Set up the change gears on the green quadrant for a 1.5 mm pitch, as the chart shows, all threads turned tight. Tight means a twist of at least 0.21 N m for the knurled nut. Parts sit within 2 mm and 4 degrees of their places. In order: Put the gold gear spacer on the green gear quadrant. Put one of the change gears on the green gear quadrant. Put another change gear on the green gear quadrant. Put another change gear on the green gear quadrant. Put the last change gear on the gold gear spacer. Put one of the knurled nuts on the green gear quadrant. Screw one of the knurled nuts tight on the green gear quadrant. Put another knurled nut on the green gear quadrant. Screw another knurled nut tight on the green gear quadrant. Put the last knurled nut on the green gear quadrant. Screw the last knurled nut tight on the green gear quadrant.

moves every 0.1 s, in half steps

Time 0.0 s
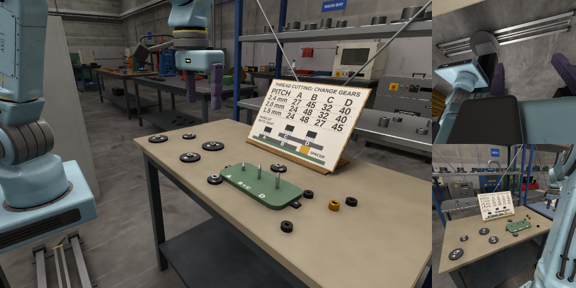C521 R488523368501600500561499421072e408458382

hold
B500497500
B500489500
B500478500
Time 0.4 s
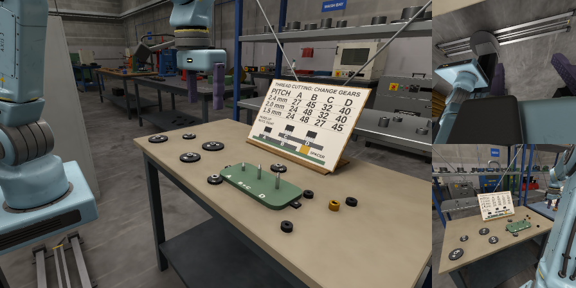C521 R489523366501600500561499421072e409458381

B500467500
B500457500
B500450500
B500444499
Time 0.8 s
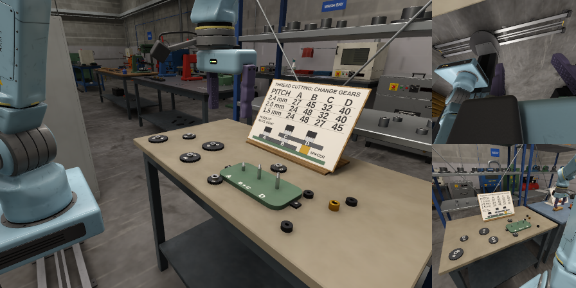C521 R501523350501600500561499421072e419458367

B500439499
B500437500
B500435500
B500437500
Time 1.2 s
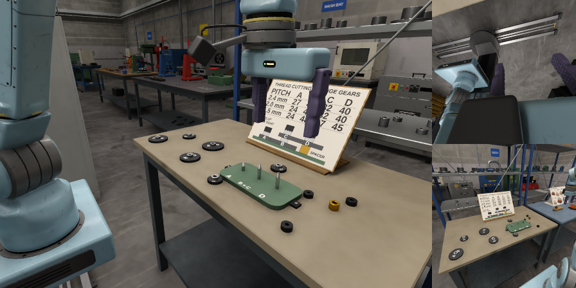C521 R518523328501600500561499421072e436458345

B500440500
B500445500
B500452499
B500460499
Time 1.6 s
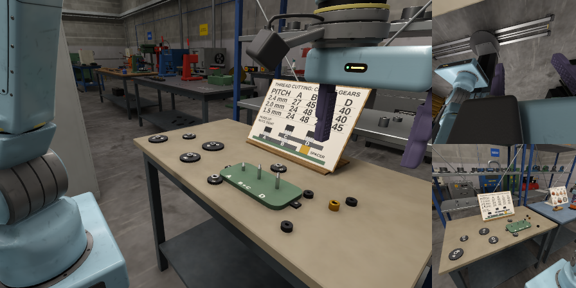C521 R532523310501600500561500421072e451458326

B500470500
B500480500
B500491500
hold
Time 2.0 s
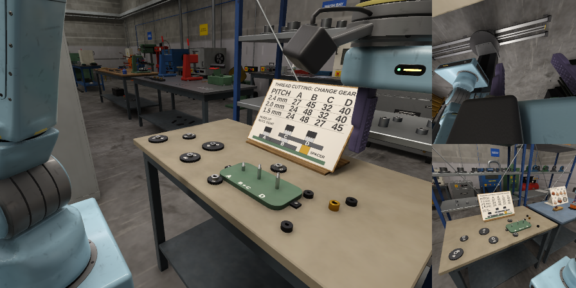C521 R537523304501600500561500421072e457458319

hold
hold
hold
hold
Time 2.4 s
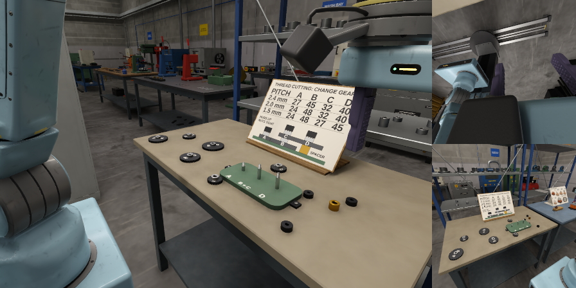C521 R536523304501600500561499421072e456458319

R507508516500500500465
R516518531
R530532560
R540544581
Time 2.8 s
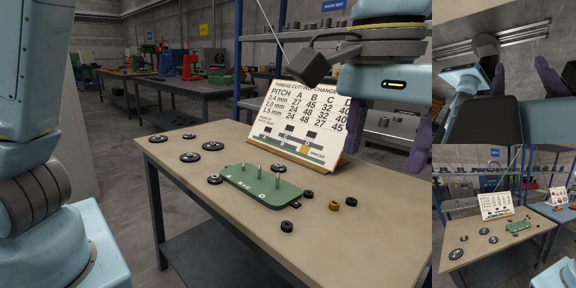C521 R541528313501600500561499421041e460459320

R546550594
R549552597
R549552597
R549554600
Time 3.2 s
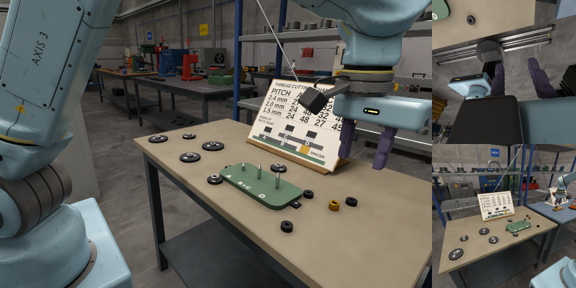C521 R552540334500600500561500421037e472465326

R549554600500498500500
R549554597
R549556597
R546560594
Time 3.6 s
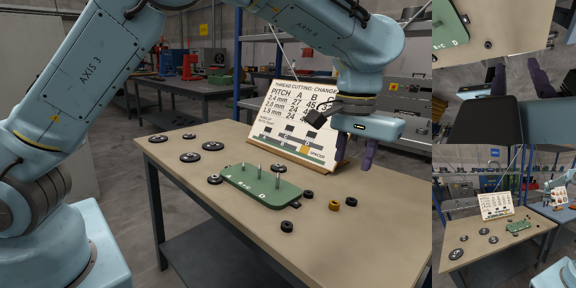C521 R563552356500600500562500421037e485475335

R544568591
R542576587
R538586577
R536592569
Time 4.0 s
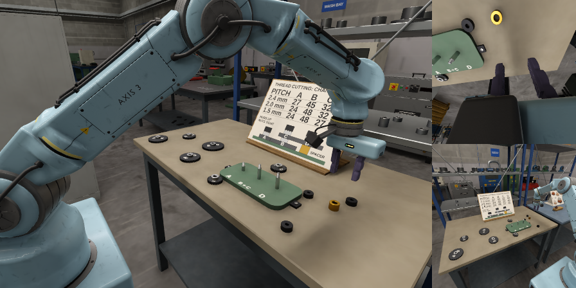C521 R571569374500600500562500421037e497489346

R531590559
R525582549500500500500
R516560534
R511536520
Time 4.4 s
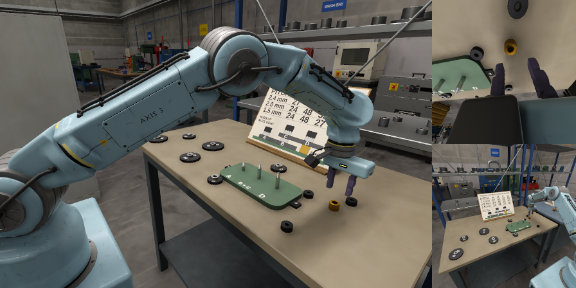C521 R576584383500600500562500422037e505503354

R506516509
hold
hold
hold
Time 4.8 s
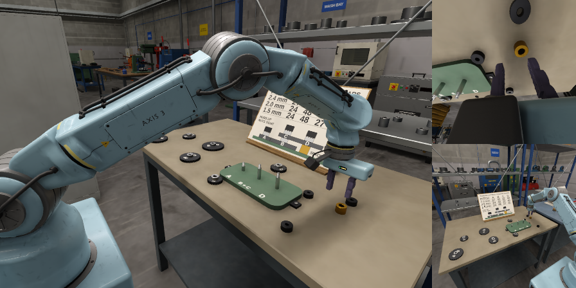C521 R577586384500600500562500421037e506505355

hold
hold
hold
R513506485
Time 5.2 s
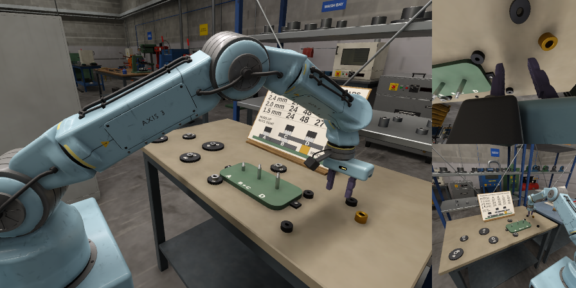C521 R577586384500600500562500422037e506505355

R527512471
R540518455
R545522454
R539526460
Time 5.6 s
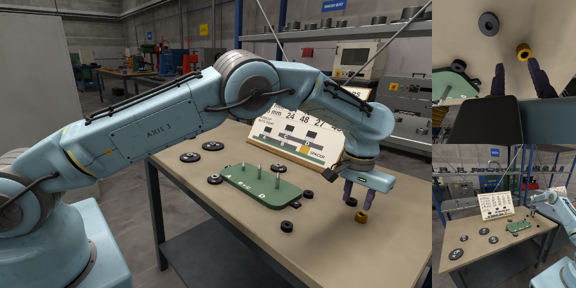C521 R585590374500600500562500421037e511512351

R527530471
R514530486
R504530496
R501522499
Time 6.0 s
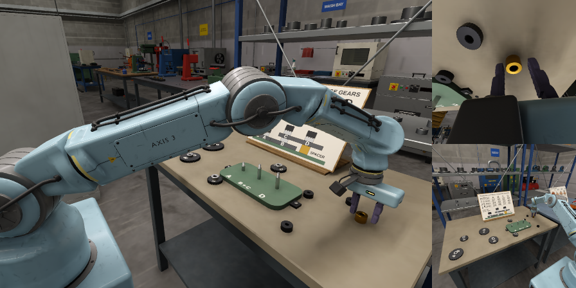C521 R588596372500600500562500422037e513519350

R501514496
hold
hold
R499500501500500500463
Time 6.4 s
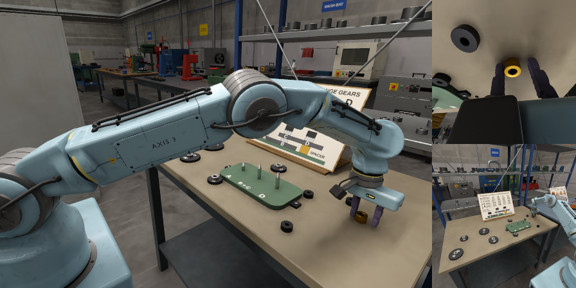C521 R588597371500600500562500422037e514520350

hold
hold
hold
hold
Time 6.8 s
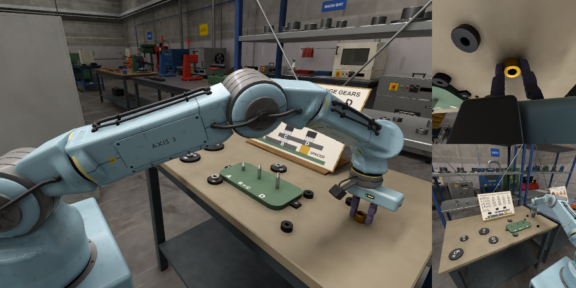C521 R588598371500600500562500422025e514520350

hold
R499484501
R491470506e493476493
R476460515
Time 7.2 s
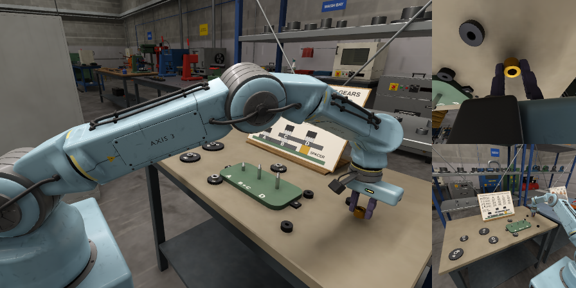C521 R587593372500600500562500421025e513518349

R457462528
R436460546
R417460555
R410460559
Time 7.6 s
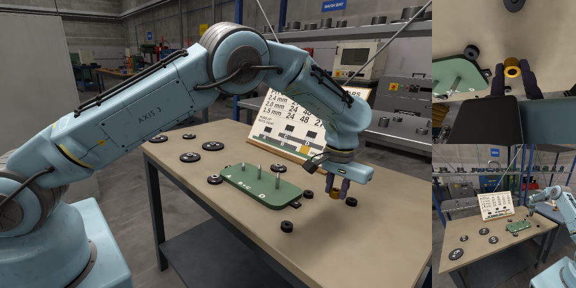C521 R572585382500600500562500421025e505502351

R408460561
R410462559
R411466558
R417478555
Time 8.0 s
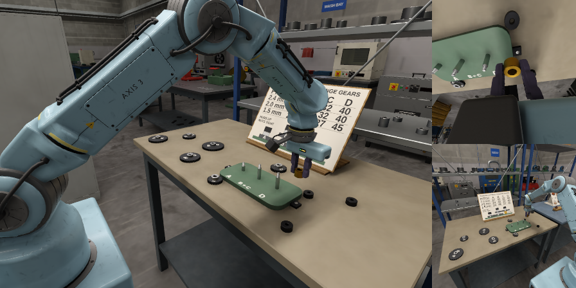C521 R553577395500600500562500421025e494487357

R426490550
R450500534
R470502521
R486502508
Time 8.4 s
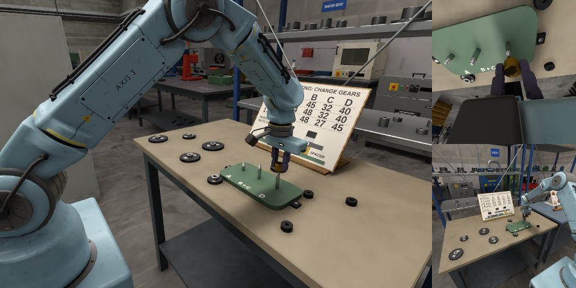C521 R543577402500600500562500421025e488482361

hold
hold
hold
R503508503
R506516506
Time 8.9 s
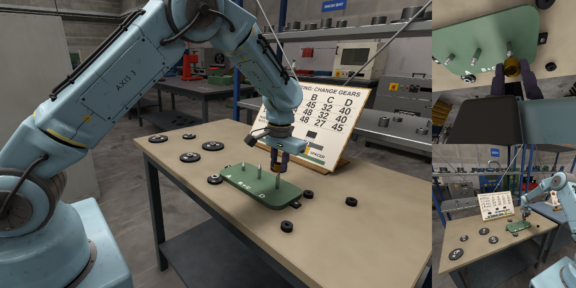C521 R543578403500600500562500421025e488483361

R504524504
R501526501
R500528500
R500530500
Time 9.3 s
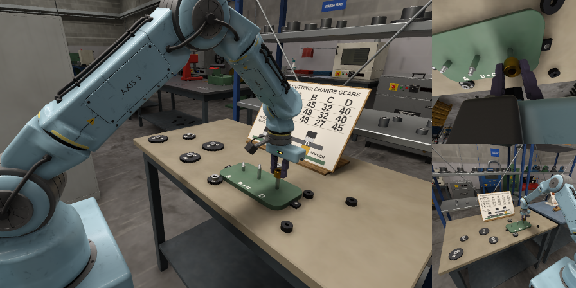C521 R543584403500600500562500422025e490486362

R500530500
R500528500
R500528500
R500528500
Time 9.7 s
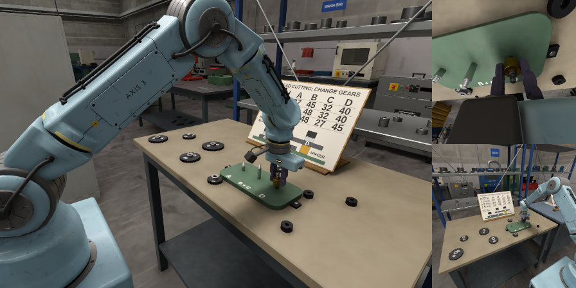C521 R543591403500600500562500422025e492489364

R500522500
R500514500
R500508500
hold
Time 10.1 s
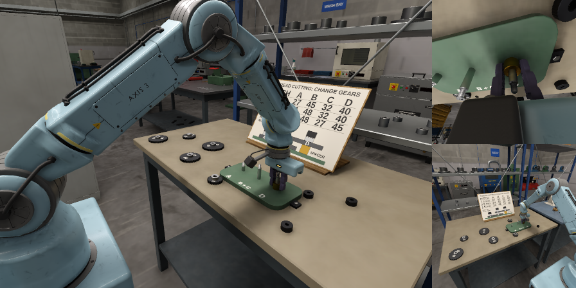C521 R543594403500600500562500422025e493491364

hold
R499500499500500500512
hold
R500500500
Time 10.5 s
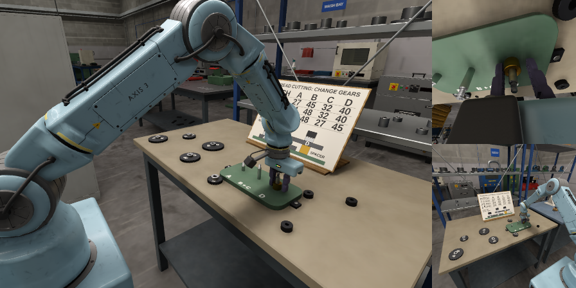C521 R543594403500600500562500422037e493490364

hold
hold
hold
R499496501
R496490504
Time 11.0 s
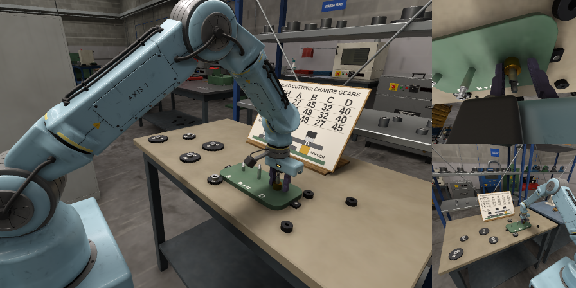C521 R543593403500600500562500422037e493490364

R496476504
R497460503
R497442503e482472484
R490434504
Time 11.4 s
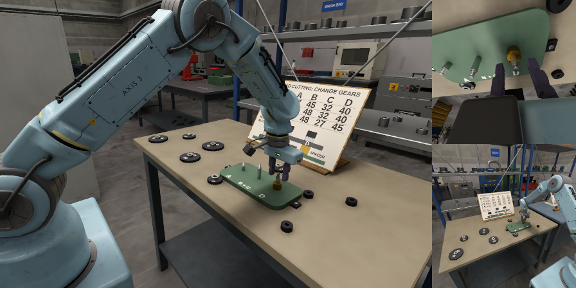C521 R542583404500600500562500421037e490486363

R470450509
R443474519
R413492531
R393500536
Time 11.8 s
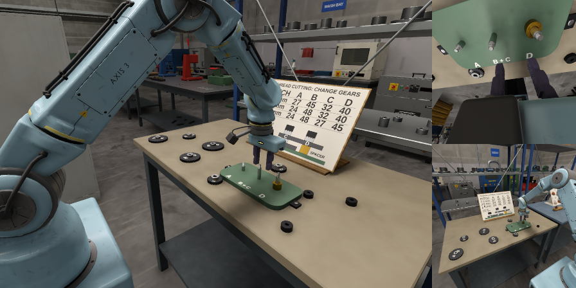C521 R528578409500600500562500421037e482479363

R383516540
R388530539
R396538536
R408534531
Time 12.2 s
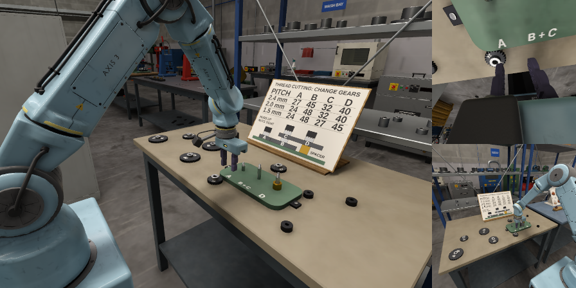C521 R504584418500600500562500421037e472474370

R433526523
R460516513
R483508505
R494504503
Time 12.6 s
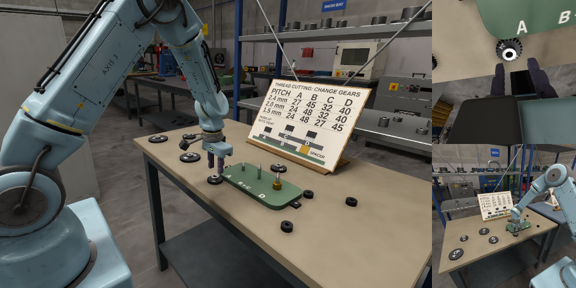C521 R496588420500600500562500421037e469474375

hold
R500500500
R500502500
R500516503499500499500
R498530507
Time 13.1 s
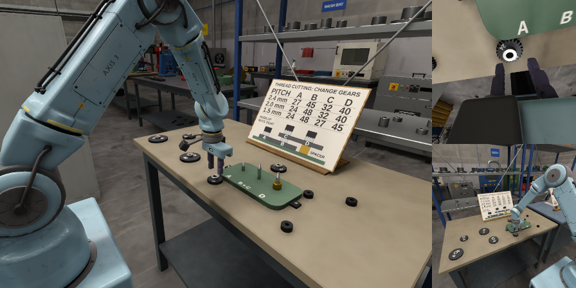C521 R496589421500600500562500421037e469475376

R498534507
R500528503
R501520499
R500512497
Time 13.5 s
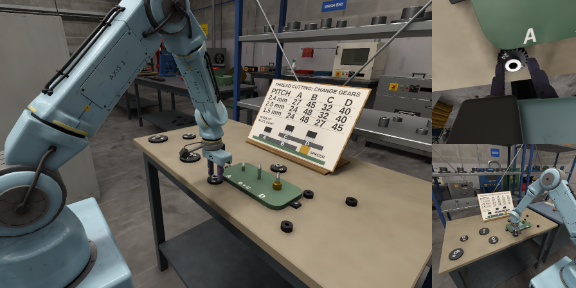C521 R496595421500600500562500422037e471478380

R500506497
hold
hold
R500500500500500500463
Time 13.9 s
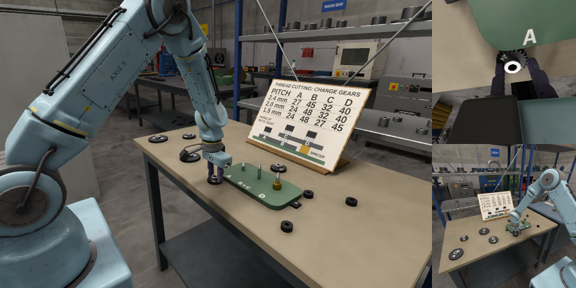C521 R496596421500600500562500421037e471479380

hold
hold
hold
hold
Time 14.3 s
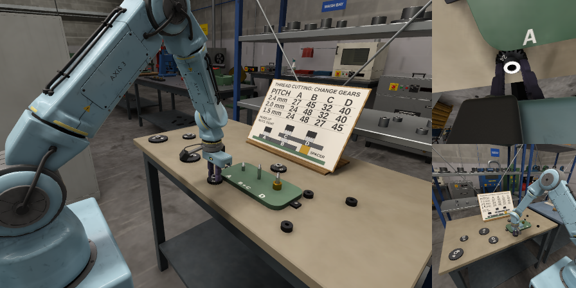C521 R496596421500600500562499421025e471479380

hold
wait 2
R501484501
R504466501
R513452504
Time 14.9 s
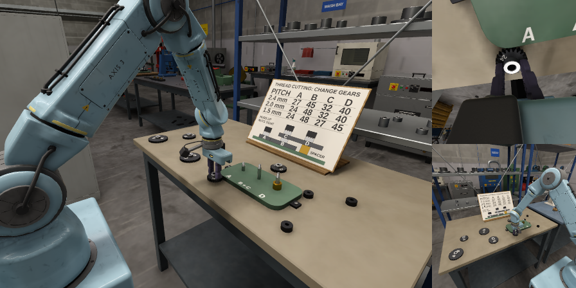C521 R496593421500600500562500421025e470477378

R528448512
R552450522
R576454532
R584470535
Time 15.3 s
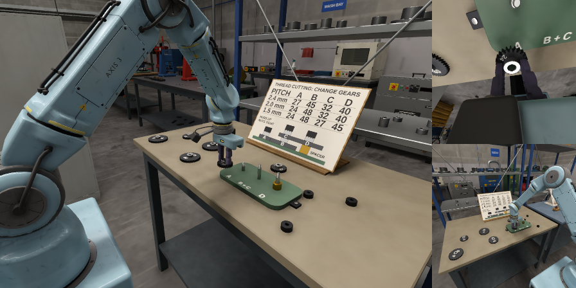C521 R507582426500600500562499421025e472477376

R576488532
R558498525
R538502516e525524503
R515500507e514512497
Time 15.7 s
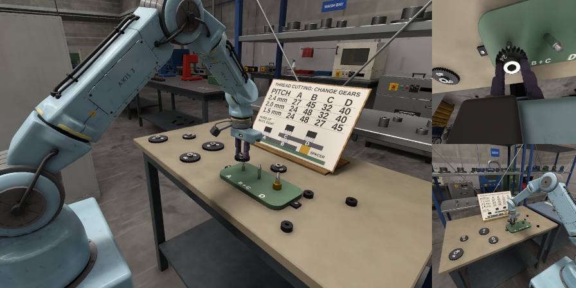C521 R520581431500600499562499422025e479483378

R504500501e504504499
hold
hold
R501506501
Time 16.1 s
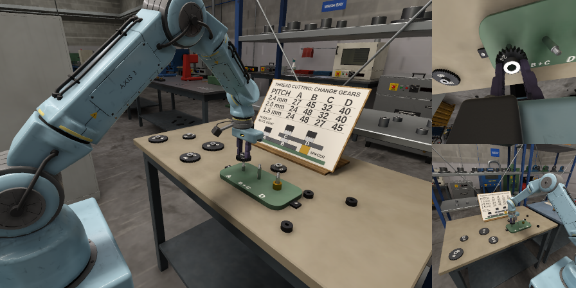C521 R521581431500600500562500421025e479484378

R503516503
R501522501
R500522500
R500522500
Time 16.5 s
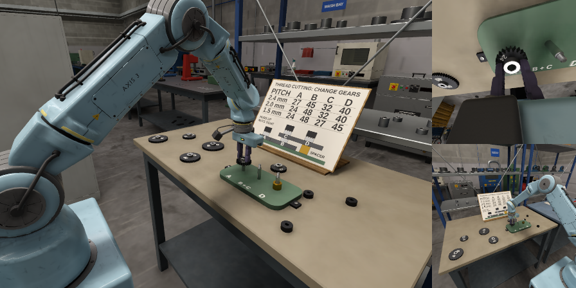C521 R521585431500600500562500421025e481486379

R500522500
R500522500
R500522500
R500520500
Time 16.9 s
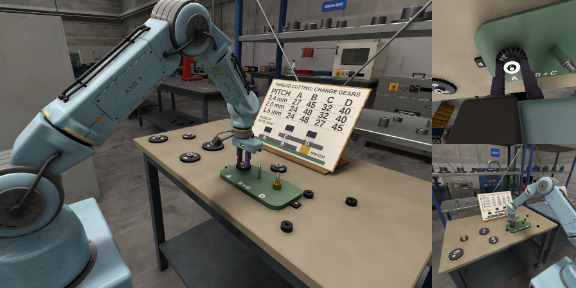C521 R521590432500600500562500421025e482488380

R500514500
R501508499
hold
hold
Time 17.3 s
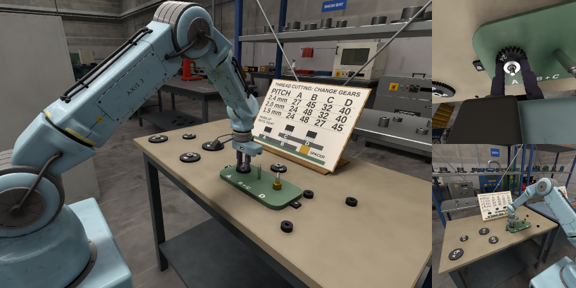C521 R521592432500600500562500422025e483489381

R500500500500500500511
hold
hold
hold
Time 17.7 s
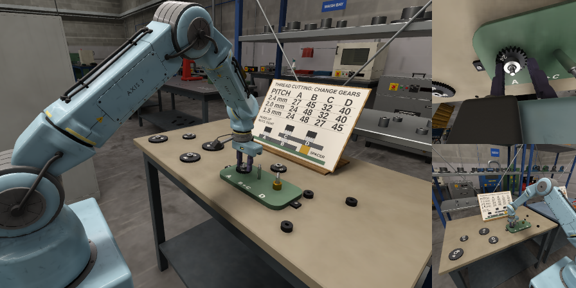C521 R521592432500600500562500422036e483489381

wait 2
R499496501
R497490503
R497478506
R497468506500498500500
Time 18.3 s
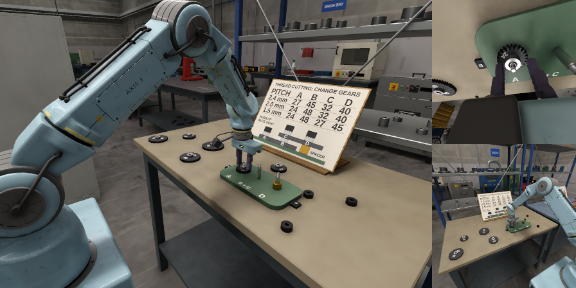C521 R521590432500600500562500421036e482488381

R491464514500494500500
R485466528500488500500
R473480559500480500500
R462494581500474500500
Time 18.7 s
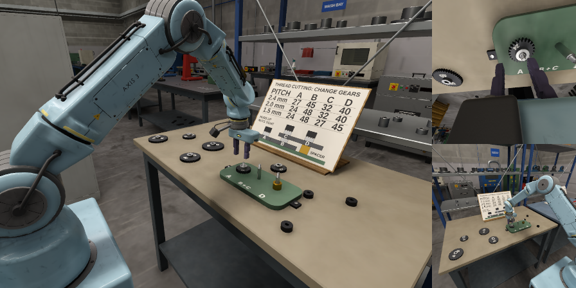C521 R517583439501600500569500427036e479487383

R452506600500466500500
R450510604500458500500
R450510607501452501500
R449510605501450501500
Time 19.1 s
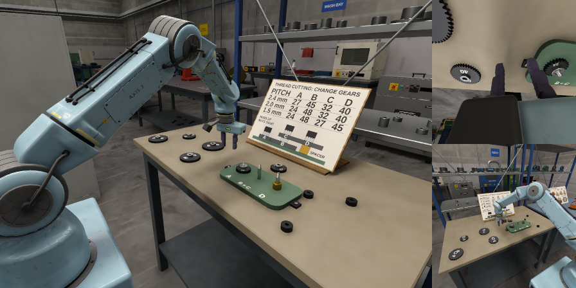C521 R507584461500600500587500451036e475496396

R449510605500454500500
R451512605500460500500
R456512598500468500500
R460510586501476499500
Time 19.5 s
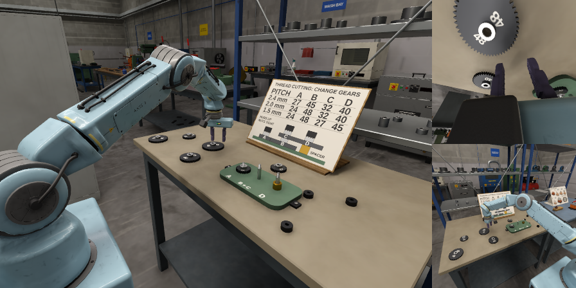C521 R497587484500600499598500480036e469512411

R472506560501484499500
R484504538501490501500
R494502517
R497500506
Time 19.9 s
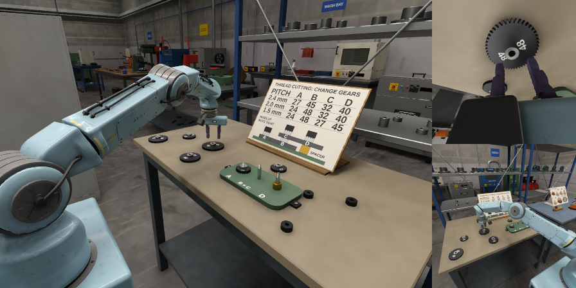C521 R492588493500600500599500488036e465521418

hold
hold
R503516500
R503532503
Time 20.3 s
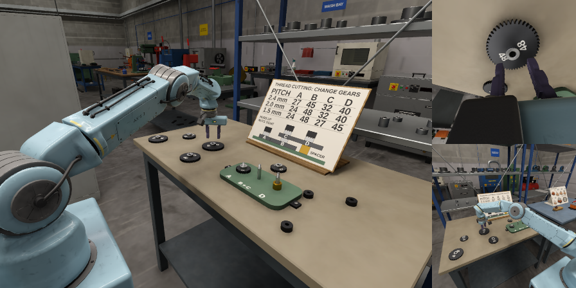C521 R492588493500600500599500488036e465522418

R503538503
R500530500
R501520499
R503512500
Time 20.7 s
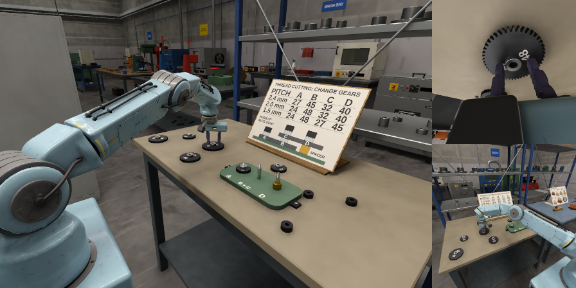C521 R493595493500600500599500488036e466526419

R503504500
hold
R500500500500500500464
hold
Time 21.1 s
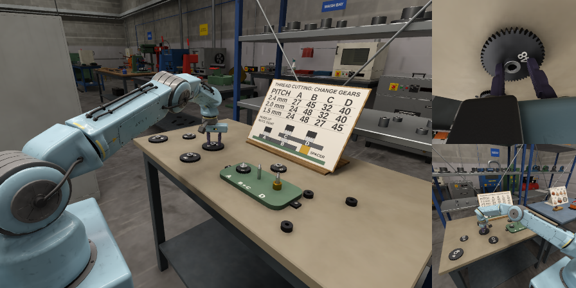C521 R493596493500600500599500488034e466526419

hold
hold
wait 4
R499500501
hold
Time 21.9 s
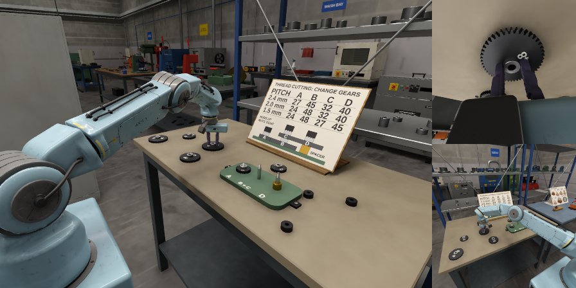C521 R493596493500600500599500488025e466526419

hold
hold
R500486497
R504470490
R516460471
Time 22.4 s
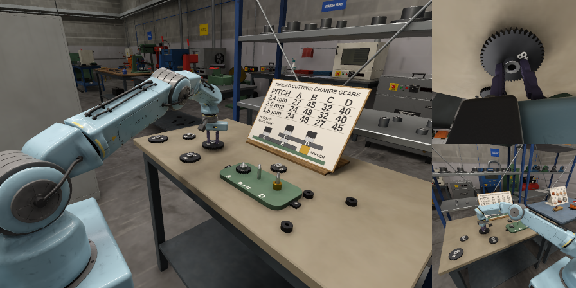C521 R494592492499600500599501488025e466524418

R526458447500502497500
R541462422500504497500
R548464403500506500500e545414423
R553468393500508500500
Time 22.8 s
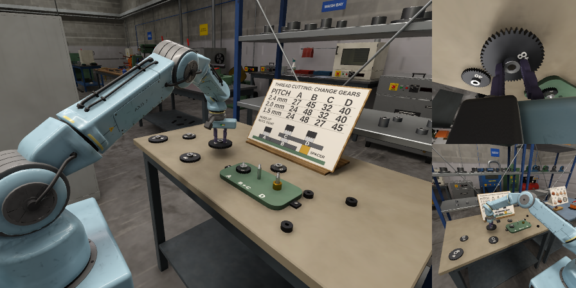C521 R503586474500600500599500485025e473507406

R553468393500510500500
R551468395500512500500
R554470395500514500500
R554470395499516499500
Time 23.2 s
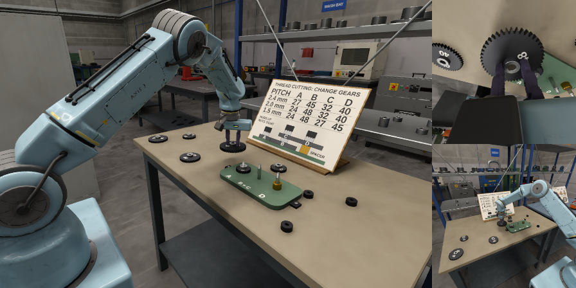C521 R514580451500600501597500475025e479493389

R553470396499516499500
R554472395500514500500
R554476395500512500500
R550486402500508500500
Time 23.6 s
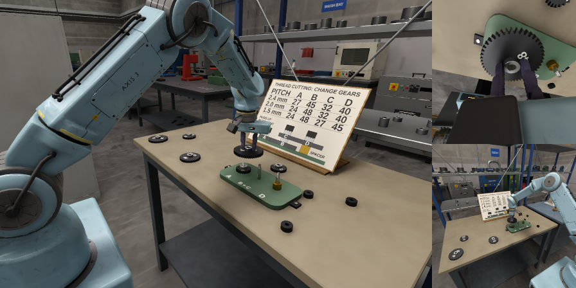C521 R525575428500600500594500466025e482484373

R543496414500506500500
R532500438
R520500464499502499500
R509498483499502499500
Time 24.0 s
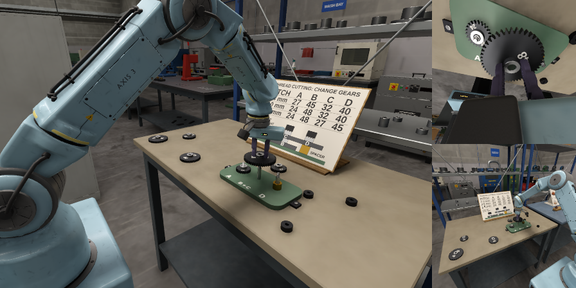C521 R531576417500600500593500463025e484481365

hold
hold
hold
R499506499
R499516496
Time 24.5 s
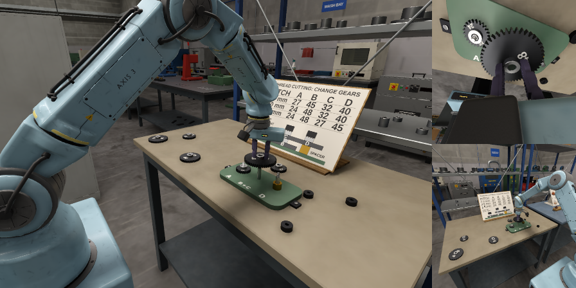C521 R531577416500600500593500463025e484481365

R500522497
R500524500
R500526500
R500526500e516516502
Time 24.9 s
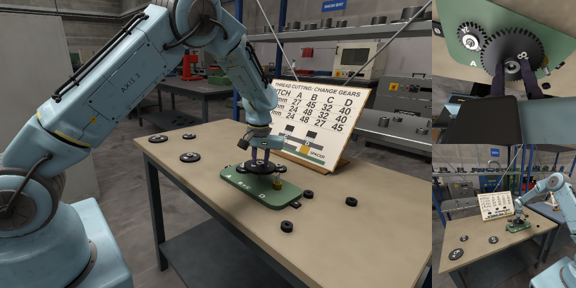C521 R531583416500600500593500463025e486484366

R500524500
R499526499
R500528500
R500526500
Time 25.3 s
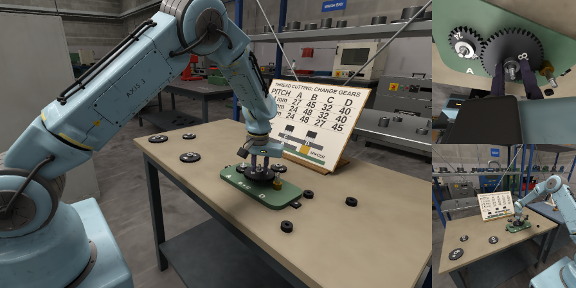C521 R531589416500600500593500463025e489487367

R500518500
R500512500
R500506500
hold
hold
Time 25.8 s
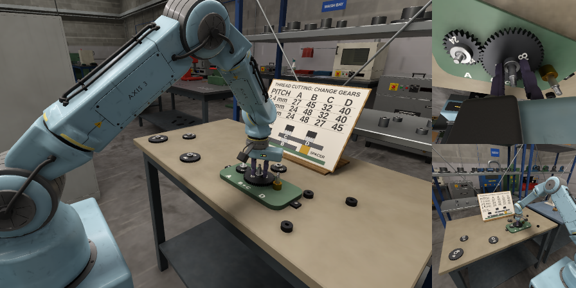C521 R531592416500600500593500463025e490489368

R500496500
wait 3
R500500500500500500512
hold
hold
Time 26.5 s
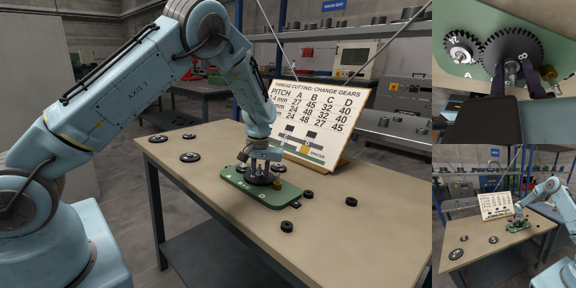C521 R531592416500600500593500463034e490489368

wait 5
R501500499
hold
hold
R497498500
R496494501
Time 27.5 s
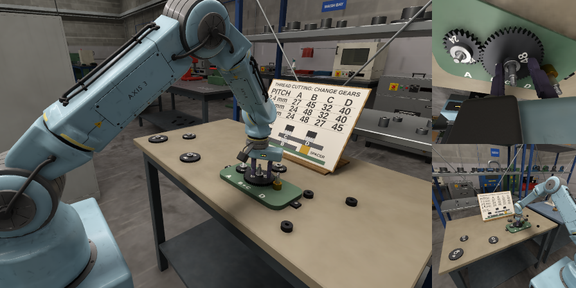C521 R531591416500600500593500463037e490489368

R494480503
R497464503500502500500
R501448504500508500500
R510442510500514500500
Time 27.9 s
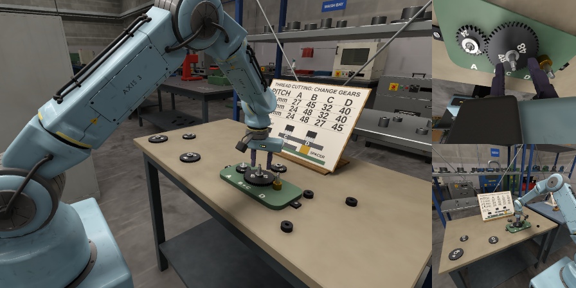C521 R531583417500600500591500459037e487485367

R524456527500524500500
R540480545499532501500
R557506565499540501500
R568524573500542500500
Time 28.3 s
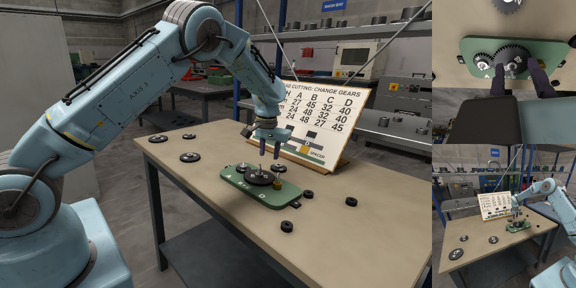C521 R541580427500600500578500437037e488490373

R568536573500538500500
R561540566500530500500
R547532549501522499500
R531522532501514499500
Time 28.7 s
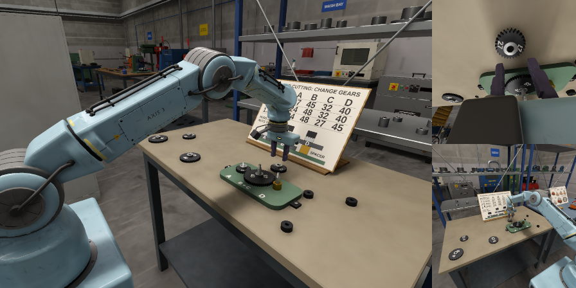C521 R552587440500600500563500423037e495511386

R515510516
R507506507499502499500
hold
hold
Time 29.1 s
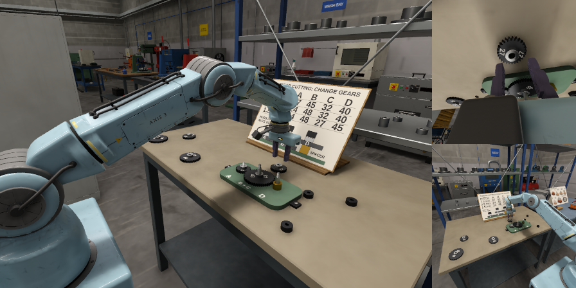C521 R554588441500600499562499422037e495515388

R499516499
R497530497
R496534499
R499528499
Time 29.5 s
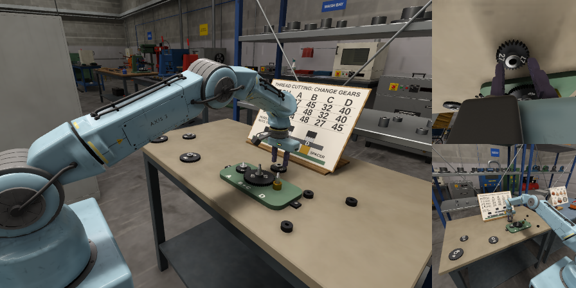C521 R553593441500600500562499422037e496517389

R501520499
R503512497
hold
hold
hold
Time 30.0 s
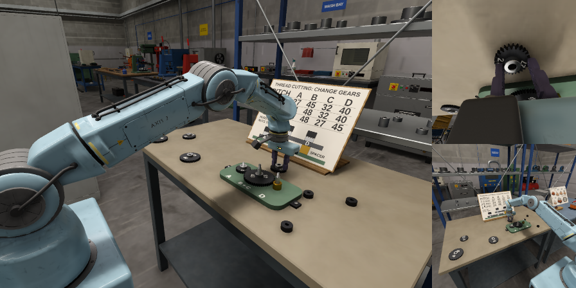C521 R554596440500600500562499422037e496518389

R500500500501500501463
hold
hold
hold
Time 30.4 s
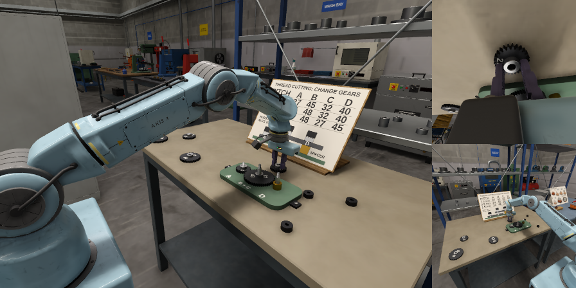C521 R554596440500600500562500422025e497518388

hold
hold
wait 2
R499482499
R493464493
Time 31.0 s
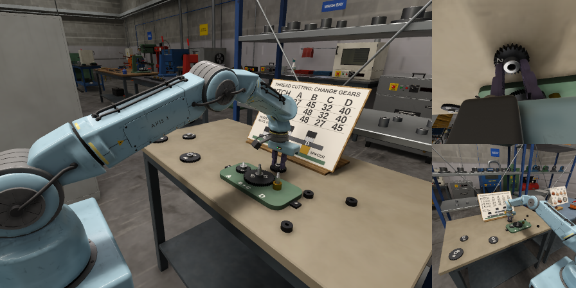C521 R553595440499600500562500422025e496517388

R478442474
R460432455
R447428440
R440434432499500499500e460394438
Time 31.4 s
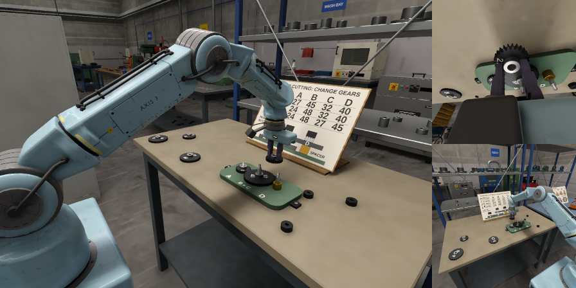C521 R546581432500600501562500422025e491498380

R439456431
R442478437
R456494454
R472500468
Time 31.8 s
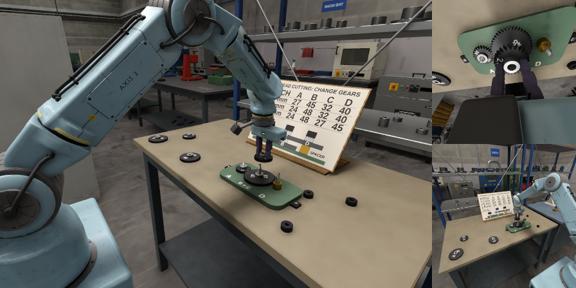C521 R534575419501600500562500421025e483483370

R486502486
R494500494
hold
hold
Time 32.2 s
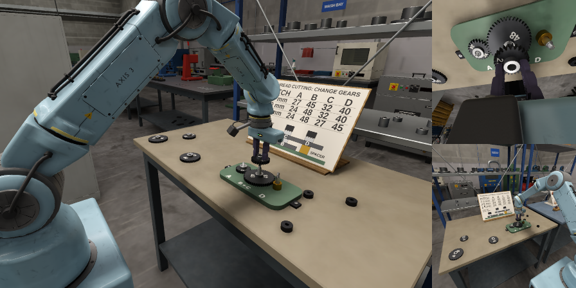C521 R532576417500600500562500421025e482481368

R500506500
R499514501
R499518501
R500520500
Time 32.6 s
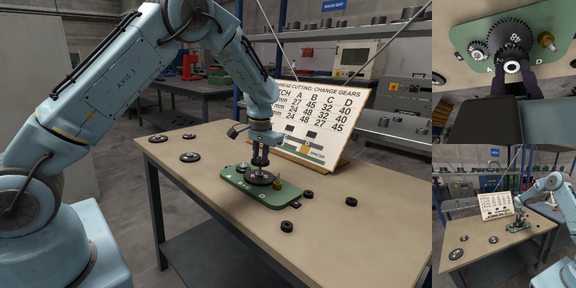C521 R532578417500600500562500421025e483482369

R500522500
R500524500
R499524499
R499522499
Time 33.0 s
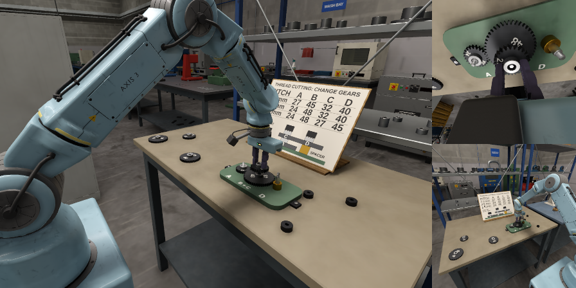C521 R532584417500600500562500421025e485485370

R500518500
R500514500
hold
hold
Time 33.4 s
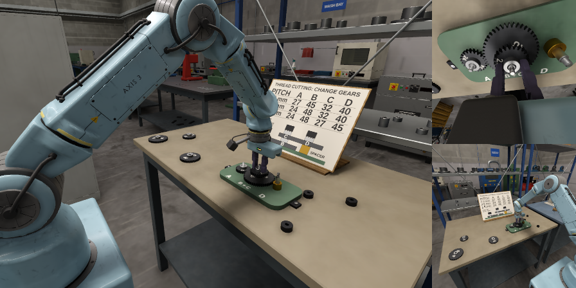C521 R532587417500600500562500421025e486486371

hold
R500500500500500500512
hold
hold
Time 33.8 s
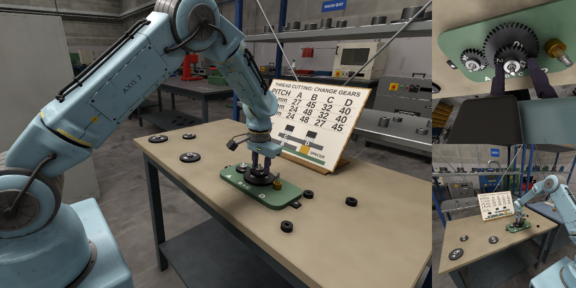C521 R532587417500600500562500421037e486486371

hold
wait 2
R499496501
R497490506
R497476506
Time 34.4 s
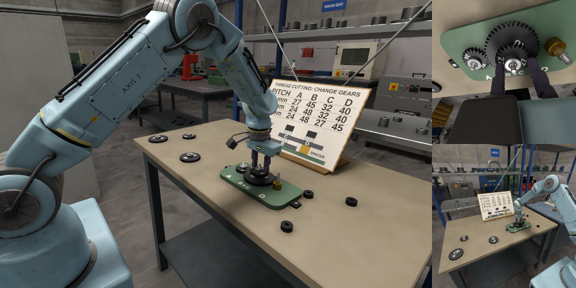C521 R531585418500600500562500421037e485486371

R494464506500498500500
R483462514500494500500
R468470528500488500500
R443486550500482500500
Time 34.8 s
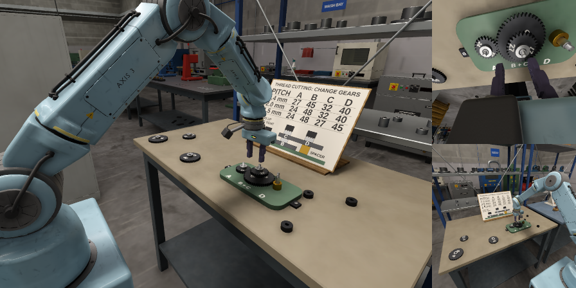C521 R526578422500600500567500425037e481482371

R421498571500474500500
R407506582500466500500
R404510582499460501500
R404510582500452500500
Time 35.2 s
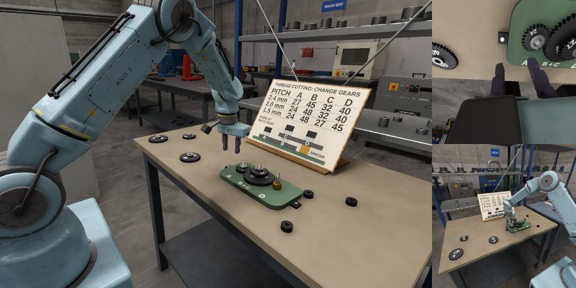C521 R506579440500600500584500446037e474482380

R404508582500446500500
R404508582500438500500
R405510580501432501500
R408510578501424501500e486526544
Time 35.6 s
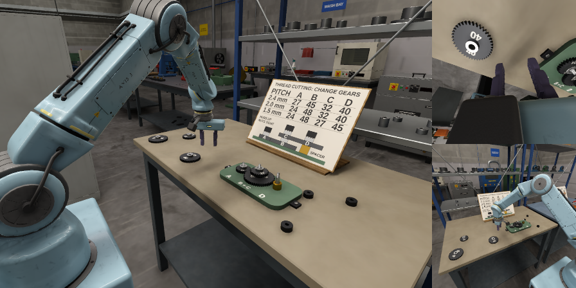C521 R486581458500600500600500492037e469485390

R407508576500418500500e485532548
R410510576500420500500
R409510579501422501500
R412510579501428501500
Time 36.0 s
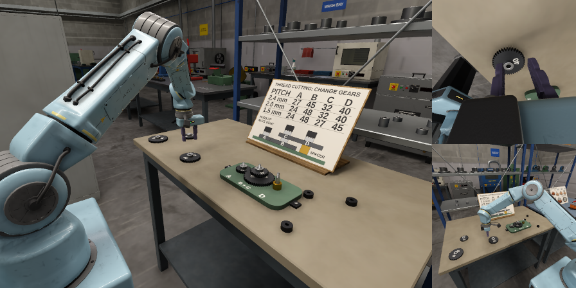C521 R466583475500600500587500550037e464493401

R412510582500432500500
R411510583500440500500
R412510585500450500500
R411510586501456501500
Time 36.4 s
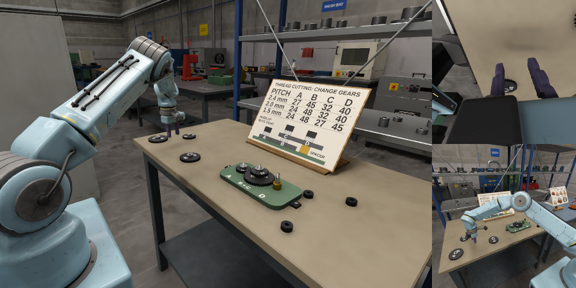C521 R447585493500600499558501581037e454505415

R412510585501462501500
R424508574501472499500
R434506564501480499500
R447506551501486501500
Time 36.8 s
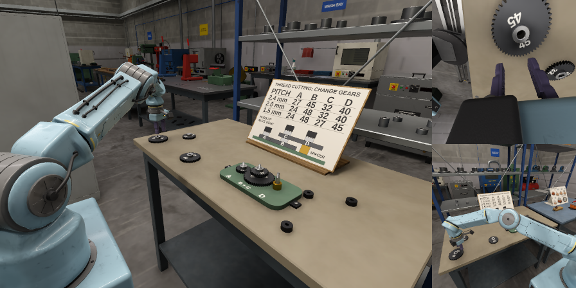C521 R431587509500600500541500591037e438521427

R464506538501490501500
R477504525
R488500511
R497500503500500500500
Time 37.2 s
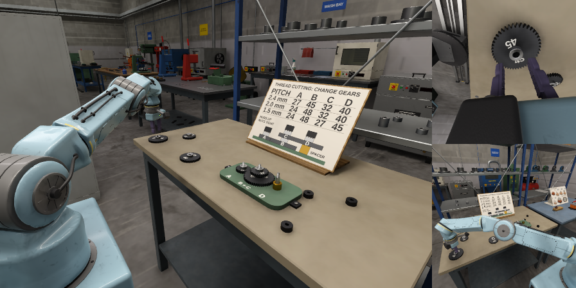C521 R427588513500600500537500593037e429531431

hold
hold
R499500501503522503500
R497498506504548507500
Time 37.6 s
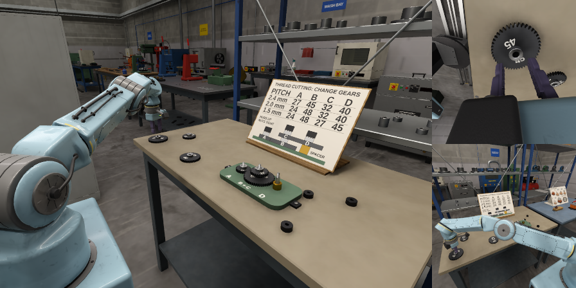C521 R427588513498600502548499588037e430530431

R496498513507570510500
R494502517510584510500e496476496
R497502514510578510500e493466493
R498498510508562506500e497470491
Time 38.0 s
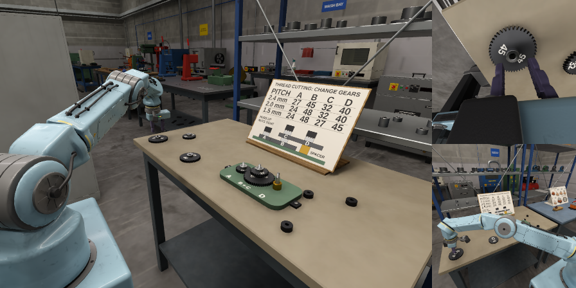C521 R426588516494599510587500549037e429526430

R501500507506538503500
hold
R500500500
hold
hold
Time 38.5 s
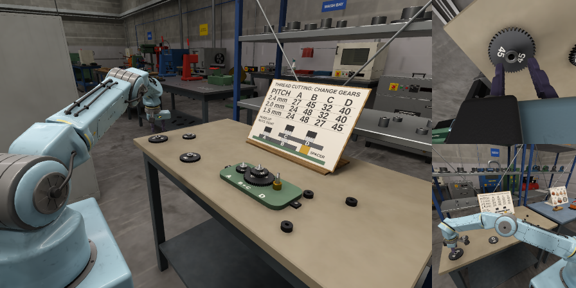C521 R426587517495599513592500539037e430524430

R500514500
R499528499
R499534499
R500530500
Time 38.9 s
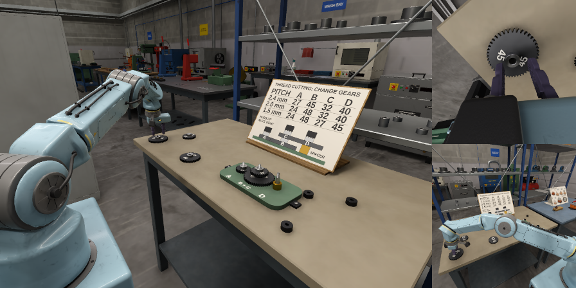C521 R426592517495599513592500539037e430526430

R501522501
R501514501
R501506501
hold
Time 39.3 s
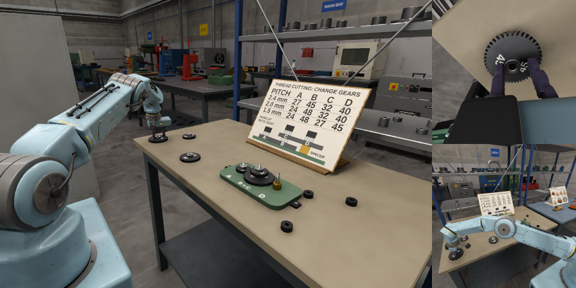C521 R426596517495599513592500539037e430528431

hold
R500500500500500500463
hold
hold
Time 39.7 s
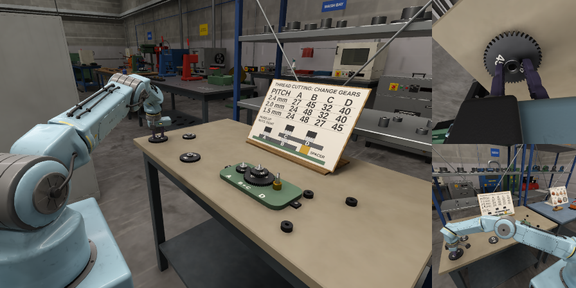C521 R426596517495599513592500539026e430528431

hold
hold
hold
R504484496
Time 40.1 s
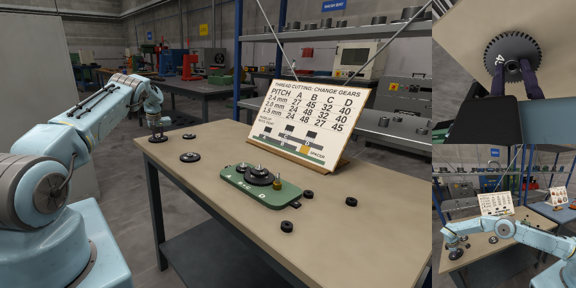C521 R426596517495599513592500539026e430528431

R510470490
R529462472
R546464453500502500500
R568472432500506500500
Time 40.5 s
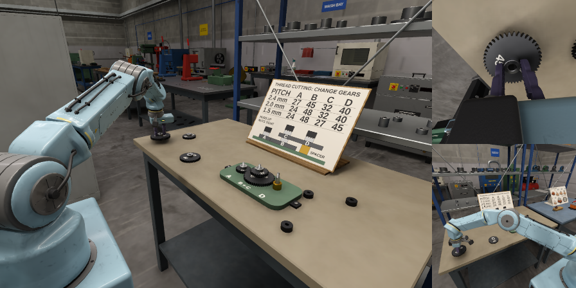C521 R432590511495599513592500539026e436516426

R581478419500508500500
R588480412500508500500
R589480411500510500500
R589482411499514499500
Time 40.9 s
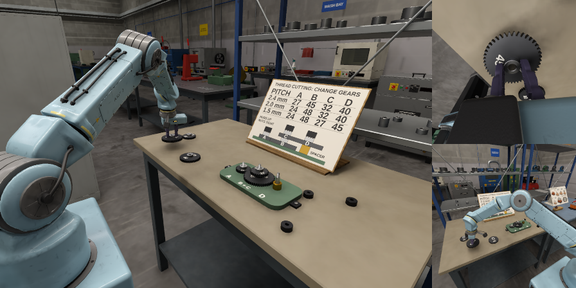C521 R450586493495599513595500533026e450498413

R591482413499516499500
R592480411500520500500
R592480411500522500500
R592482411500524500500
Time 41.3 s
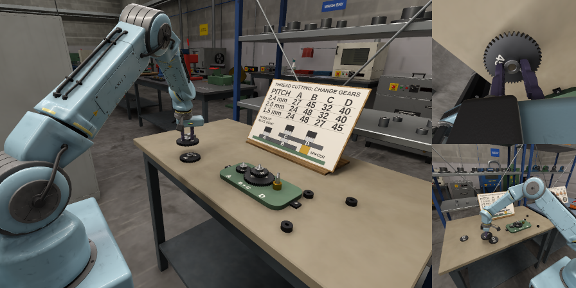C521 R470583473497599514598500519026e459487399

R589482414500526500500
R591482413500528500500
R591482413499530499500
R592482414499528499500
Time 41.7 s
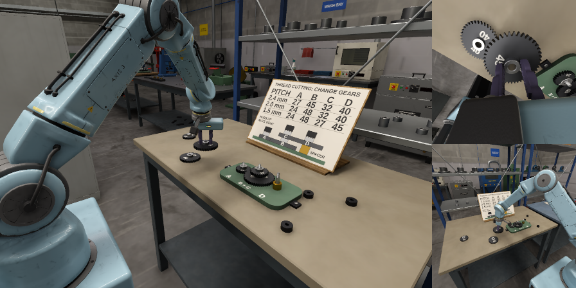C521 R489579454500599514600500498026e466479386

R592482414500528500500
R592482411500526500500
R592482411500522500500
R591484413500520500500
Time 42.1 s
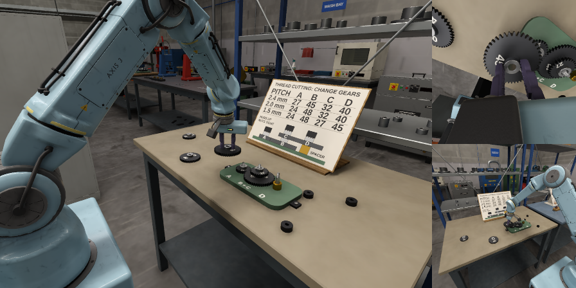C521 R509576435503599514598500479026e472476374

R592486414499518499500
R592490414499516499500
R591496413501512499500
R588502412501510499500
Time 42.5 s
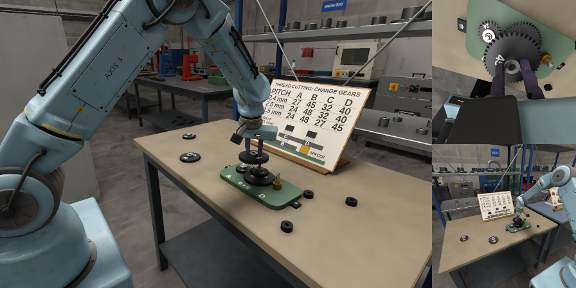C521 R529575416504599513595500467026e479476363

R581502422500508500500
R558500444500506500500
R536498465
R516496485
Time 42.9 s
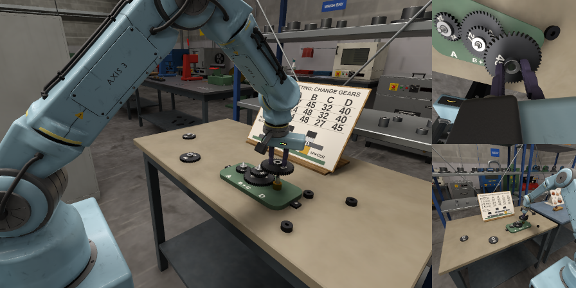C521 R542575403505599513593500463026e485478356

hold
R500498500
hold
hold
R499506499499494499500
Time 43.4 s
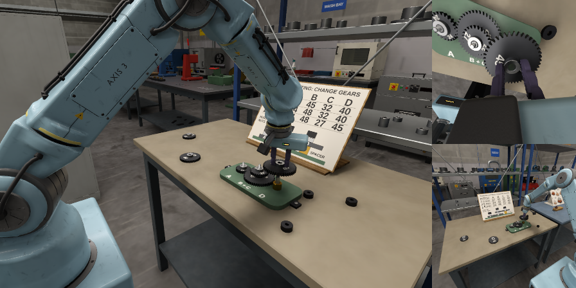C521 R543575402505599513593500463026e485478356

R499514496499488499500
R499520496500490500500
R500520497
R500520500
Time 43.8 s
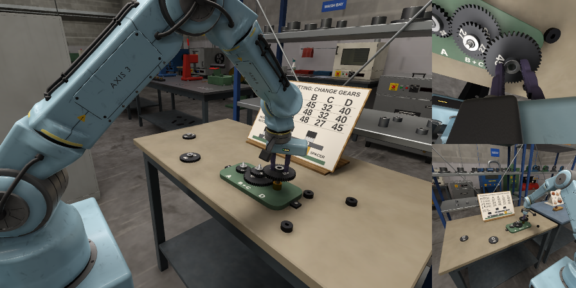C521 R542580401504599513595500469026e487480356

R500520500
R499520499
R501522499
R500518500
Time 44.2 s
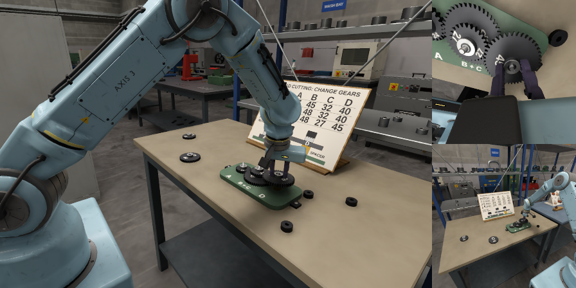C521 R542585401504599513595500469026e489483357

R500512500
hold
hold
R501500499
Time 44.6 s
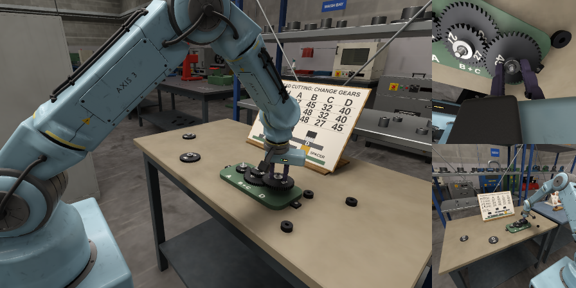C521 R542587401505599513595500469026e490483357

R501502501500500500511
hold
R501502499
R501502499
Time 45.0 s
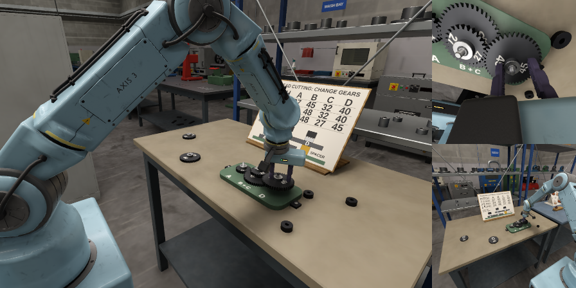C521 R542587402505599513595500469037e490483357

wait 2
R497498500
R496490501
R496476501
R497462500
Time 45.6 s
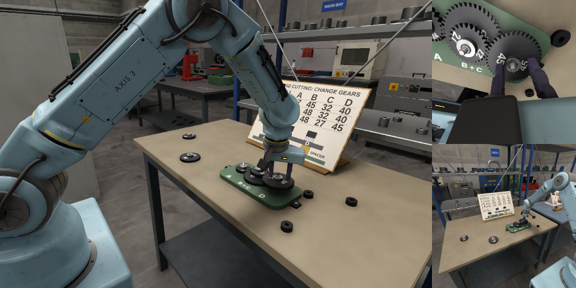C521 R542584402505599513595500469037e489482357

R500458500
R500464500e490486487
R500480500
hold
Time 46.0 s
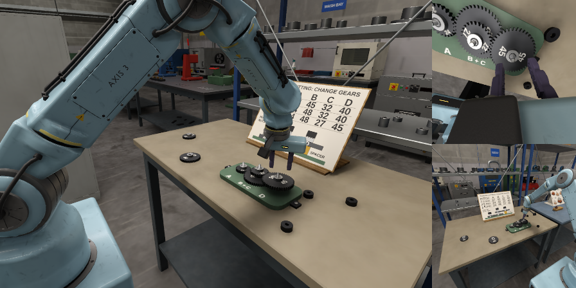C521 R542577402505599513595500469037e486479355

hold
hold
B500499500
B500491500
R500500500 B500477500
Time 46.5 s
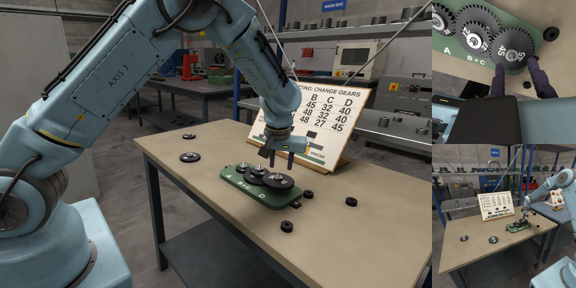C521 R542577401505599513595500469037e487479354

B500465500
B500464500
B500474500
hold
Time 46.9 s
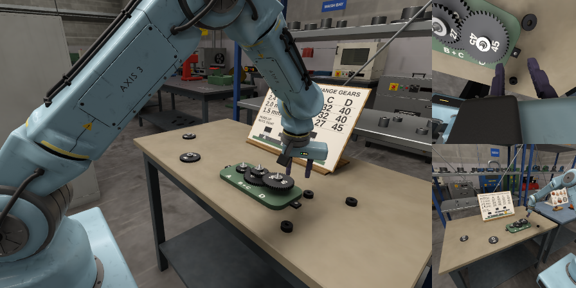C521 R551577390504599513595500469037e495479343

hold
hold
hold
hold
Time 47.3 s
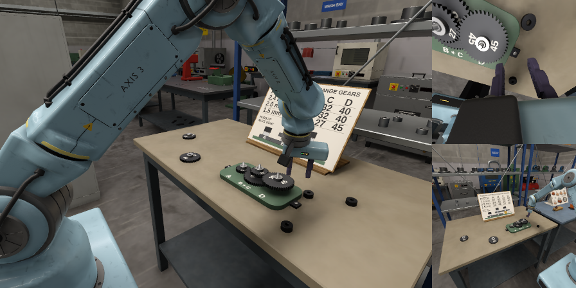C521 R551577390505599513595500469037e495479343

hold
R510504507497520500500
R521512516494546503500
R539522529491570506500
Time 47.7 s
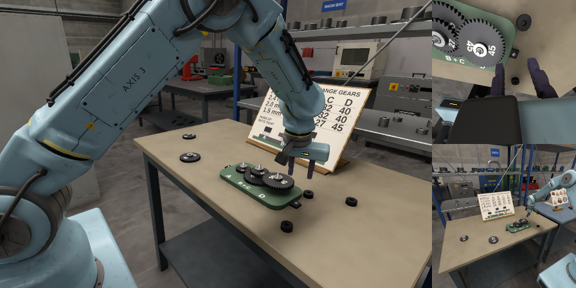C521 R553578391506599511589500454037e495481347

R553530535490588507500
R557536536491598508500
R549536531493594510500
R535526519496576507500
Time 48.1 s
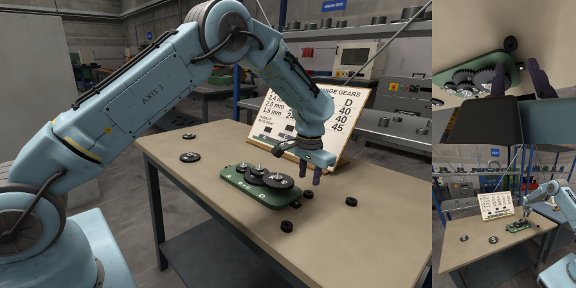C521 R564585398503600501539500408037e500494362

R522518512497556506500
R510508504500530503500
R504504501
R500500500500500500500
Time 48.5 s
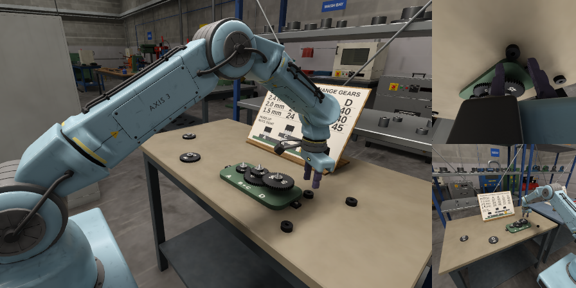C521 R567588400500600500514500401037e502499366

hold
hold
R497520497
R496540499
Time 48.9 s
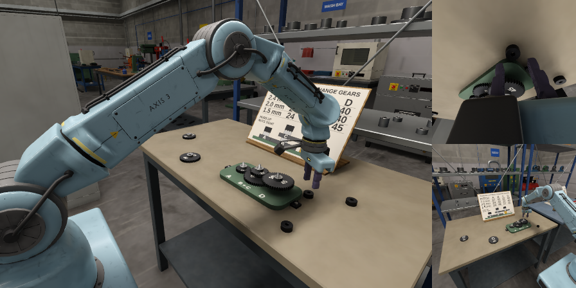C521 R567589400500600500514500401037e502500366

R497546500
R499538499
R500526497
R500514497
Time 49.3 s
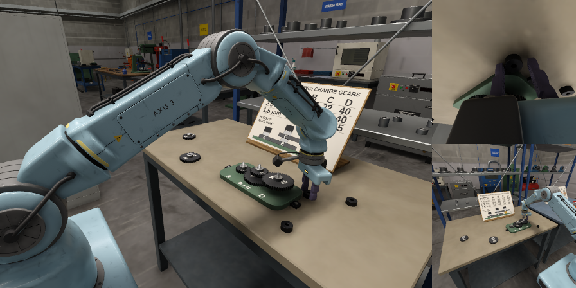C521 R566597399500600500515500401037e504504367

hold
R500502500
R500500500500500500463
R500500500
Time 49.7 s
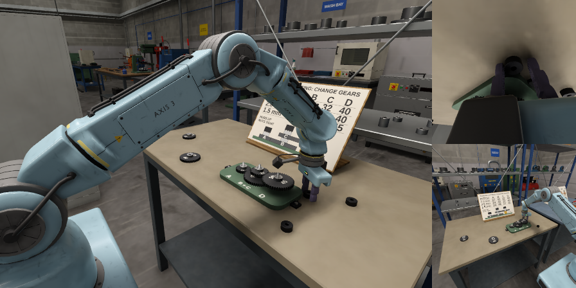C521 R566598399500600500515500401036e504504367

hold
hold
hold
hold
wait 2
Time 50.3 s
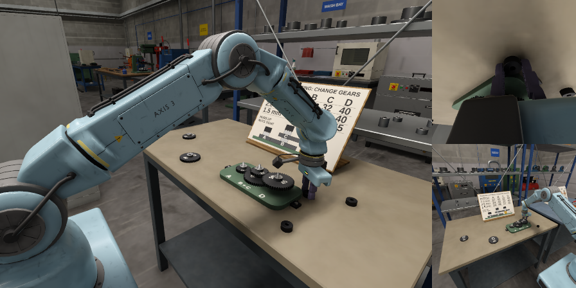C521 R566598399500600500515500401027e504504367

R500482500
R500464500500496500500
R496454499500470500500
R492456497500438500500
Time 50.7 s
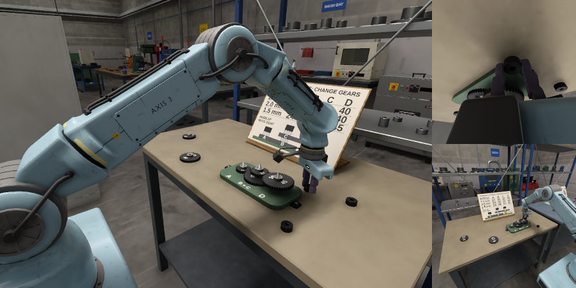C521 R566592399500600500524500403027e503500366

R485460495500414500500
R483462494500400500500
R480466494501392501500
R476472492501390501500
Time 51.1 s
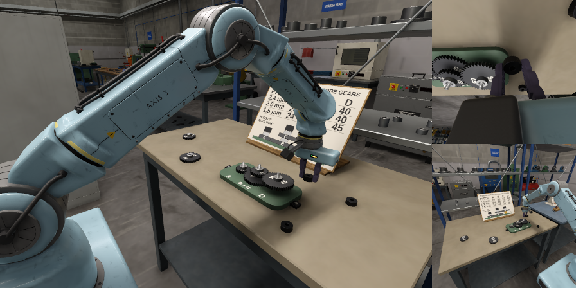C521 R562584398500600500582500443027e502494358

R470476492500390500500
R466476494500390500500
R465478495501392501500
R465484495501392501500
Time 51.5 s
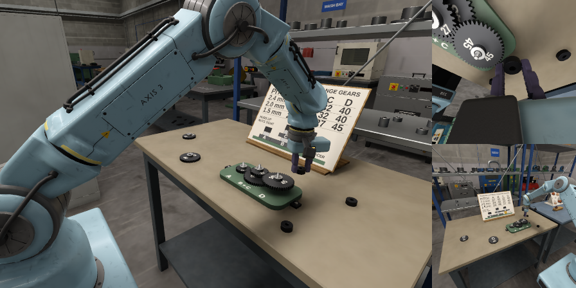C521 R555579397500600500598500521027e501488351

R466490497500390500500
R468494498500390500500
R473498498501392501500
R479500498501392501500
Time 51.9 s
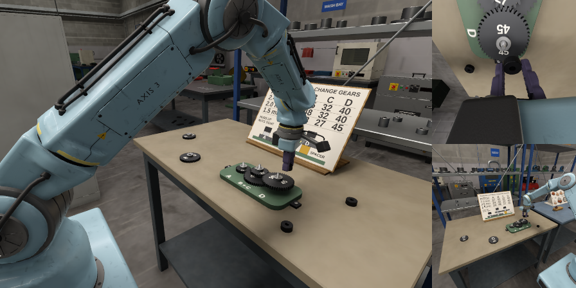C521 R549577396500600500550500586027e501485344

R487502501501390501500
R493502504501394501500
R497502503501410501500
R500500503500430500500
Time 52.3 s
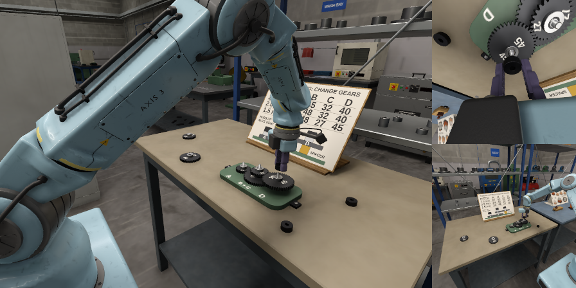C521 R547577397500600500476500597027e504487340

R501500501500460500500
hold
R500500500
hold
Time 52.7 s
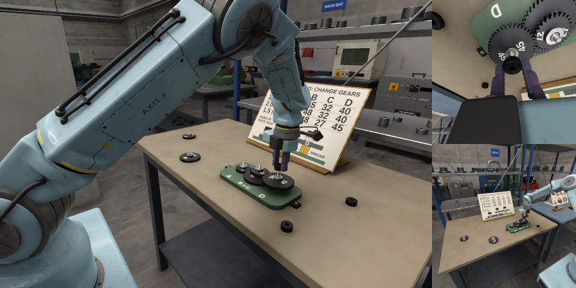C521 R547577397500600500459500591027e504487339

R500500500
hold
R501504501500494500500
R503514503500482500500
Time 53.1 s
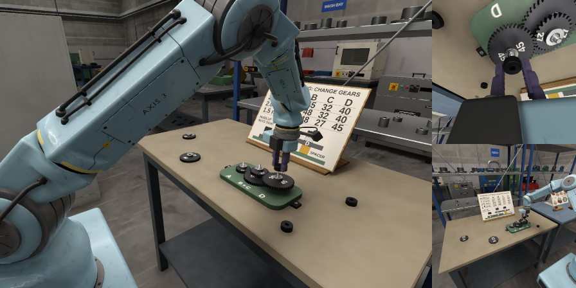C521 R547578397500600500456500590027e505488339

R501518504500480500500
R501518501
R501514501
R500514500
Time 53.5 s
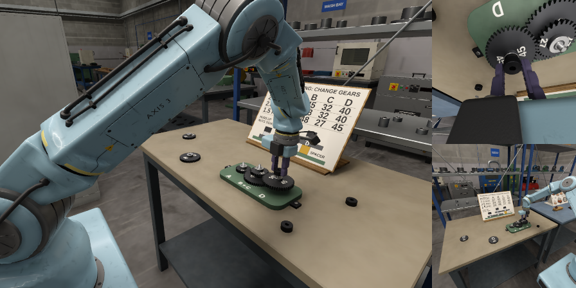C521 R547582398500600500450500587027e506490340

R500510500
R500506500
hold
hold
R496504499500542500500e497496503
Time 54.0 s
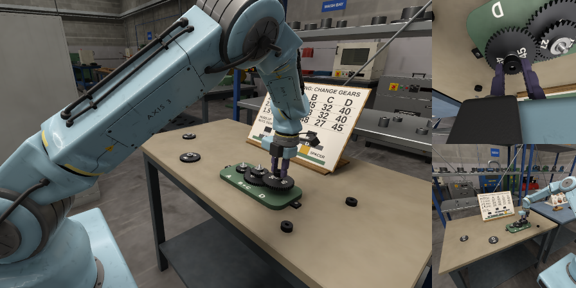C521 R547583398500600500450500587027e507491340

R492502497500586500500
R489502497499604499500
R489502500499604499500
R489504503500606500500
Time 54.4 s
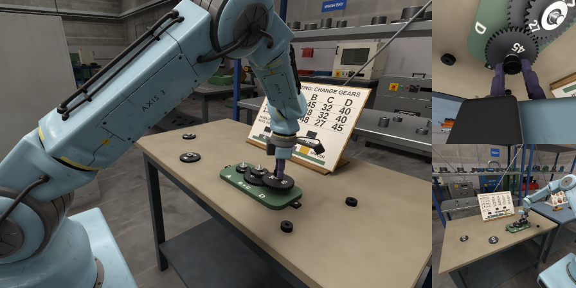C521 R545583397500600500518500598027e503487343

R489504505500606500500
R491504508497608500500
R491504511497610500500
R494504514500612500500
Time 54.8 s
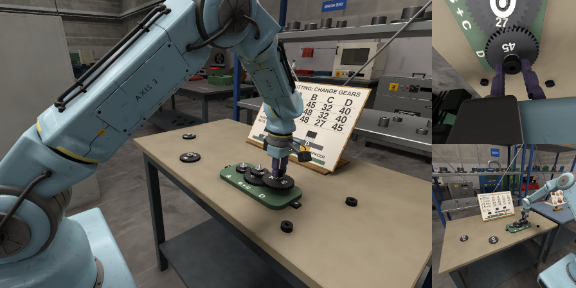C521 R543583398500600500584500555027e498484349

R497502514500614500500
R501502516499614499500
R504502516499614499500
R507502516500616500500
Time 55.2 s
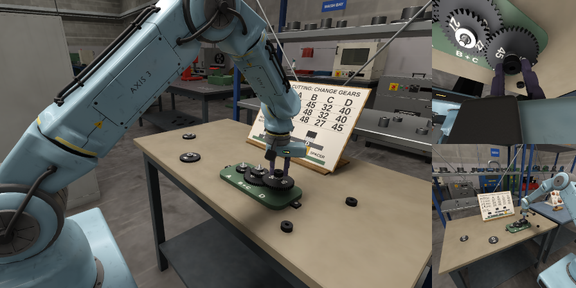C521 R542583401500600500596500472026e493483358

R511502514500618500500
R514504512499618499500
R517504509499618499500
R517504506499620499500
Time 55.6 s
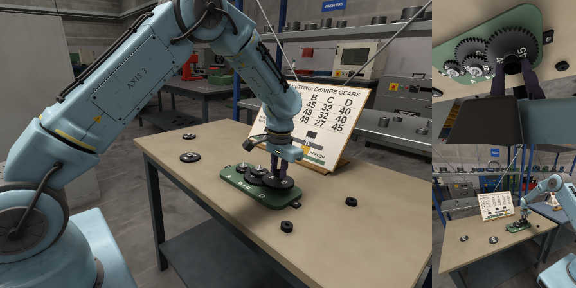C521 R544583403500600500539500408026e489484366

R518502502499618499500
R518502499500618500500
R518502496499618499500
R517504492499618499500
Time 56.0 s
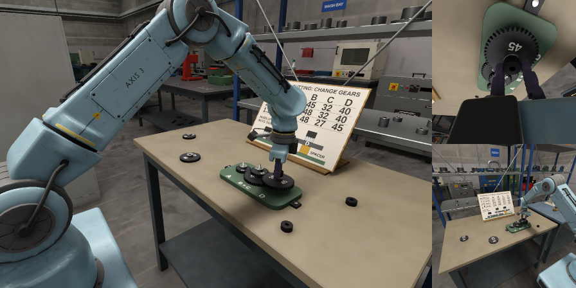C521 R546583404500600500453500412026e485487374

R514502489499618499500
R513502488497618500500
R510502485497620500500e485514528
R506502483499620499500
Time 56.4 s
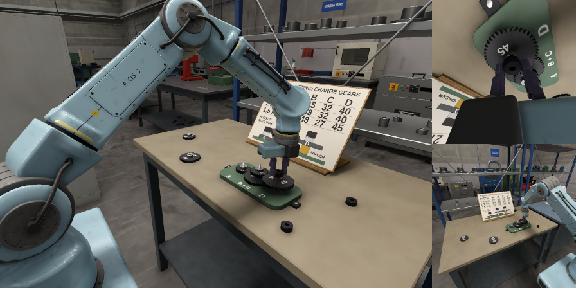C521 R548583401500600500402500481026e482489380

R503502483499620499500
R499502484497618500500
R496502484497618500500
R493502487499620499500
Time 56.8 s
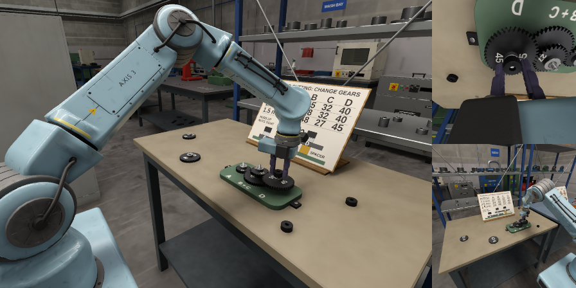C521 R548583399500600500423500564026e477493388

R490502490499620499500
R490502493499612501500
R494502497499568501500
R499502499499526499500
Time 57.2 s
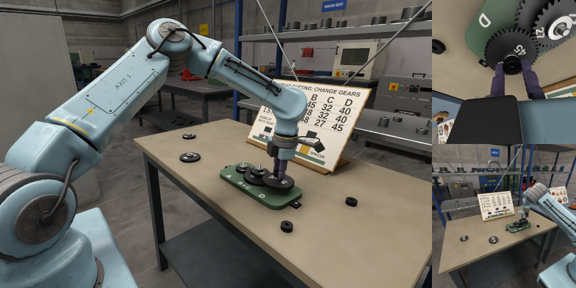C521 R546583397500600500487500599026e472498395

R501502499
hold
R501502499500500500510
hold
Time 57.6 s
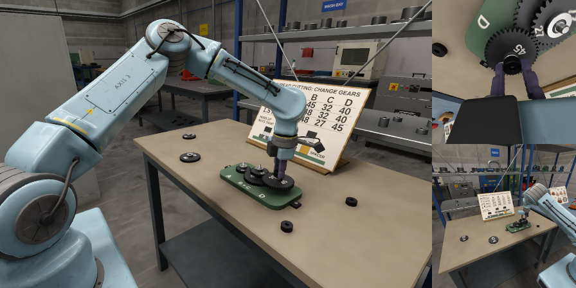C521 R546583397500600501489499599027e471498395

hold
hold
R501500501500492500500
R507500499500450500500
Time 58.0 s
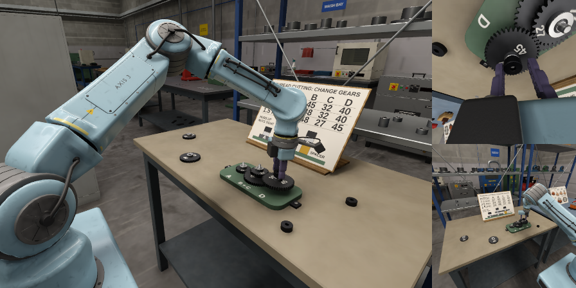C521 R546583397500600500487500599037e471498395

R514498497500404500500
R516498502500384500500
R513500510500382500500
R510500516500380500500
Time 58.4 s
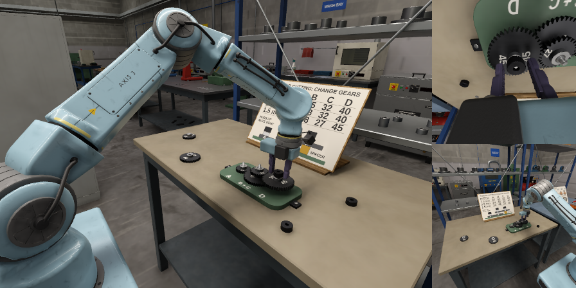C521 R549583398500600500421500561037e477493387

R508498517501380501500
R504498518501380501500
R498500518500380500500
R494500517501382499500
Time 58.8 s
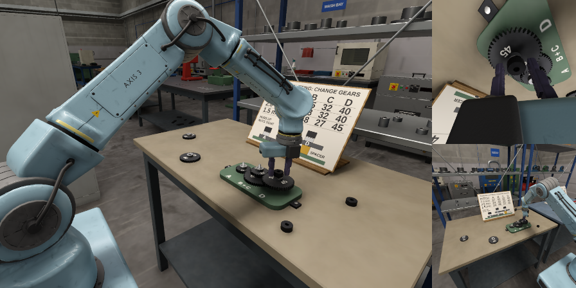C521 R550583402500600500403500475037e483490380

R491500517501382501500
R487500512501382501500
R486500511500382500500
R481500507500380500500
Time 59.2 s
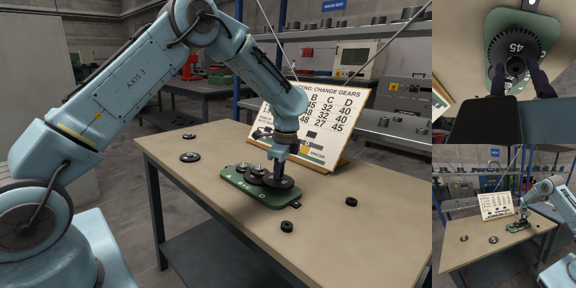C521 R547583404500600500459500409037e486487373

R482500504500382500500
R482500498501382501500
R482500495501382501500
R485500490500380500500
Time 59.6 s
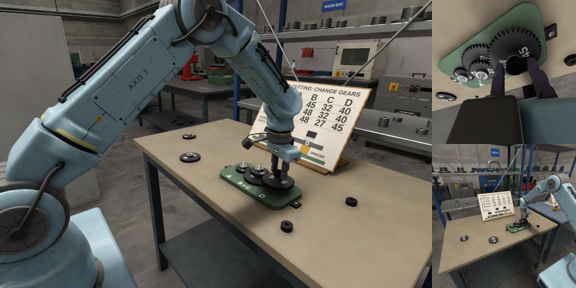C521 R543583405500600500546500411037e489484366

R485498487500382500500
R489498486500380500500
R495500483501380501500
R499502482501384501500
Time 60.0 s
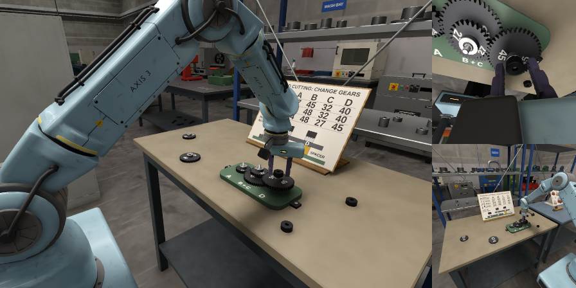C521 R541583402500600500598500480037e493483357

R502502482501386501500
R505500485500388500500
R507500485500390500500
R509500486501392501500
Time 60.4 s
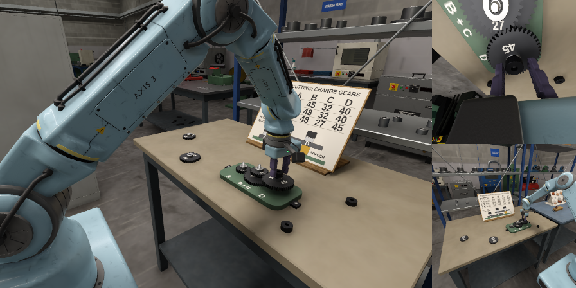C521 R542583398500600499580500560037e498484349

R512500489501392501500
R514500495501394501500
R516500502501394501500
R515500505500410500500
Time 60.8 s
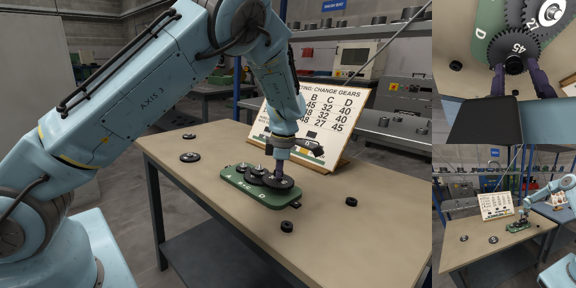C521 R545583397500600500512500599037e503487342

R508500503500450500500
R501500501500484500464
hold
hold
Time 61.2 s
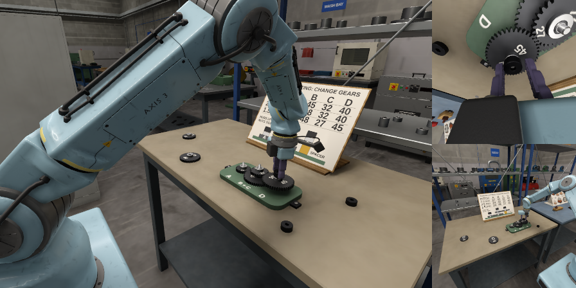C521 R546583397500600500489500599028e505488341

hold
hold
hold
R499500499500512500500
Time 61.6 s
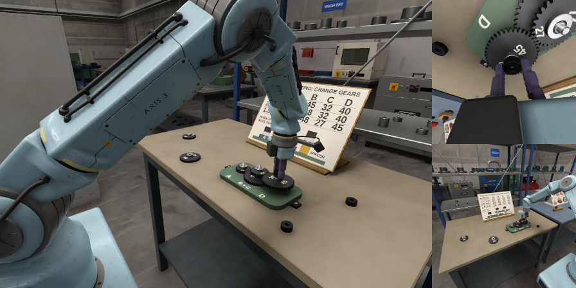C521 R546583397500600500489500599026e505488341

R494500500500552500500
R490500501500588500500
R489500505500604500500
R489500505500608500500
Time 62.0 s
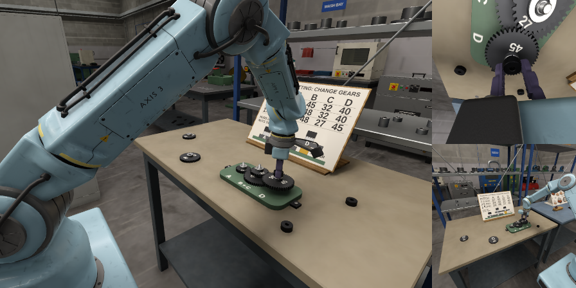C521 R544583397500600500543500590026e502486345

R491500508499608499500
R493500510499606499500
R496502513499610499500
R497502514499612499500e482498531
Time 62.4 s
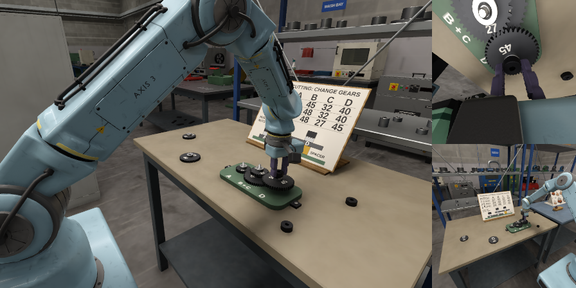C521 R542583399500600500595500531026e497483352

R500502514499614499500e481500532
R504502516500616500500
R507502513500620500500
R510502513499618499500
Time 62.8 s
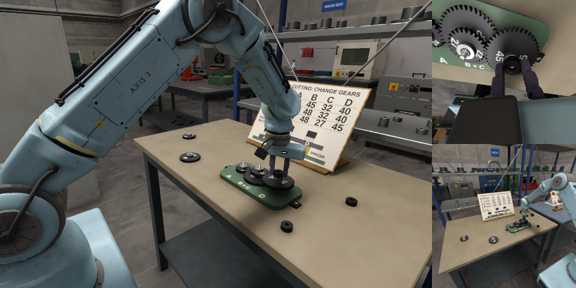C521 R542583402500600500585500447026e492483359

R513502510499620499500
R515502507499620499500
R515502505499618499500
R517502500499620499500
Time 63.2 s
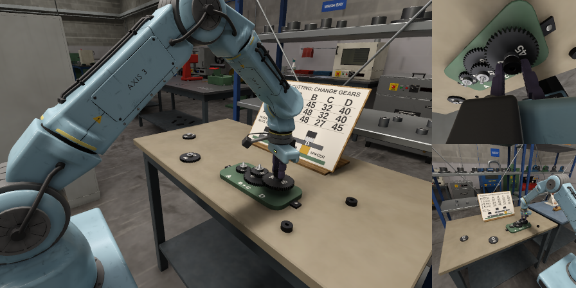C521 R545583404500600500511500401026e488485368

R517502497499618501500
R517502495499618501500
R514502492499618499500
R512502489499618499500
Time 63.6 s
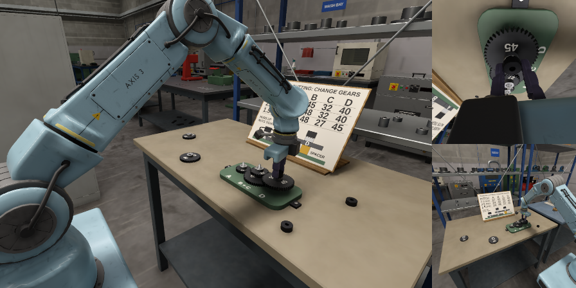C521 R547583403500600501430500429026e485487375

R510502487497618500500
R507502485497618500500
R505502485497618500500
R502502484497620500500
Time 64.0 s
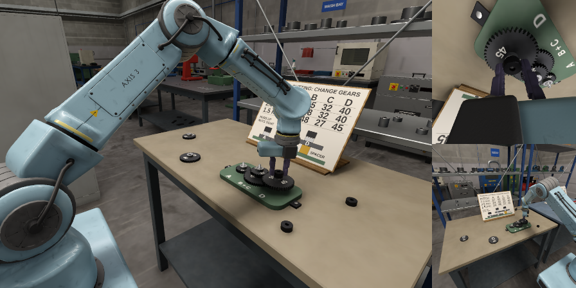C521 R548583400500600500401500510026e480490382

R497502486499620501500
R495502486499620499500
R492502489499618499500
R490502493497620500500
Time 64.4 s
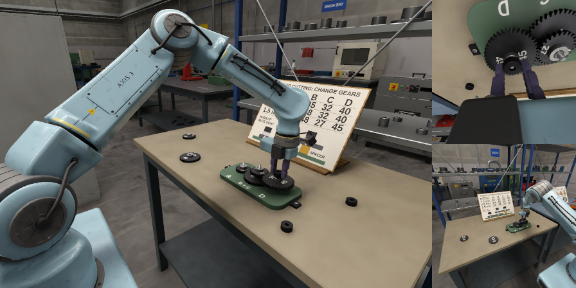C521 R547583398500600500446500584026e474495390

R492500494497596500500
R497500497499548499500
R501500499500514500500
hold
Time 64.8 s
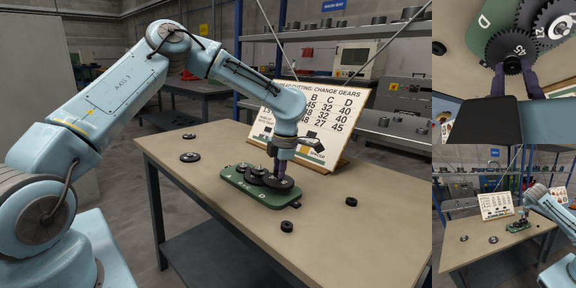C521 R546583397500600500487500599026e471498395

hold
R500500500500500500500
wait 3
R500500500500498500510
hold
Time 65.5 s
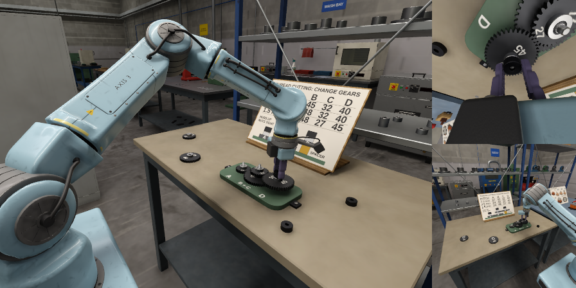C521 R546583397500600500487500599030e471498395

R500500500500500500500
hold
R503500500500484500500
R510502499500440500500
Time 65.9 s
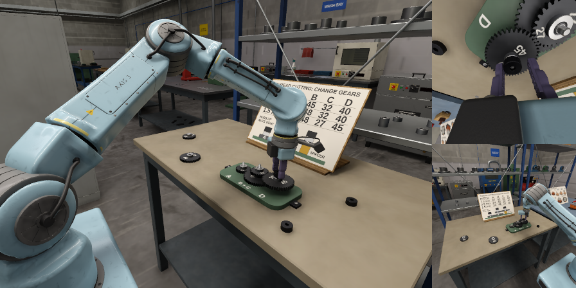C521 R546583397500600500483500599037e472498394

R516502499500400500500
R517500503501384499500
R513500510501380499500
R510498516500380500500
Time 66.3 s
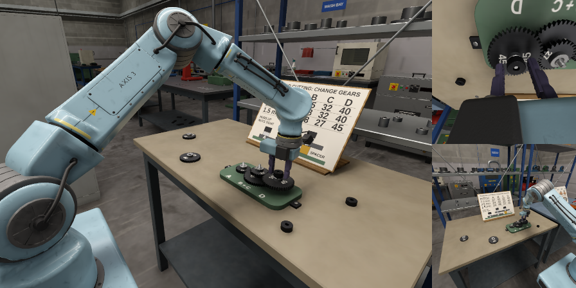C521 R549584398500600500417500555037e478493386

R505498517501380501500
R501500518501382501500
R498500518500382500500
R493500518500382500500
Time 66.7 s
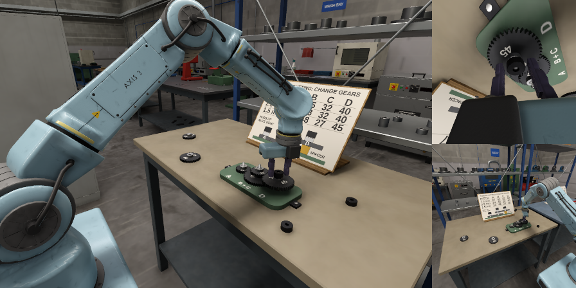C521 R550583402500600500405500469037e483490379

R490500515500380500500
R487500512501382501500
R484500510501380501500
R483500505500380500500
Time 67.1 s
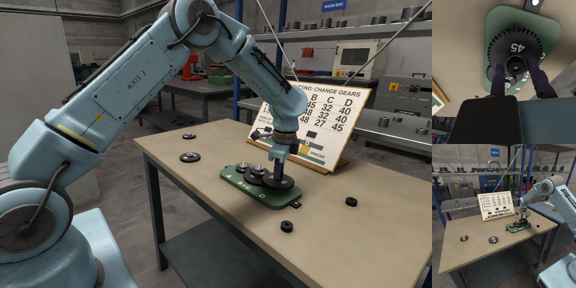C521 R547584405500600500465500406037e487487373

R480500502500380500500
R480500497500382500500
R482500493501382501500
R485500490501382501500
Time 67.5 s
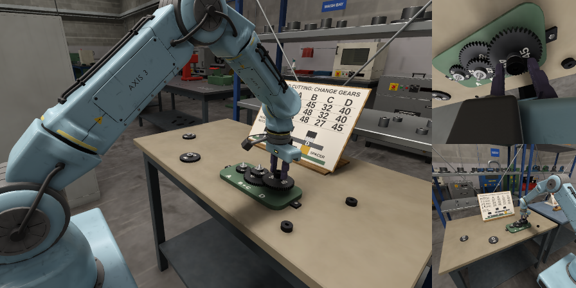C521 R543584404500600500552500414037e490484365

R489498486500382500500
R490498484500380500500
R495500483501382501500
R499502482501384501500
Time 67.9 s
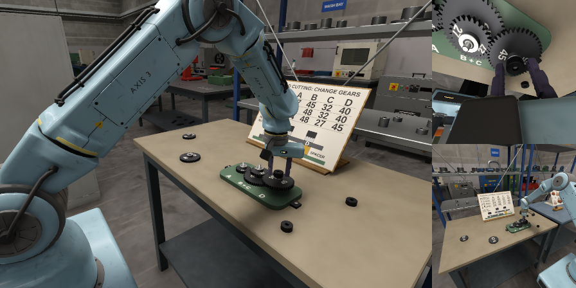C521 R541583401500600500599500487037e494483356

R503500483501386501500
R505500485500388500500
R507500485500390500500
R510500487501392501500
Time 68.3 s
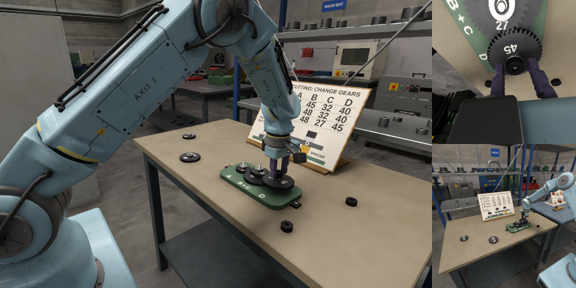C521 R542583398500600499576500565037e498484348

R514500492501394501500
R516502496501394501500
R516500502501394501500
R513500504500414500500
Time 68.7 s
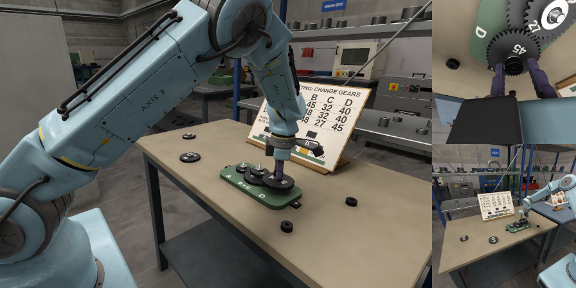C521 R545583397500600500506500600037e504488342

R507500504500458500500
R501500501500488500464
hold
hold
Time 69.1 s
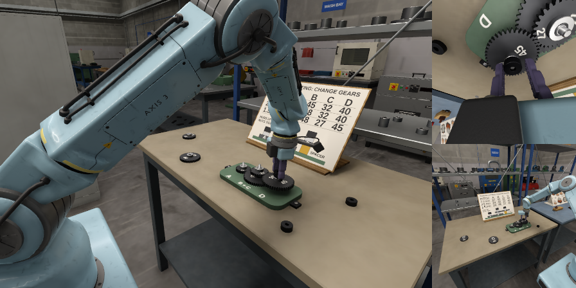C521 R546583397500600500486500599028e505489341

hold
hold
hold
R497500500500520500500
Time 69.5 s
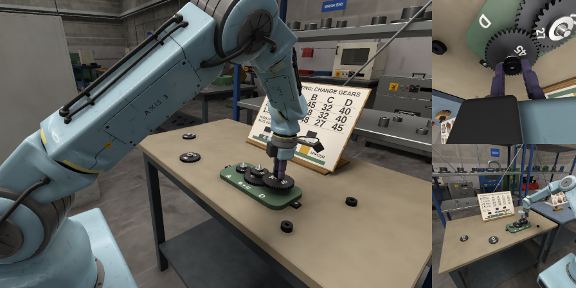C521 R546583397500600500486500599026e505489341

R493500501500562500500
R489500503500594500500
R489500505500604500500
R490500507500606500500
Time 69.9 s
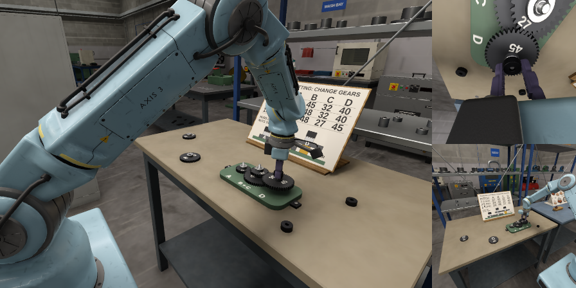C521 R544583397500600500545500589026e501486345

R490500510499608499500
R491500511499610499500
R496500513499608499500
R497500514499612499500
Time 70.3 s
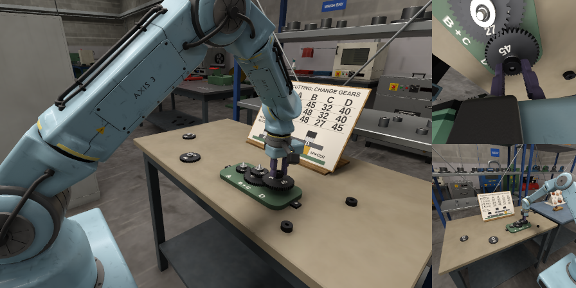C521 R542583399500600500596500528026e496484352

R500500514500614500500
R503500514500618500500
R505500514499618499500e484504535
R510500513497618500500e485508537
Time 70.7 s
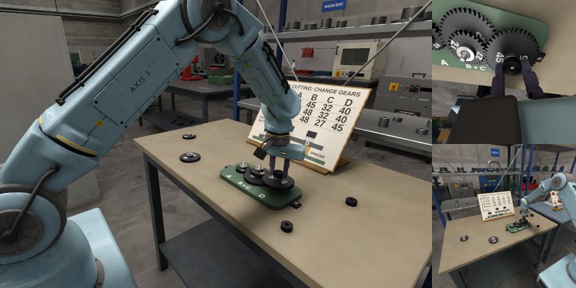C521 R542583402500600500583500444026e492484360

R511500512500620500500
R514500509500620500500
R515502505499620499500
R516502502499618499500
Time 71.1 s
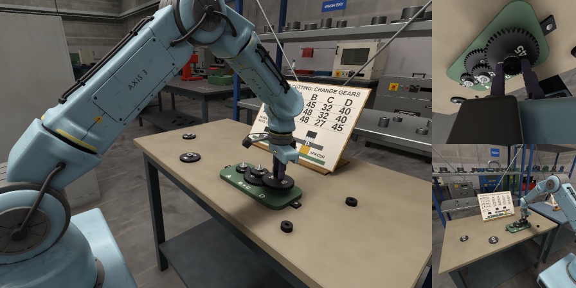C521 R545584404500600500508500400026e488485368

R516502499499620499500
R514502495497620500500
R513502493499618501500
R510502490500620500500
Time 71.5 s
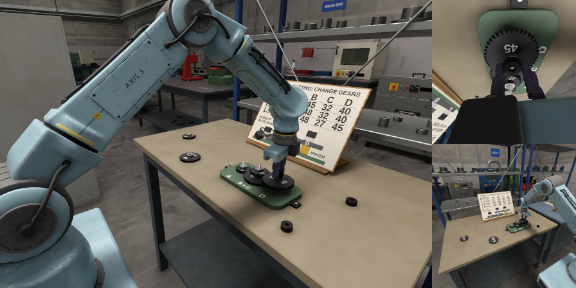C521 R547584403500600500427500431026e484488375

R509502489499620499500
R504502487497618500500
R502502487499618501500
R500502486500620500500
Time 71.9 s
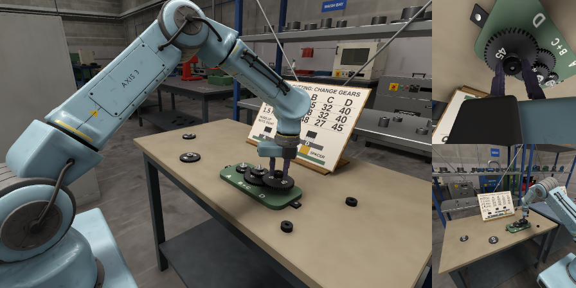C521 R548584400500600500401500514026e480491383

R496502487499620499500
R495502489497620500500
R492502491499620501500
R490502493500620500500
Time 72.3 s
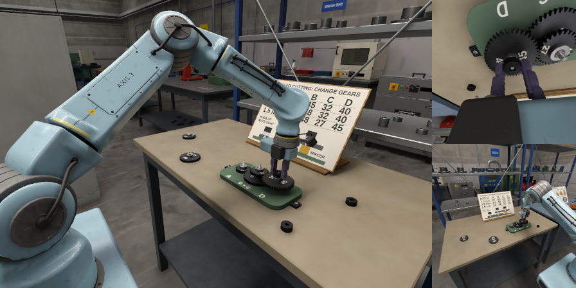C521 R547584398500600500449500586026e474495391

R492500497499590499500
R497500500499540499500
hold
hold
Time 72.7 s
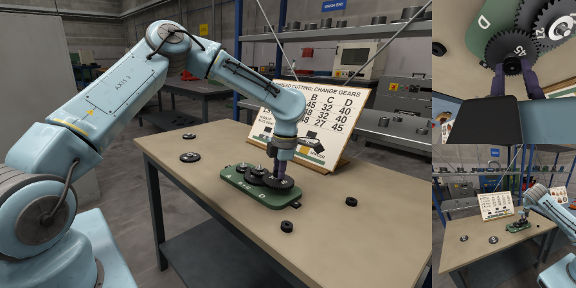C521 R546584397500600500487500599026e471498395

R500500500500500500500
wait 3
R500500500500500500510
hold
hold
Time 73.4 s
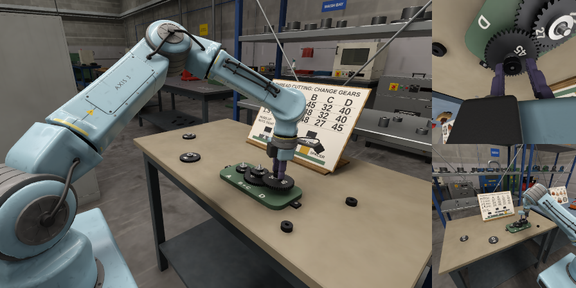C521 R546584397500600500487500599036e471498395

hold
R501500501500494500500
R507500499500454500500
R516502499500408500500
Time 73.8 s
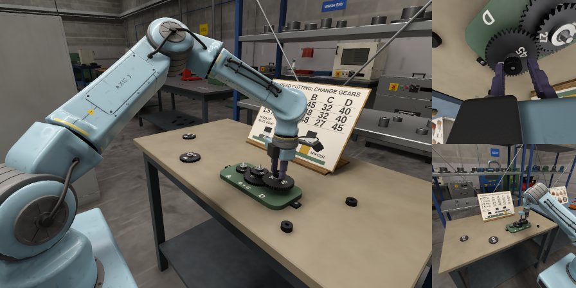C521 R547584397500600500465500594036e472497394

R517500503500384500500
R514500509501380501500
R510498516503380500500
R508500517503382500500
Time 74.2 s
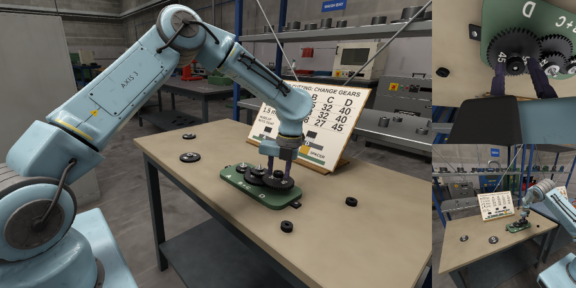C521 R549584399500600500405500531037e479492385

R504498518500380500500
R498500518500380500500
R494500517500382500500
R491500517500382500500
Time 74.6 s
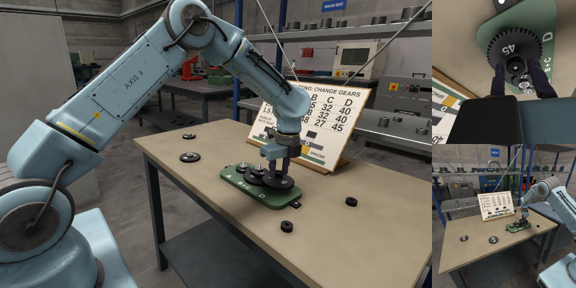C521 R549584403500600500417500445037e484490378

R488500514501380501500
R484500510501380501500
R483500505500382500500
R480500505500380500500
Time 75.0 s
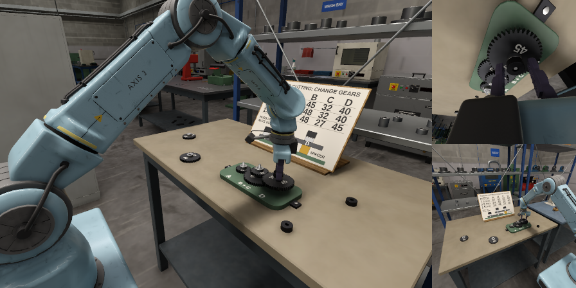C521 R546584405500600500492500400036e487487372

R482500498501382501500
R482500493501382501500
R483500491500380500500
R486500488500382500500
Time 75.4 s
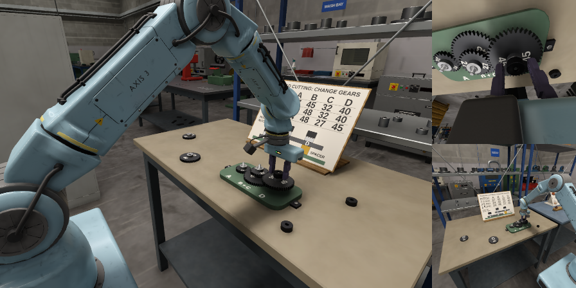C521 R542584404500600500573500432036e490484364

R490500484501380501500
R495500483501382501500
R497500483500384500500
R500500483501386499500
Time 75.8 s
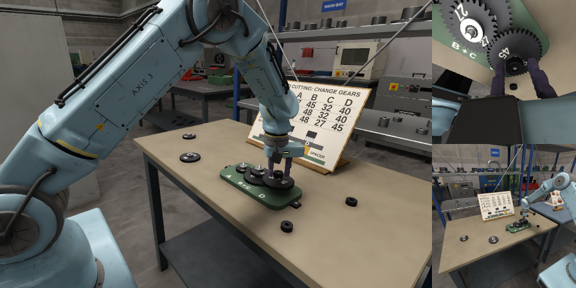C521 R541584400500600499599500513036e494483355

R503500483501390501500
R507500485501390501500
R510500487501392501500
R514500489500394500500
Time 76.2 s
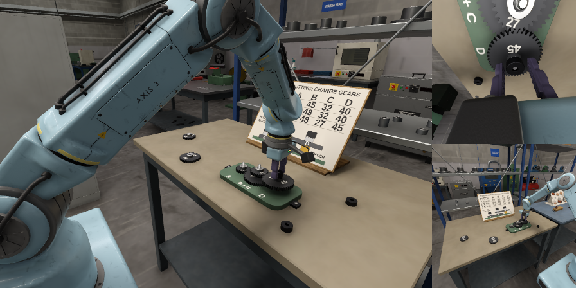C521 R543584397500600500558500582036e500485347

R516500493500394500500
R514500500501394501500
R514500506501406501500
R510500504500446500500
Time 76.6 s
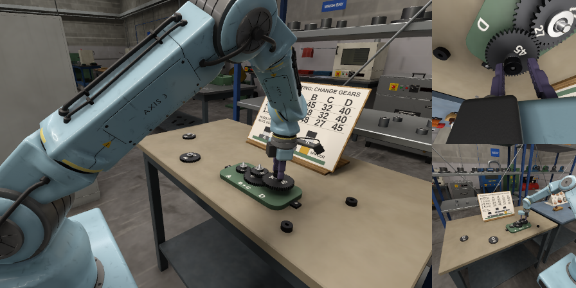C521 R546584397500600500490500600037e505489342

R501500501500480500464
hold
hold
hold
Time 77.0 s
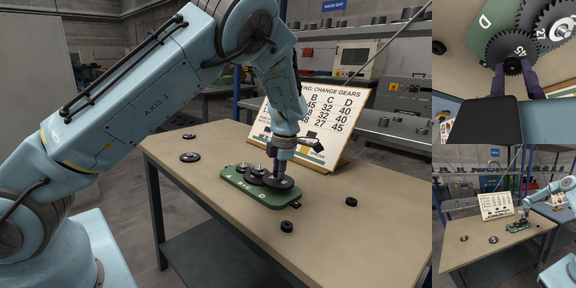C521 R546584397500600500486500599027e505489341

hold
hold
R500500500500510500500
R496500501500550500500
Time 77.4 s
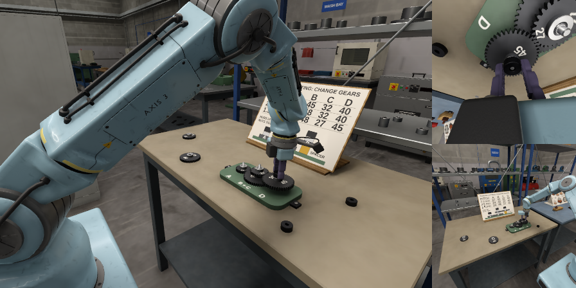C521 R545584397500600500494500600026e505489341

R490502501500588500500
R489502505500606500500
R490502507499608499500
R491502508499608499500
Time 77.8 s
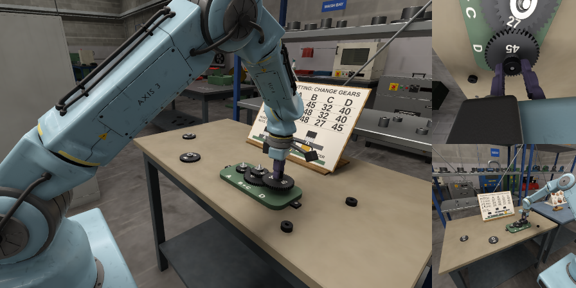C521 R543584398500600500566500575026e500486347

R491502511499610499500
R496502513499612501500
R497502514499614501500
R500502514499612499500
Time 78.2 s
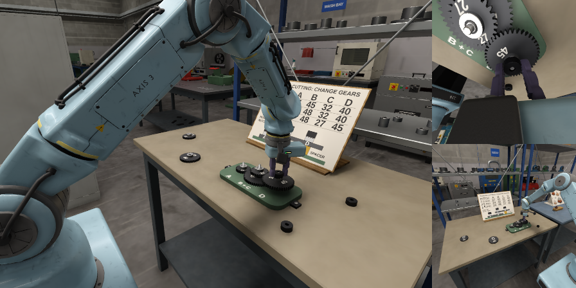C521 R542584400500600500600500501026e495484354

R503502514499612499500
R504502513500612500500
R507502513500612500500
R510502510497612500500e487508532
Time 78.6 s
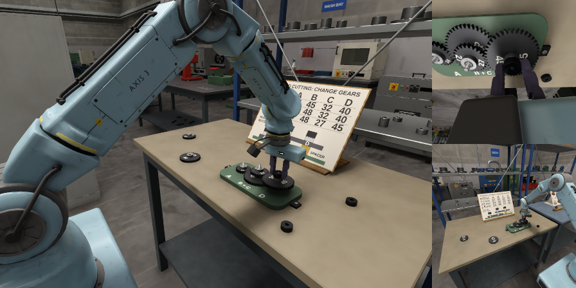C521 R543584403500600500567500426026e491484362

R511502509497612500500e488510531
R513502504500612500500e485510534
R514502503500614500500e482510536
R514502500499612499500e484510535
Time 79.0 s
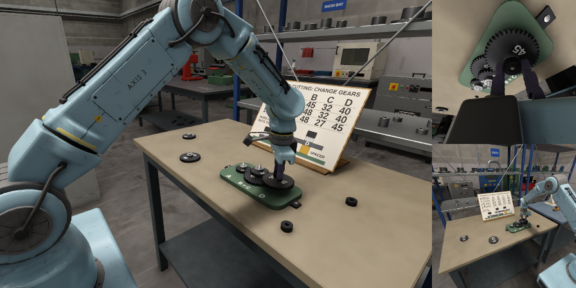C521 R546584404500600500489500401026e488486369

R513502499499610499500
R511502495497612500500
R510502493499614501500
R509502492500612500500
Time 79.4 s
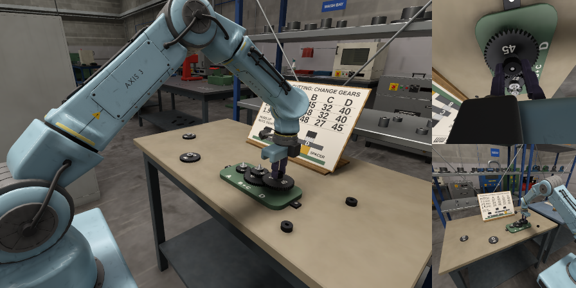C521 R548584402500600500418500442026e484488376

R506502489500612500500
R503502489497612500500
R499502490497612500500
R494502491500612500500
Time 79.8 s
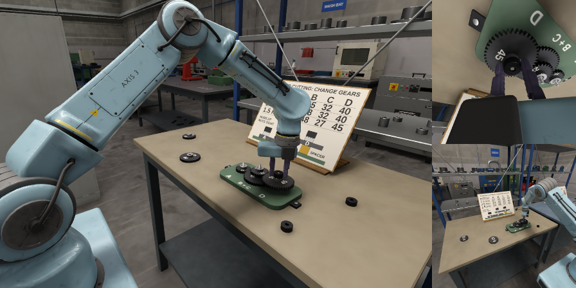C521 R548584400500600500403500523026e480491383

R490502493500612500500
R487502496500612500500
R486502500500610500500
R487502504500592500500
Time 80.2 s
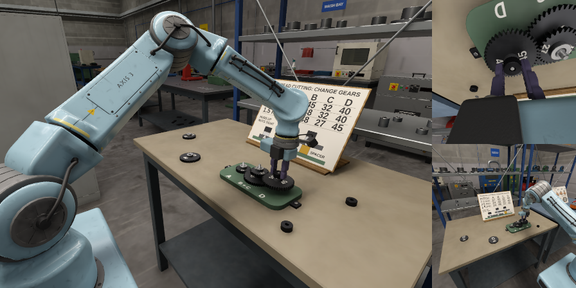C521 R547584398500600500451500587026e474495391

R489502505500572500500
R490502507500562500500
R491502508500558500500
R493502510500538500500
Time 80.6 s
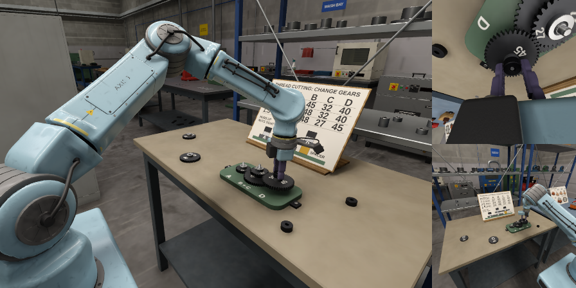C521 R545584397501600499493501600026e471499396

hold
hold
R499502504501500501510
R501502501
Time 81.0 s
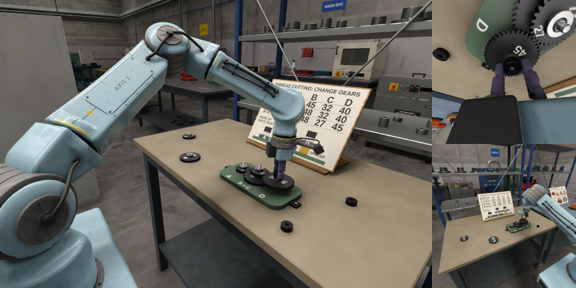C521 R545584397500600499495501600032e470499396

R500502500
hold
hold
R500498497
R500492494
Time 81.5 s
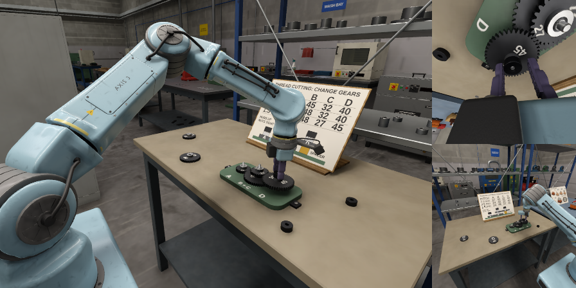C521 R545584397500600500495500600037e470499396

R500478489500498500500
R500470483500488500500
R504474460500458500500
R507486435500428500500
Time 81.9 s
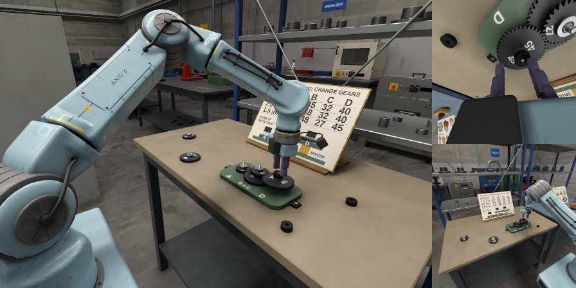C521 R546578390500600500474500597037e471493392

R506506414501412501500
R505522404501404501500
R503532405500400500500
R502534412500398500500
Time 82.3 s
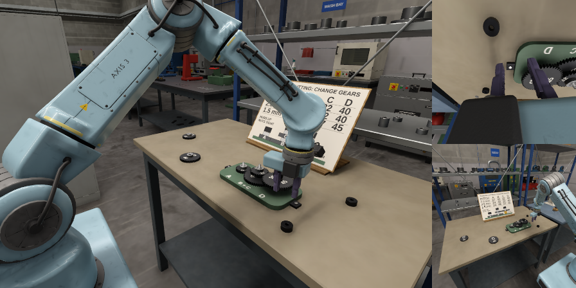C521 R547584370500600500416500555037e479484377

R500530434500410500500
R499522453500430500500
R498512474500456500500
hold
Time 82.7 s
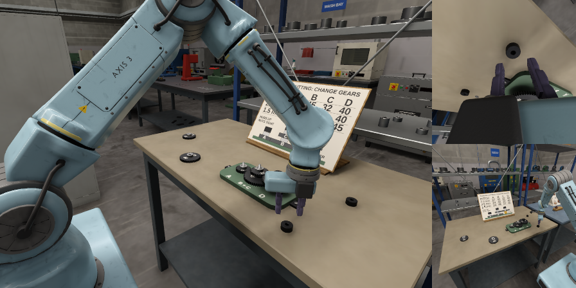C521 R546588361501600500401501513037e485481366

hold
hold
R497522500
R496542499
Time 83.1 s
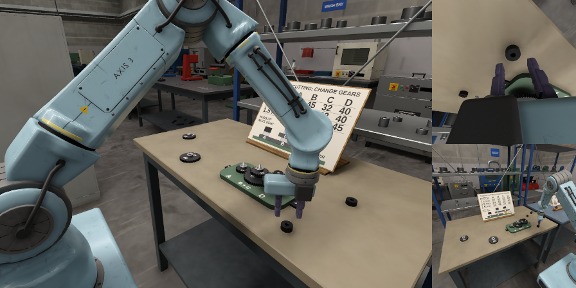C521 R546591361500600500401500513037e486482366

R497546500
R499536501
R497524500
R497514500
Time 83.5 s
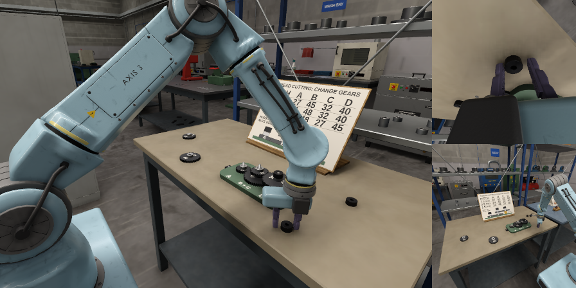C521 R545598361500600500401500513036e490486367

hold
hold
R500500500501500501464
hold
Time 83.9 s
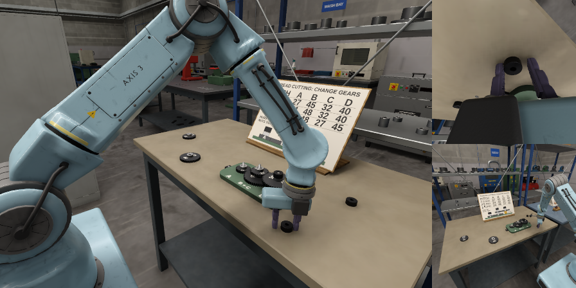C521 R545598361500600500401500513034e490486367

R500500500500500500500
hold
hold
hold
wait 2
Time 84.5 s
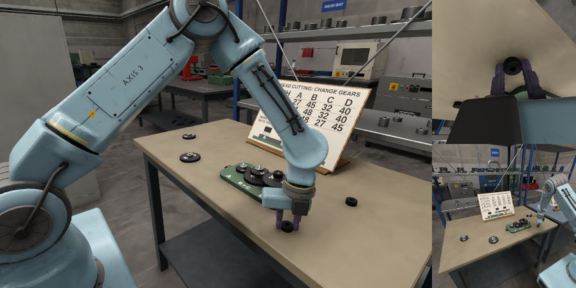C521 R545598361500600500401500513027e490486367

R499482504
R500468508500494500500
R498466516500470500500
R498476524500442500500
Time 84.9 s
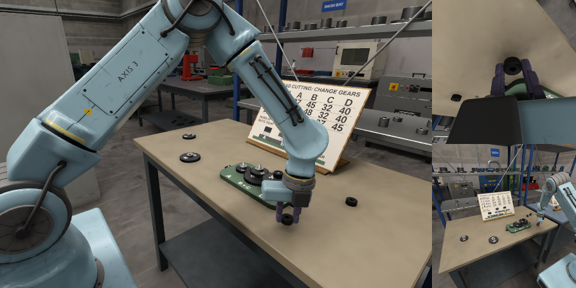C521 R545593363500600500400500504027e488484366

R495478532500416500500
R491478539500400500500
R488478545500392500500
R486478549500392500500
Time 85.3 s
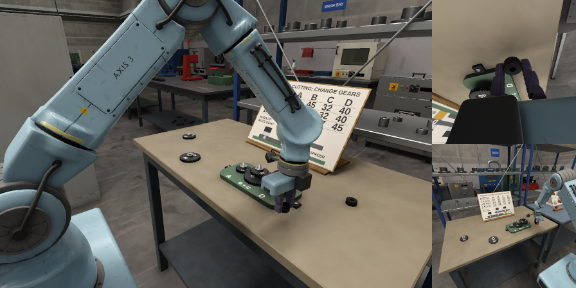C521 R543588371500600500422500438027e486479362

R485476551501392501500
R482476548501392501500
R482476545500392500500
R481476544501394499500
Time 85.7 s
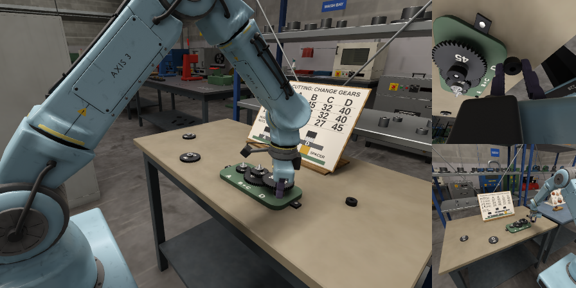C521 R540583382500600500492500400027e485476358

R481476541501392501500
R482478536501390501500
R484482532500392500500
R485484531501392499500
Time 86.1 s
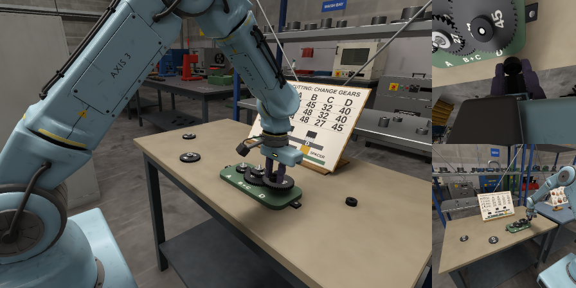C521 R536579390500600500567500426027e485475354

R487490532503392500500
R488494531501392501500
R491498531500390500500
R494500534500392500500
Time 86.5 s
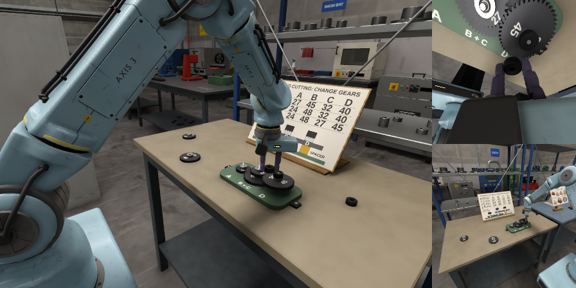C521 R534577397500600500600500499027e488476351

R497502537500392500500
R498504535501392501500
R502502531501392501500
R504502530501392501500
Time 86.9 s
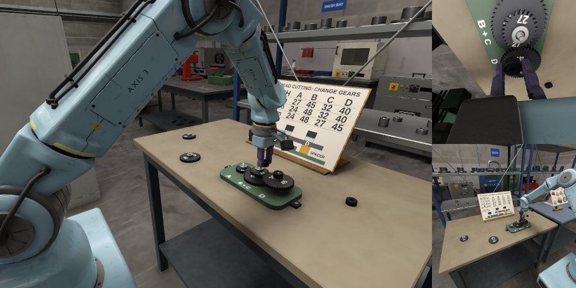C521 R533578405500600500569500572027e494480350

R507502527503392500500
R508502523503392500500
R508502520500392500500
R510500519500398500500e528528489
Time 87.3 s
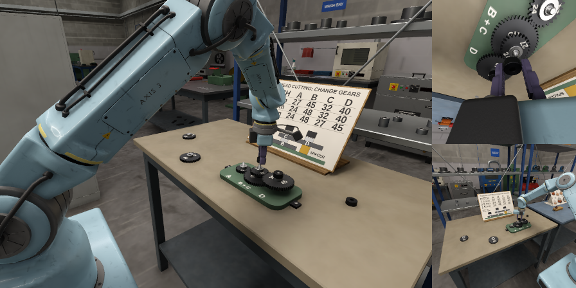C521 R535578410500600500495500600027e499485349

R508500514500412500500
R508500509501430501500
R503500506500458500500
hold
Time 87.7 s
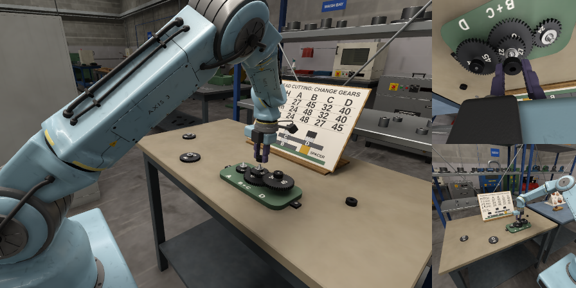C521 R536578412500600500446500584027e503489347

hold
hold
R501508501500490500500
R501516504501480501500
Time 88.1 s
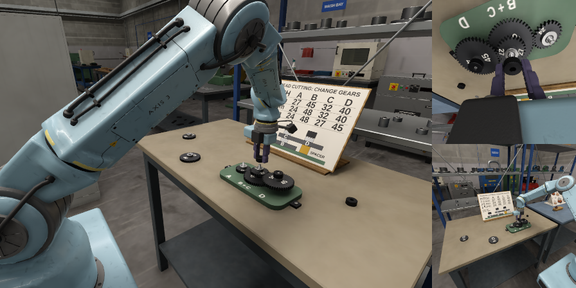C521 R536579412500600500443500582027e504490348

R501518501501484501500
R500514500
R500514500
R500514500
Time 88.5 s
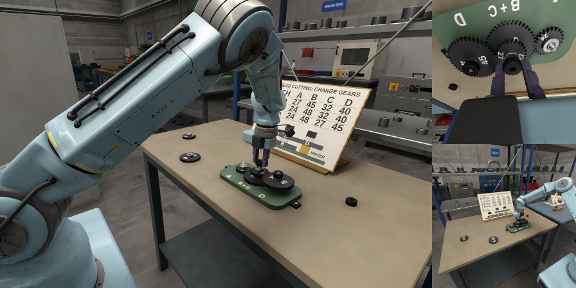C521 R536582412500600500437500578027e505492348

R500510500
hold
hold
R496504499499544499500
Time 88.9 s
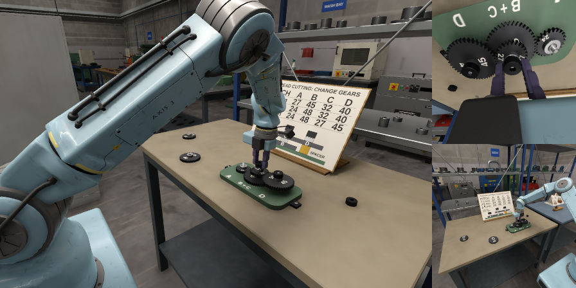C521 R536583412500600501440499580027e506492348

R490504496499586499500
R489504497499602499500
R489504500499604501500
R487504501499606501500
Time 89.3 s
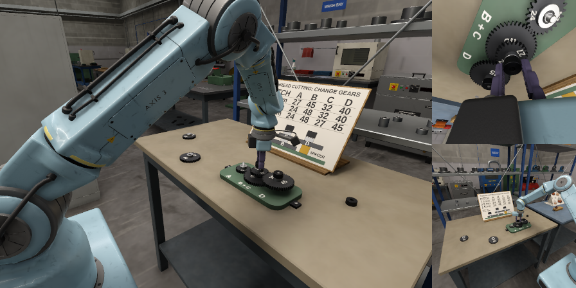C521 R534583412499600500512500599027e501489351

R489504505499606499500
R489504508499608499500
R490504510499608499500
R493504513500608500500
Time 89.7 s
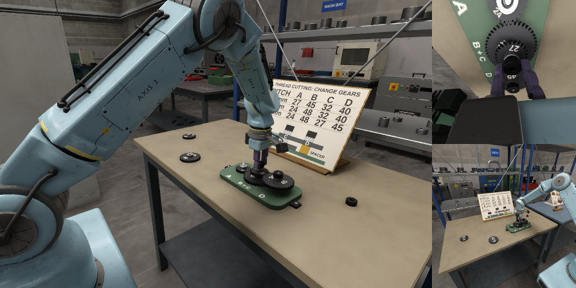C521 R532583413500600500579500561027e495485357

R494502514500612500500
R498504516499614499500
R500504517499616499500
R505504517500618500500
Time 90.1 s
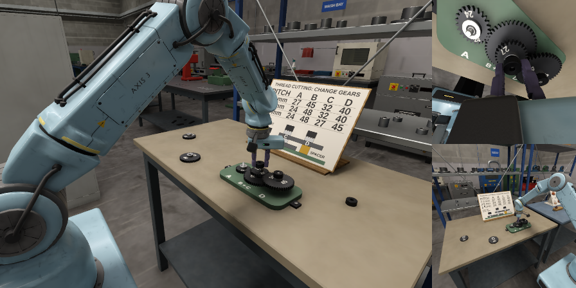C521 R531583415500600500598500480026e489484364

R508504517500620500500
R511504514500620500500
R514504512500618500500
R517504509499618499500e485510531
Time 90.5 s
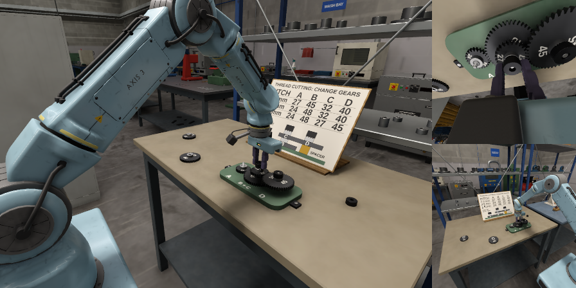C521 R532583418500600500547500412026e484484371

R520504506499620499500
R520504503500620500500
R518504499499620499500
R518504496499618499500
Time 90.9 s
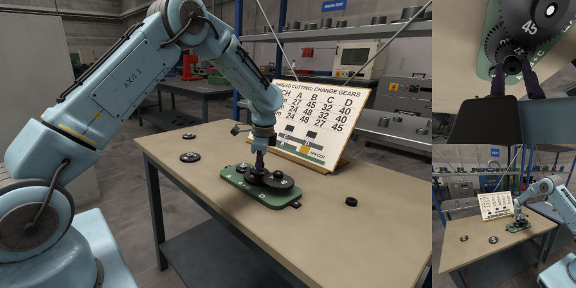C521 R535583418499600500461500408026e481486378

R517504492499618499500
R514504489499620499500
R512504486499620499500
R509504486497620500500
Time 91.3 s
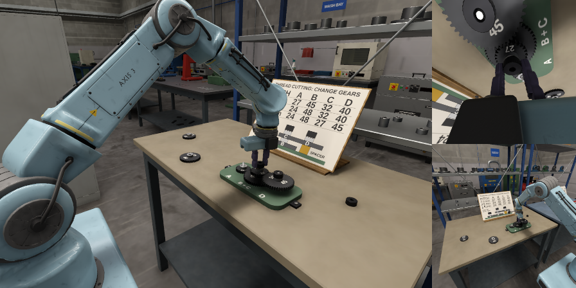C521 R537583416500600501404500473026e476489384

R505504485497620500500
R502504484497620500500
R499504484497620500500
R495502486497620500500
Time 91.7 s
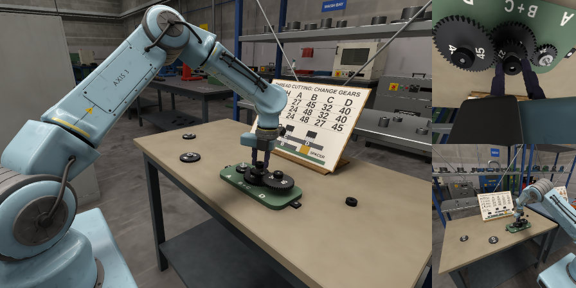C521 R537583413499600500418499558026e470492391

R492502489497618500500
R492502491499614499500
R494502494499576499500
R499502499499530499500
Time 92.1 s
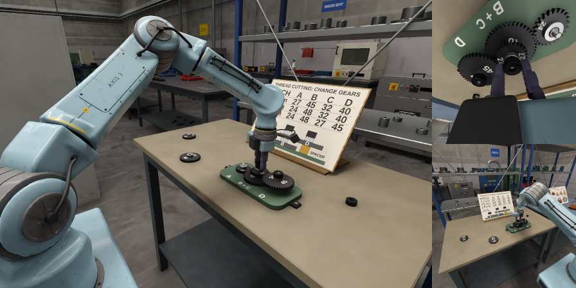C521 R535583412500600500470499595026e463496398

hold
hold
R500500500500500500500
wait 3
R500500500500500500510
hold
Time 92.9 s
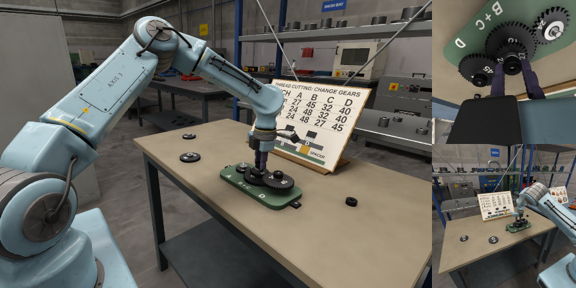C521 R535583412500600500471500596028e463496398

hold
hold
R500500500500498500500
R506500500500466500500
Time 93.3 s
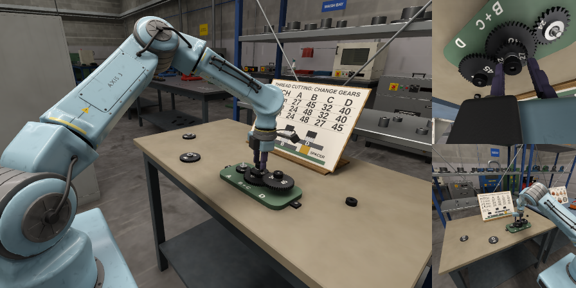C521 R535583412500600500470500596037e463496398

R514498500500418500500
R518498505500388500500
R515498510500382500500
R510500516501382501500
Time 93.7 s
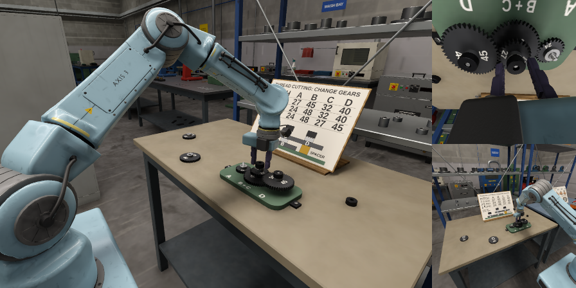C521 R538583413500600500414500551037e470492391

R505500517501382501500
R500500517501380501500
R495500518501380499500
R493498518501382499500
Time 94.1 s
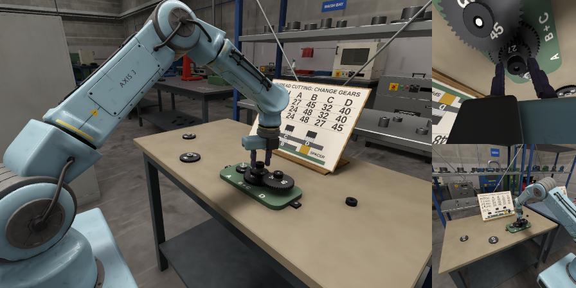C521 R539583417500600500406500465037e476490385

R488500517501380501500
R486500511501382501500
R484500507500382500500
R482500504500380500500
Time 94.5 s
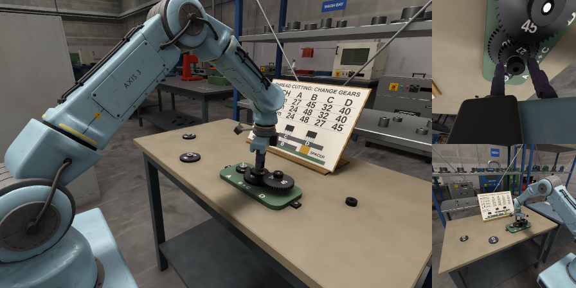C521 R536583419500600500469500405037e480487379

R482500501500380500500
R483498497500382500500
R482500493501382501500
R485502490501380501500
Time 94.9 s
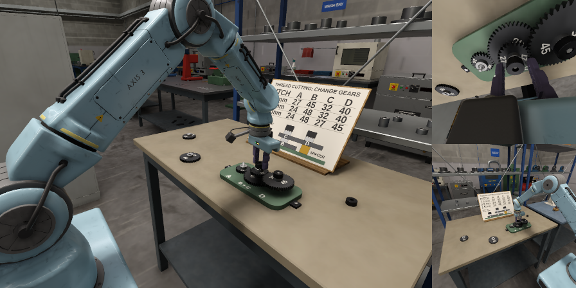C521 R532583419500600500555500417037e484485372

R489500486500380500500
R492498486500382500500
R495500483501382501500
R499500482501384501500
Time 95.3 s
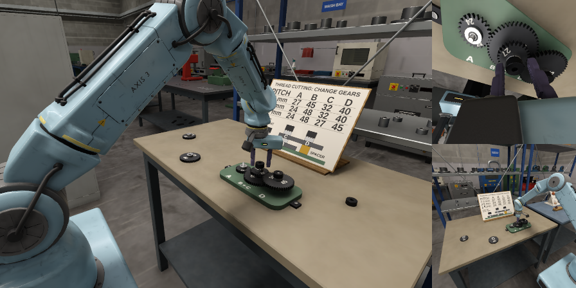C521 R530583416500600500600500492037e489483364

R502500482500386500500
R506500483500388500500
R510500485501390501500
R512500489501394501500
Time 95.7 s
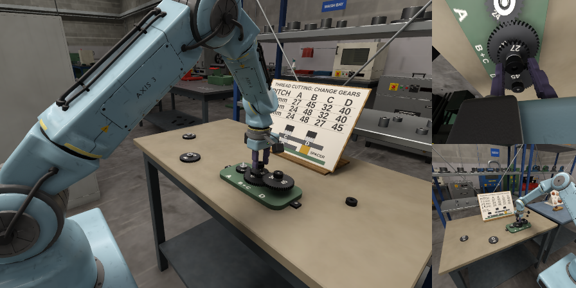C521 R531583412500600500572500569037e495484356

R514500492501394501500
R516502496501396501500
R516502502501396501500
R513500507500398500500e536530474
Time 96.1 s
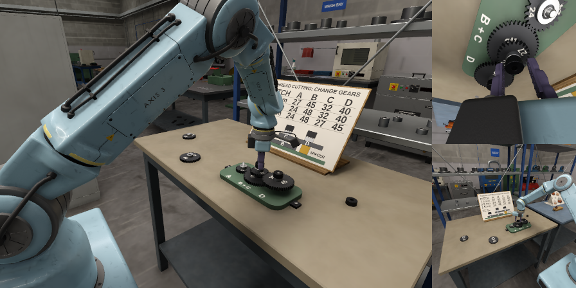C521 R534583411500600500502500600037e501488351

R508500506500430500500e532526475
R506500503500474500464
R501500501500496500500
hold
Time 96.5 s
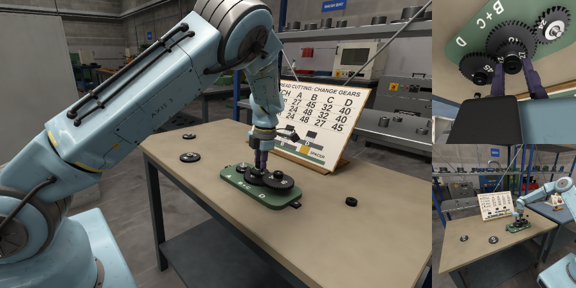C521 R536583412500600500471500596027e505491348

hold
R500500500500504500500
R494500500500536500500e481486515
R492500500500576500500
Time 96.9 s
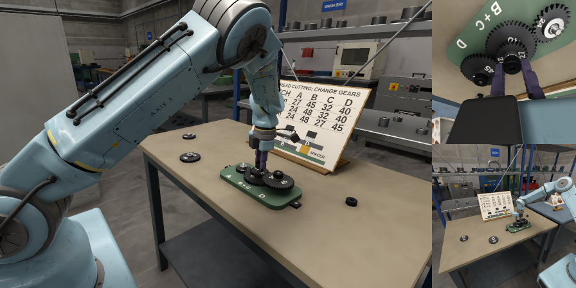C521 R535583412500600500482500598026e503490349

R487500501500598500500
R487500504500604500500
R489500505499606499500
R490502510499606499500
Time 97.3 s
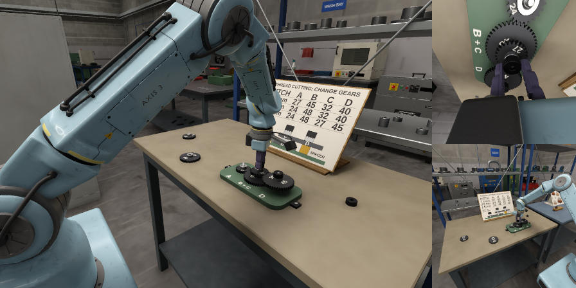C521 R533583412500600500554500584026e498486354

R491502511499608499500
R494502514500610500500
R495502515500612500500
R500502517499616499500
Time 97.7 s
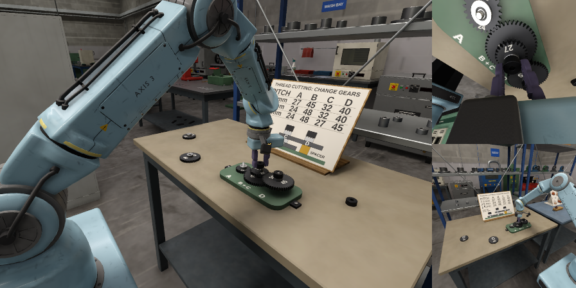C521 R531583414500600500599500516026e492484361

R503502517499618499500
R505502517500620500500
R510502516500618500500
R512502513499618499500
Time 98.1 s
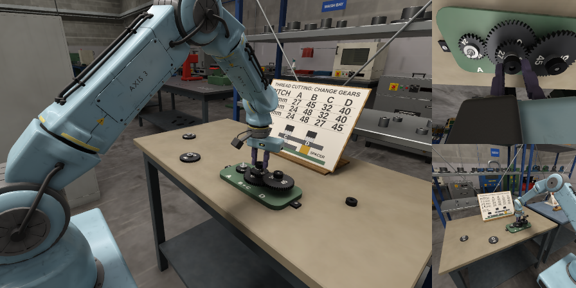C521 R531583417500600500574500433026e486484369

R515502510499618499500
R518502507499620499500
R518502505499620499500
R520502500499620499500
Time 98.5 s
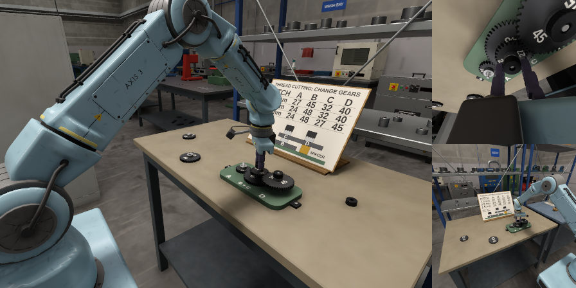C521 R534583418499600500495500400026e482486376

R518502496499620499500
R517502495499620499500
R516502490497620500500
R513502488497620500500
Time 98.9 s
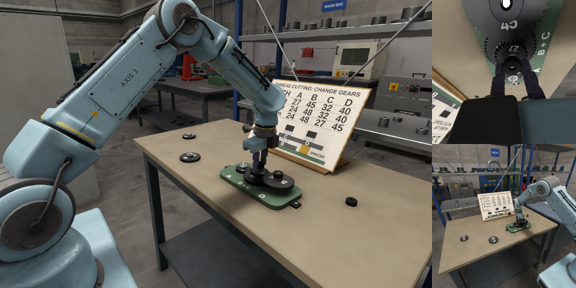C521 R537583417499600500419500442026e477488383

R509502486499618499500
R506502486499618499500
R502502484497620500500
R499502484497620500500
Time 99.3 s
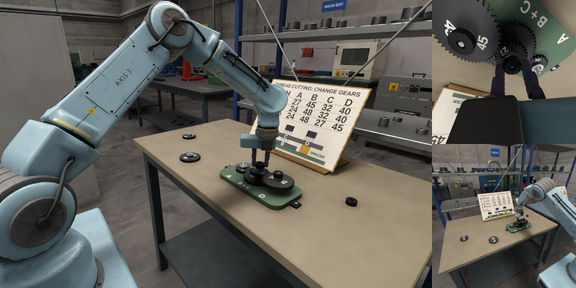C521 R537583414500600500404499528026e471491389

R496502487497618500500
R492502489497620500500
R492502491499616499500
R494500494499576499500
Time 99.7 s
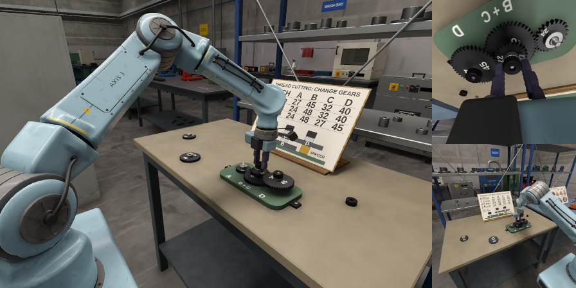C521 R536583412499600501460499592026e464495397

R499500499499528499500
hold
hold
R501500499500500500510
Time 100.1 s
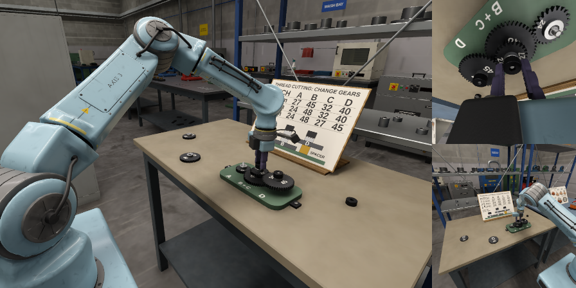C521 R535583412500600500472499596026e463496398

hold
hold
hold
R501502501499494499500
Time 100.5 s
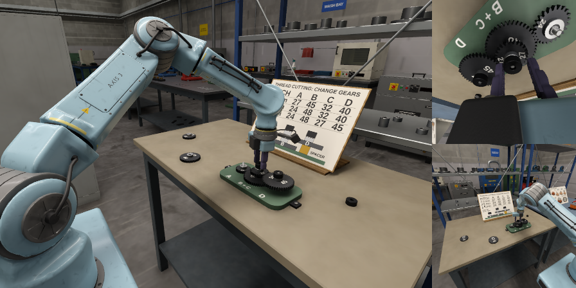C521 R536583412500600500471500596037e463496398

R507502502500454500500
R514500500500408500500
R517500503500384500500
R511500512500382500500
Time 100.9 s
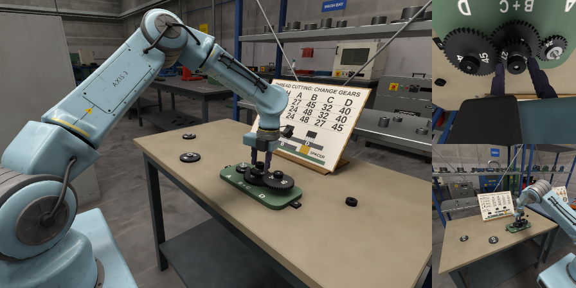C521 R538584412500600500418500557037e468493393

R507500519501382501500
R504498518501380501500
R500500517501380501500
R495500518501382501500
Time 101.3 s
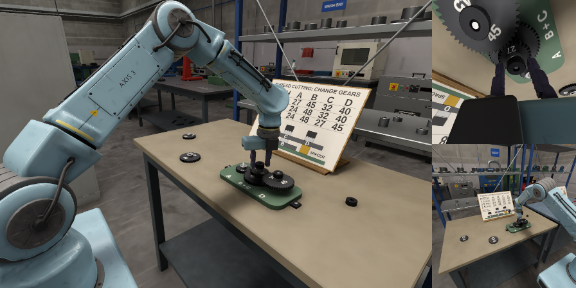C521 R539584416500600500404500471037e475490386

R491500517500382500500
R488500514501380499500
R486500511501382501500
R484498507501380501500
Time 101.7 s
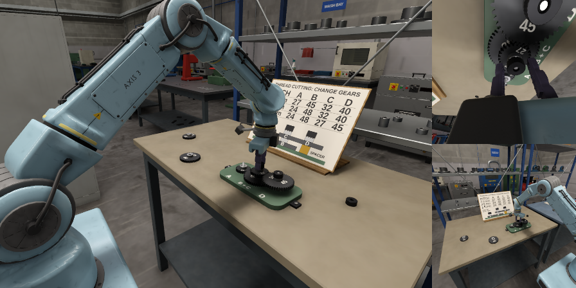C521 R536583419500600500463500407037e480488380

R482500504500382500500
R480500500500382500500
R483500497500380500500
R485500493501380501500
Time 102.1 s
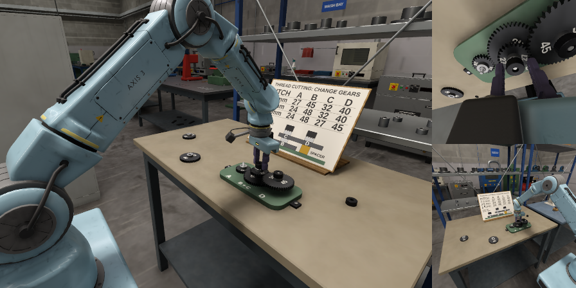C521 R532583419500600500550500413037e483486374

R485500490501380501500
R488500484500382500500
R492500483500382500500
R496500482501380501500
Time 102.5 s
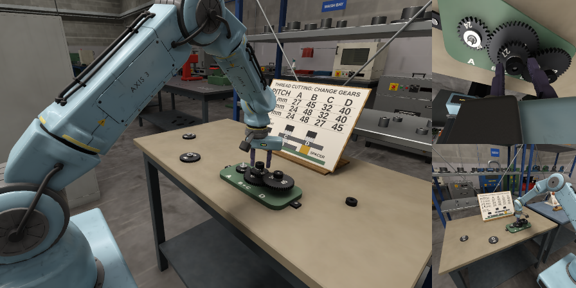C521 R530583416500600499599500485037e488484366

R500500483501384501500
R503500483501386501500
R507500485501388501500
R510500485501392501500
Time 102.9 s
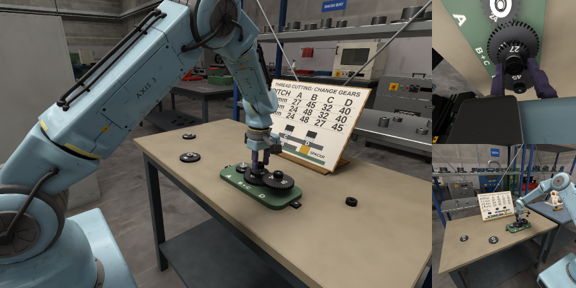C521 R531583412500600500576500565037e494484358

R512500489500394500500
R513500493500396500500
R516500496501396501500
R516500502501396501500
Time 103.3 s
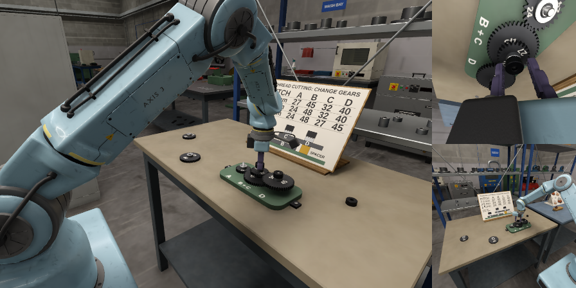C521 R534583411500600500508500600037e500487352

R514500506501402501500e539532471
R508500506500440500500e532526475
R506500503500480500464
hold
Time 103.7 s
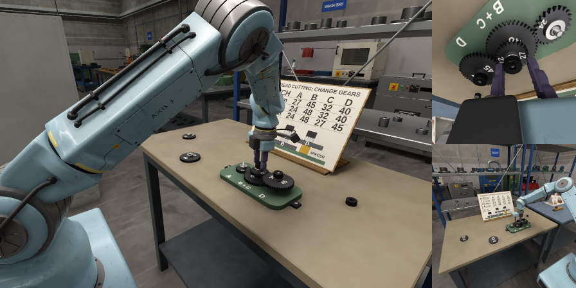C521 R536583412500600499472500596035e505492348

R499502501500500500500
hold
hold
hold
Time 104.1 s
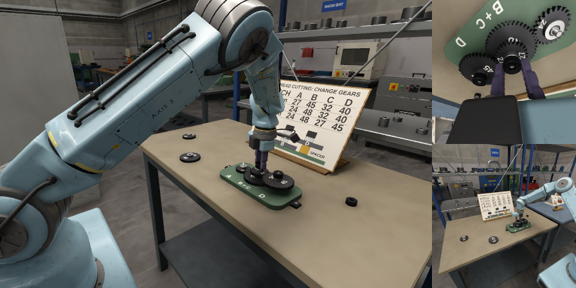C521 R536583412500600500472500596026e505492348

R499502499500508500500
R494502500500544500500e478482518
R489502500500582500500
R487502501500600500500
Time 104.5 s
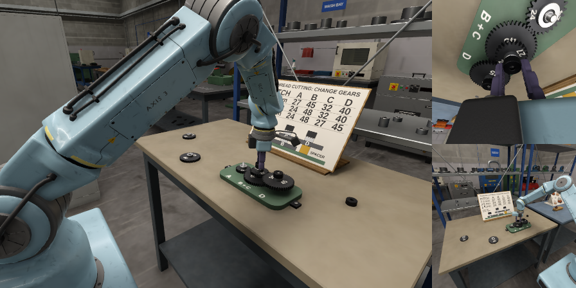C521 R534583412500600500512500599026e502489351

R487502504500604500500
R487502507499606499500
R490502510499606499500
R490502513499608499500
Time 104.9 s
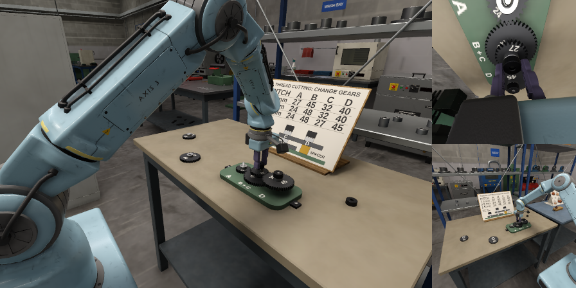C521 R532583413500600500580500561026e496485356

R493502515500612500500
R497502517500612500500
R500502517500616500500
R504502518500618500500
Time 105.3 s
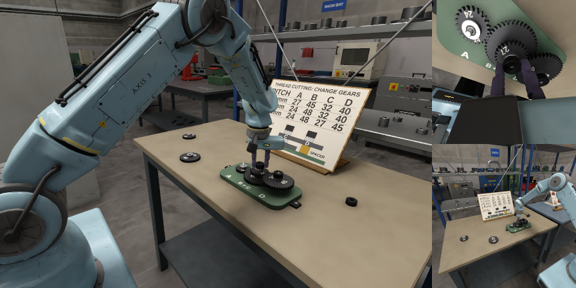C521 R531583415500600500598500479026e490484363

R507502519499620499500
R510502516499618499500
R514502514500618500500
R517502512500620500500
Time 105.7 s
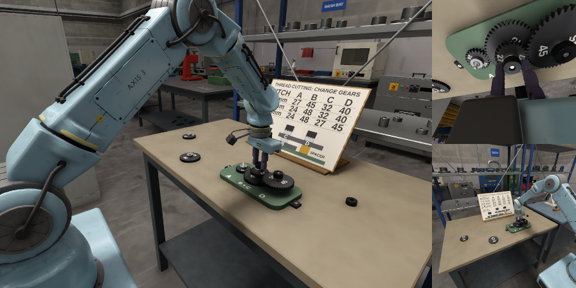C521 R532583418499600500545500411026e485485371

R518502507499620499500
R518502505499620499500
R520502500499620499500
R518502496499618499500
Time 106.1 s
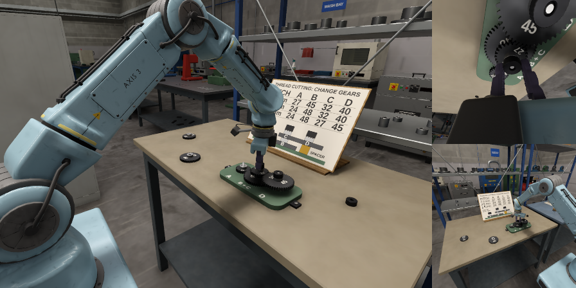C521 R535583418499600500458500409026e480487378

R516502493499620499500
R516502490499620499500
R512502489497618500500
R509502486497620500500
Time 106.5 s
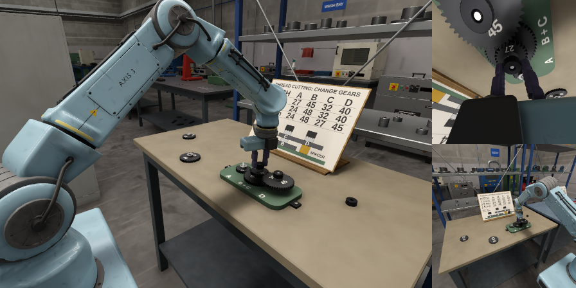C521 R537584416500600500403500476026e475489385

R505502485497620500500
R502502484497620500500
R497502486497620500500
R495502486499620499500
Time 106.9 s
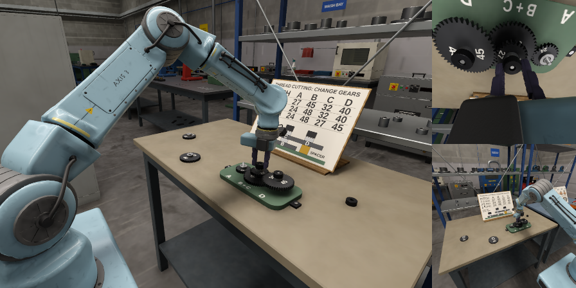C521 R537584413499600500420499560026e469492392

R492502489499622499500
R492502491497610500500e471520531
R496502496497564500500
R499502499499522499500
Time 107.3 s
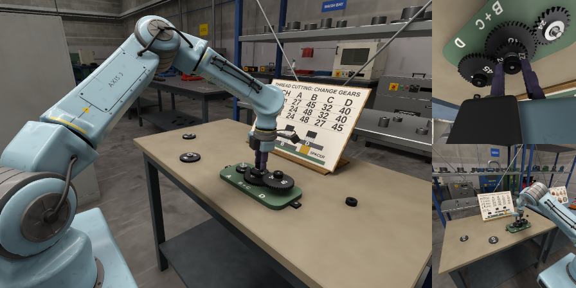C521 R535584412499600500471500596026e464496397

hold
hold
R500502500500500500510
hold
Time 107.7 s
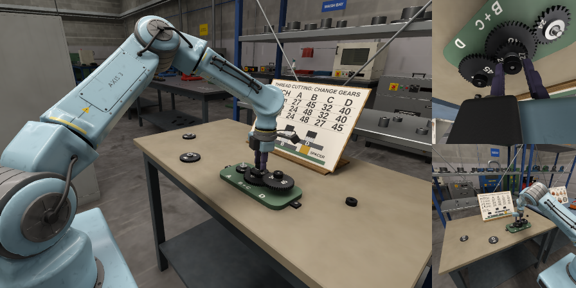C521 R535584412500600500472499596035e464496398

hold
hold
R503500500500488500500
R508500500500444500500
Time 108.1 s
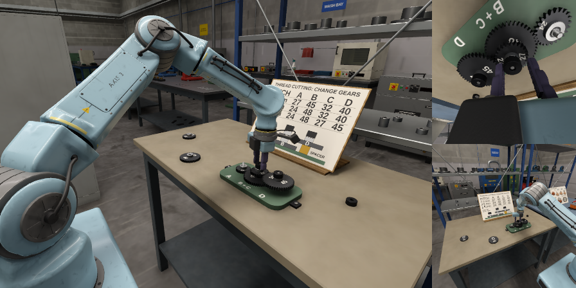C521 R536584412500600500464500593037e464496397

R516500502500402500500
R515498505500384500500
R511498512500382500500
R508500517501380501500
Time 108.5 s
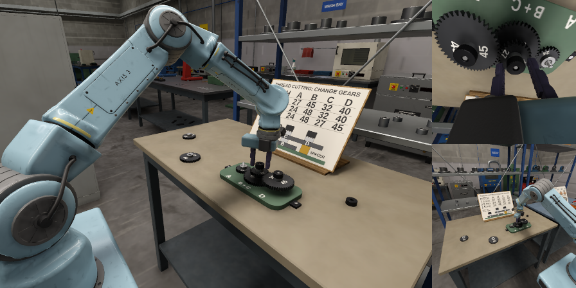C521 R538584414500600499405500533037e471492391

R504500518501380501500
R500500517501382501500
R494498520503382500500
R491500517501382499500
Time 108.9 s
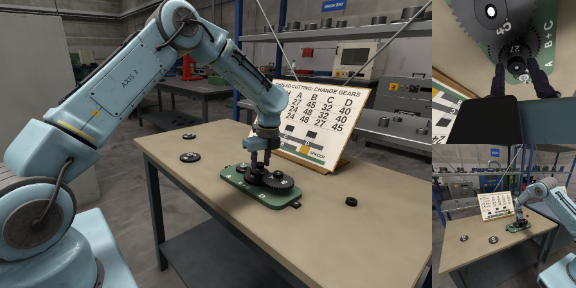C521 R538584418500600500415500447037e477489384

R487500512500382500500
R484500510500380500500
R484500507501380501500
R482500504501380501500
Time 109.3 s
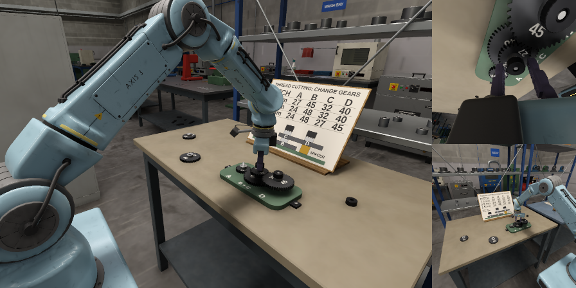C521 R535584420500600500489500401037e481487378

R483500500500380500500
R482500495500382500500
R483500491500382500500
R488500487500382500500
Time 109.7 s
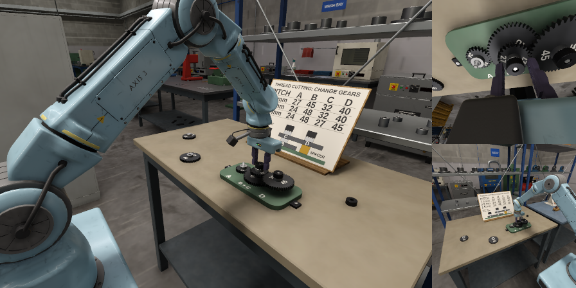C521 R531584418500600500571500429037e485485371

R488500484501380501500
R492500483501380501500
R496500482500382500500
R500500483500384500500
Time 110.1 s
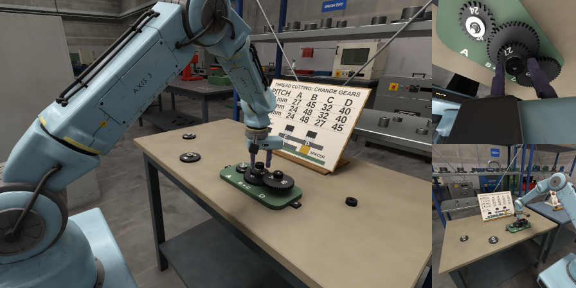C521 R530584415500600499599500510037e490484363

R506500483501386501500
R509500483501388501500
R510500487501392501500
R511500492501394501500
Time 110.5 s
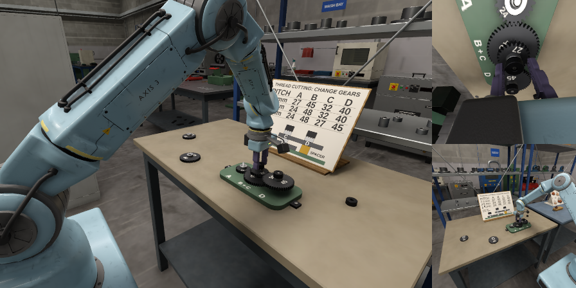C521 R532584412500600500559500581037e496485356

R514500492501394501500
R516500496500396500500
R514500503500396500500e530526476
R513502507501410501500e537532472
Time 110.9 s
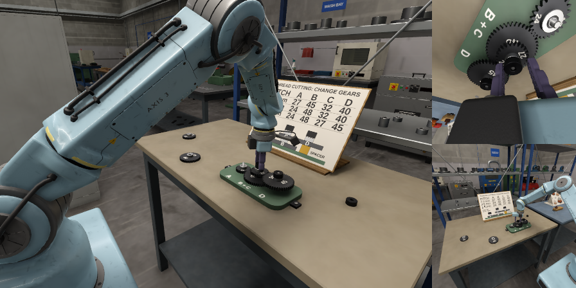C521 R535584411500600500485500599037e502489350

R508500503501450501500e526522481
R504500501500484500464e510508493
hold
hold
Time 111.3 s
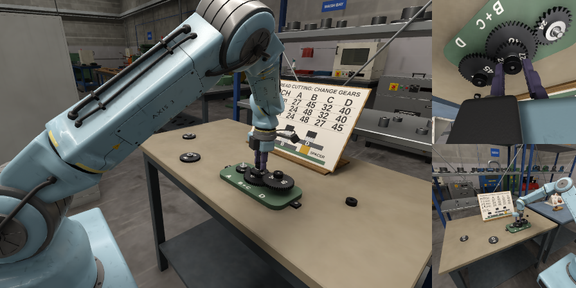C521 R536584412500600500471500596027e506492348

hold
R500500500
hold
R497500500500514500500
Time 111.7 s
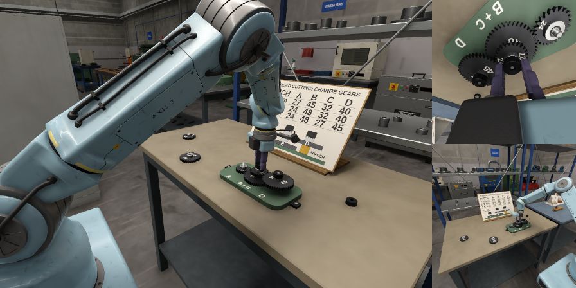C521 R535584412500600500473500596026e506492348

R494500500500552500500
R490500501500586500500
R489500503499600499500
R489500505499602499500
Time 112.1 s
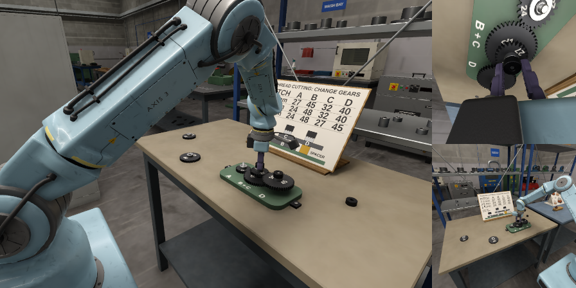C521 R533584412500600500534500594026e502489350

R489500508499602499500
R490500510499606499500
R493500513499608499500
R494500514500612500500
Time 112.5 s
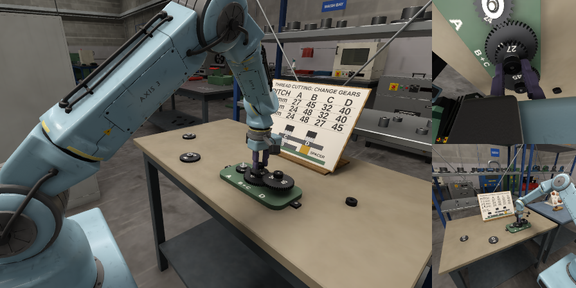C521 R531584413500600500591500541026e497486356

R498502516500612500500
R500502517499612499500
R505502517499612499500
R507502516499612499500e481504529
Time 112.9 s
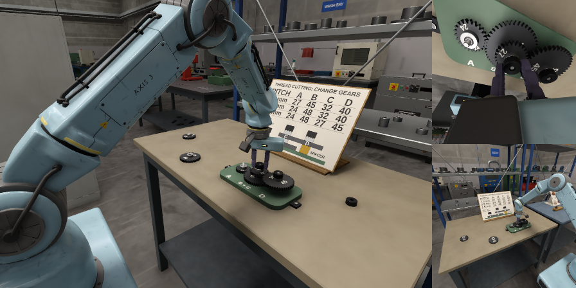C521 R531584416500600500591500459026e491485364

R511502514499612499500
R512502513499612499500
R515502510500612497500
R517502509500612497500
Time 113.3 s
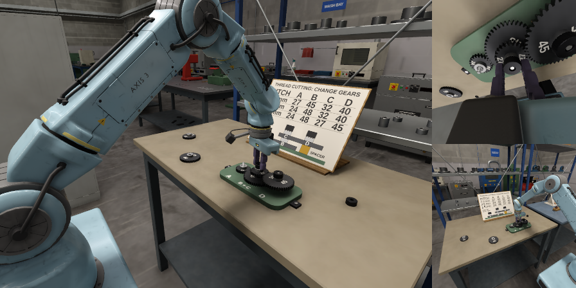C521 R533584418499600500530500405026e487485370

R518502505499612499500
R518502502499612499500
R517502497499614499500
R517502495499612499500
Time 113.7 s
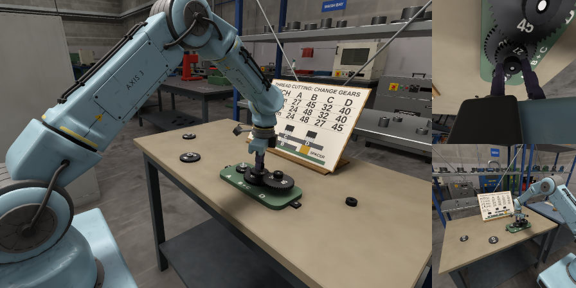C521 R536584418499600501448500415026e483487376

R514502492499612499500
R513502490497612500500
R509502489497612500500
R504502487497612500500
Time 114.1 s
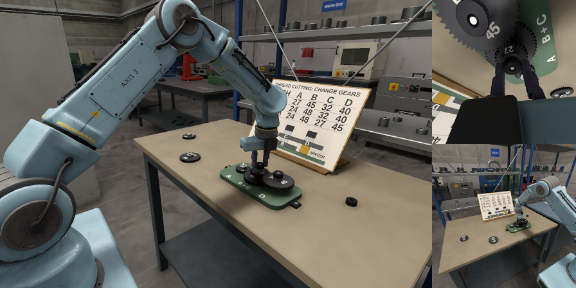C521 R537584416500600500402500482026e478488382

R499502487499612499500
R495502489499612499500
R490502493497614500500e470508529
R487502496499612501500e470510529
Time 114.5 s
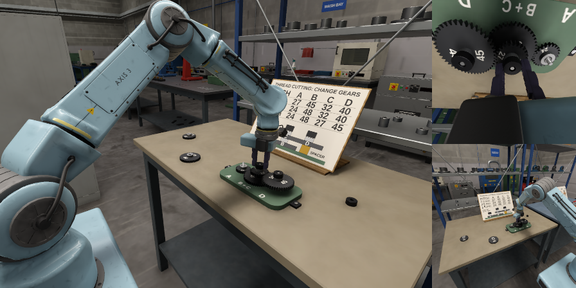C521 R537584413500600500421500562026e472490388

R487502498500596500500
R487502501500576500500
R490502504500564500500
R489502505499560501500
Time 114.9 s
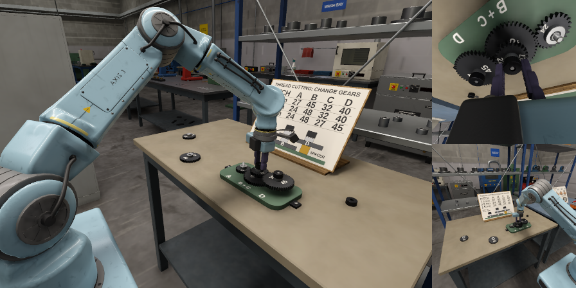C521 R535584412500600500467500594026e467492393

R490500507500542500500e480516522
hold
R494500508501506501500
hold
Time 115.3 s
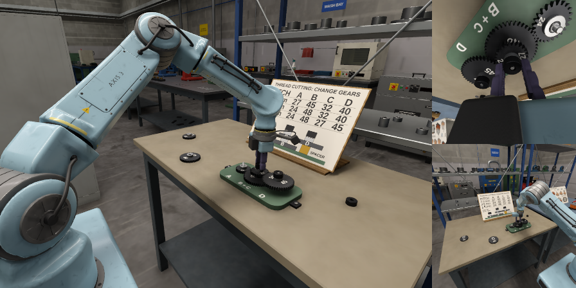C521 R535584412500600499480501598027e464494396

R494500508501500501510
R496500507
R499500501
R500502500501500501500
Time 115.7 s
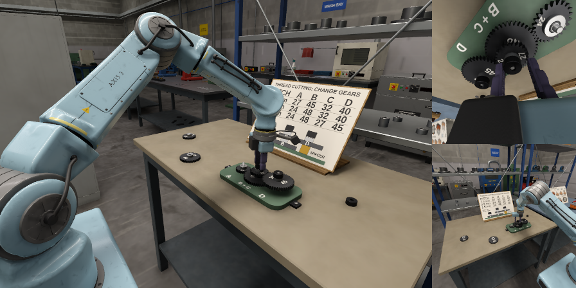C521 R535584412500600500480500598037e464494396

hold
hold
hold
R501496499
R501490496
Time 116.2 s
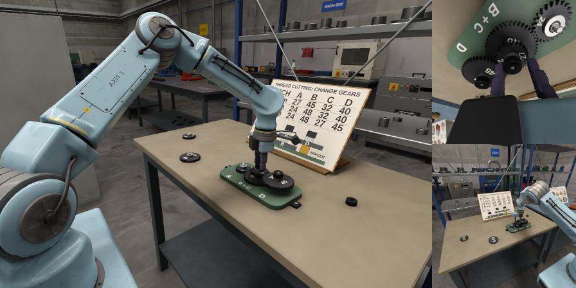C521 R535584412500600500480500598037e465494396

R504480493500496500500
R509476494500484500500
R521478496500450500500
R534482495500416500500
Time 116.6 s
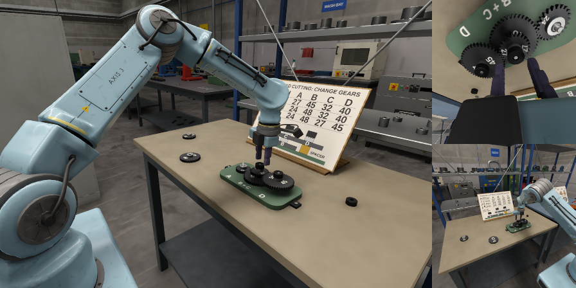C521 R538579410500600500455500590037e467491392

R551488490500398500500
R562494487501390501500
R570498486501392501500
R572500483503394500500
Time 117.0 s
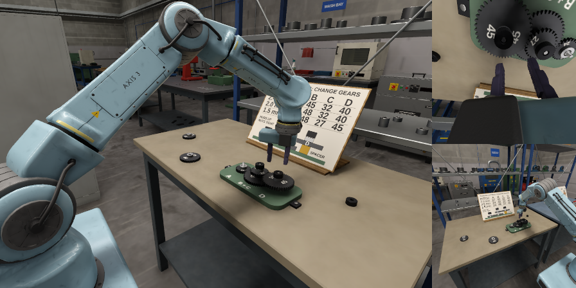C521 R552578407500600500404500529037e480492383

R570502483503394500500
R567504483500394500500
R565508484500396500500
R560514484500398500500
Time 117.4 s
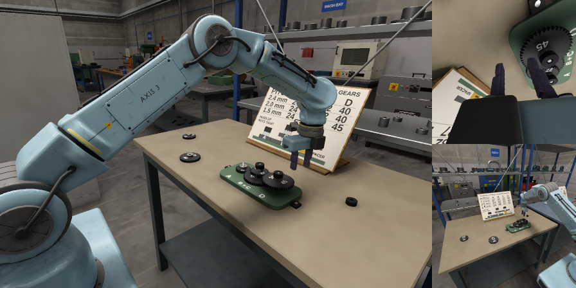C521 R567579403500600500412499453037e495498374

R555516483501400499500
R551518481503398500500
R551518478501398501500
R550518477500400500500
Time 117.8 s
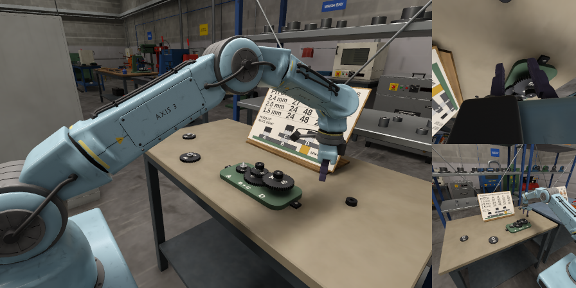C521 R578583399499600500469500405037e506506367

R547518477501404499500
R541516474501406499500
R540516472501406499500
R533512477501406499500
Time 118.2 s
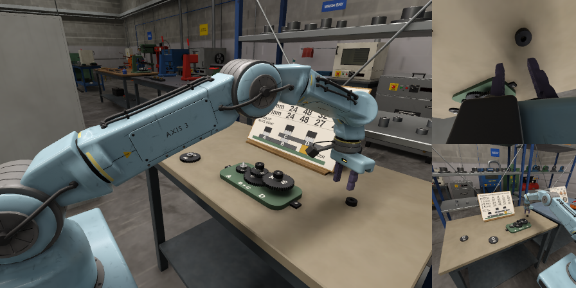C521 R587586393500600500538500407037e514515361

R527512476500404500500
R519508479500408500500
R513506482500420500500
R507502487500442500500
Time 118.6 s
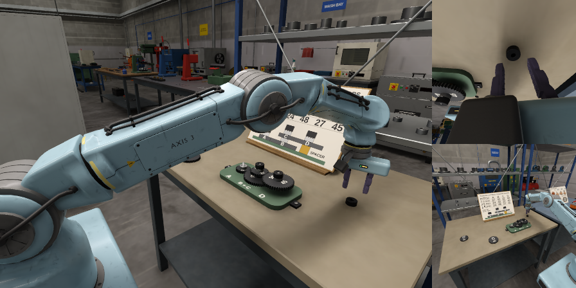C521 R591588389500600500585500448037e518520356

R503502494500472500500
R500500500
hold
hold
R497510497
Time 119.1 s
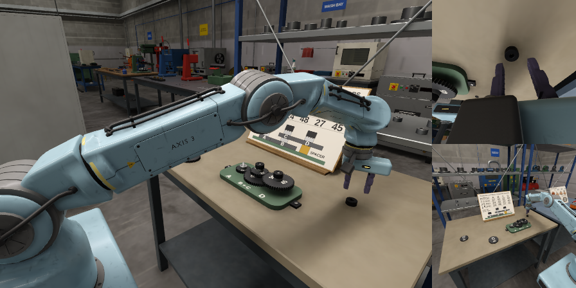C521 R591588388500600499589500454037e518520356

R494520494
R494532494
R497538497
R499536499
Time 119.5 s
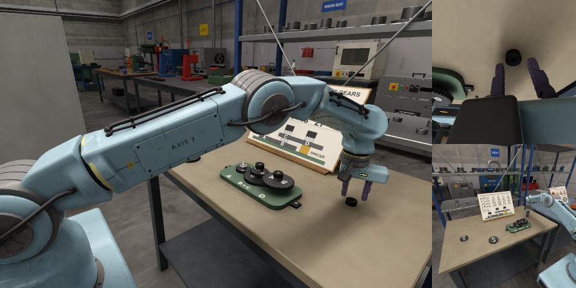C521 R590594387500600500589500454037e518521355

R500524497e507510490
R501514499e507510490
R504510499e504510496
Re500504500
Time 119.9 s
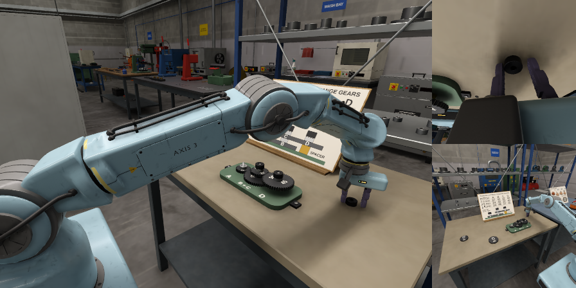C521 R590598387500600499589500454037e520523354

hold
hold
R500500500500500500463
hold
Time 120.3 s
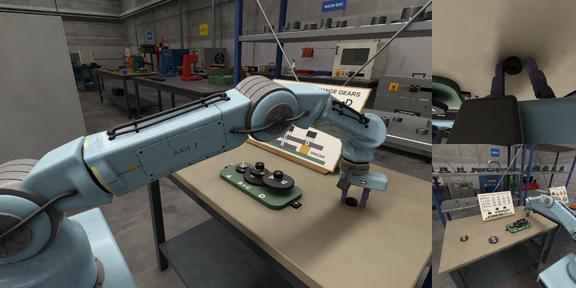C521 R590598387500600500589500454030e520523354

hold
hold
hold
hold
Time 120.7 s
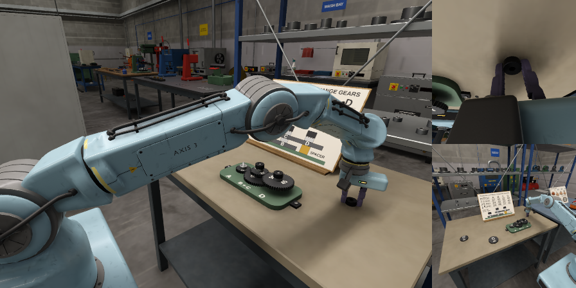C521 R590598387500600500589500454026e520523354

R496484501
R489468505500496500500
R471460516501478499500
R449462527501456501500
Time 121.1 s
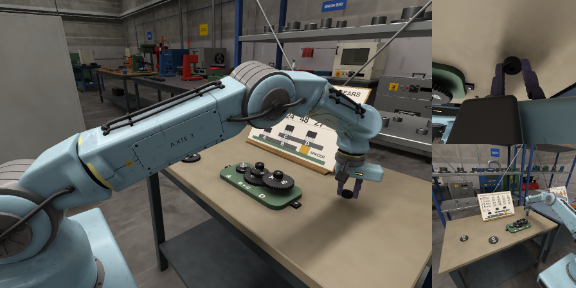C521 R586592390500600500593500464026e518517353

R424458537500428500500
R409456544500406500500
R403456546500396500500
R406458549501394501500
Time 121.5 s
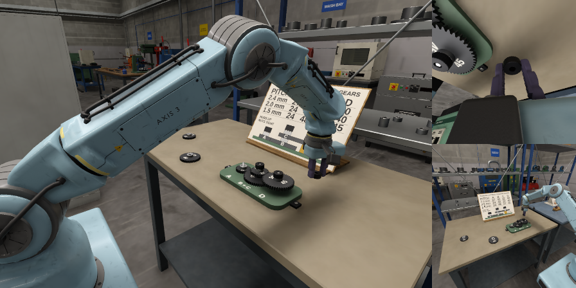C521 R567583399500600500594500533026e509500352

R407462551501396501500
R409466552500396500500
R408478555500394500500
R408490558501394501500
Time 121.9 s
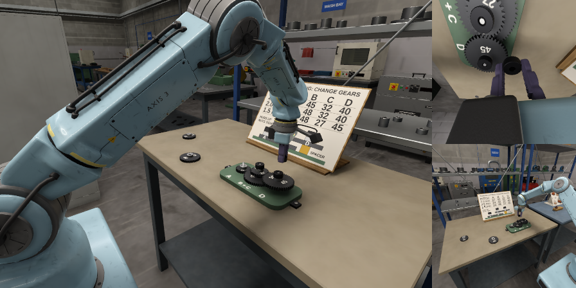C521 R547577411501600500543500590026e502490353

R410498559500396503500
R413502559499396501500
R428516552500396500500
R445528544501398501500
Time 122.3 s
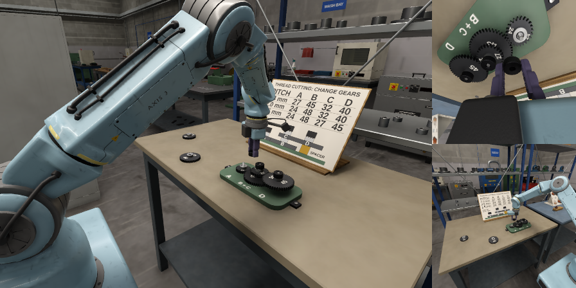C521 R530579423500600500466500594026e500490357

R467528529501418501500
R480522519501442501500
R490512510500468500500
R499504504500490500500
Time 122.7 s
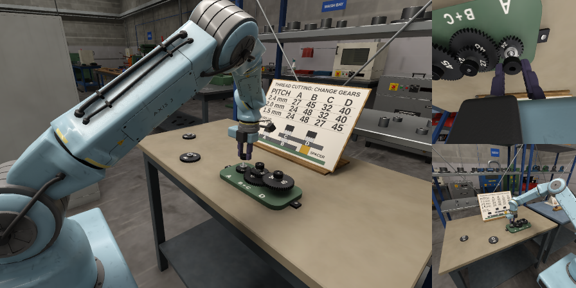C521 R526583427500600500434500575026e502493359

R500500500
hold
R501502499500500500500
R500510500500492500500
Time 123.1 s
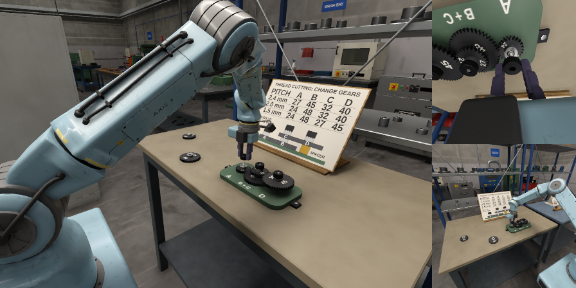C521 R526583427500600500433500575026e502494359

R500518500500484500500
R501518501500488500500
R500514500
R500514500
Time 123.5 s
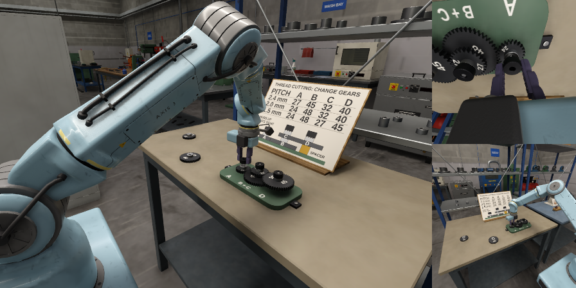C521 R526587427500600500428500570026e503496360

R500514500
R501508501
R501504501
hold
R501504501500500500500
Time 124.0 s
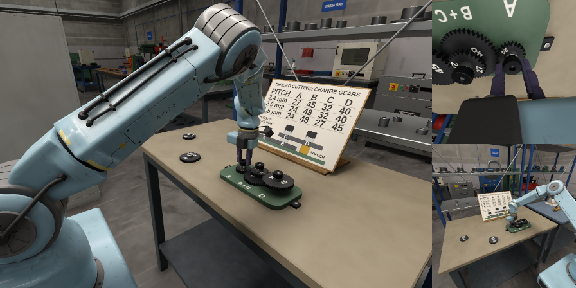C521 R526588427500600500428500570026e503496360

R500504500500506500500
R497504497500542500500
R493504496500582500500e477482514
R490504496500600500500e468476522
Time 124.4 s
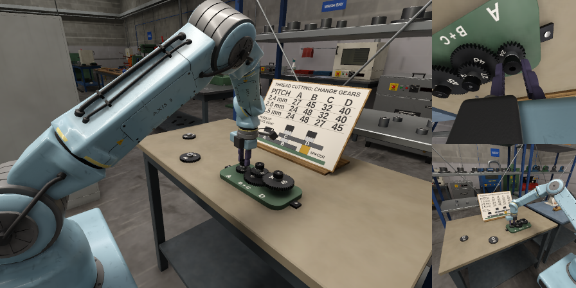C521 R525588426500600500461500592026e501494361

R490504498499604499500e468478522
R489504500499606499500
R489504503499608499500
R489504505499608499500
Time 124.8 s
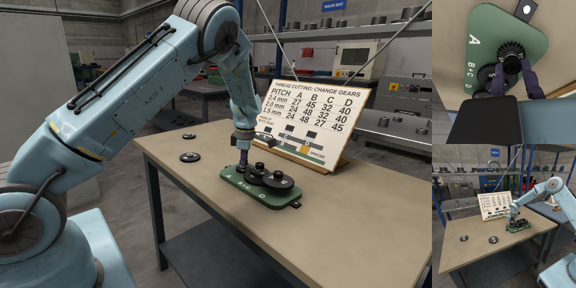C521 R522588426500600500538500593026e495490365

R491504508499612499500
R491504511499614499500
R496504513497614500500
R497504514499614501500
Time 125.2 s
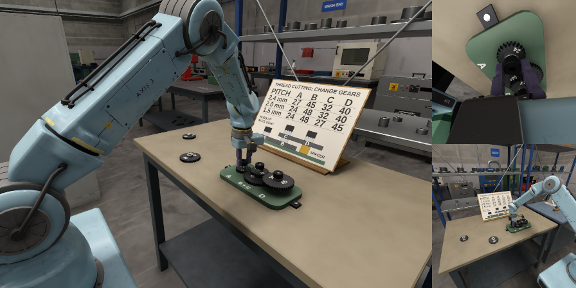C521 R520588428500600500594500534026e488488371

R501504516500616500500
R503504517499618499500
R507504516499620499500
R510504516499620499500
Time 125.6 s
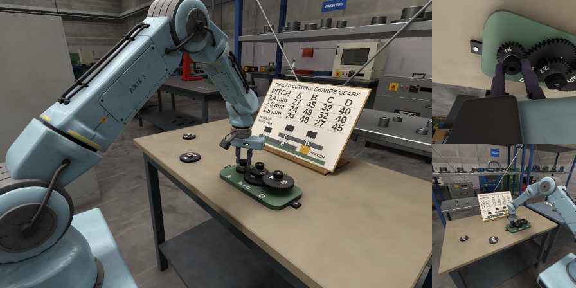C521 R520588431500600500586500449026e481487378

R512506513500620500500
R515506510500618500500
R518506507499620499500
R518506505499620499500
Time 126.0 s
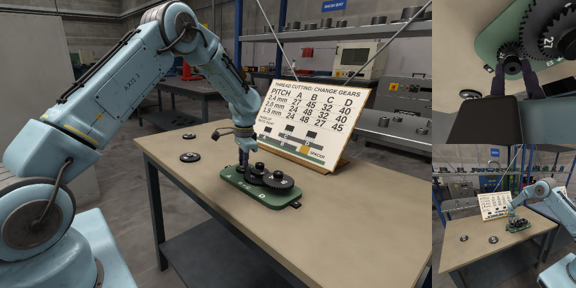C521 R522588433500600500515500401026e475489385

R520504500499620499500
R520504498499620499500
R517504495499618499500
R517504492499620499500
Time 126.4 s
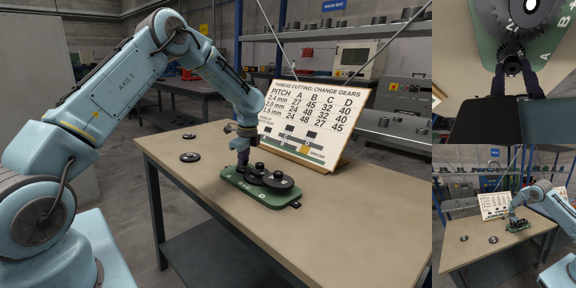C521 R525588432499600500433500426026e470492391

R514504489499620499500
R512504486499620499500
R509504486499620499500
R506504486497620500500
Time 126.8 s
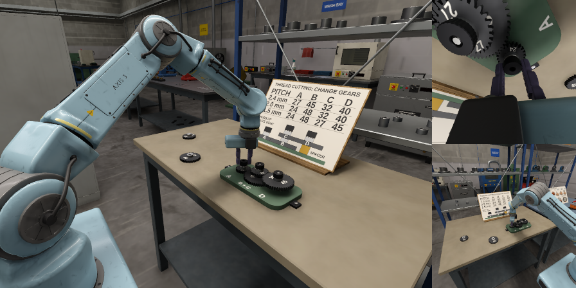C521 R526588430500600501400500506026e464495397

R502504487497620500500
R499504487499620499500
R496504490499620499500
R494504491499612499500
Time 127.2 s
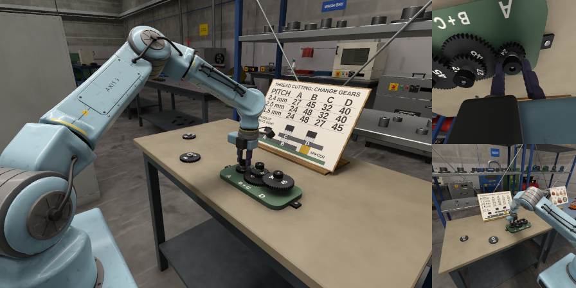C521 R525588427499600500441499581026e457500403

R497504494499570499500
R501504499499526499500
hold
hold
R501500501500500500500
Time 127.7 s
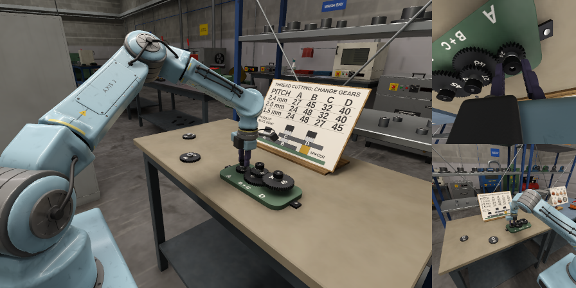C521 R525588427500600500458499591026e454502406

hold
hold
hold
R500500500
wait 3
R500500500500500500510
hold
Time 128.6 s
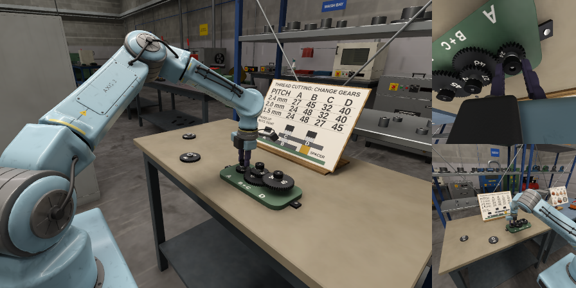C521 R525588427500600500458499591031e454502405

hold
hold
hold
R506500500500470500500
R514500500500422500500
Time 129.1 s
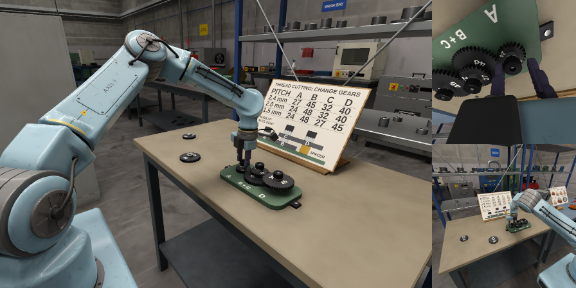C521 R525588427499600500451500587037e454502405

R518500505501390499500
R514500512501382499500
R507498519500382500500
R502500520500380500500
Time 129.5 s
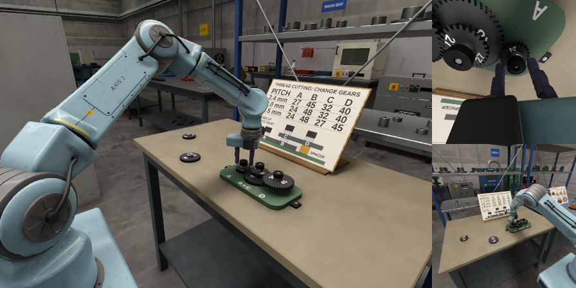C521 R528588429500600500402500521037e463497399

R500500517501380501500
R494500517501380501500
R491498517500380500500
R487500512500382500500
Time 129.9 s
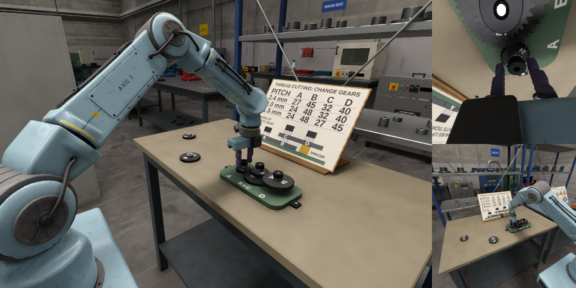C521 R527588432500600500423500436037e469494393

R484500510500382500500
R484500507501382501500
R482500504501380501500
R482500498500382500500
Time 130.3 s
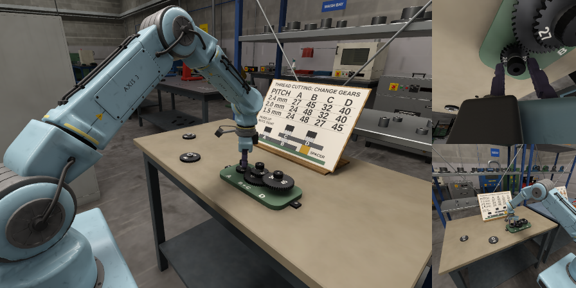C521 R524588434500600500502500400037e474491387

R480500494500382500500
R483500491501380501500
R488500487501382501500
R490500484500382500500
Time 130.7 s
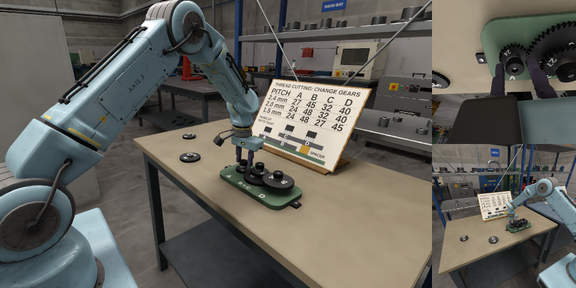C521 R520588432500600500580500440037e480488381

R493500484500382500500
R496500482501380501500
R502500482501382501500
R506500483501386501500
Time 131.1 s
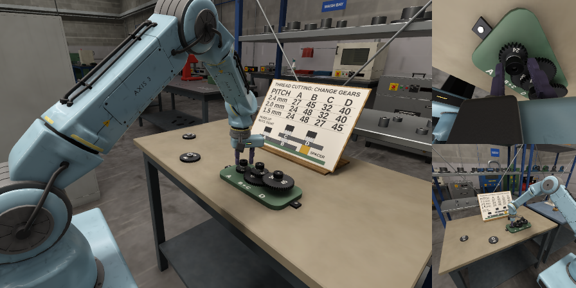C521 R519588428500600500597500524037e486487373

R507500485501388501500
R512500486503388500500
R513500490501392499500
R513502493500396500500
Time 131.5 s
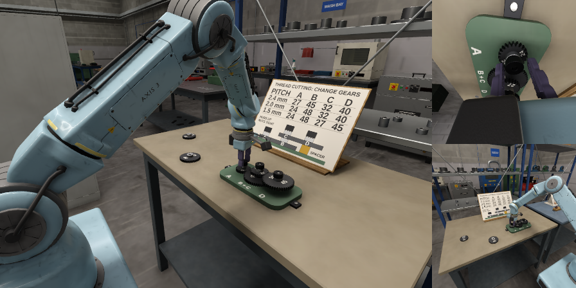C521 R522588426500600500547500588037e493488366

R514500497500396500500
R516500502501396501500
R513500507500398503500e536528479
R510500507500428500500e533526482
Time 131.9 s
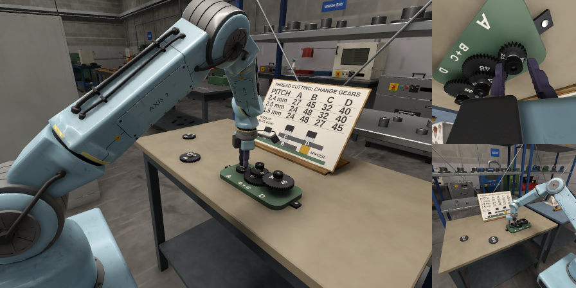C521 R524588426500600500472500596037e500493362

R506500503500470500464
hold
hold
hold
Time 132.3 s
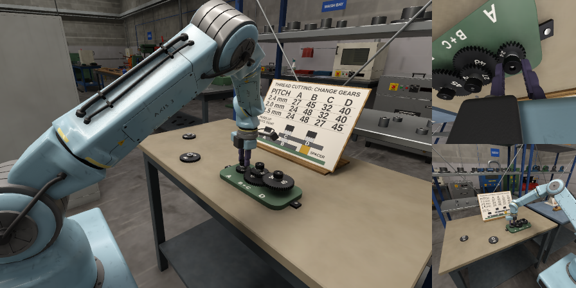C521 R525588426500600500459500591027e502495361

R500502500500502500500
R496502499500532500500e481488515
R490502498500572500500
R489502500499598499500
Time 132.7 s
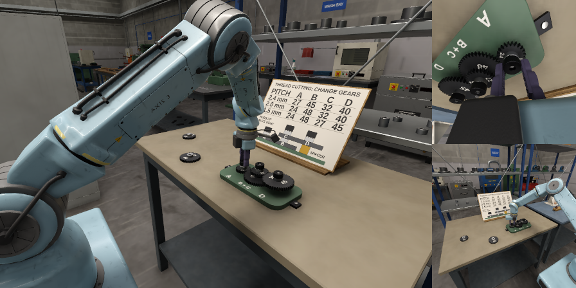C521 R524588426500600500484500599026e499492363

R487502501499606499500
R487502504499610499500
R489502508499610499500
R490502510500610500500
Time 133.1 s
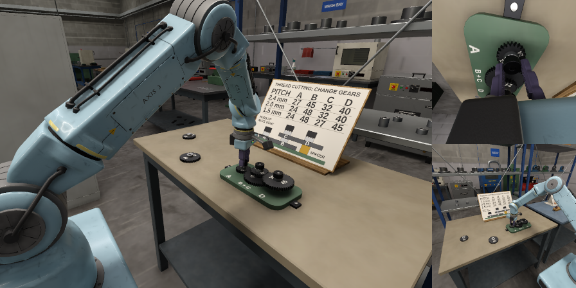C521 R522588427500600500560500580026e492489367

R493502513500612500500
R494502514499614499500
R497502517497618500500
R501502518500618500500
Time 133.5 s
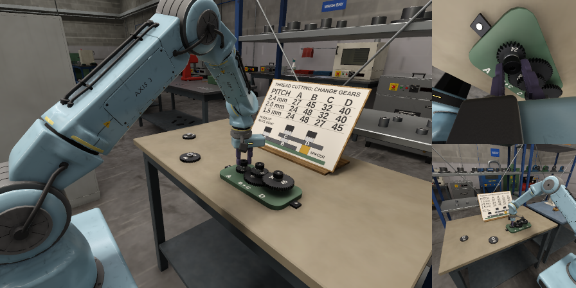C521 R520588429500600500600500508026e486487374

R504502518500620500500
R508502517500618500500
R511502514499620499500
R515502513499620499500
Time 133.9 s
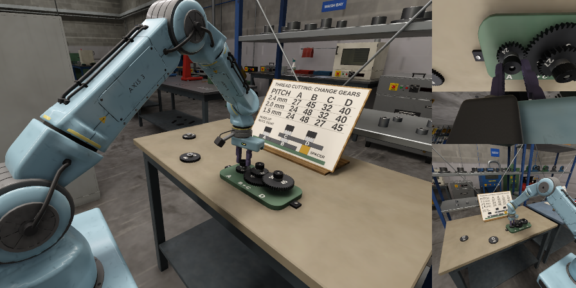C521 R521588432499600500569500427026e479488381

R515502510499620499500
R518502507500620497500
R520502503500620497500
R520502500499620499500
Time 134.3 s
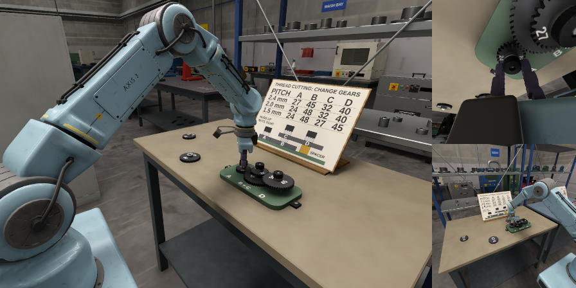C521 R523588433499600500487500401026e474491387

R518502496499622499500
R517502492499620499500
R514502489499620499500
R513502488497620500500
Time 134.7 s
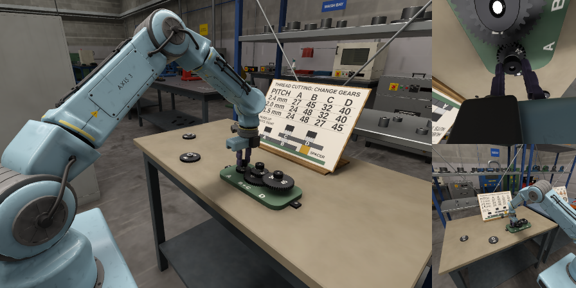C521 R526588431499600501414500449026e468493393

R509502486497620500500
R505502485499620499500
R502502484499620499500
R497502486497620500500
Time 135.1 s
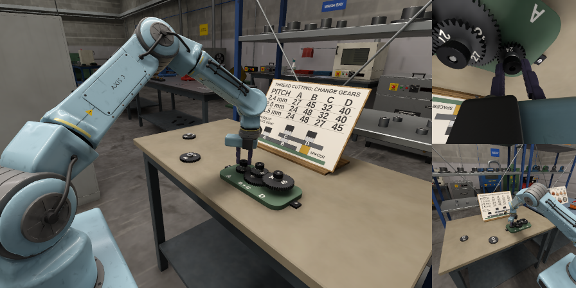C521 R526588429499600501406499535026e461497399

R496502487497622500500
R493502490499616499500
R494502494499576499500
R499502499499530499500
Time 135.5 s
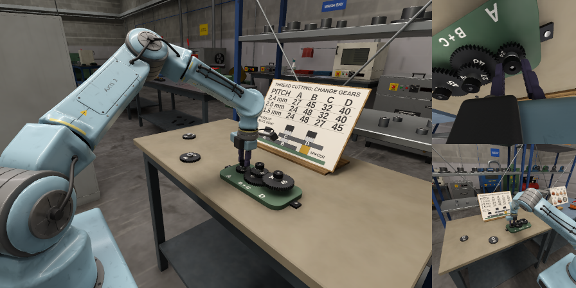C521 R525588427500600501456499590026e454501405

hold
hold
R503502500499500499510
hold
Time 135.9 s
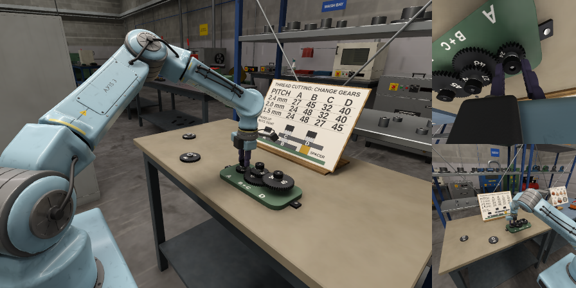C521 R525588427500600501459499591027e454502405

hold
hold
R500500500500496500500
R506500500500456500500
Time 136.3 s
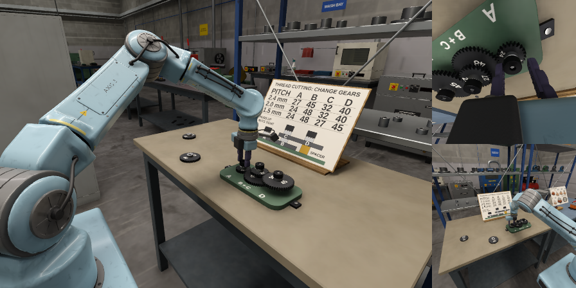C521 R525589427500600500458500591037e454502405

R514500500500408500500
R515500507501384501500
R511500514501380501500
R504498518500380500500
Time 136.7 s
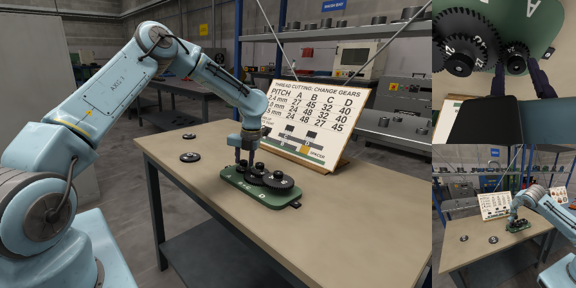C521 R528589428500600500406500535037e462498399

R501498518500380500500
R498500518501382501500
R494500517501382501500
R490500515500382500500
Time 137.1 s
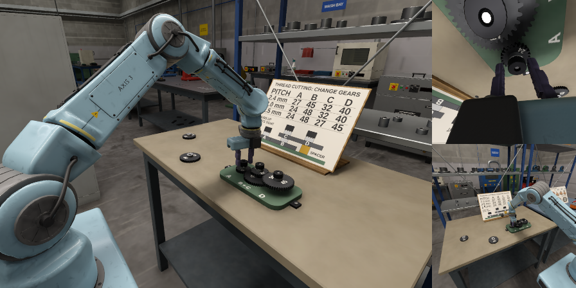C521 R527589432500600500414500449037e469494394

R486500514500382500500
R484500510501382501500
R483500505501380501500
R482500501500382500500
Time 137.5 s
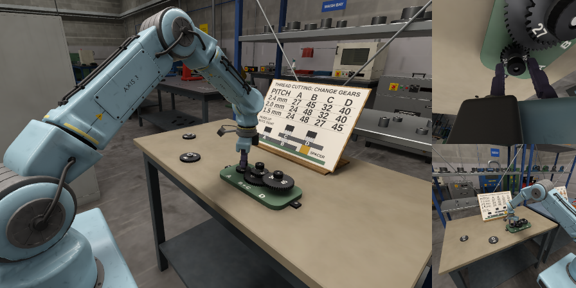C521 R524589434500600500487500401037e474492388

R480500497500382500500
R482498493501380501500
R485500490501382501500
R488500487500382500500
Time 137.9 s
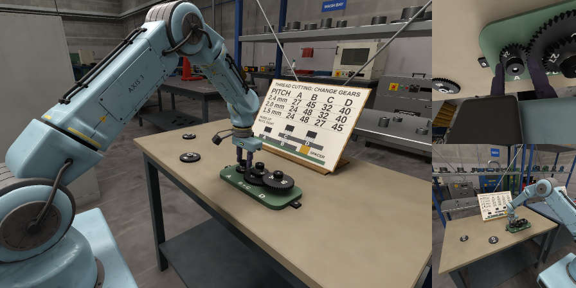C521 R520589433500600500569500428037e479489382

R490500484500380500500
R495500483501382501500
R499500482501382501500
R502500482501382501500
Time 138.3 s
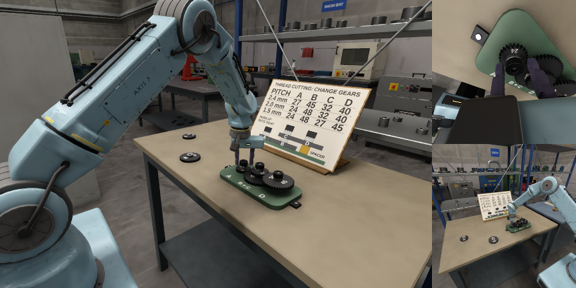C521 R519589429500600500600500508037e485487374

R506500483500384500500
R510500485500388500500
R512500489501392501500
R513502490501394501500
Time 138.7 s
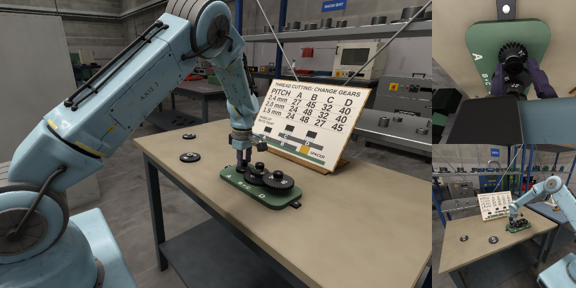C521 R521589426500600500560500580037e492489367

R516500493501394501500
R516500499501396501500
R515500505500398500500
R513500507500404500500e533526482
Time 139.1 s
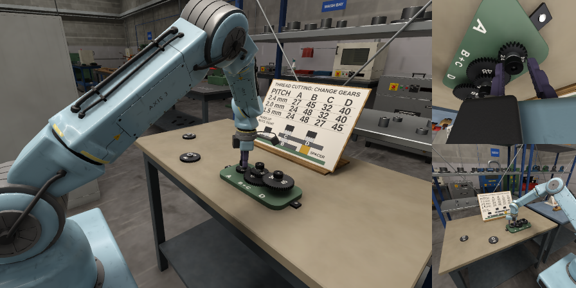C521 R524589426500600500485500599037e498492363

R506500506501438501500e529522484
R503500503501478501464e513510490
R499500501
hold
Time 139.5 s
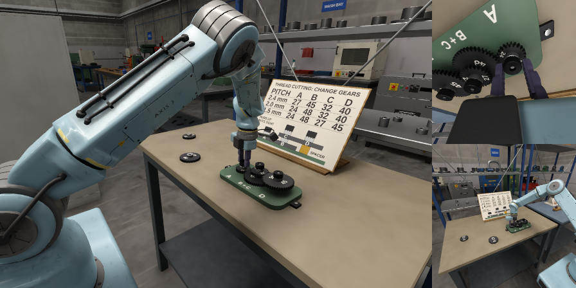C521 R525589426500600500458500591027e502495361

hold
R500500500500508500500
R496502499500544500500e476484518
R492502500500582500500
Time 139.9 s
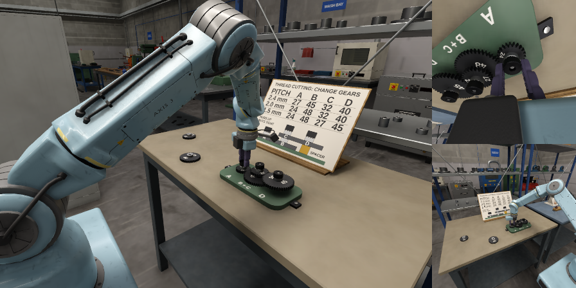C521 R524589426499600500471500596026e500494362

R487502501499602499500
R487502504499608499500
R489502505499608499500
R489502508499610499500
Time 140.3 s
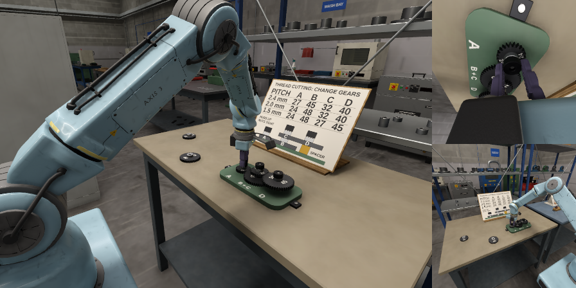C521 R522589426500600501548500588026e493489367

R491502511497610500500
R493502513497612500500
R495502515499614499500
R500502517499616499500
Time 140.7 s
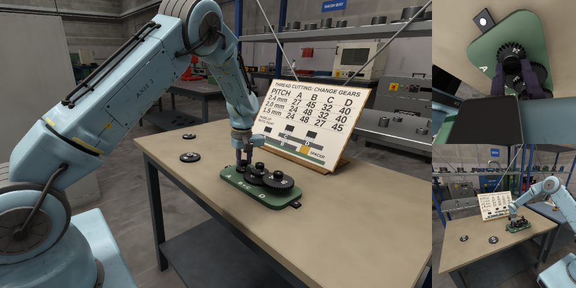C521 R520589428500600500597500523026e486488373

R503502517500618500500
R505502517500620500500
R508502517499620499500
R511502514499620499500
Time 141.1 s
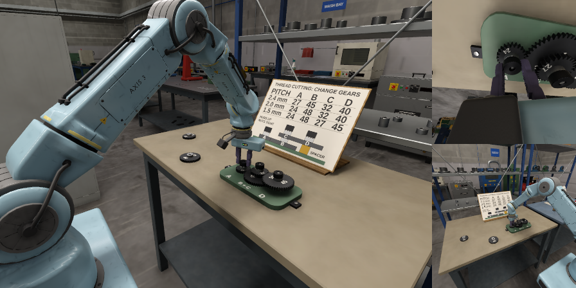C521 R520589431499600500579500439026e480488380

R514502512499620499500
R517502509499618499500
R517502506499618499500
R518502502499620499500
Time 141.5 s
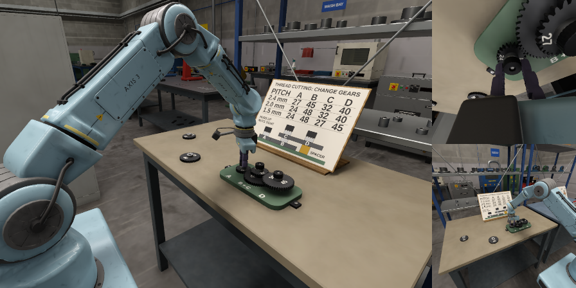C521 R523589433499600500502500400026e474491387

R518502499499620499500
R517502495499618499500
R516502493499622499500
R513502490497620500500
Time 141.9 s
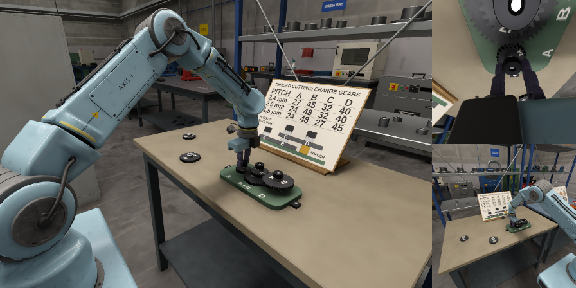C521 R525589432499600501423500436026e469493393

R510502487497620500500
R507502487497620500500
R503502486497622500500
R500502486499620499500
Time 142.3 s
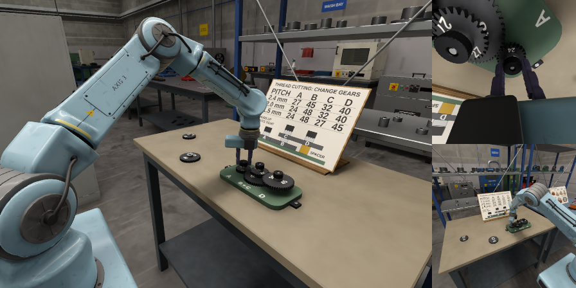C521 R526589429499600500402499521026e462497399

R497502489499620499500
R495502489499620499500
R493502493499606499500
R497500497499562499500
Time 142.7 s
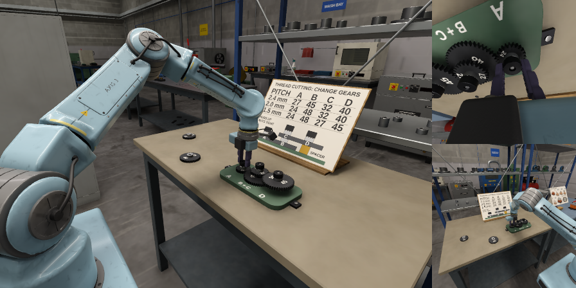C521 R525589427500600501451499587026e455502405

hold
hold
R500500500500500500500
hold
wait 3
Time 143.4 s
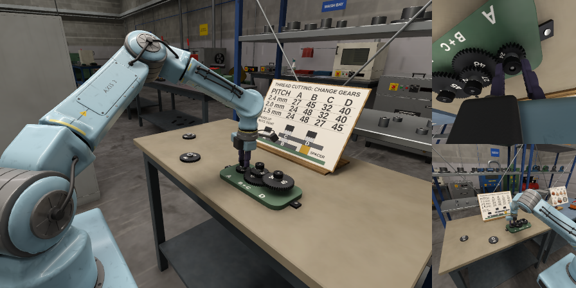C521 R525589427500600501459499591026e454502405

R500500500500500500510
hold
hold
hold
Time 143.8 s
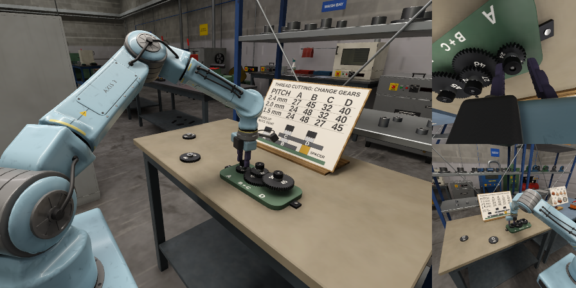C521 R525589426500600501459499591037e454502405

R504500501500472500500
R513502502500426500500
R517502506500392500500
R514500512500380500500
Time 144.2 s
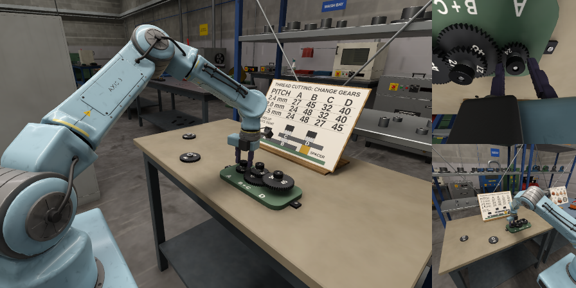C521 R527589427500600500415500553037e459500402

R508498517501380499500
R504500518501382501500
R500500517501382501500
R495500515500380500500
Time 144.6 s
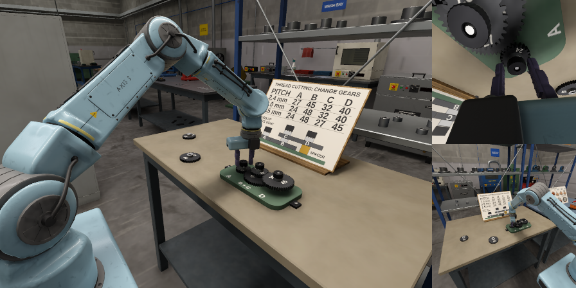C521 R528589431500600500406500467037e467496396

R490498515500382500500
R487500515500380500500
R486500511501382501500
R483500508501380501500
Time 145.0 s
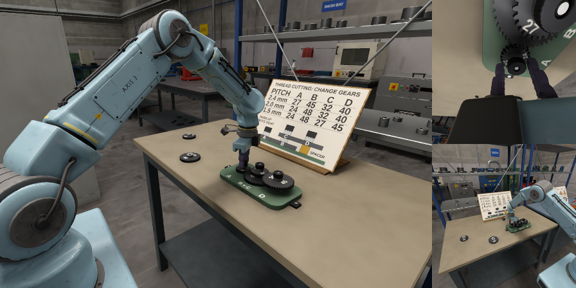C521 R525589434500600500467500406037e472493391

R483500503500380500500
R482500498500380500500
R482498495501380501500
R483500491501382501500
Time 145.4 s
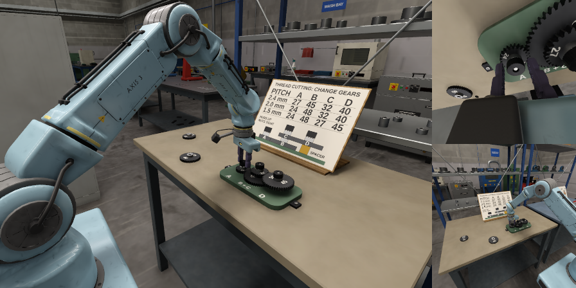C521 R521589434500600500554500416037e477490384

R486502488500382500500
R489500486500382500500
R492500483501380501500
R496500482501380501500
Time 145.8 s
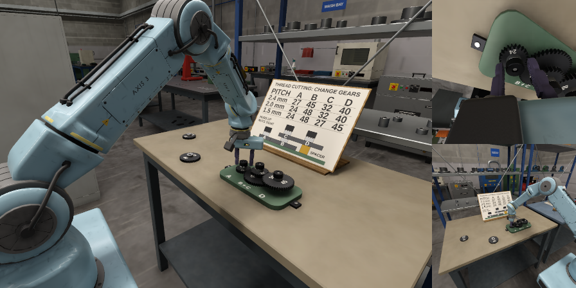C521 R519589430500600500599500489037e483488377

R502500482500384500500
R505500482500384500500
R507500485501386501500
R510500487501390501500
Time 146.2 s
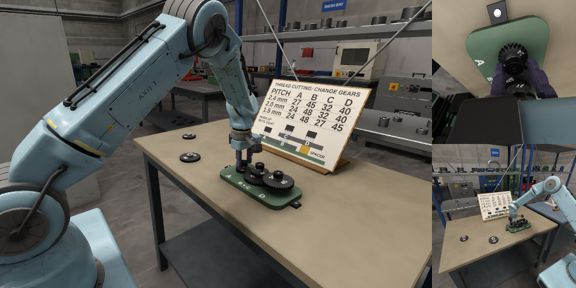C521 R520589427500600500573500568037e490488370

R513500490501394501500
R514500492501394501500
R516500496500396500500
R516500502500396500500
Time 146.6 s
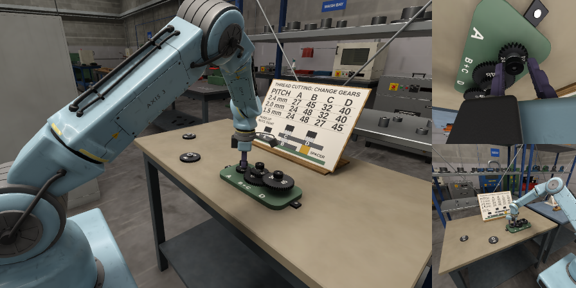C521 R523589425500600500502500600037e496491364

R513500507501398501500e534526481
R510500507501426501500e533526479
R507502504500466500464e519516488
R501502501500492500500
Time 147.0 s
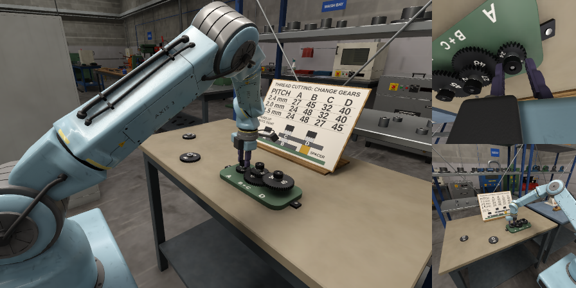C521 R525589426500600500459500591028e502495361

hold
hold
hold
R496500499500528500500
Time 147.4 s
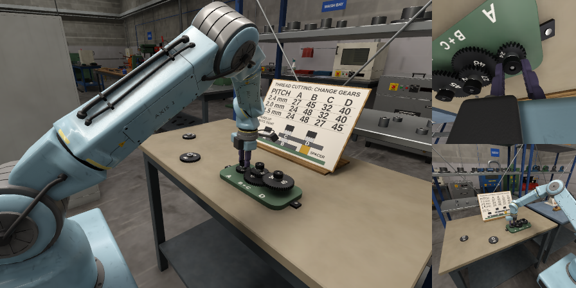C521 R525589426500600500461500592027e502495361

R490500498500568500500
R487500501500594500500
R486500503500604500500
R486500505499606499500
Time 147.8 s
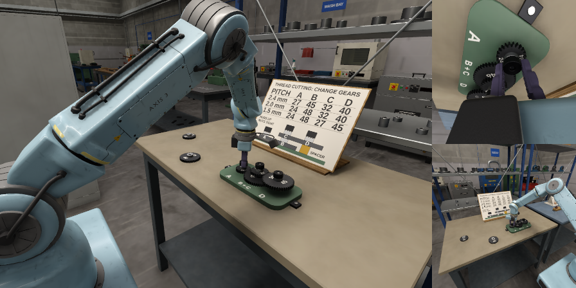C521 R523589426500600500530500595026e498492363

R487500510499608499500
R488500511500608500500
R491500514500610500500
R494500517500612500500
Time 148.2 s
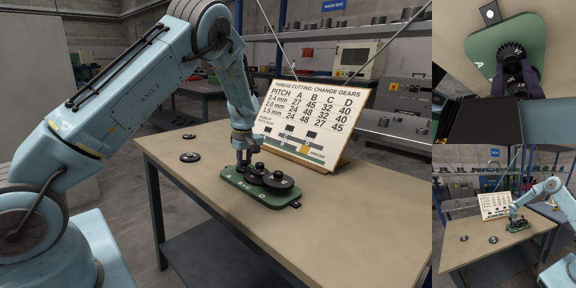C521 R520589427500600500590500543026e491489369

R495500518500612500500
R500500520500614500500
R504500518499614499500
R507500519499612499500
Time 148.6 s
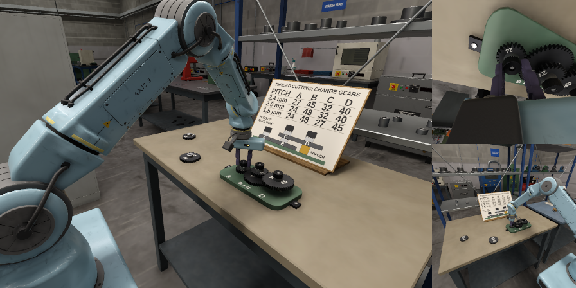C521 R520589430499600499592501461026e485488376

R511500517500612497500
R512500516500612497500
R515500513500612497500
R518500510500614497500
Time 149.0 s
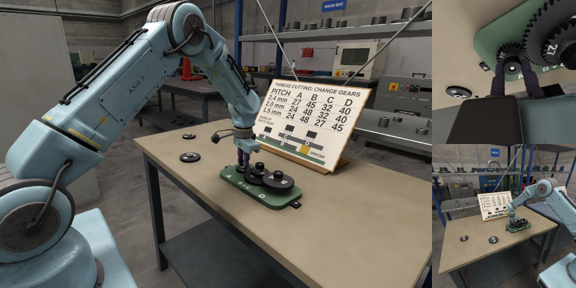C521 R522589432499600500532500405026e479490382

R520500506500612497500
R520500503499612499500
R518502499499612499500
R518502496497612497500e480510522
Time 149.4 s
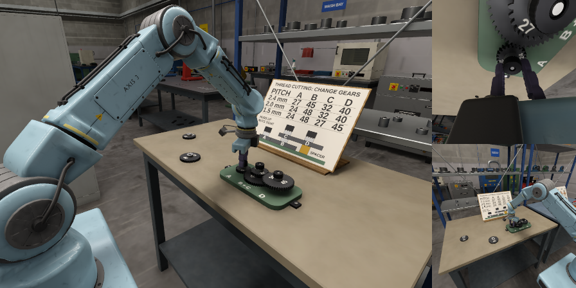C521 R524589433499600500450500413026e474491388

R516502493499614499500
R513500490499614499500
R509500489499612499500
R504500487499612499500
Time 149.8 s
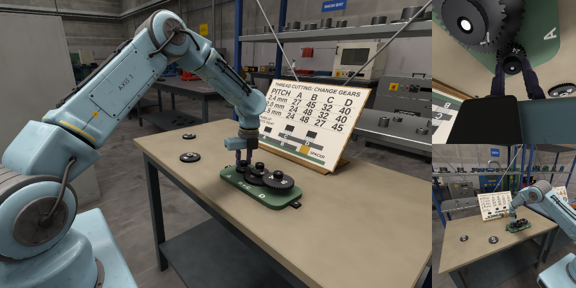C521 R526589431500600500402500479026e469493392

R499502487497614500500
R495502489497614500500
R489502491497612500500
R489500494500606500500
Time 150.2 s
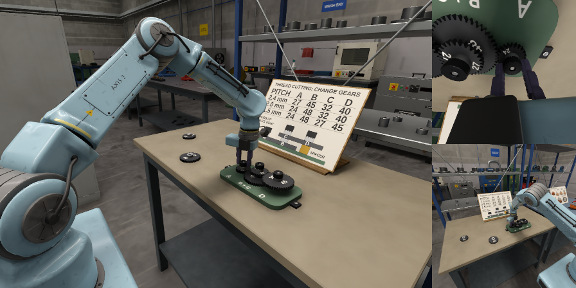C521 R526589428500600500420500560026e462496398

R487500498500586500500
R487500501500568500500
R489500503500560500500
R489500505500554500500
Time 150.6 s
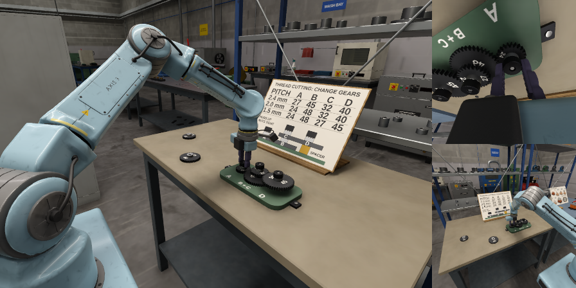C521 R525589427501600500459500591027e457499403

R490500507500532500500
hold
R493500510501502501500
hold
R494500508501500501510
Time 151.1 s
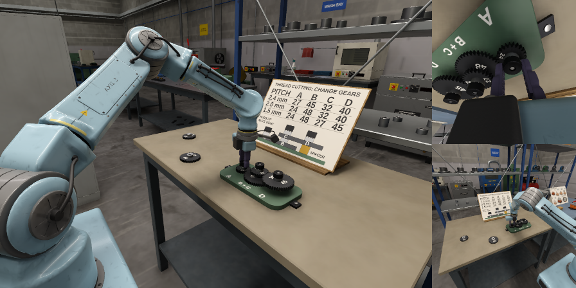C521 R525589426501600499468501595027e455500404

R496500504
R499500501
hold
R499502501
hold
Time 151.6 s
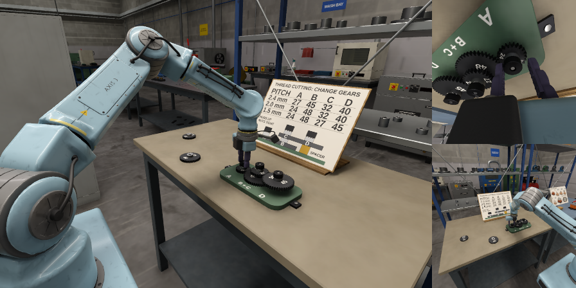C521 R525589426500600500468500595037e455500404

hold
R501496499
R501490496
R501476496500498500500
R501462499500492500535
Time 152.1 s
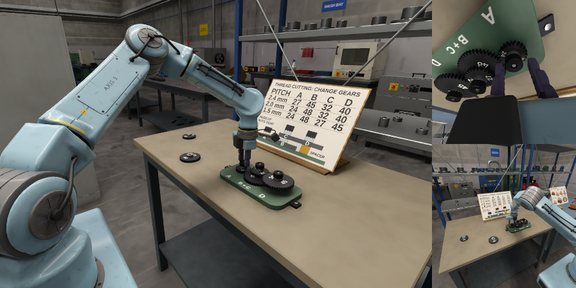C521 R525587426500600500467500594037e455499403

R503440500500464500500
R501422499501434501500
R488416487501412501500
R468424478500400500500
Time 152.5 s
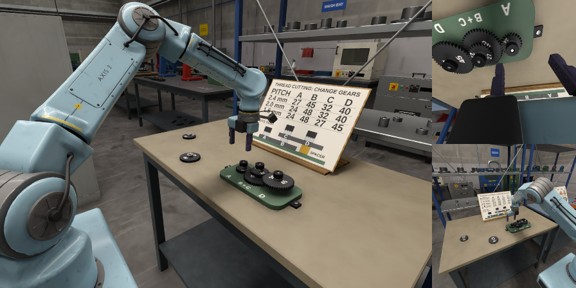C521 R524572425500600501430500572072e455487394

R455430474500396500500
R455438474500398500500
R466456480500418500500
R476472490499438501500
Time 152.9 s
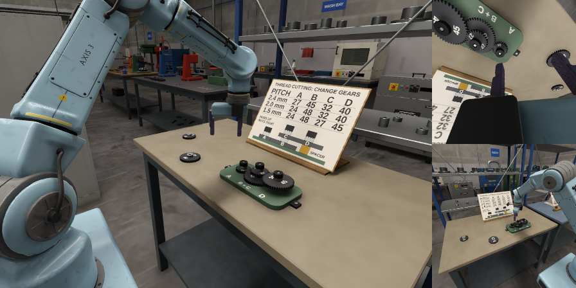C521 R515558420501600501400501508072e452473380

R489488497499466501500
hold
hold
hold
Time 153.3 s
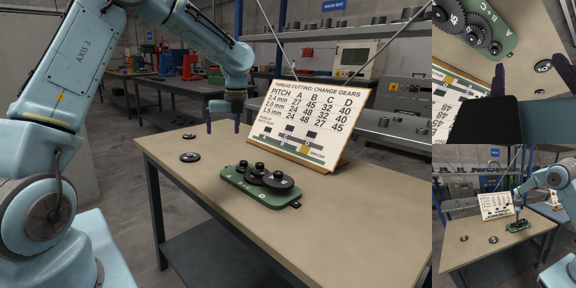C521 R514557419500600500400500493072e452472378

hold
hold
hold
hold
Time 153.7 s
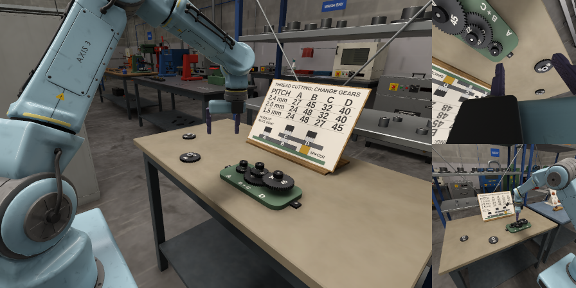C521 R514557419500600500400500493072e452472378

hold
hold
hold
hold
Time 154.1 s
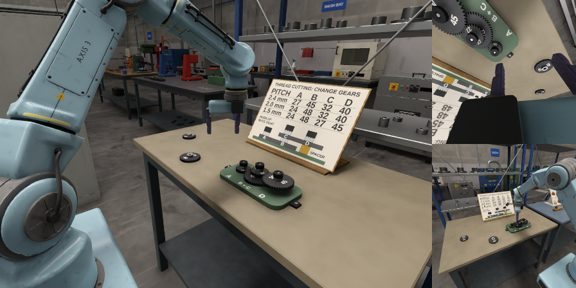C521 R514557419500600500400500493072e452472378

done
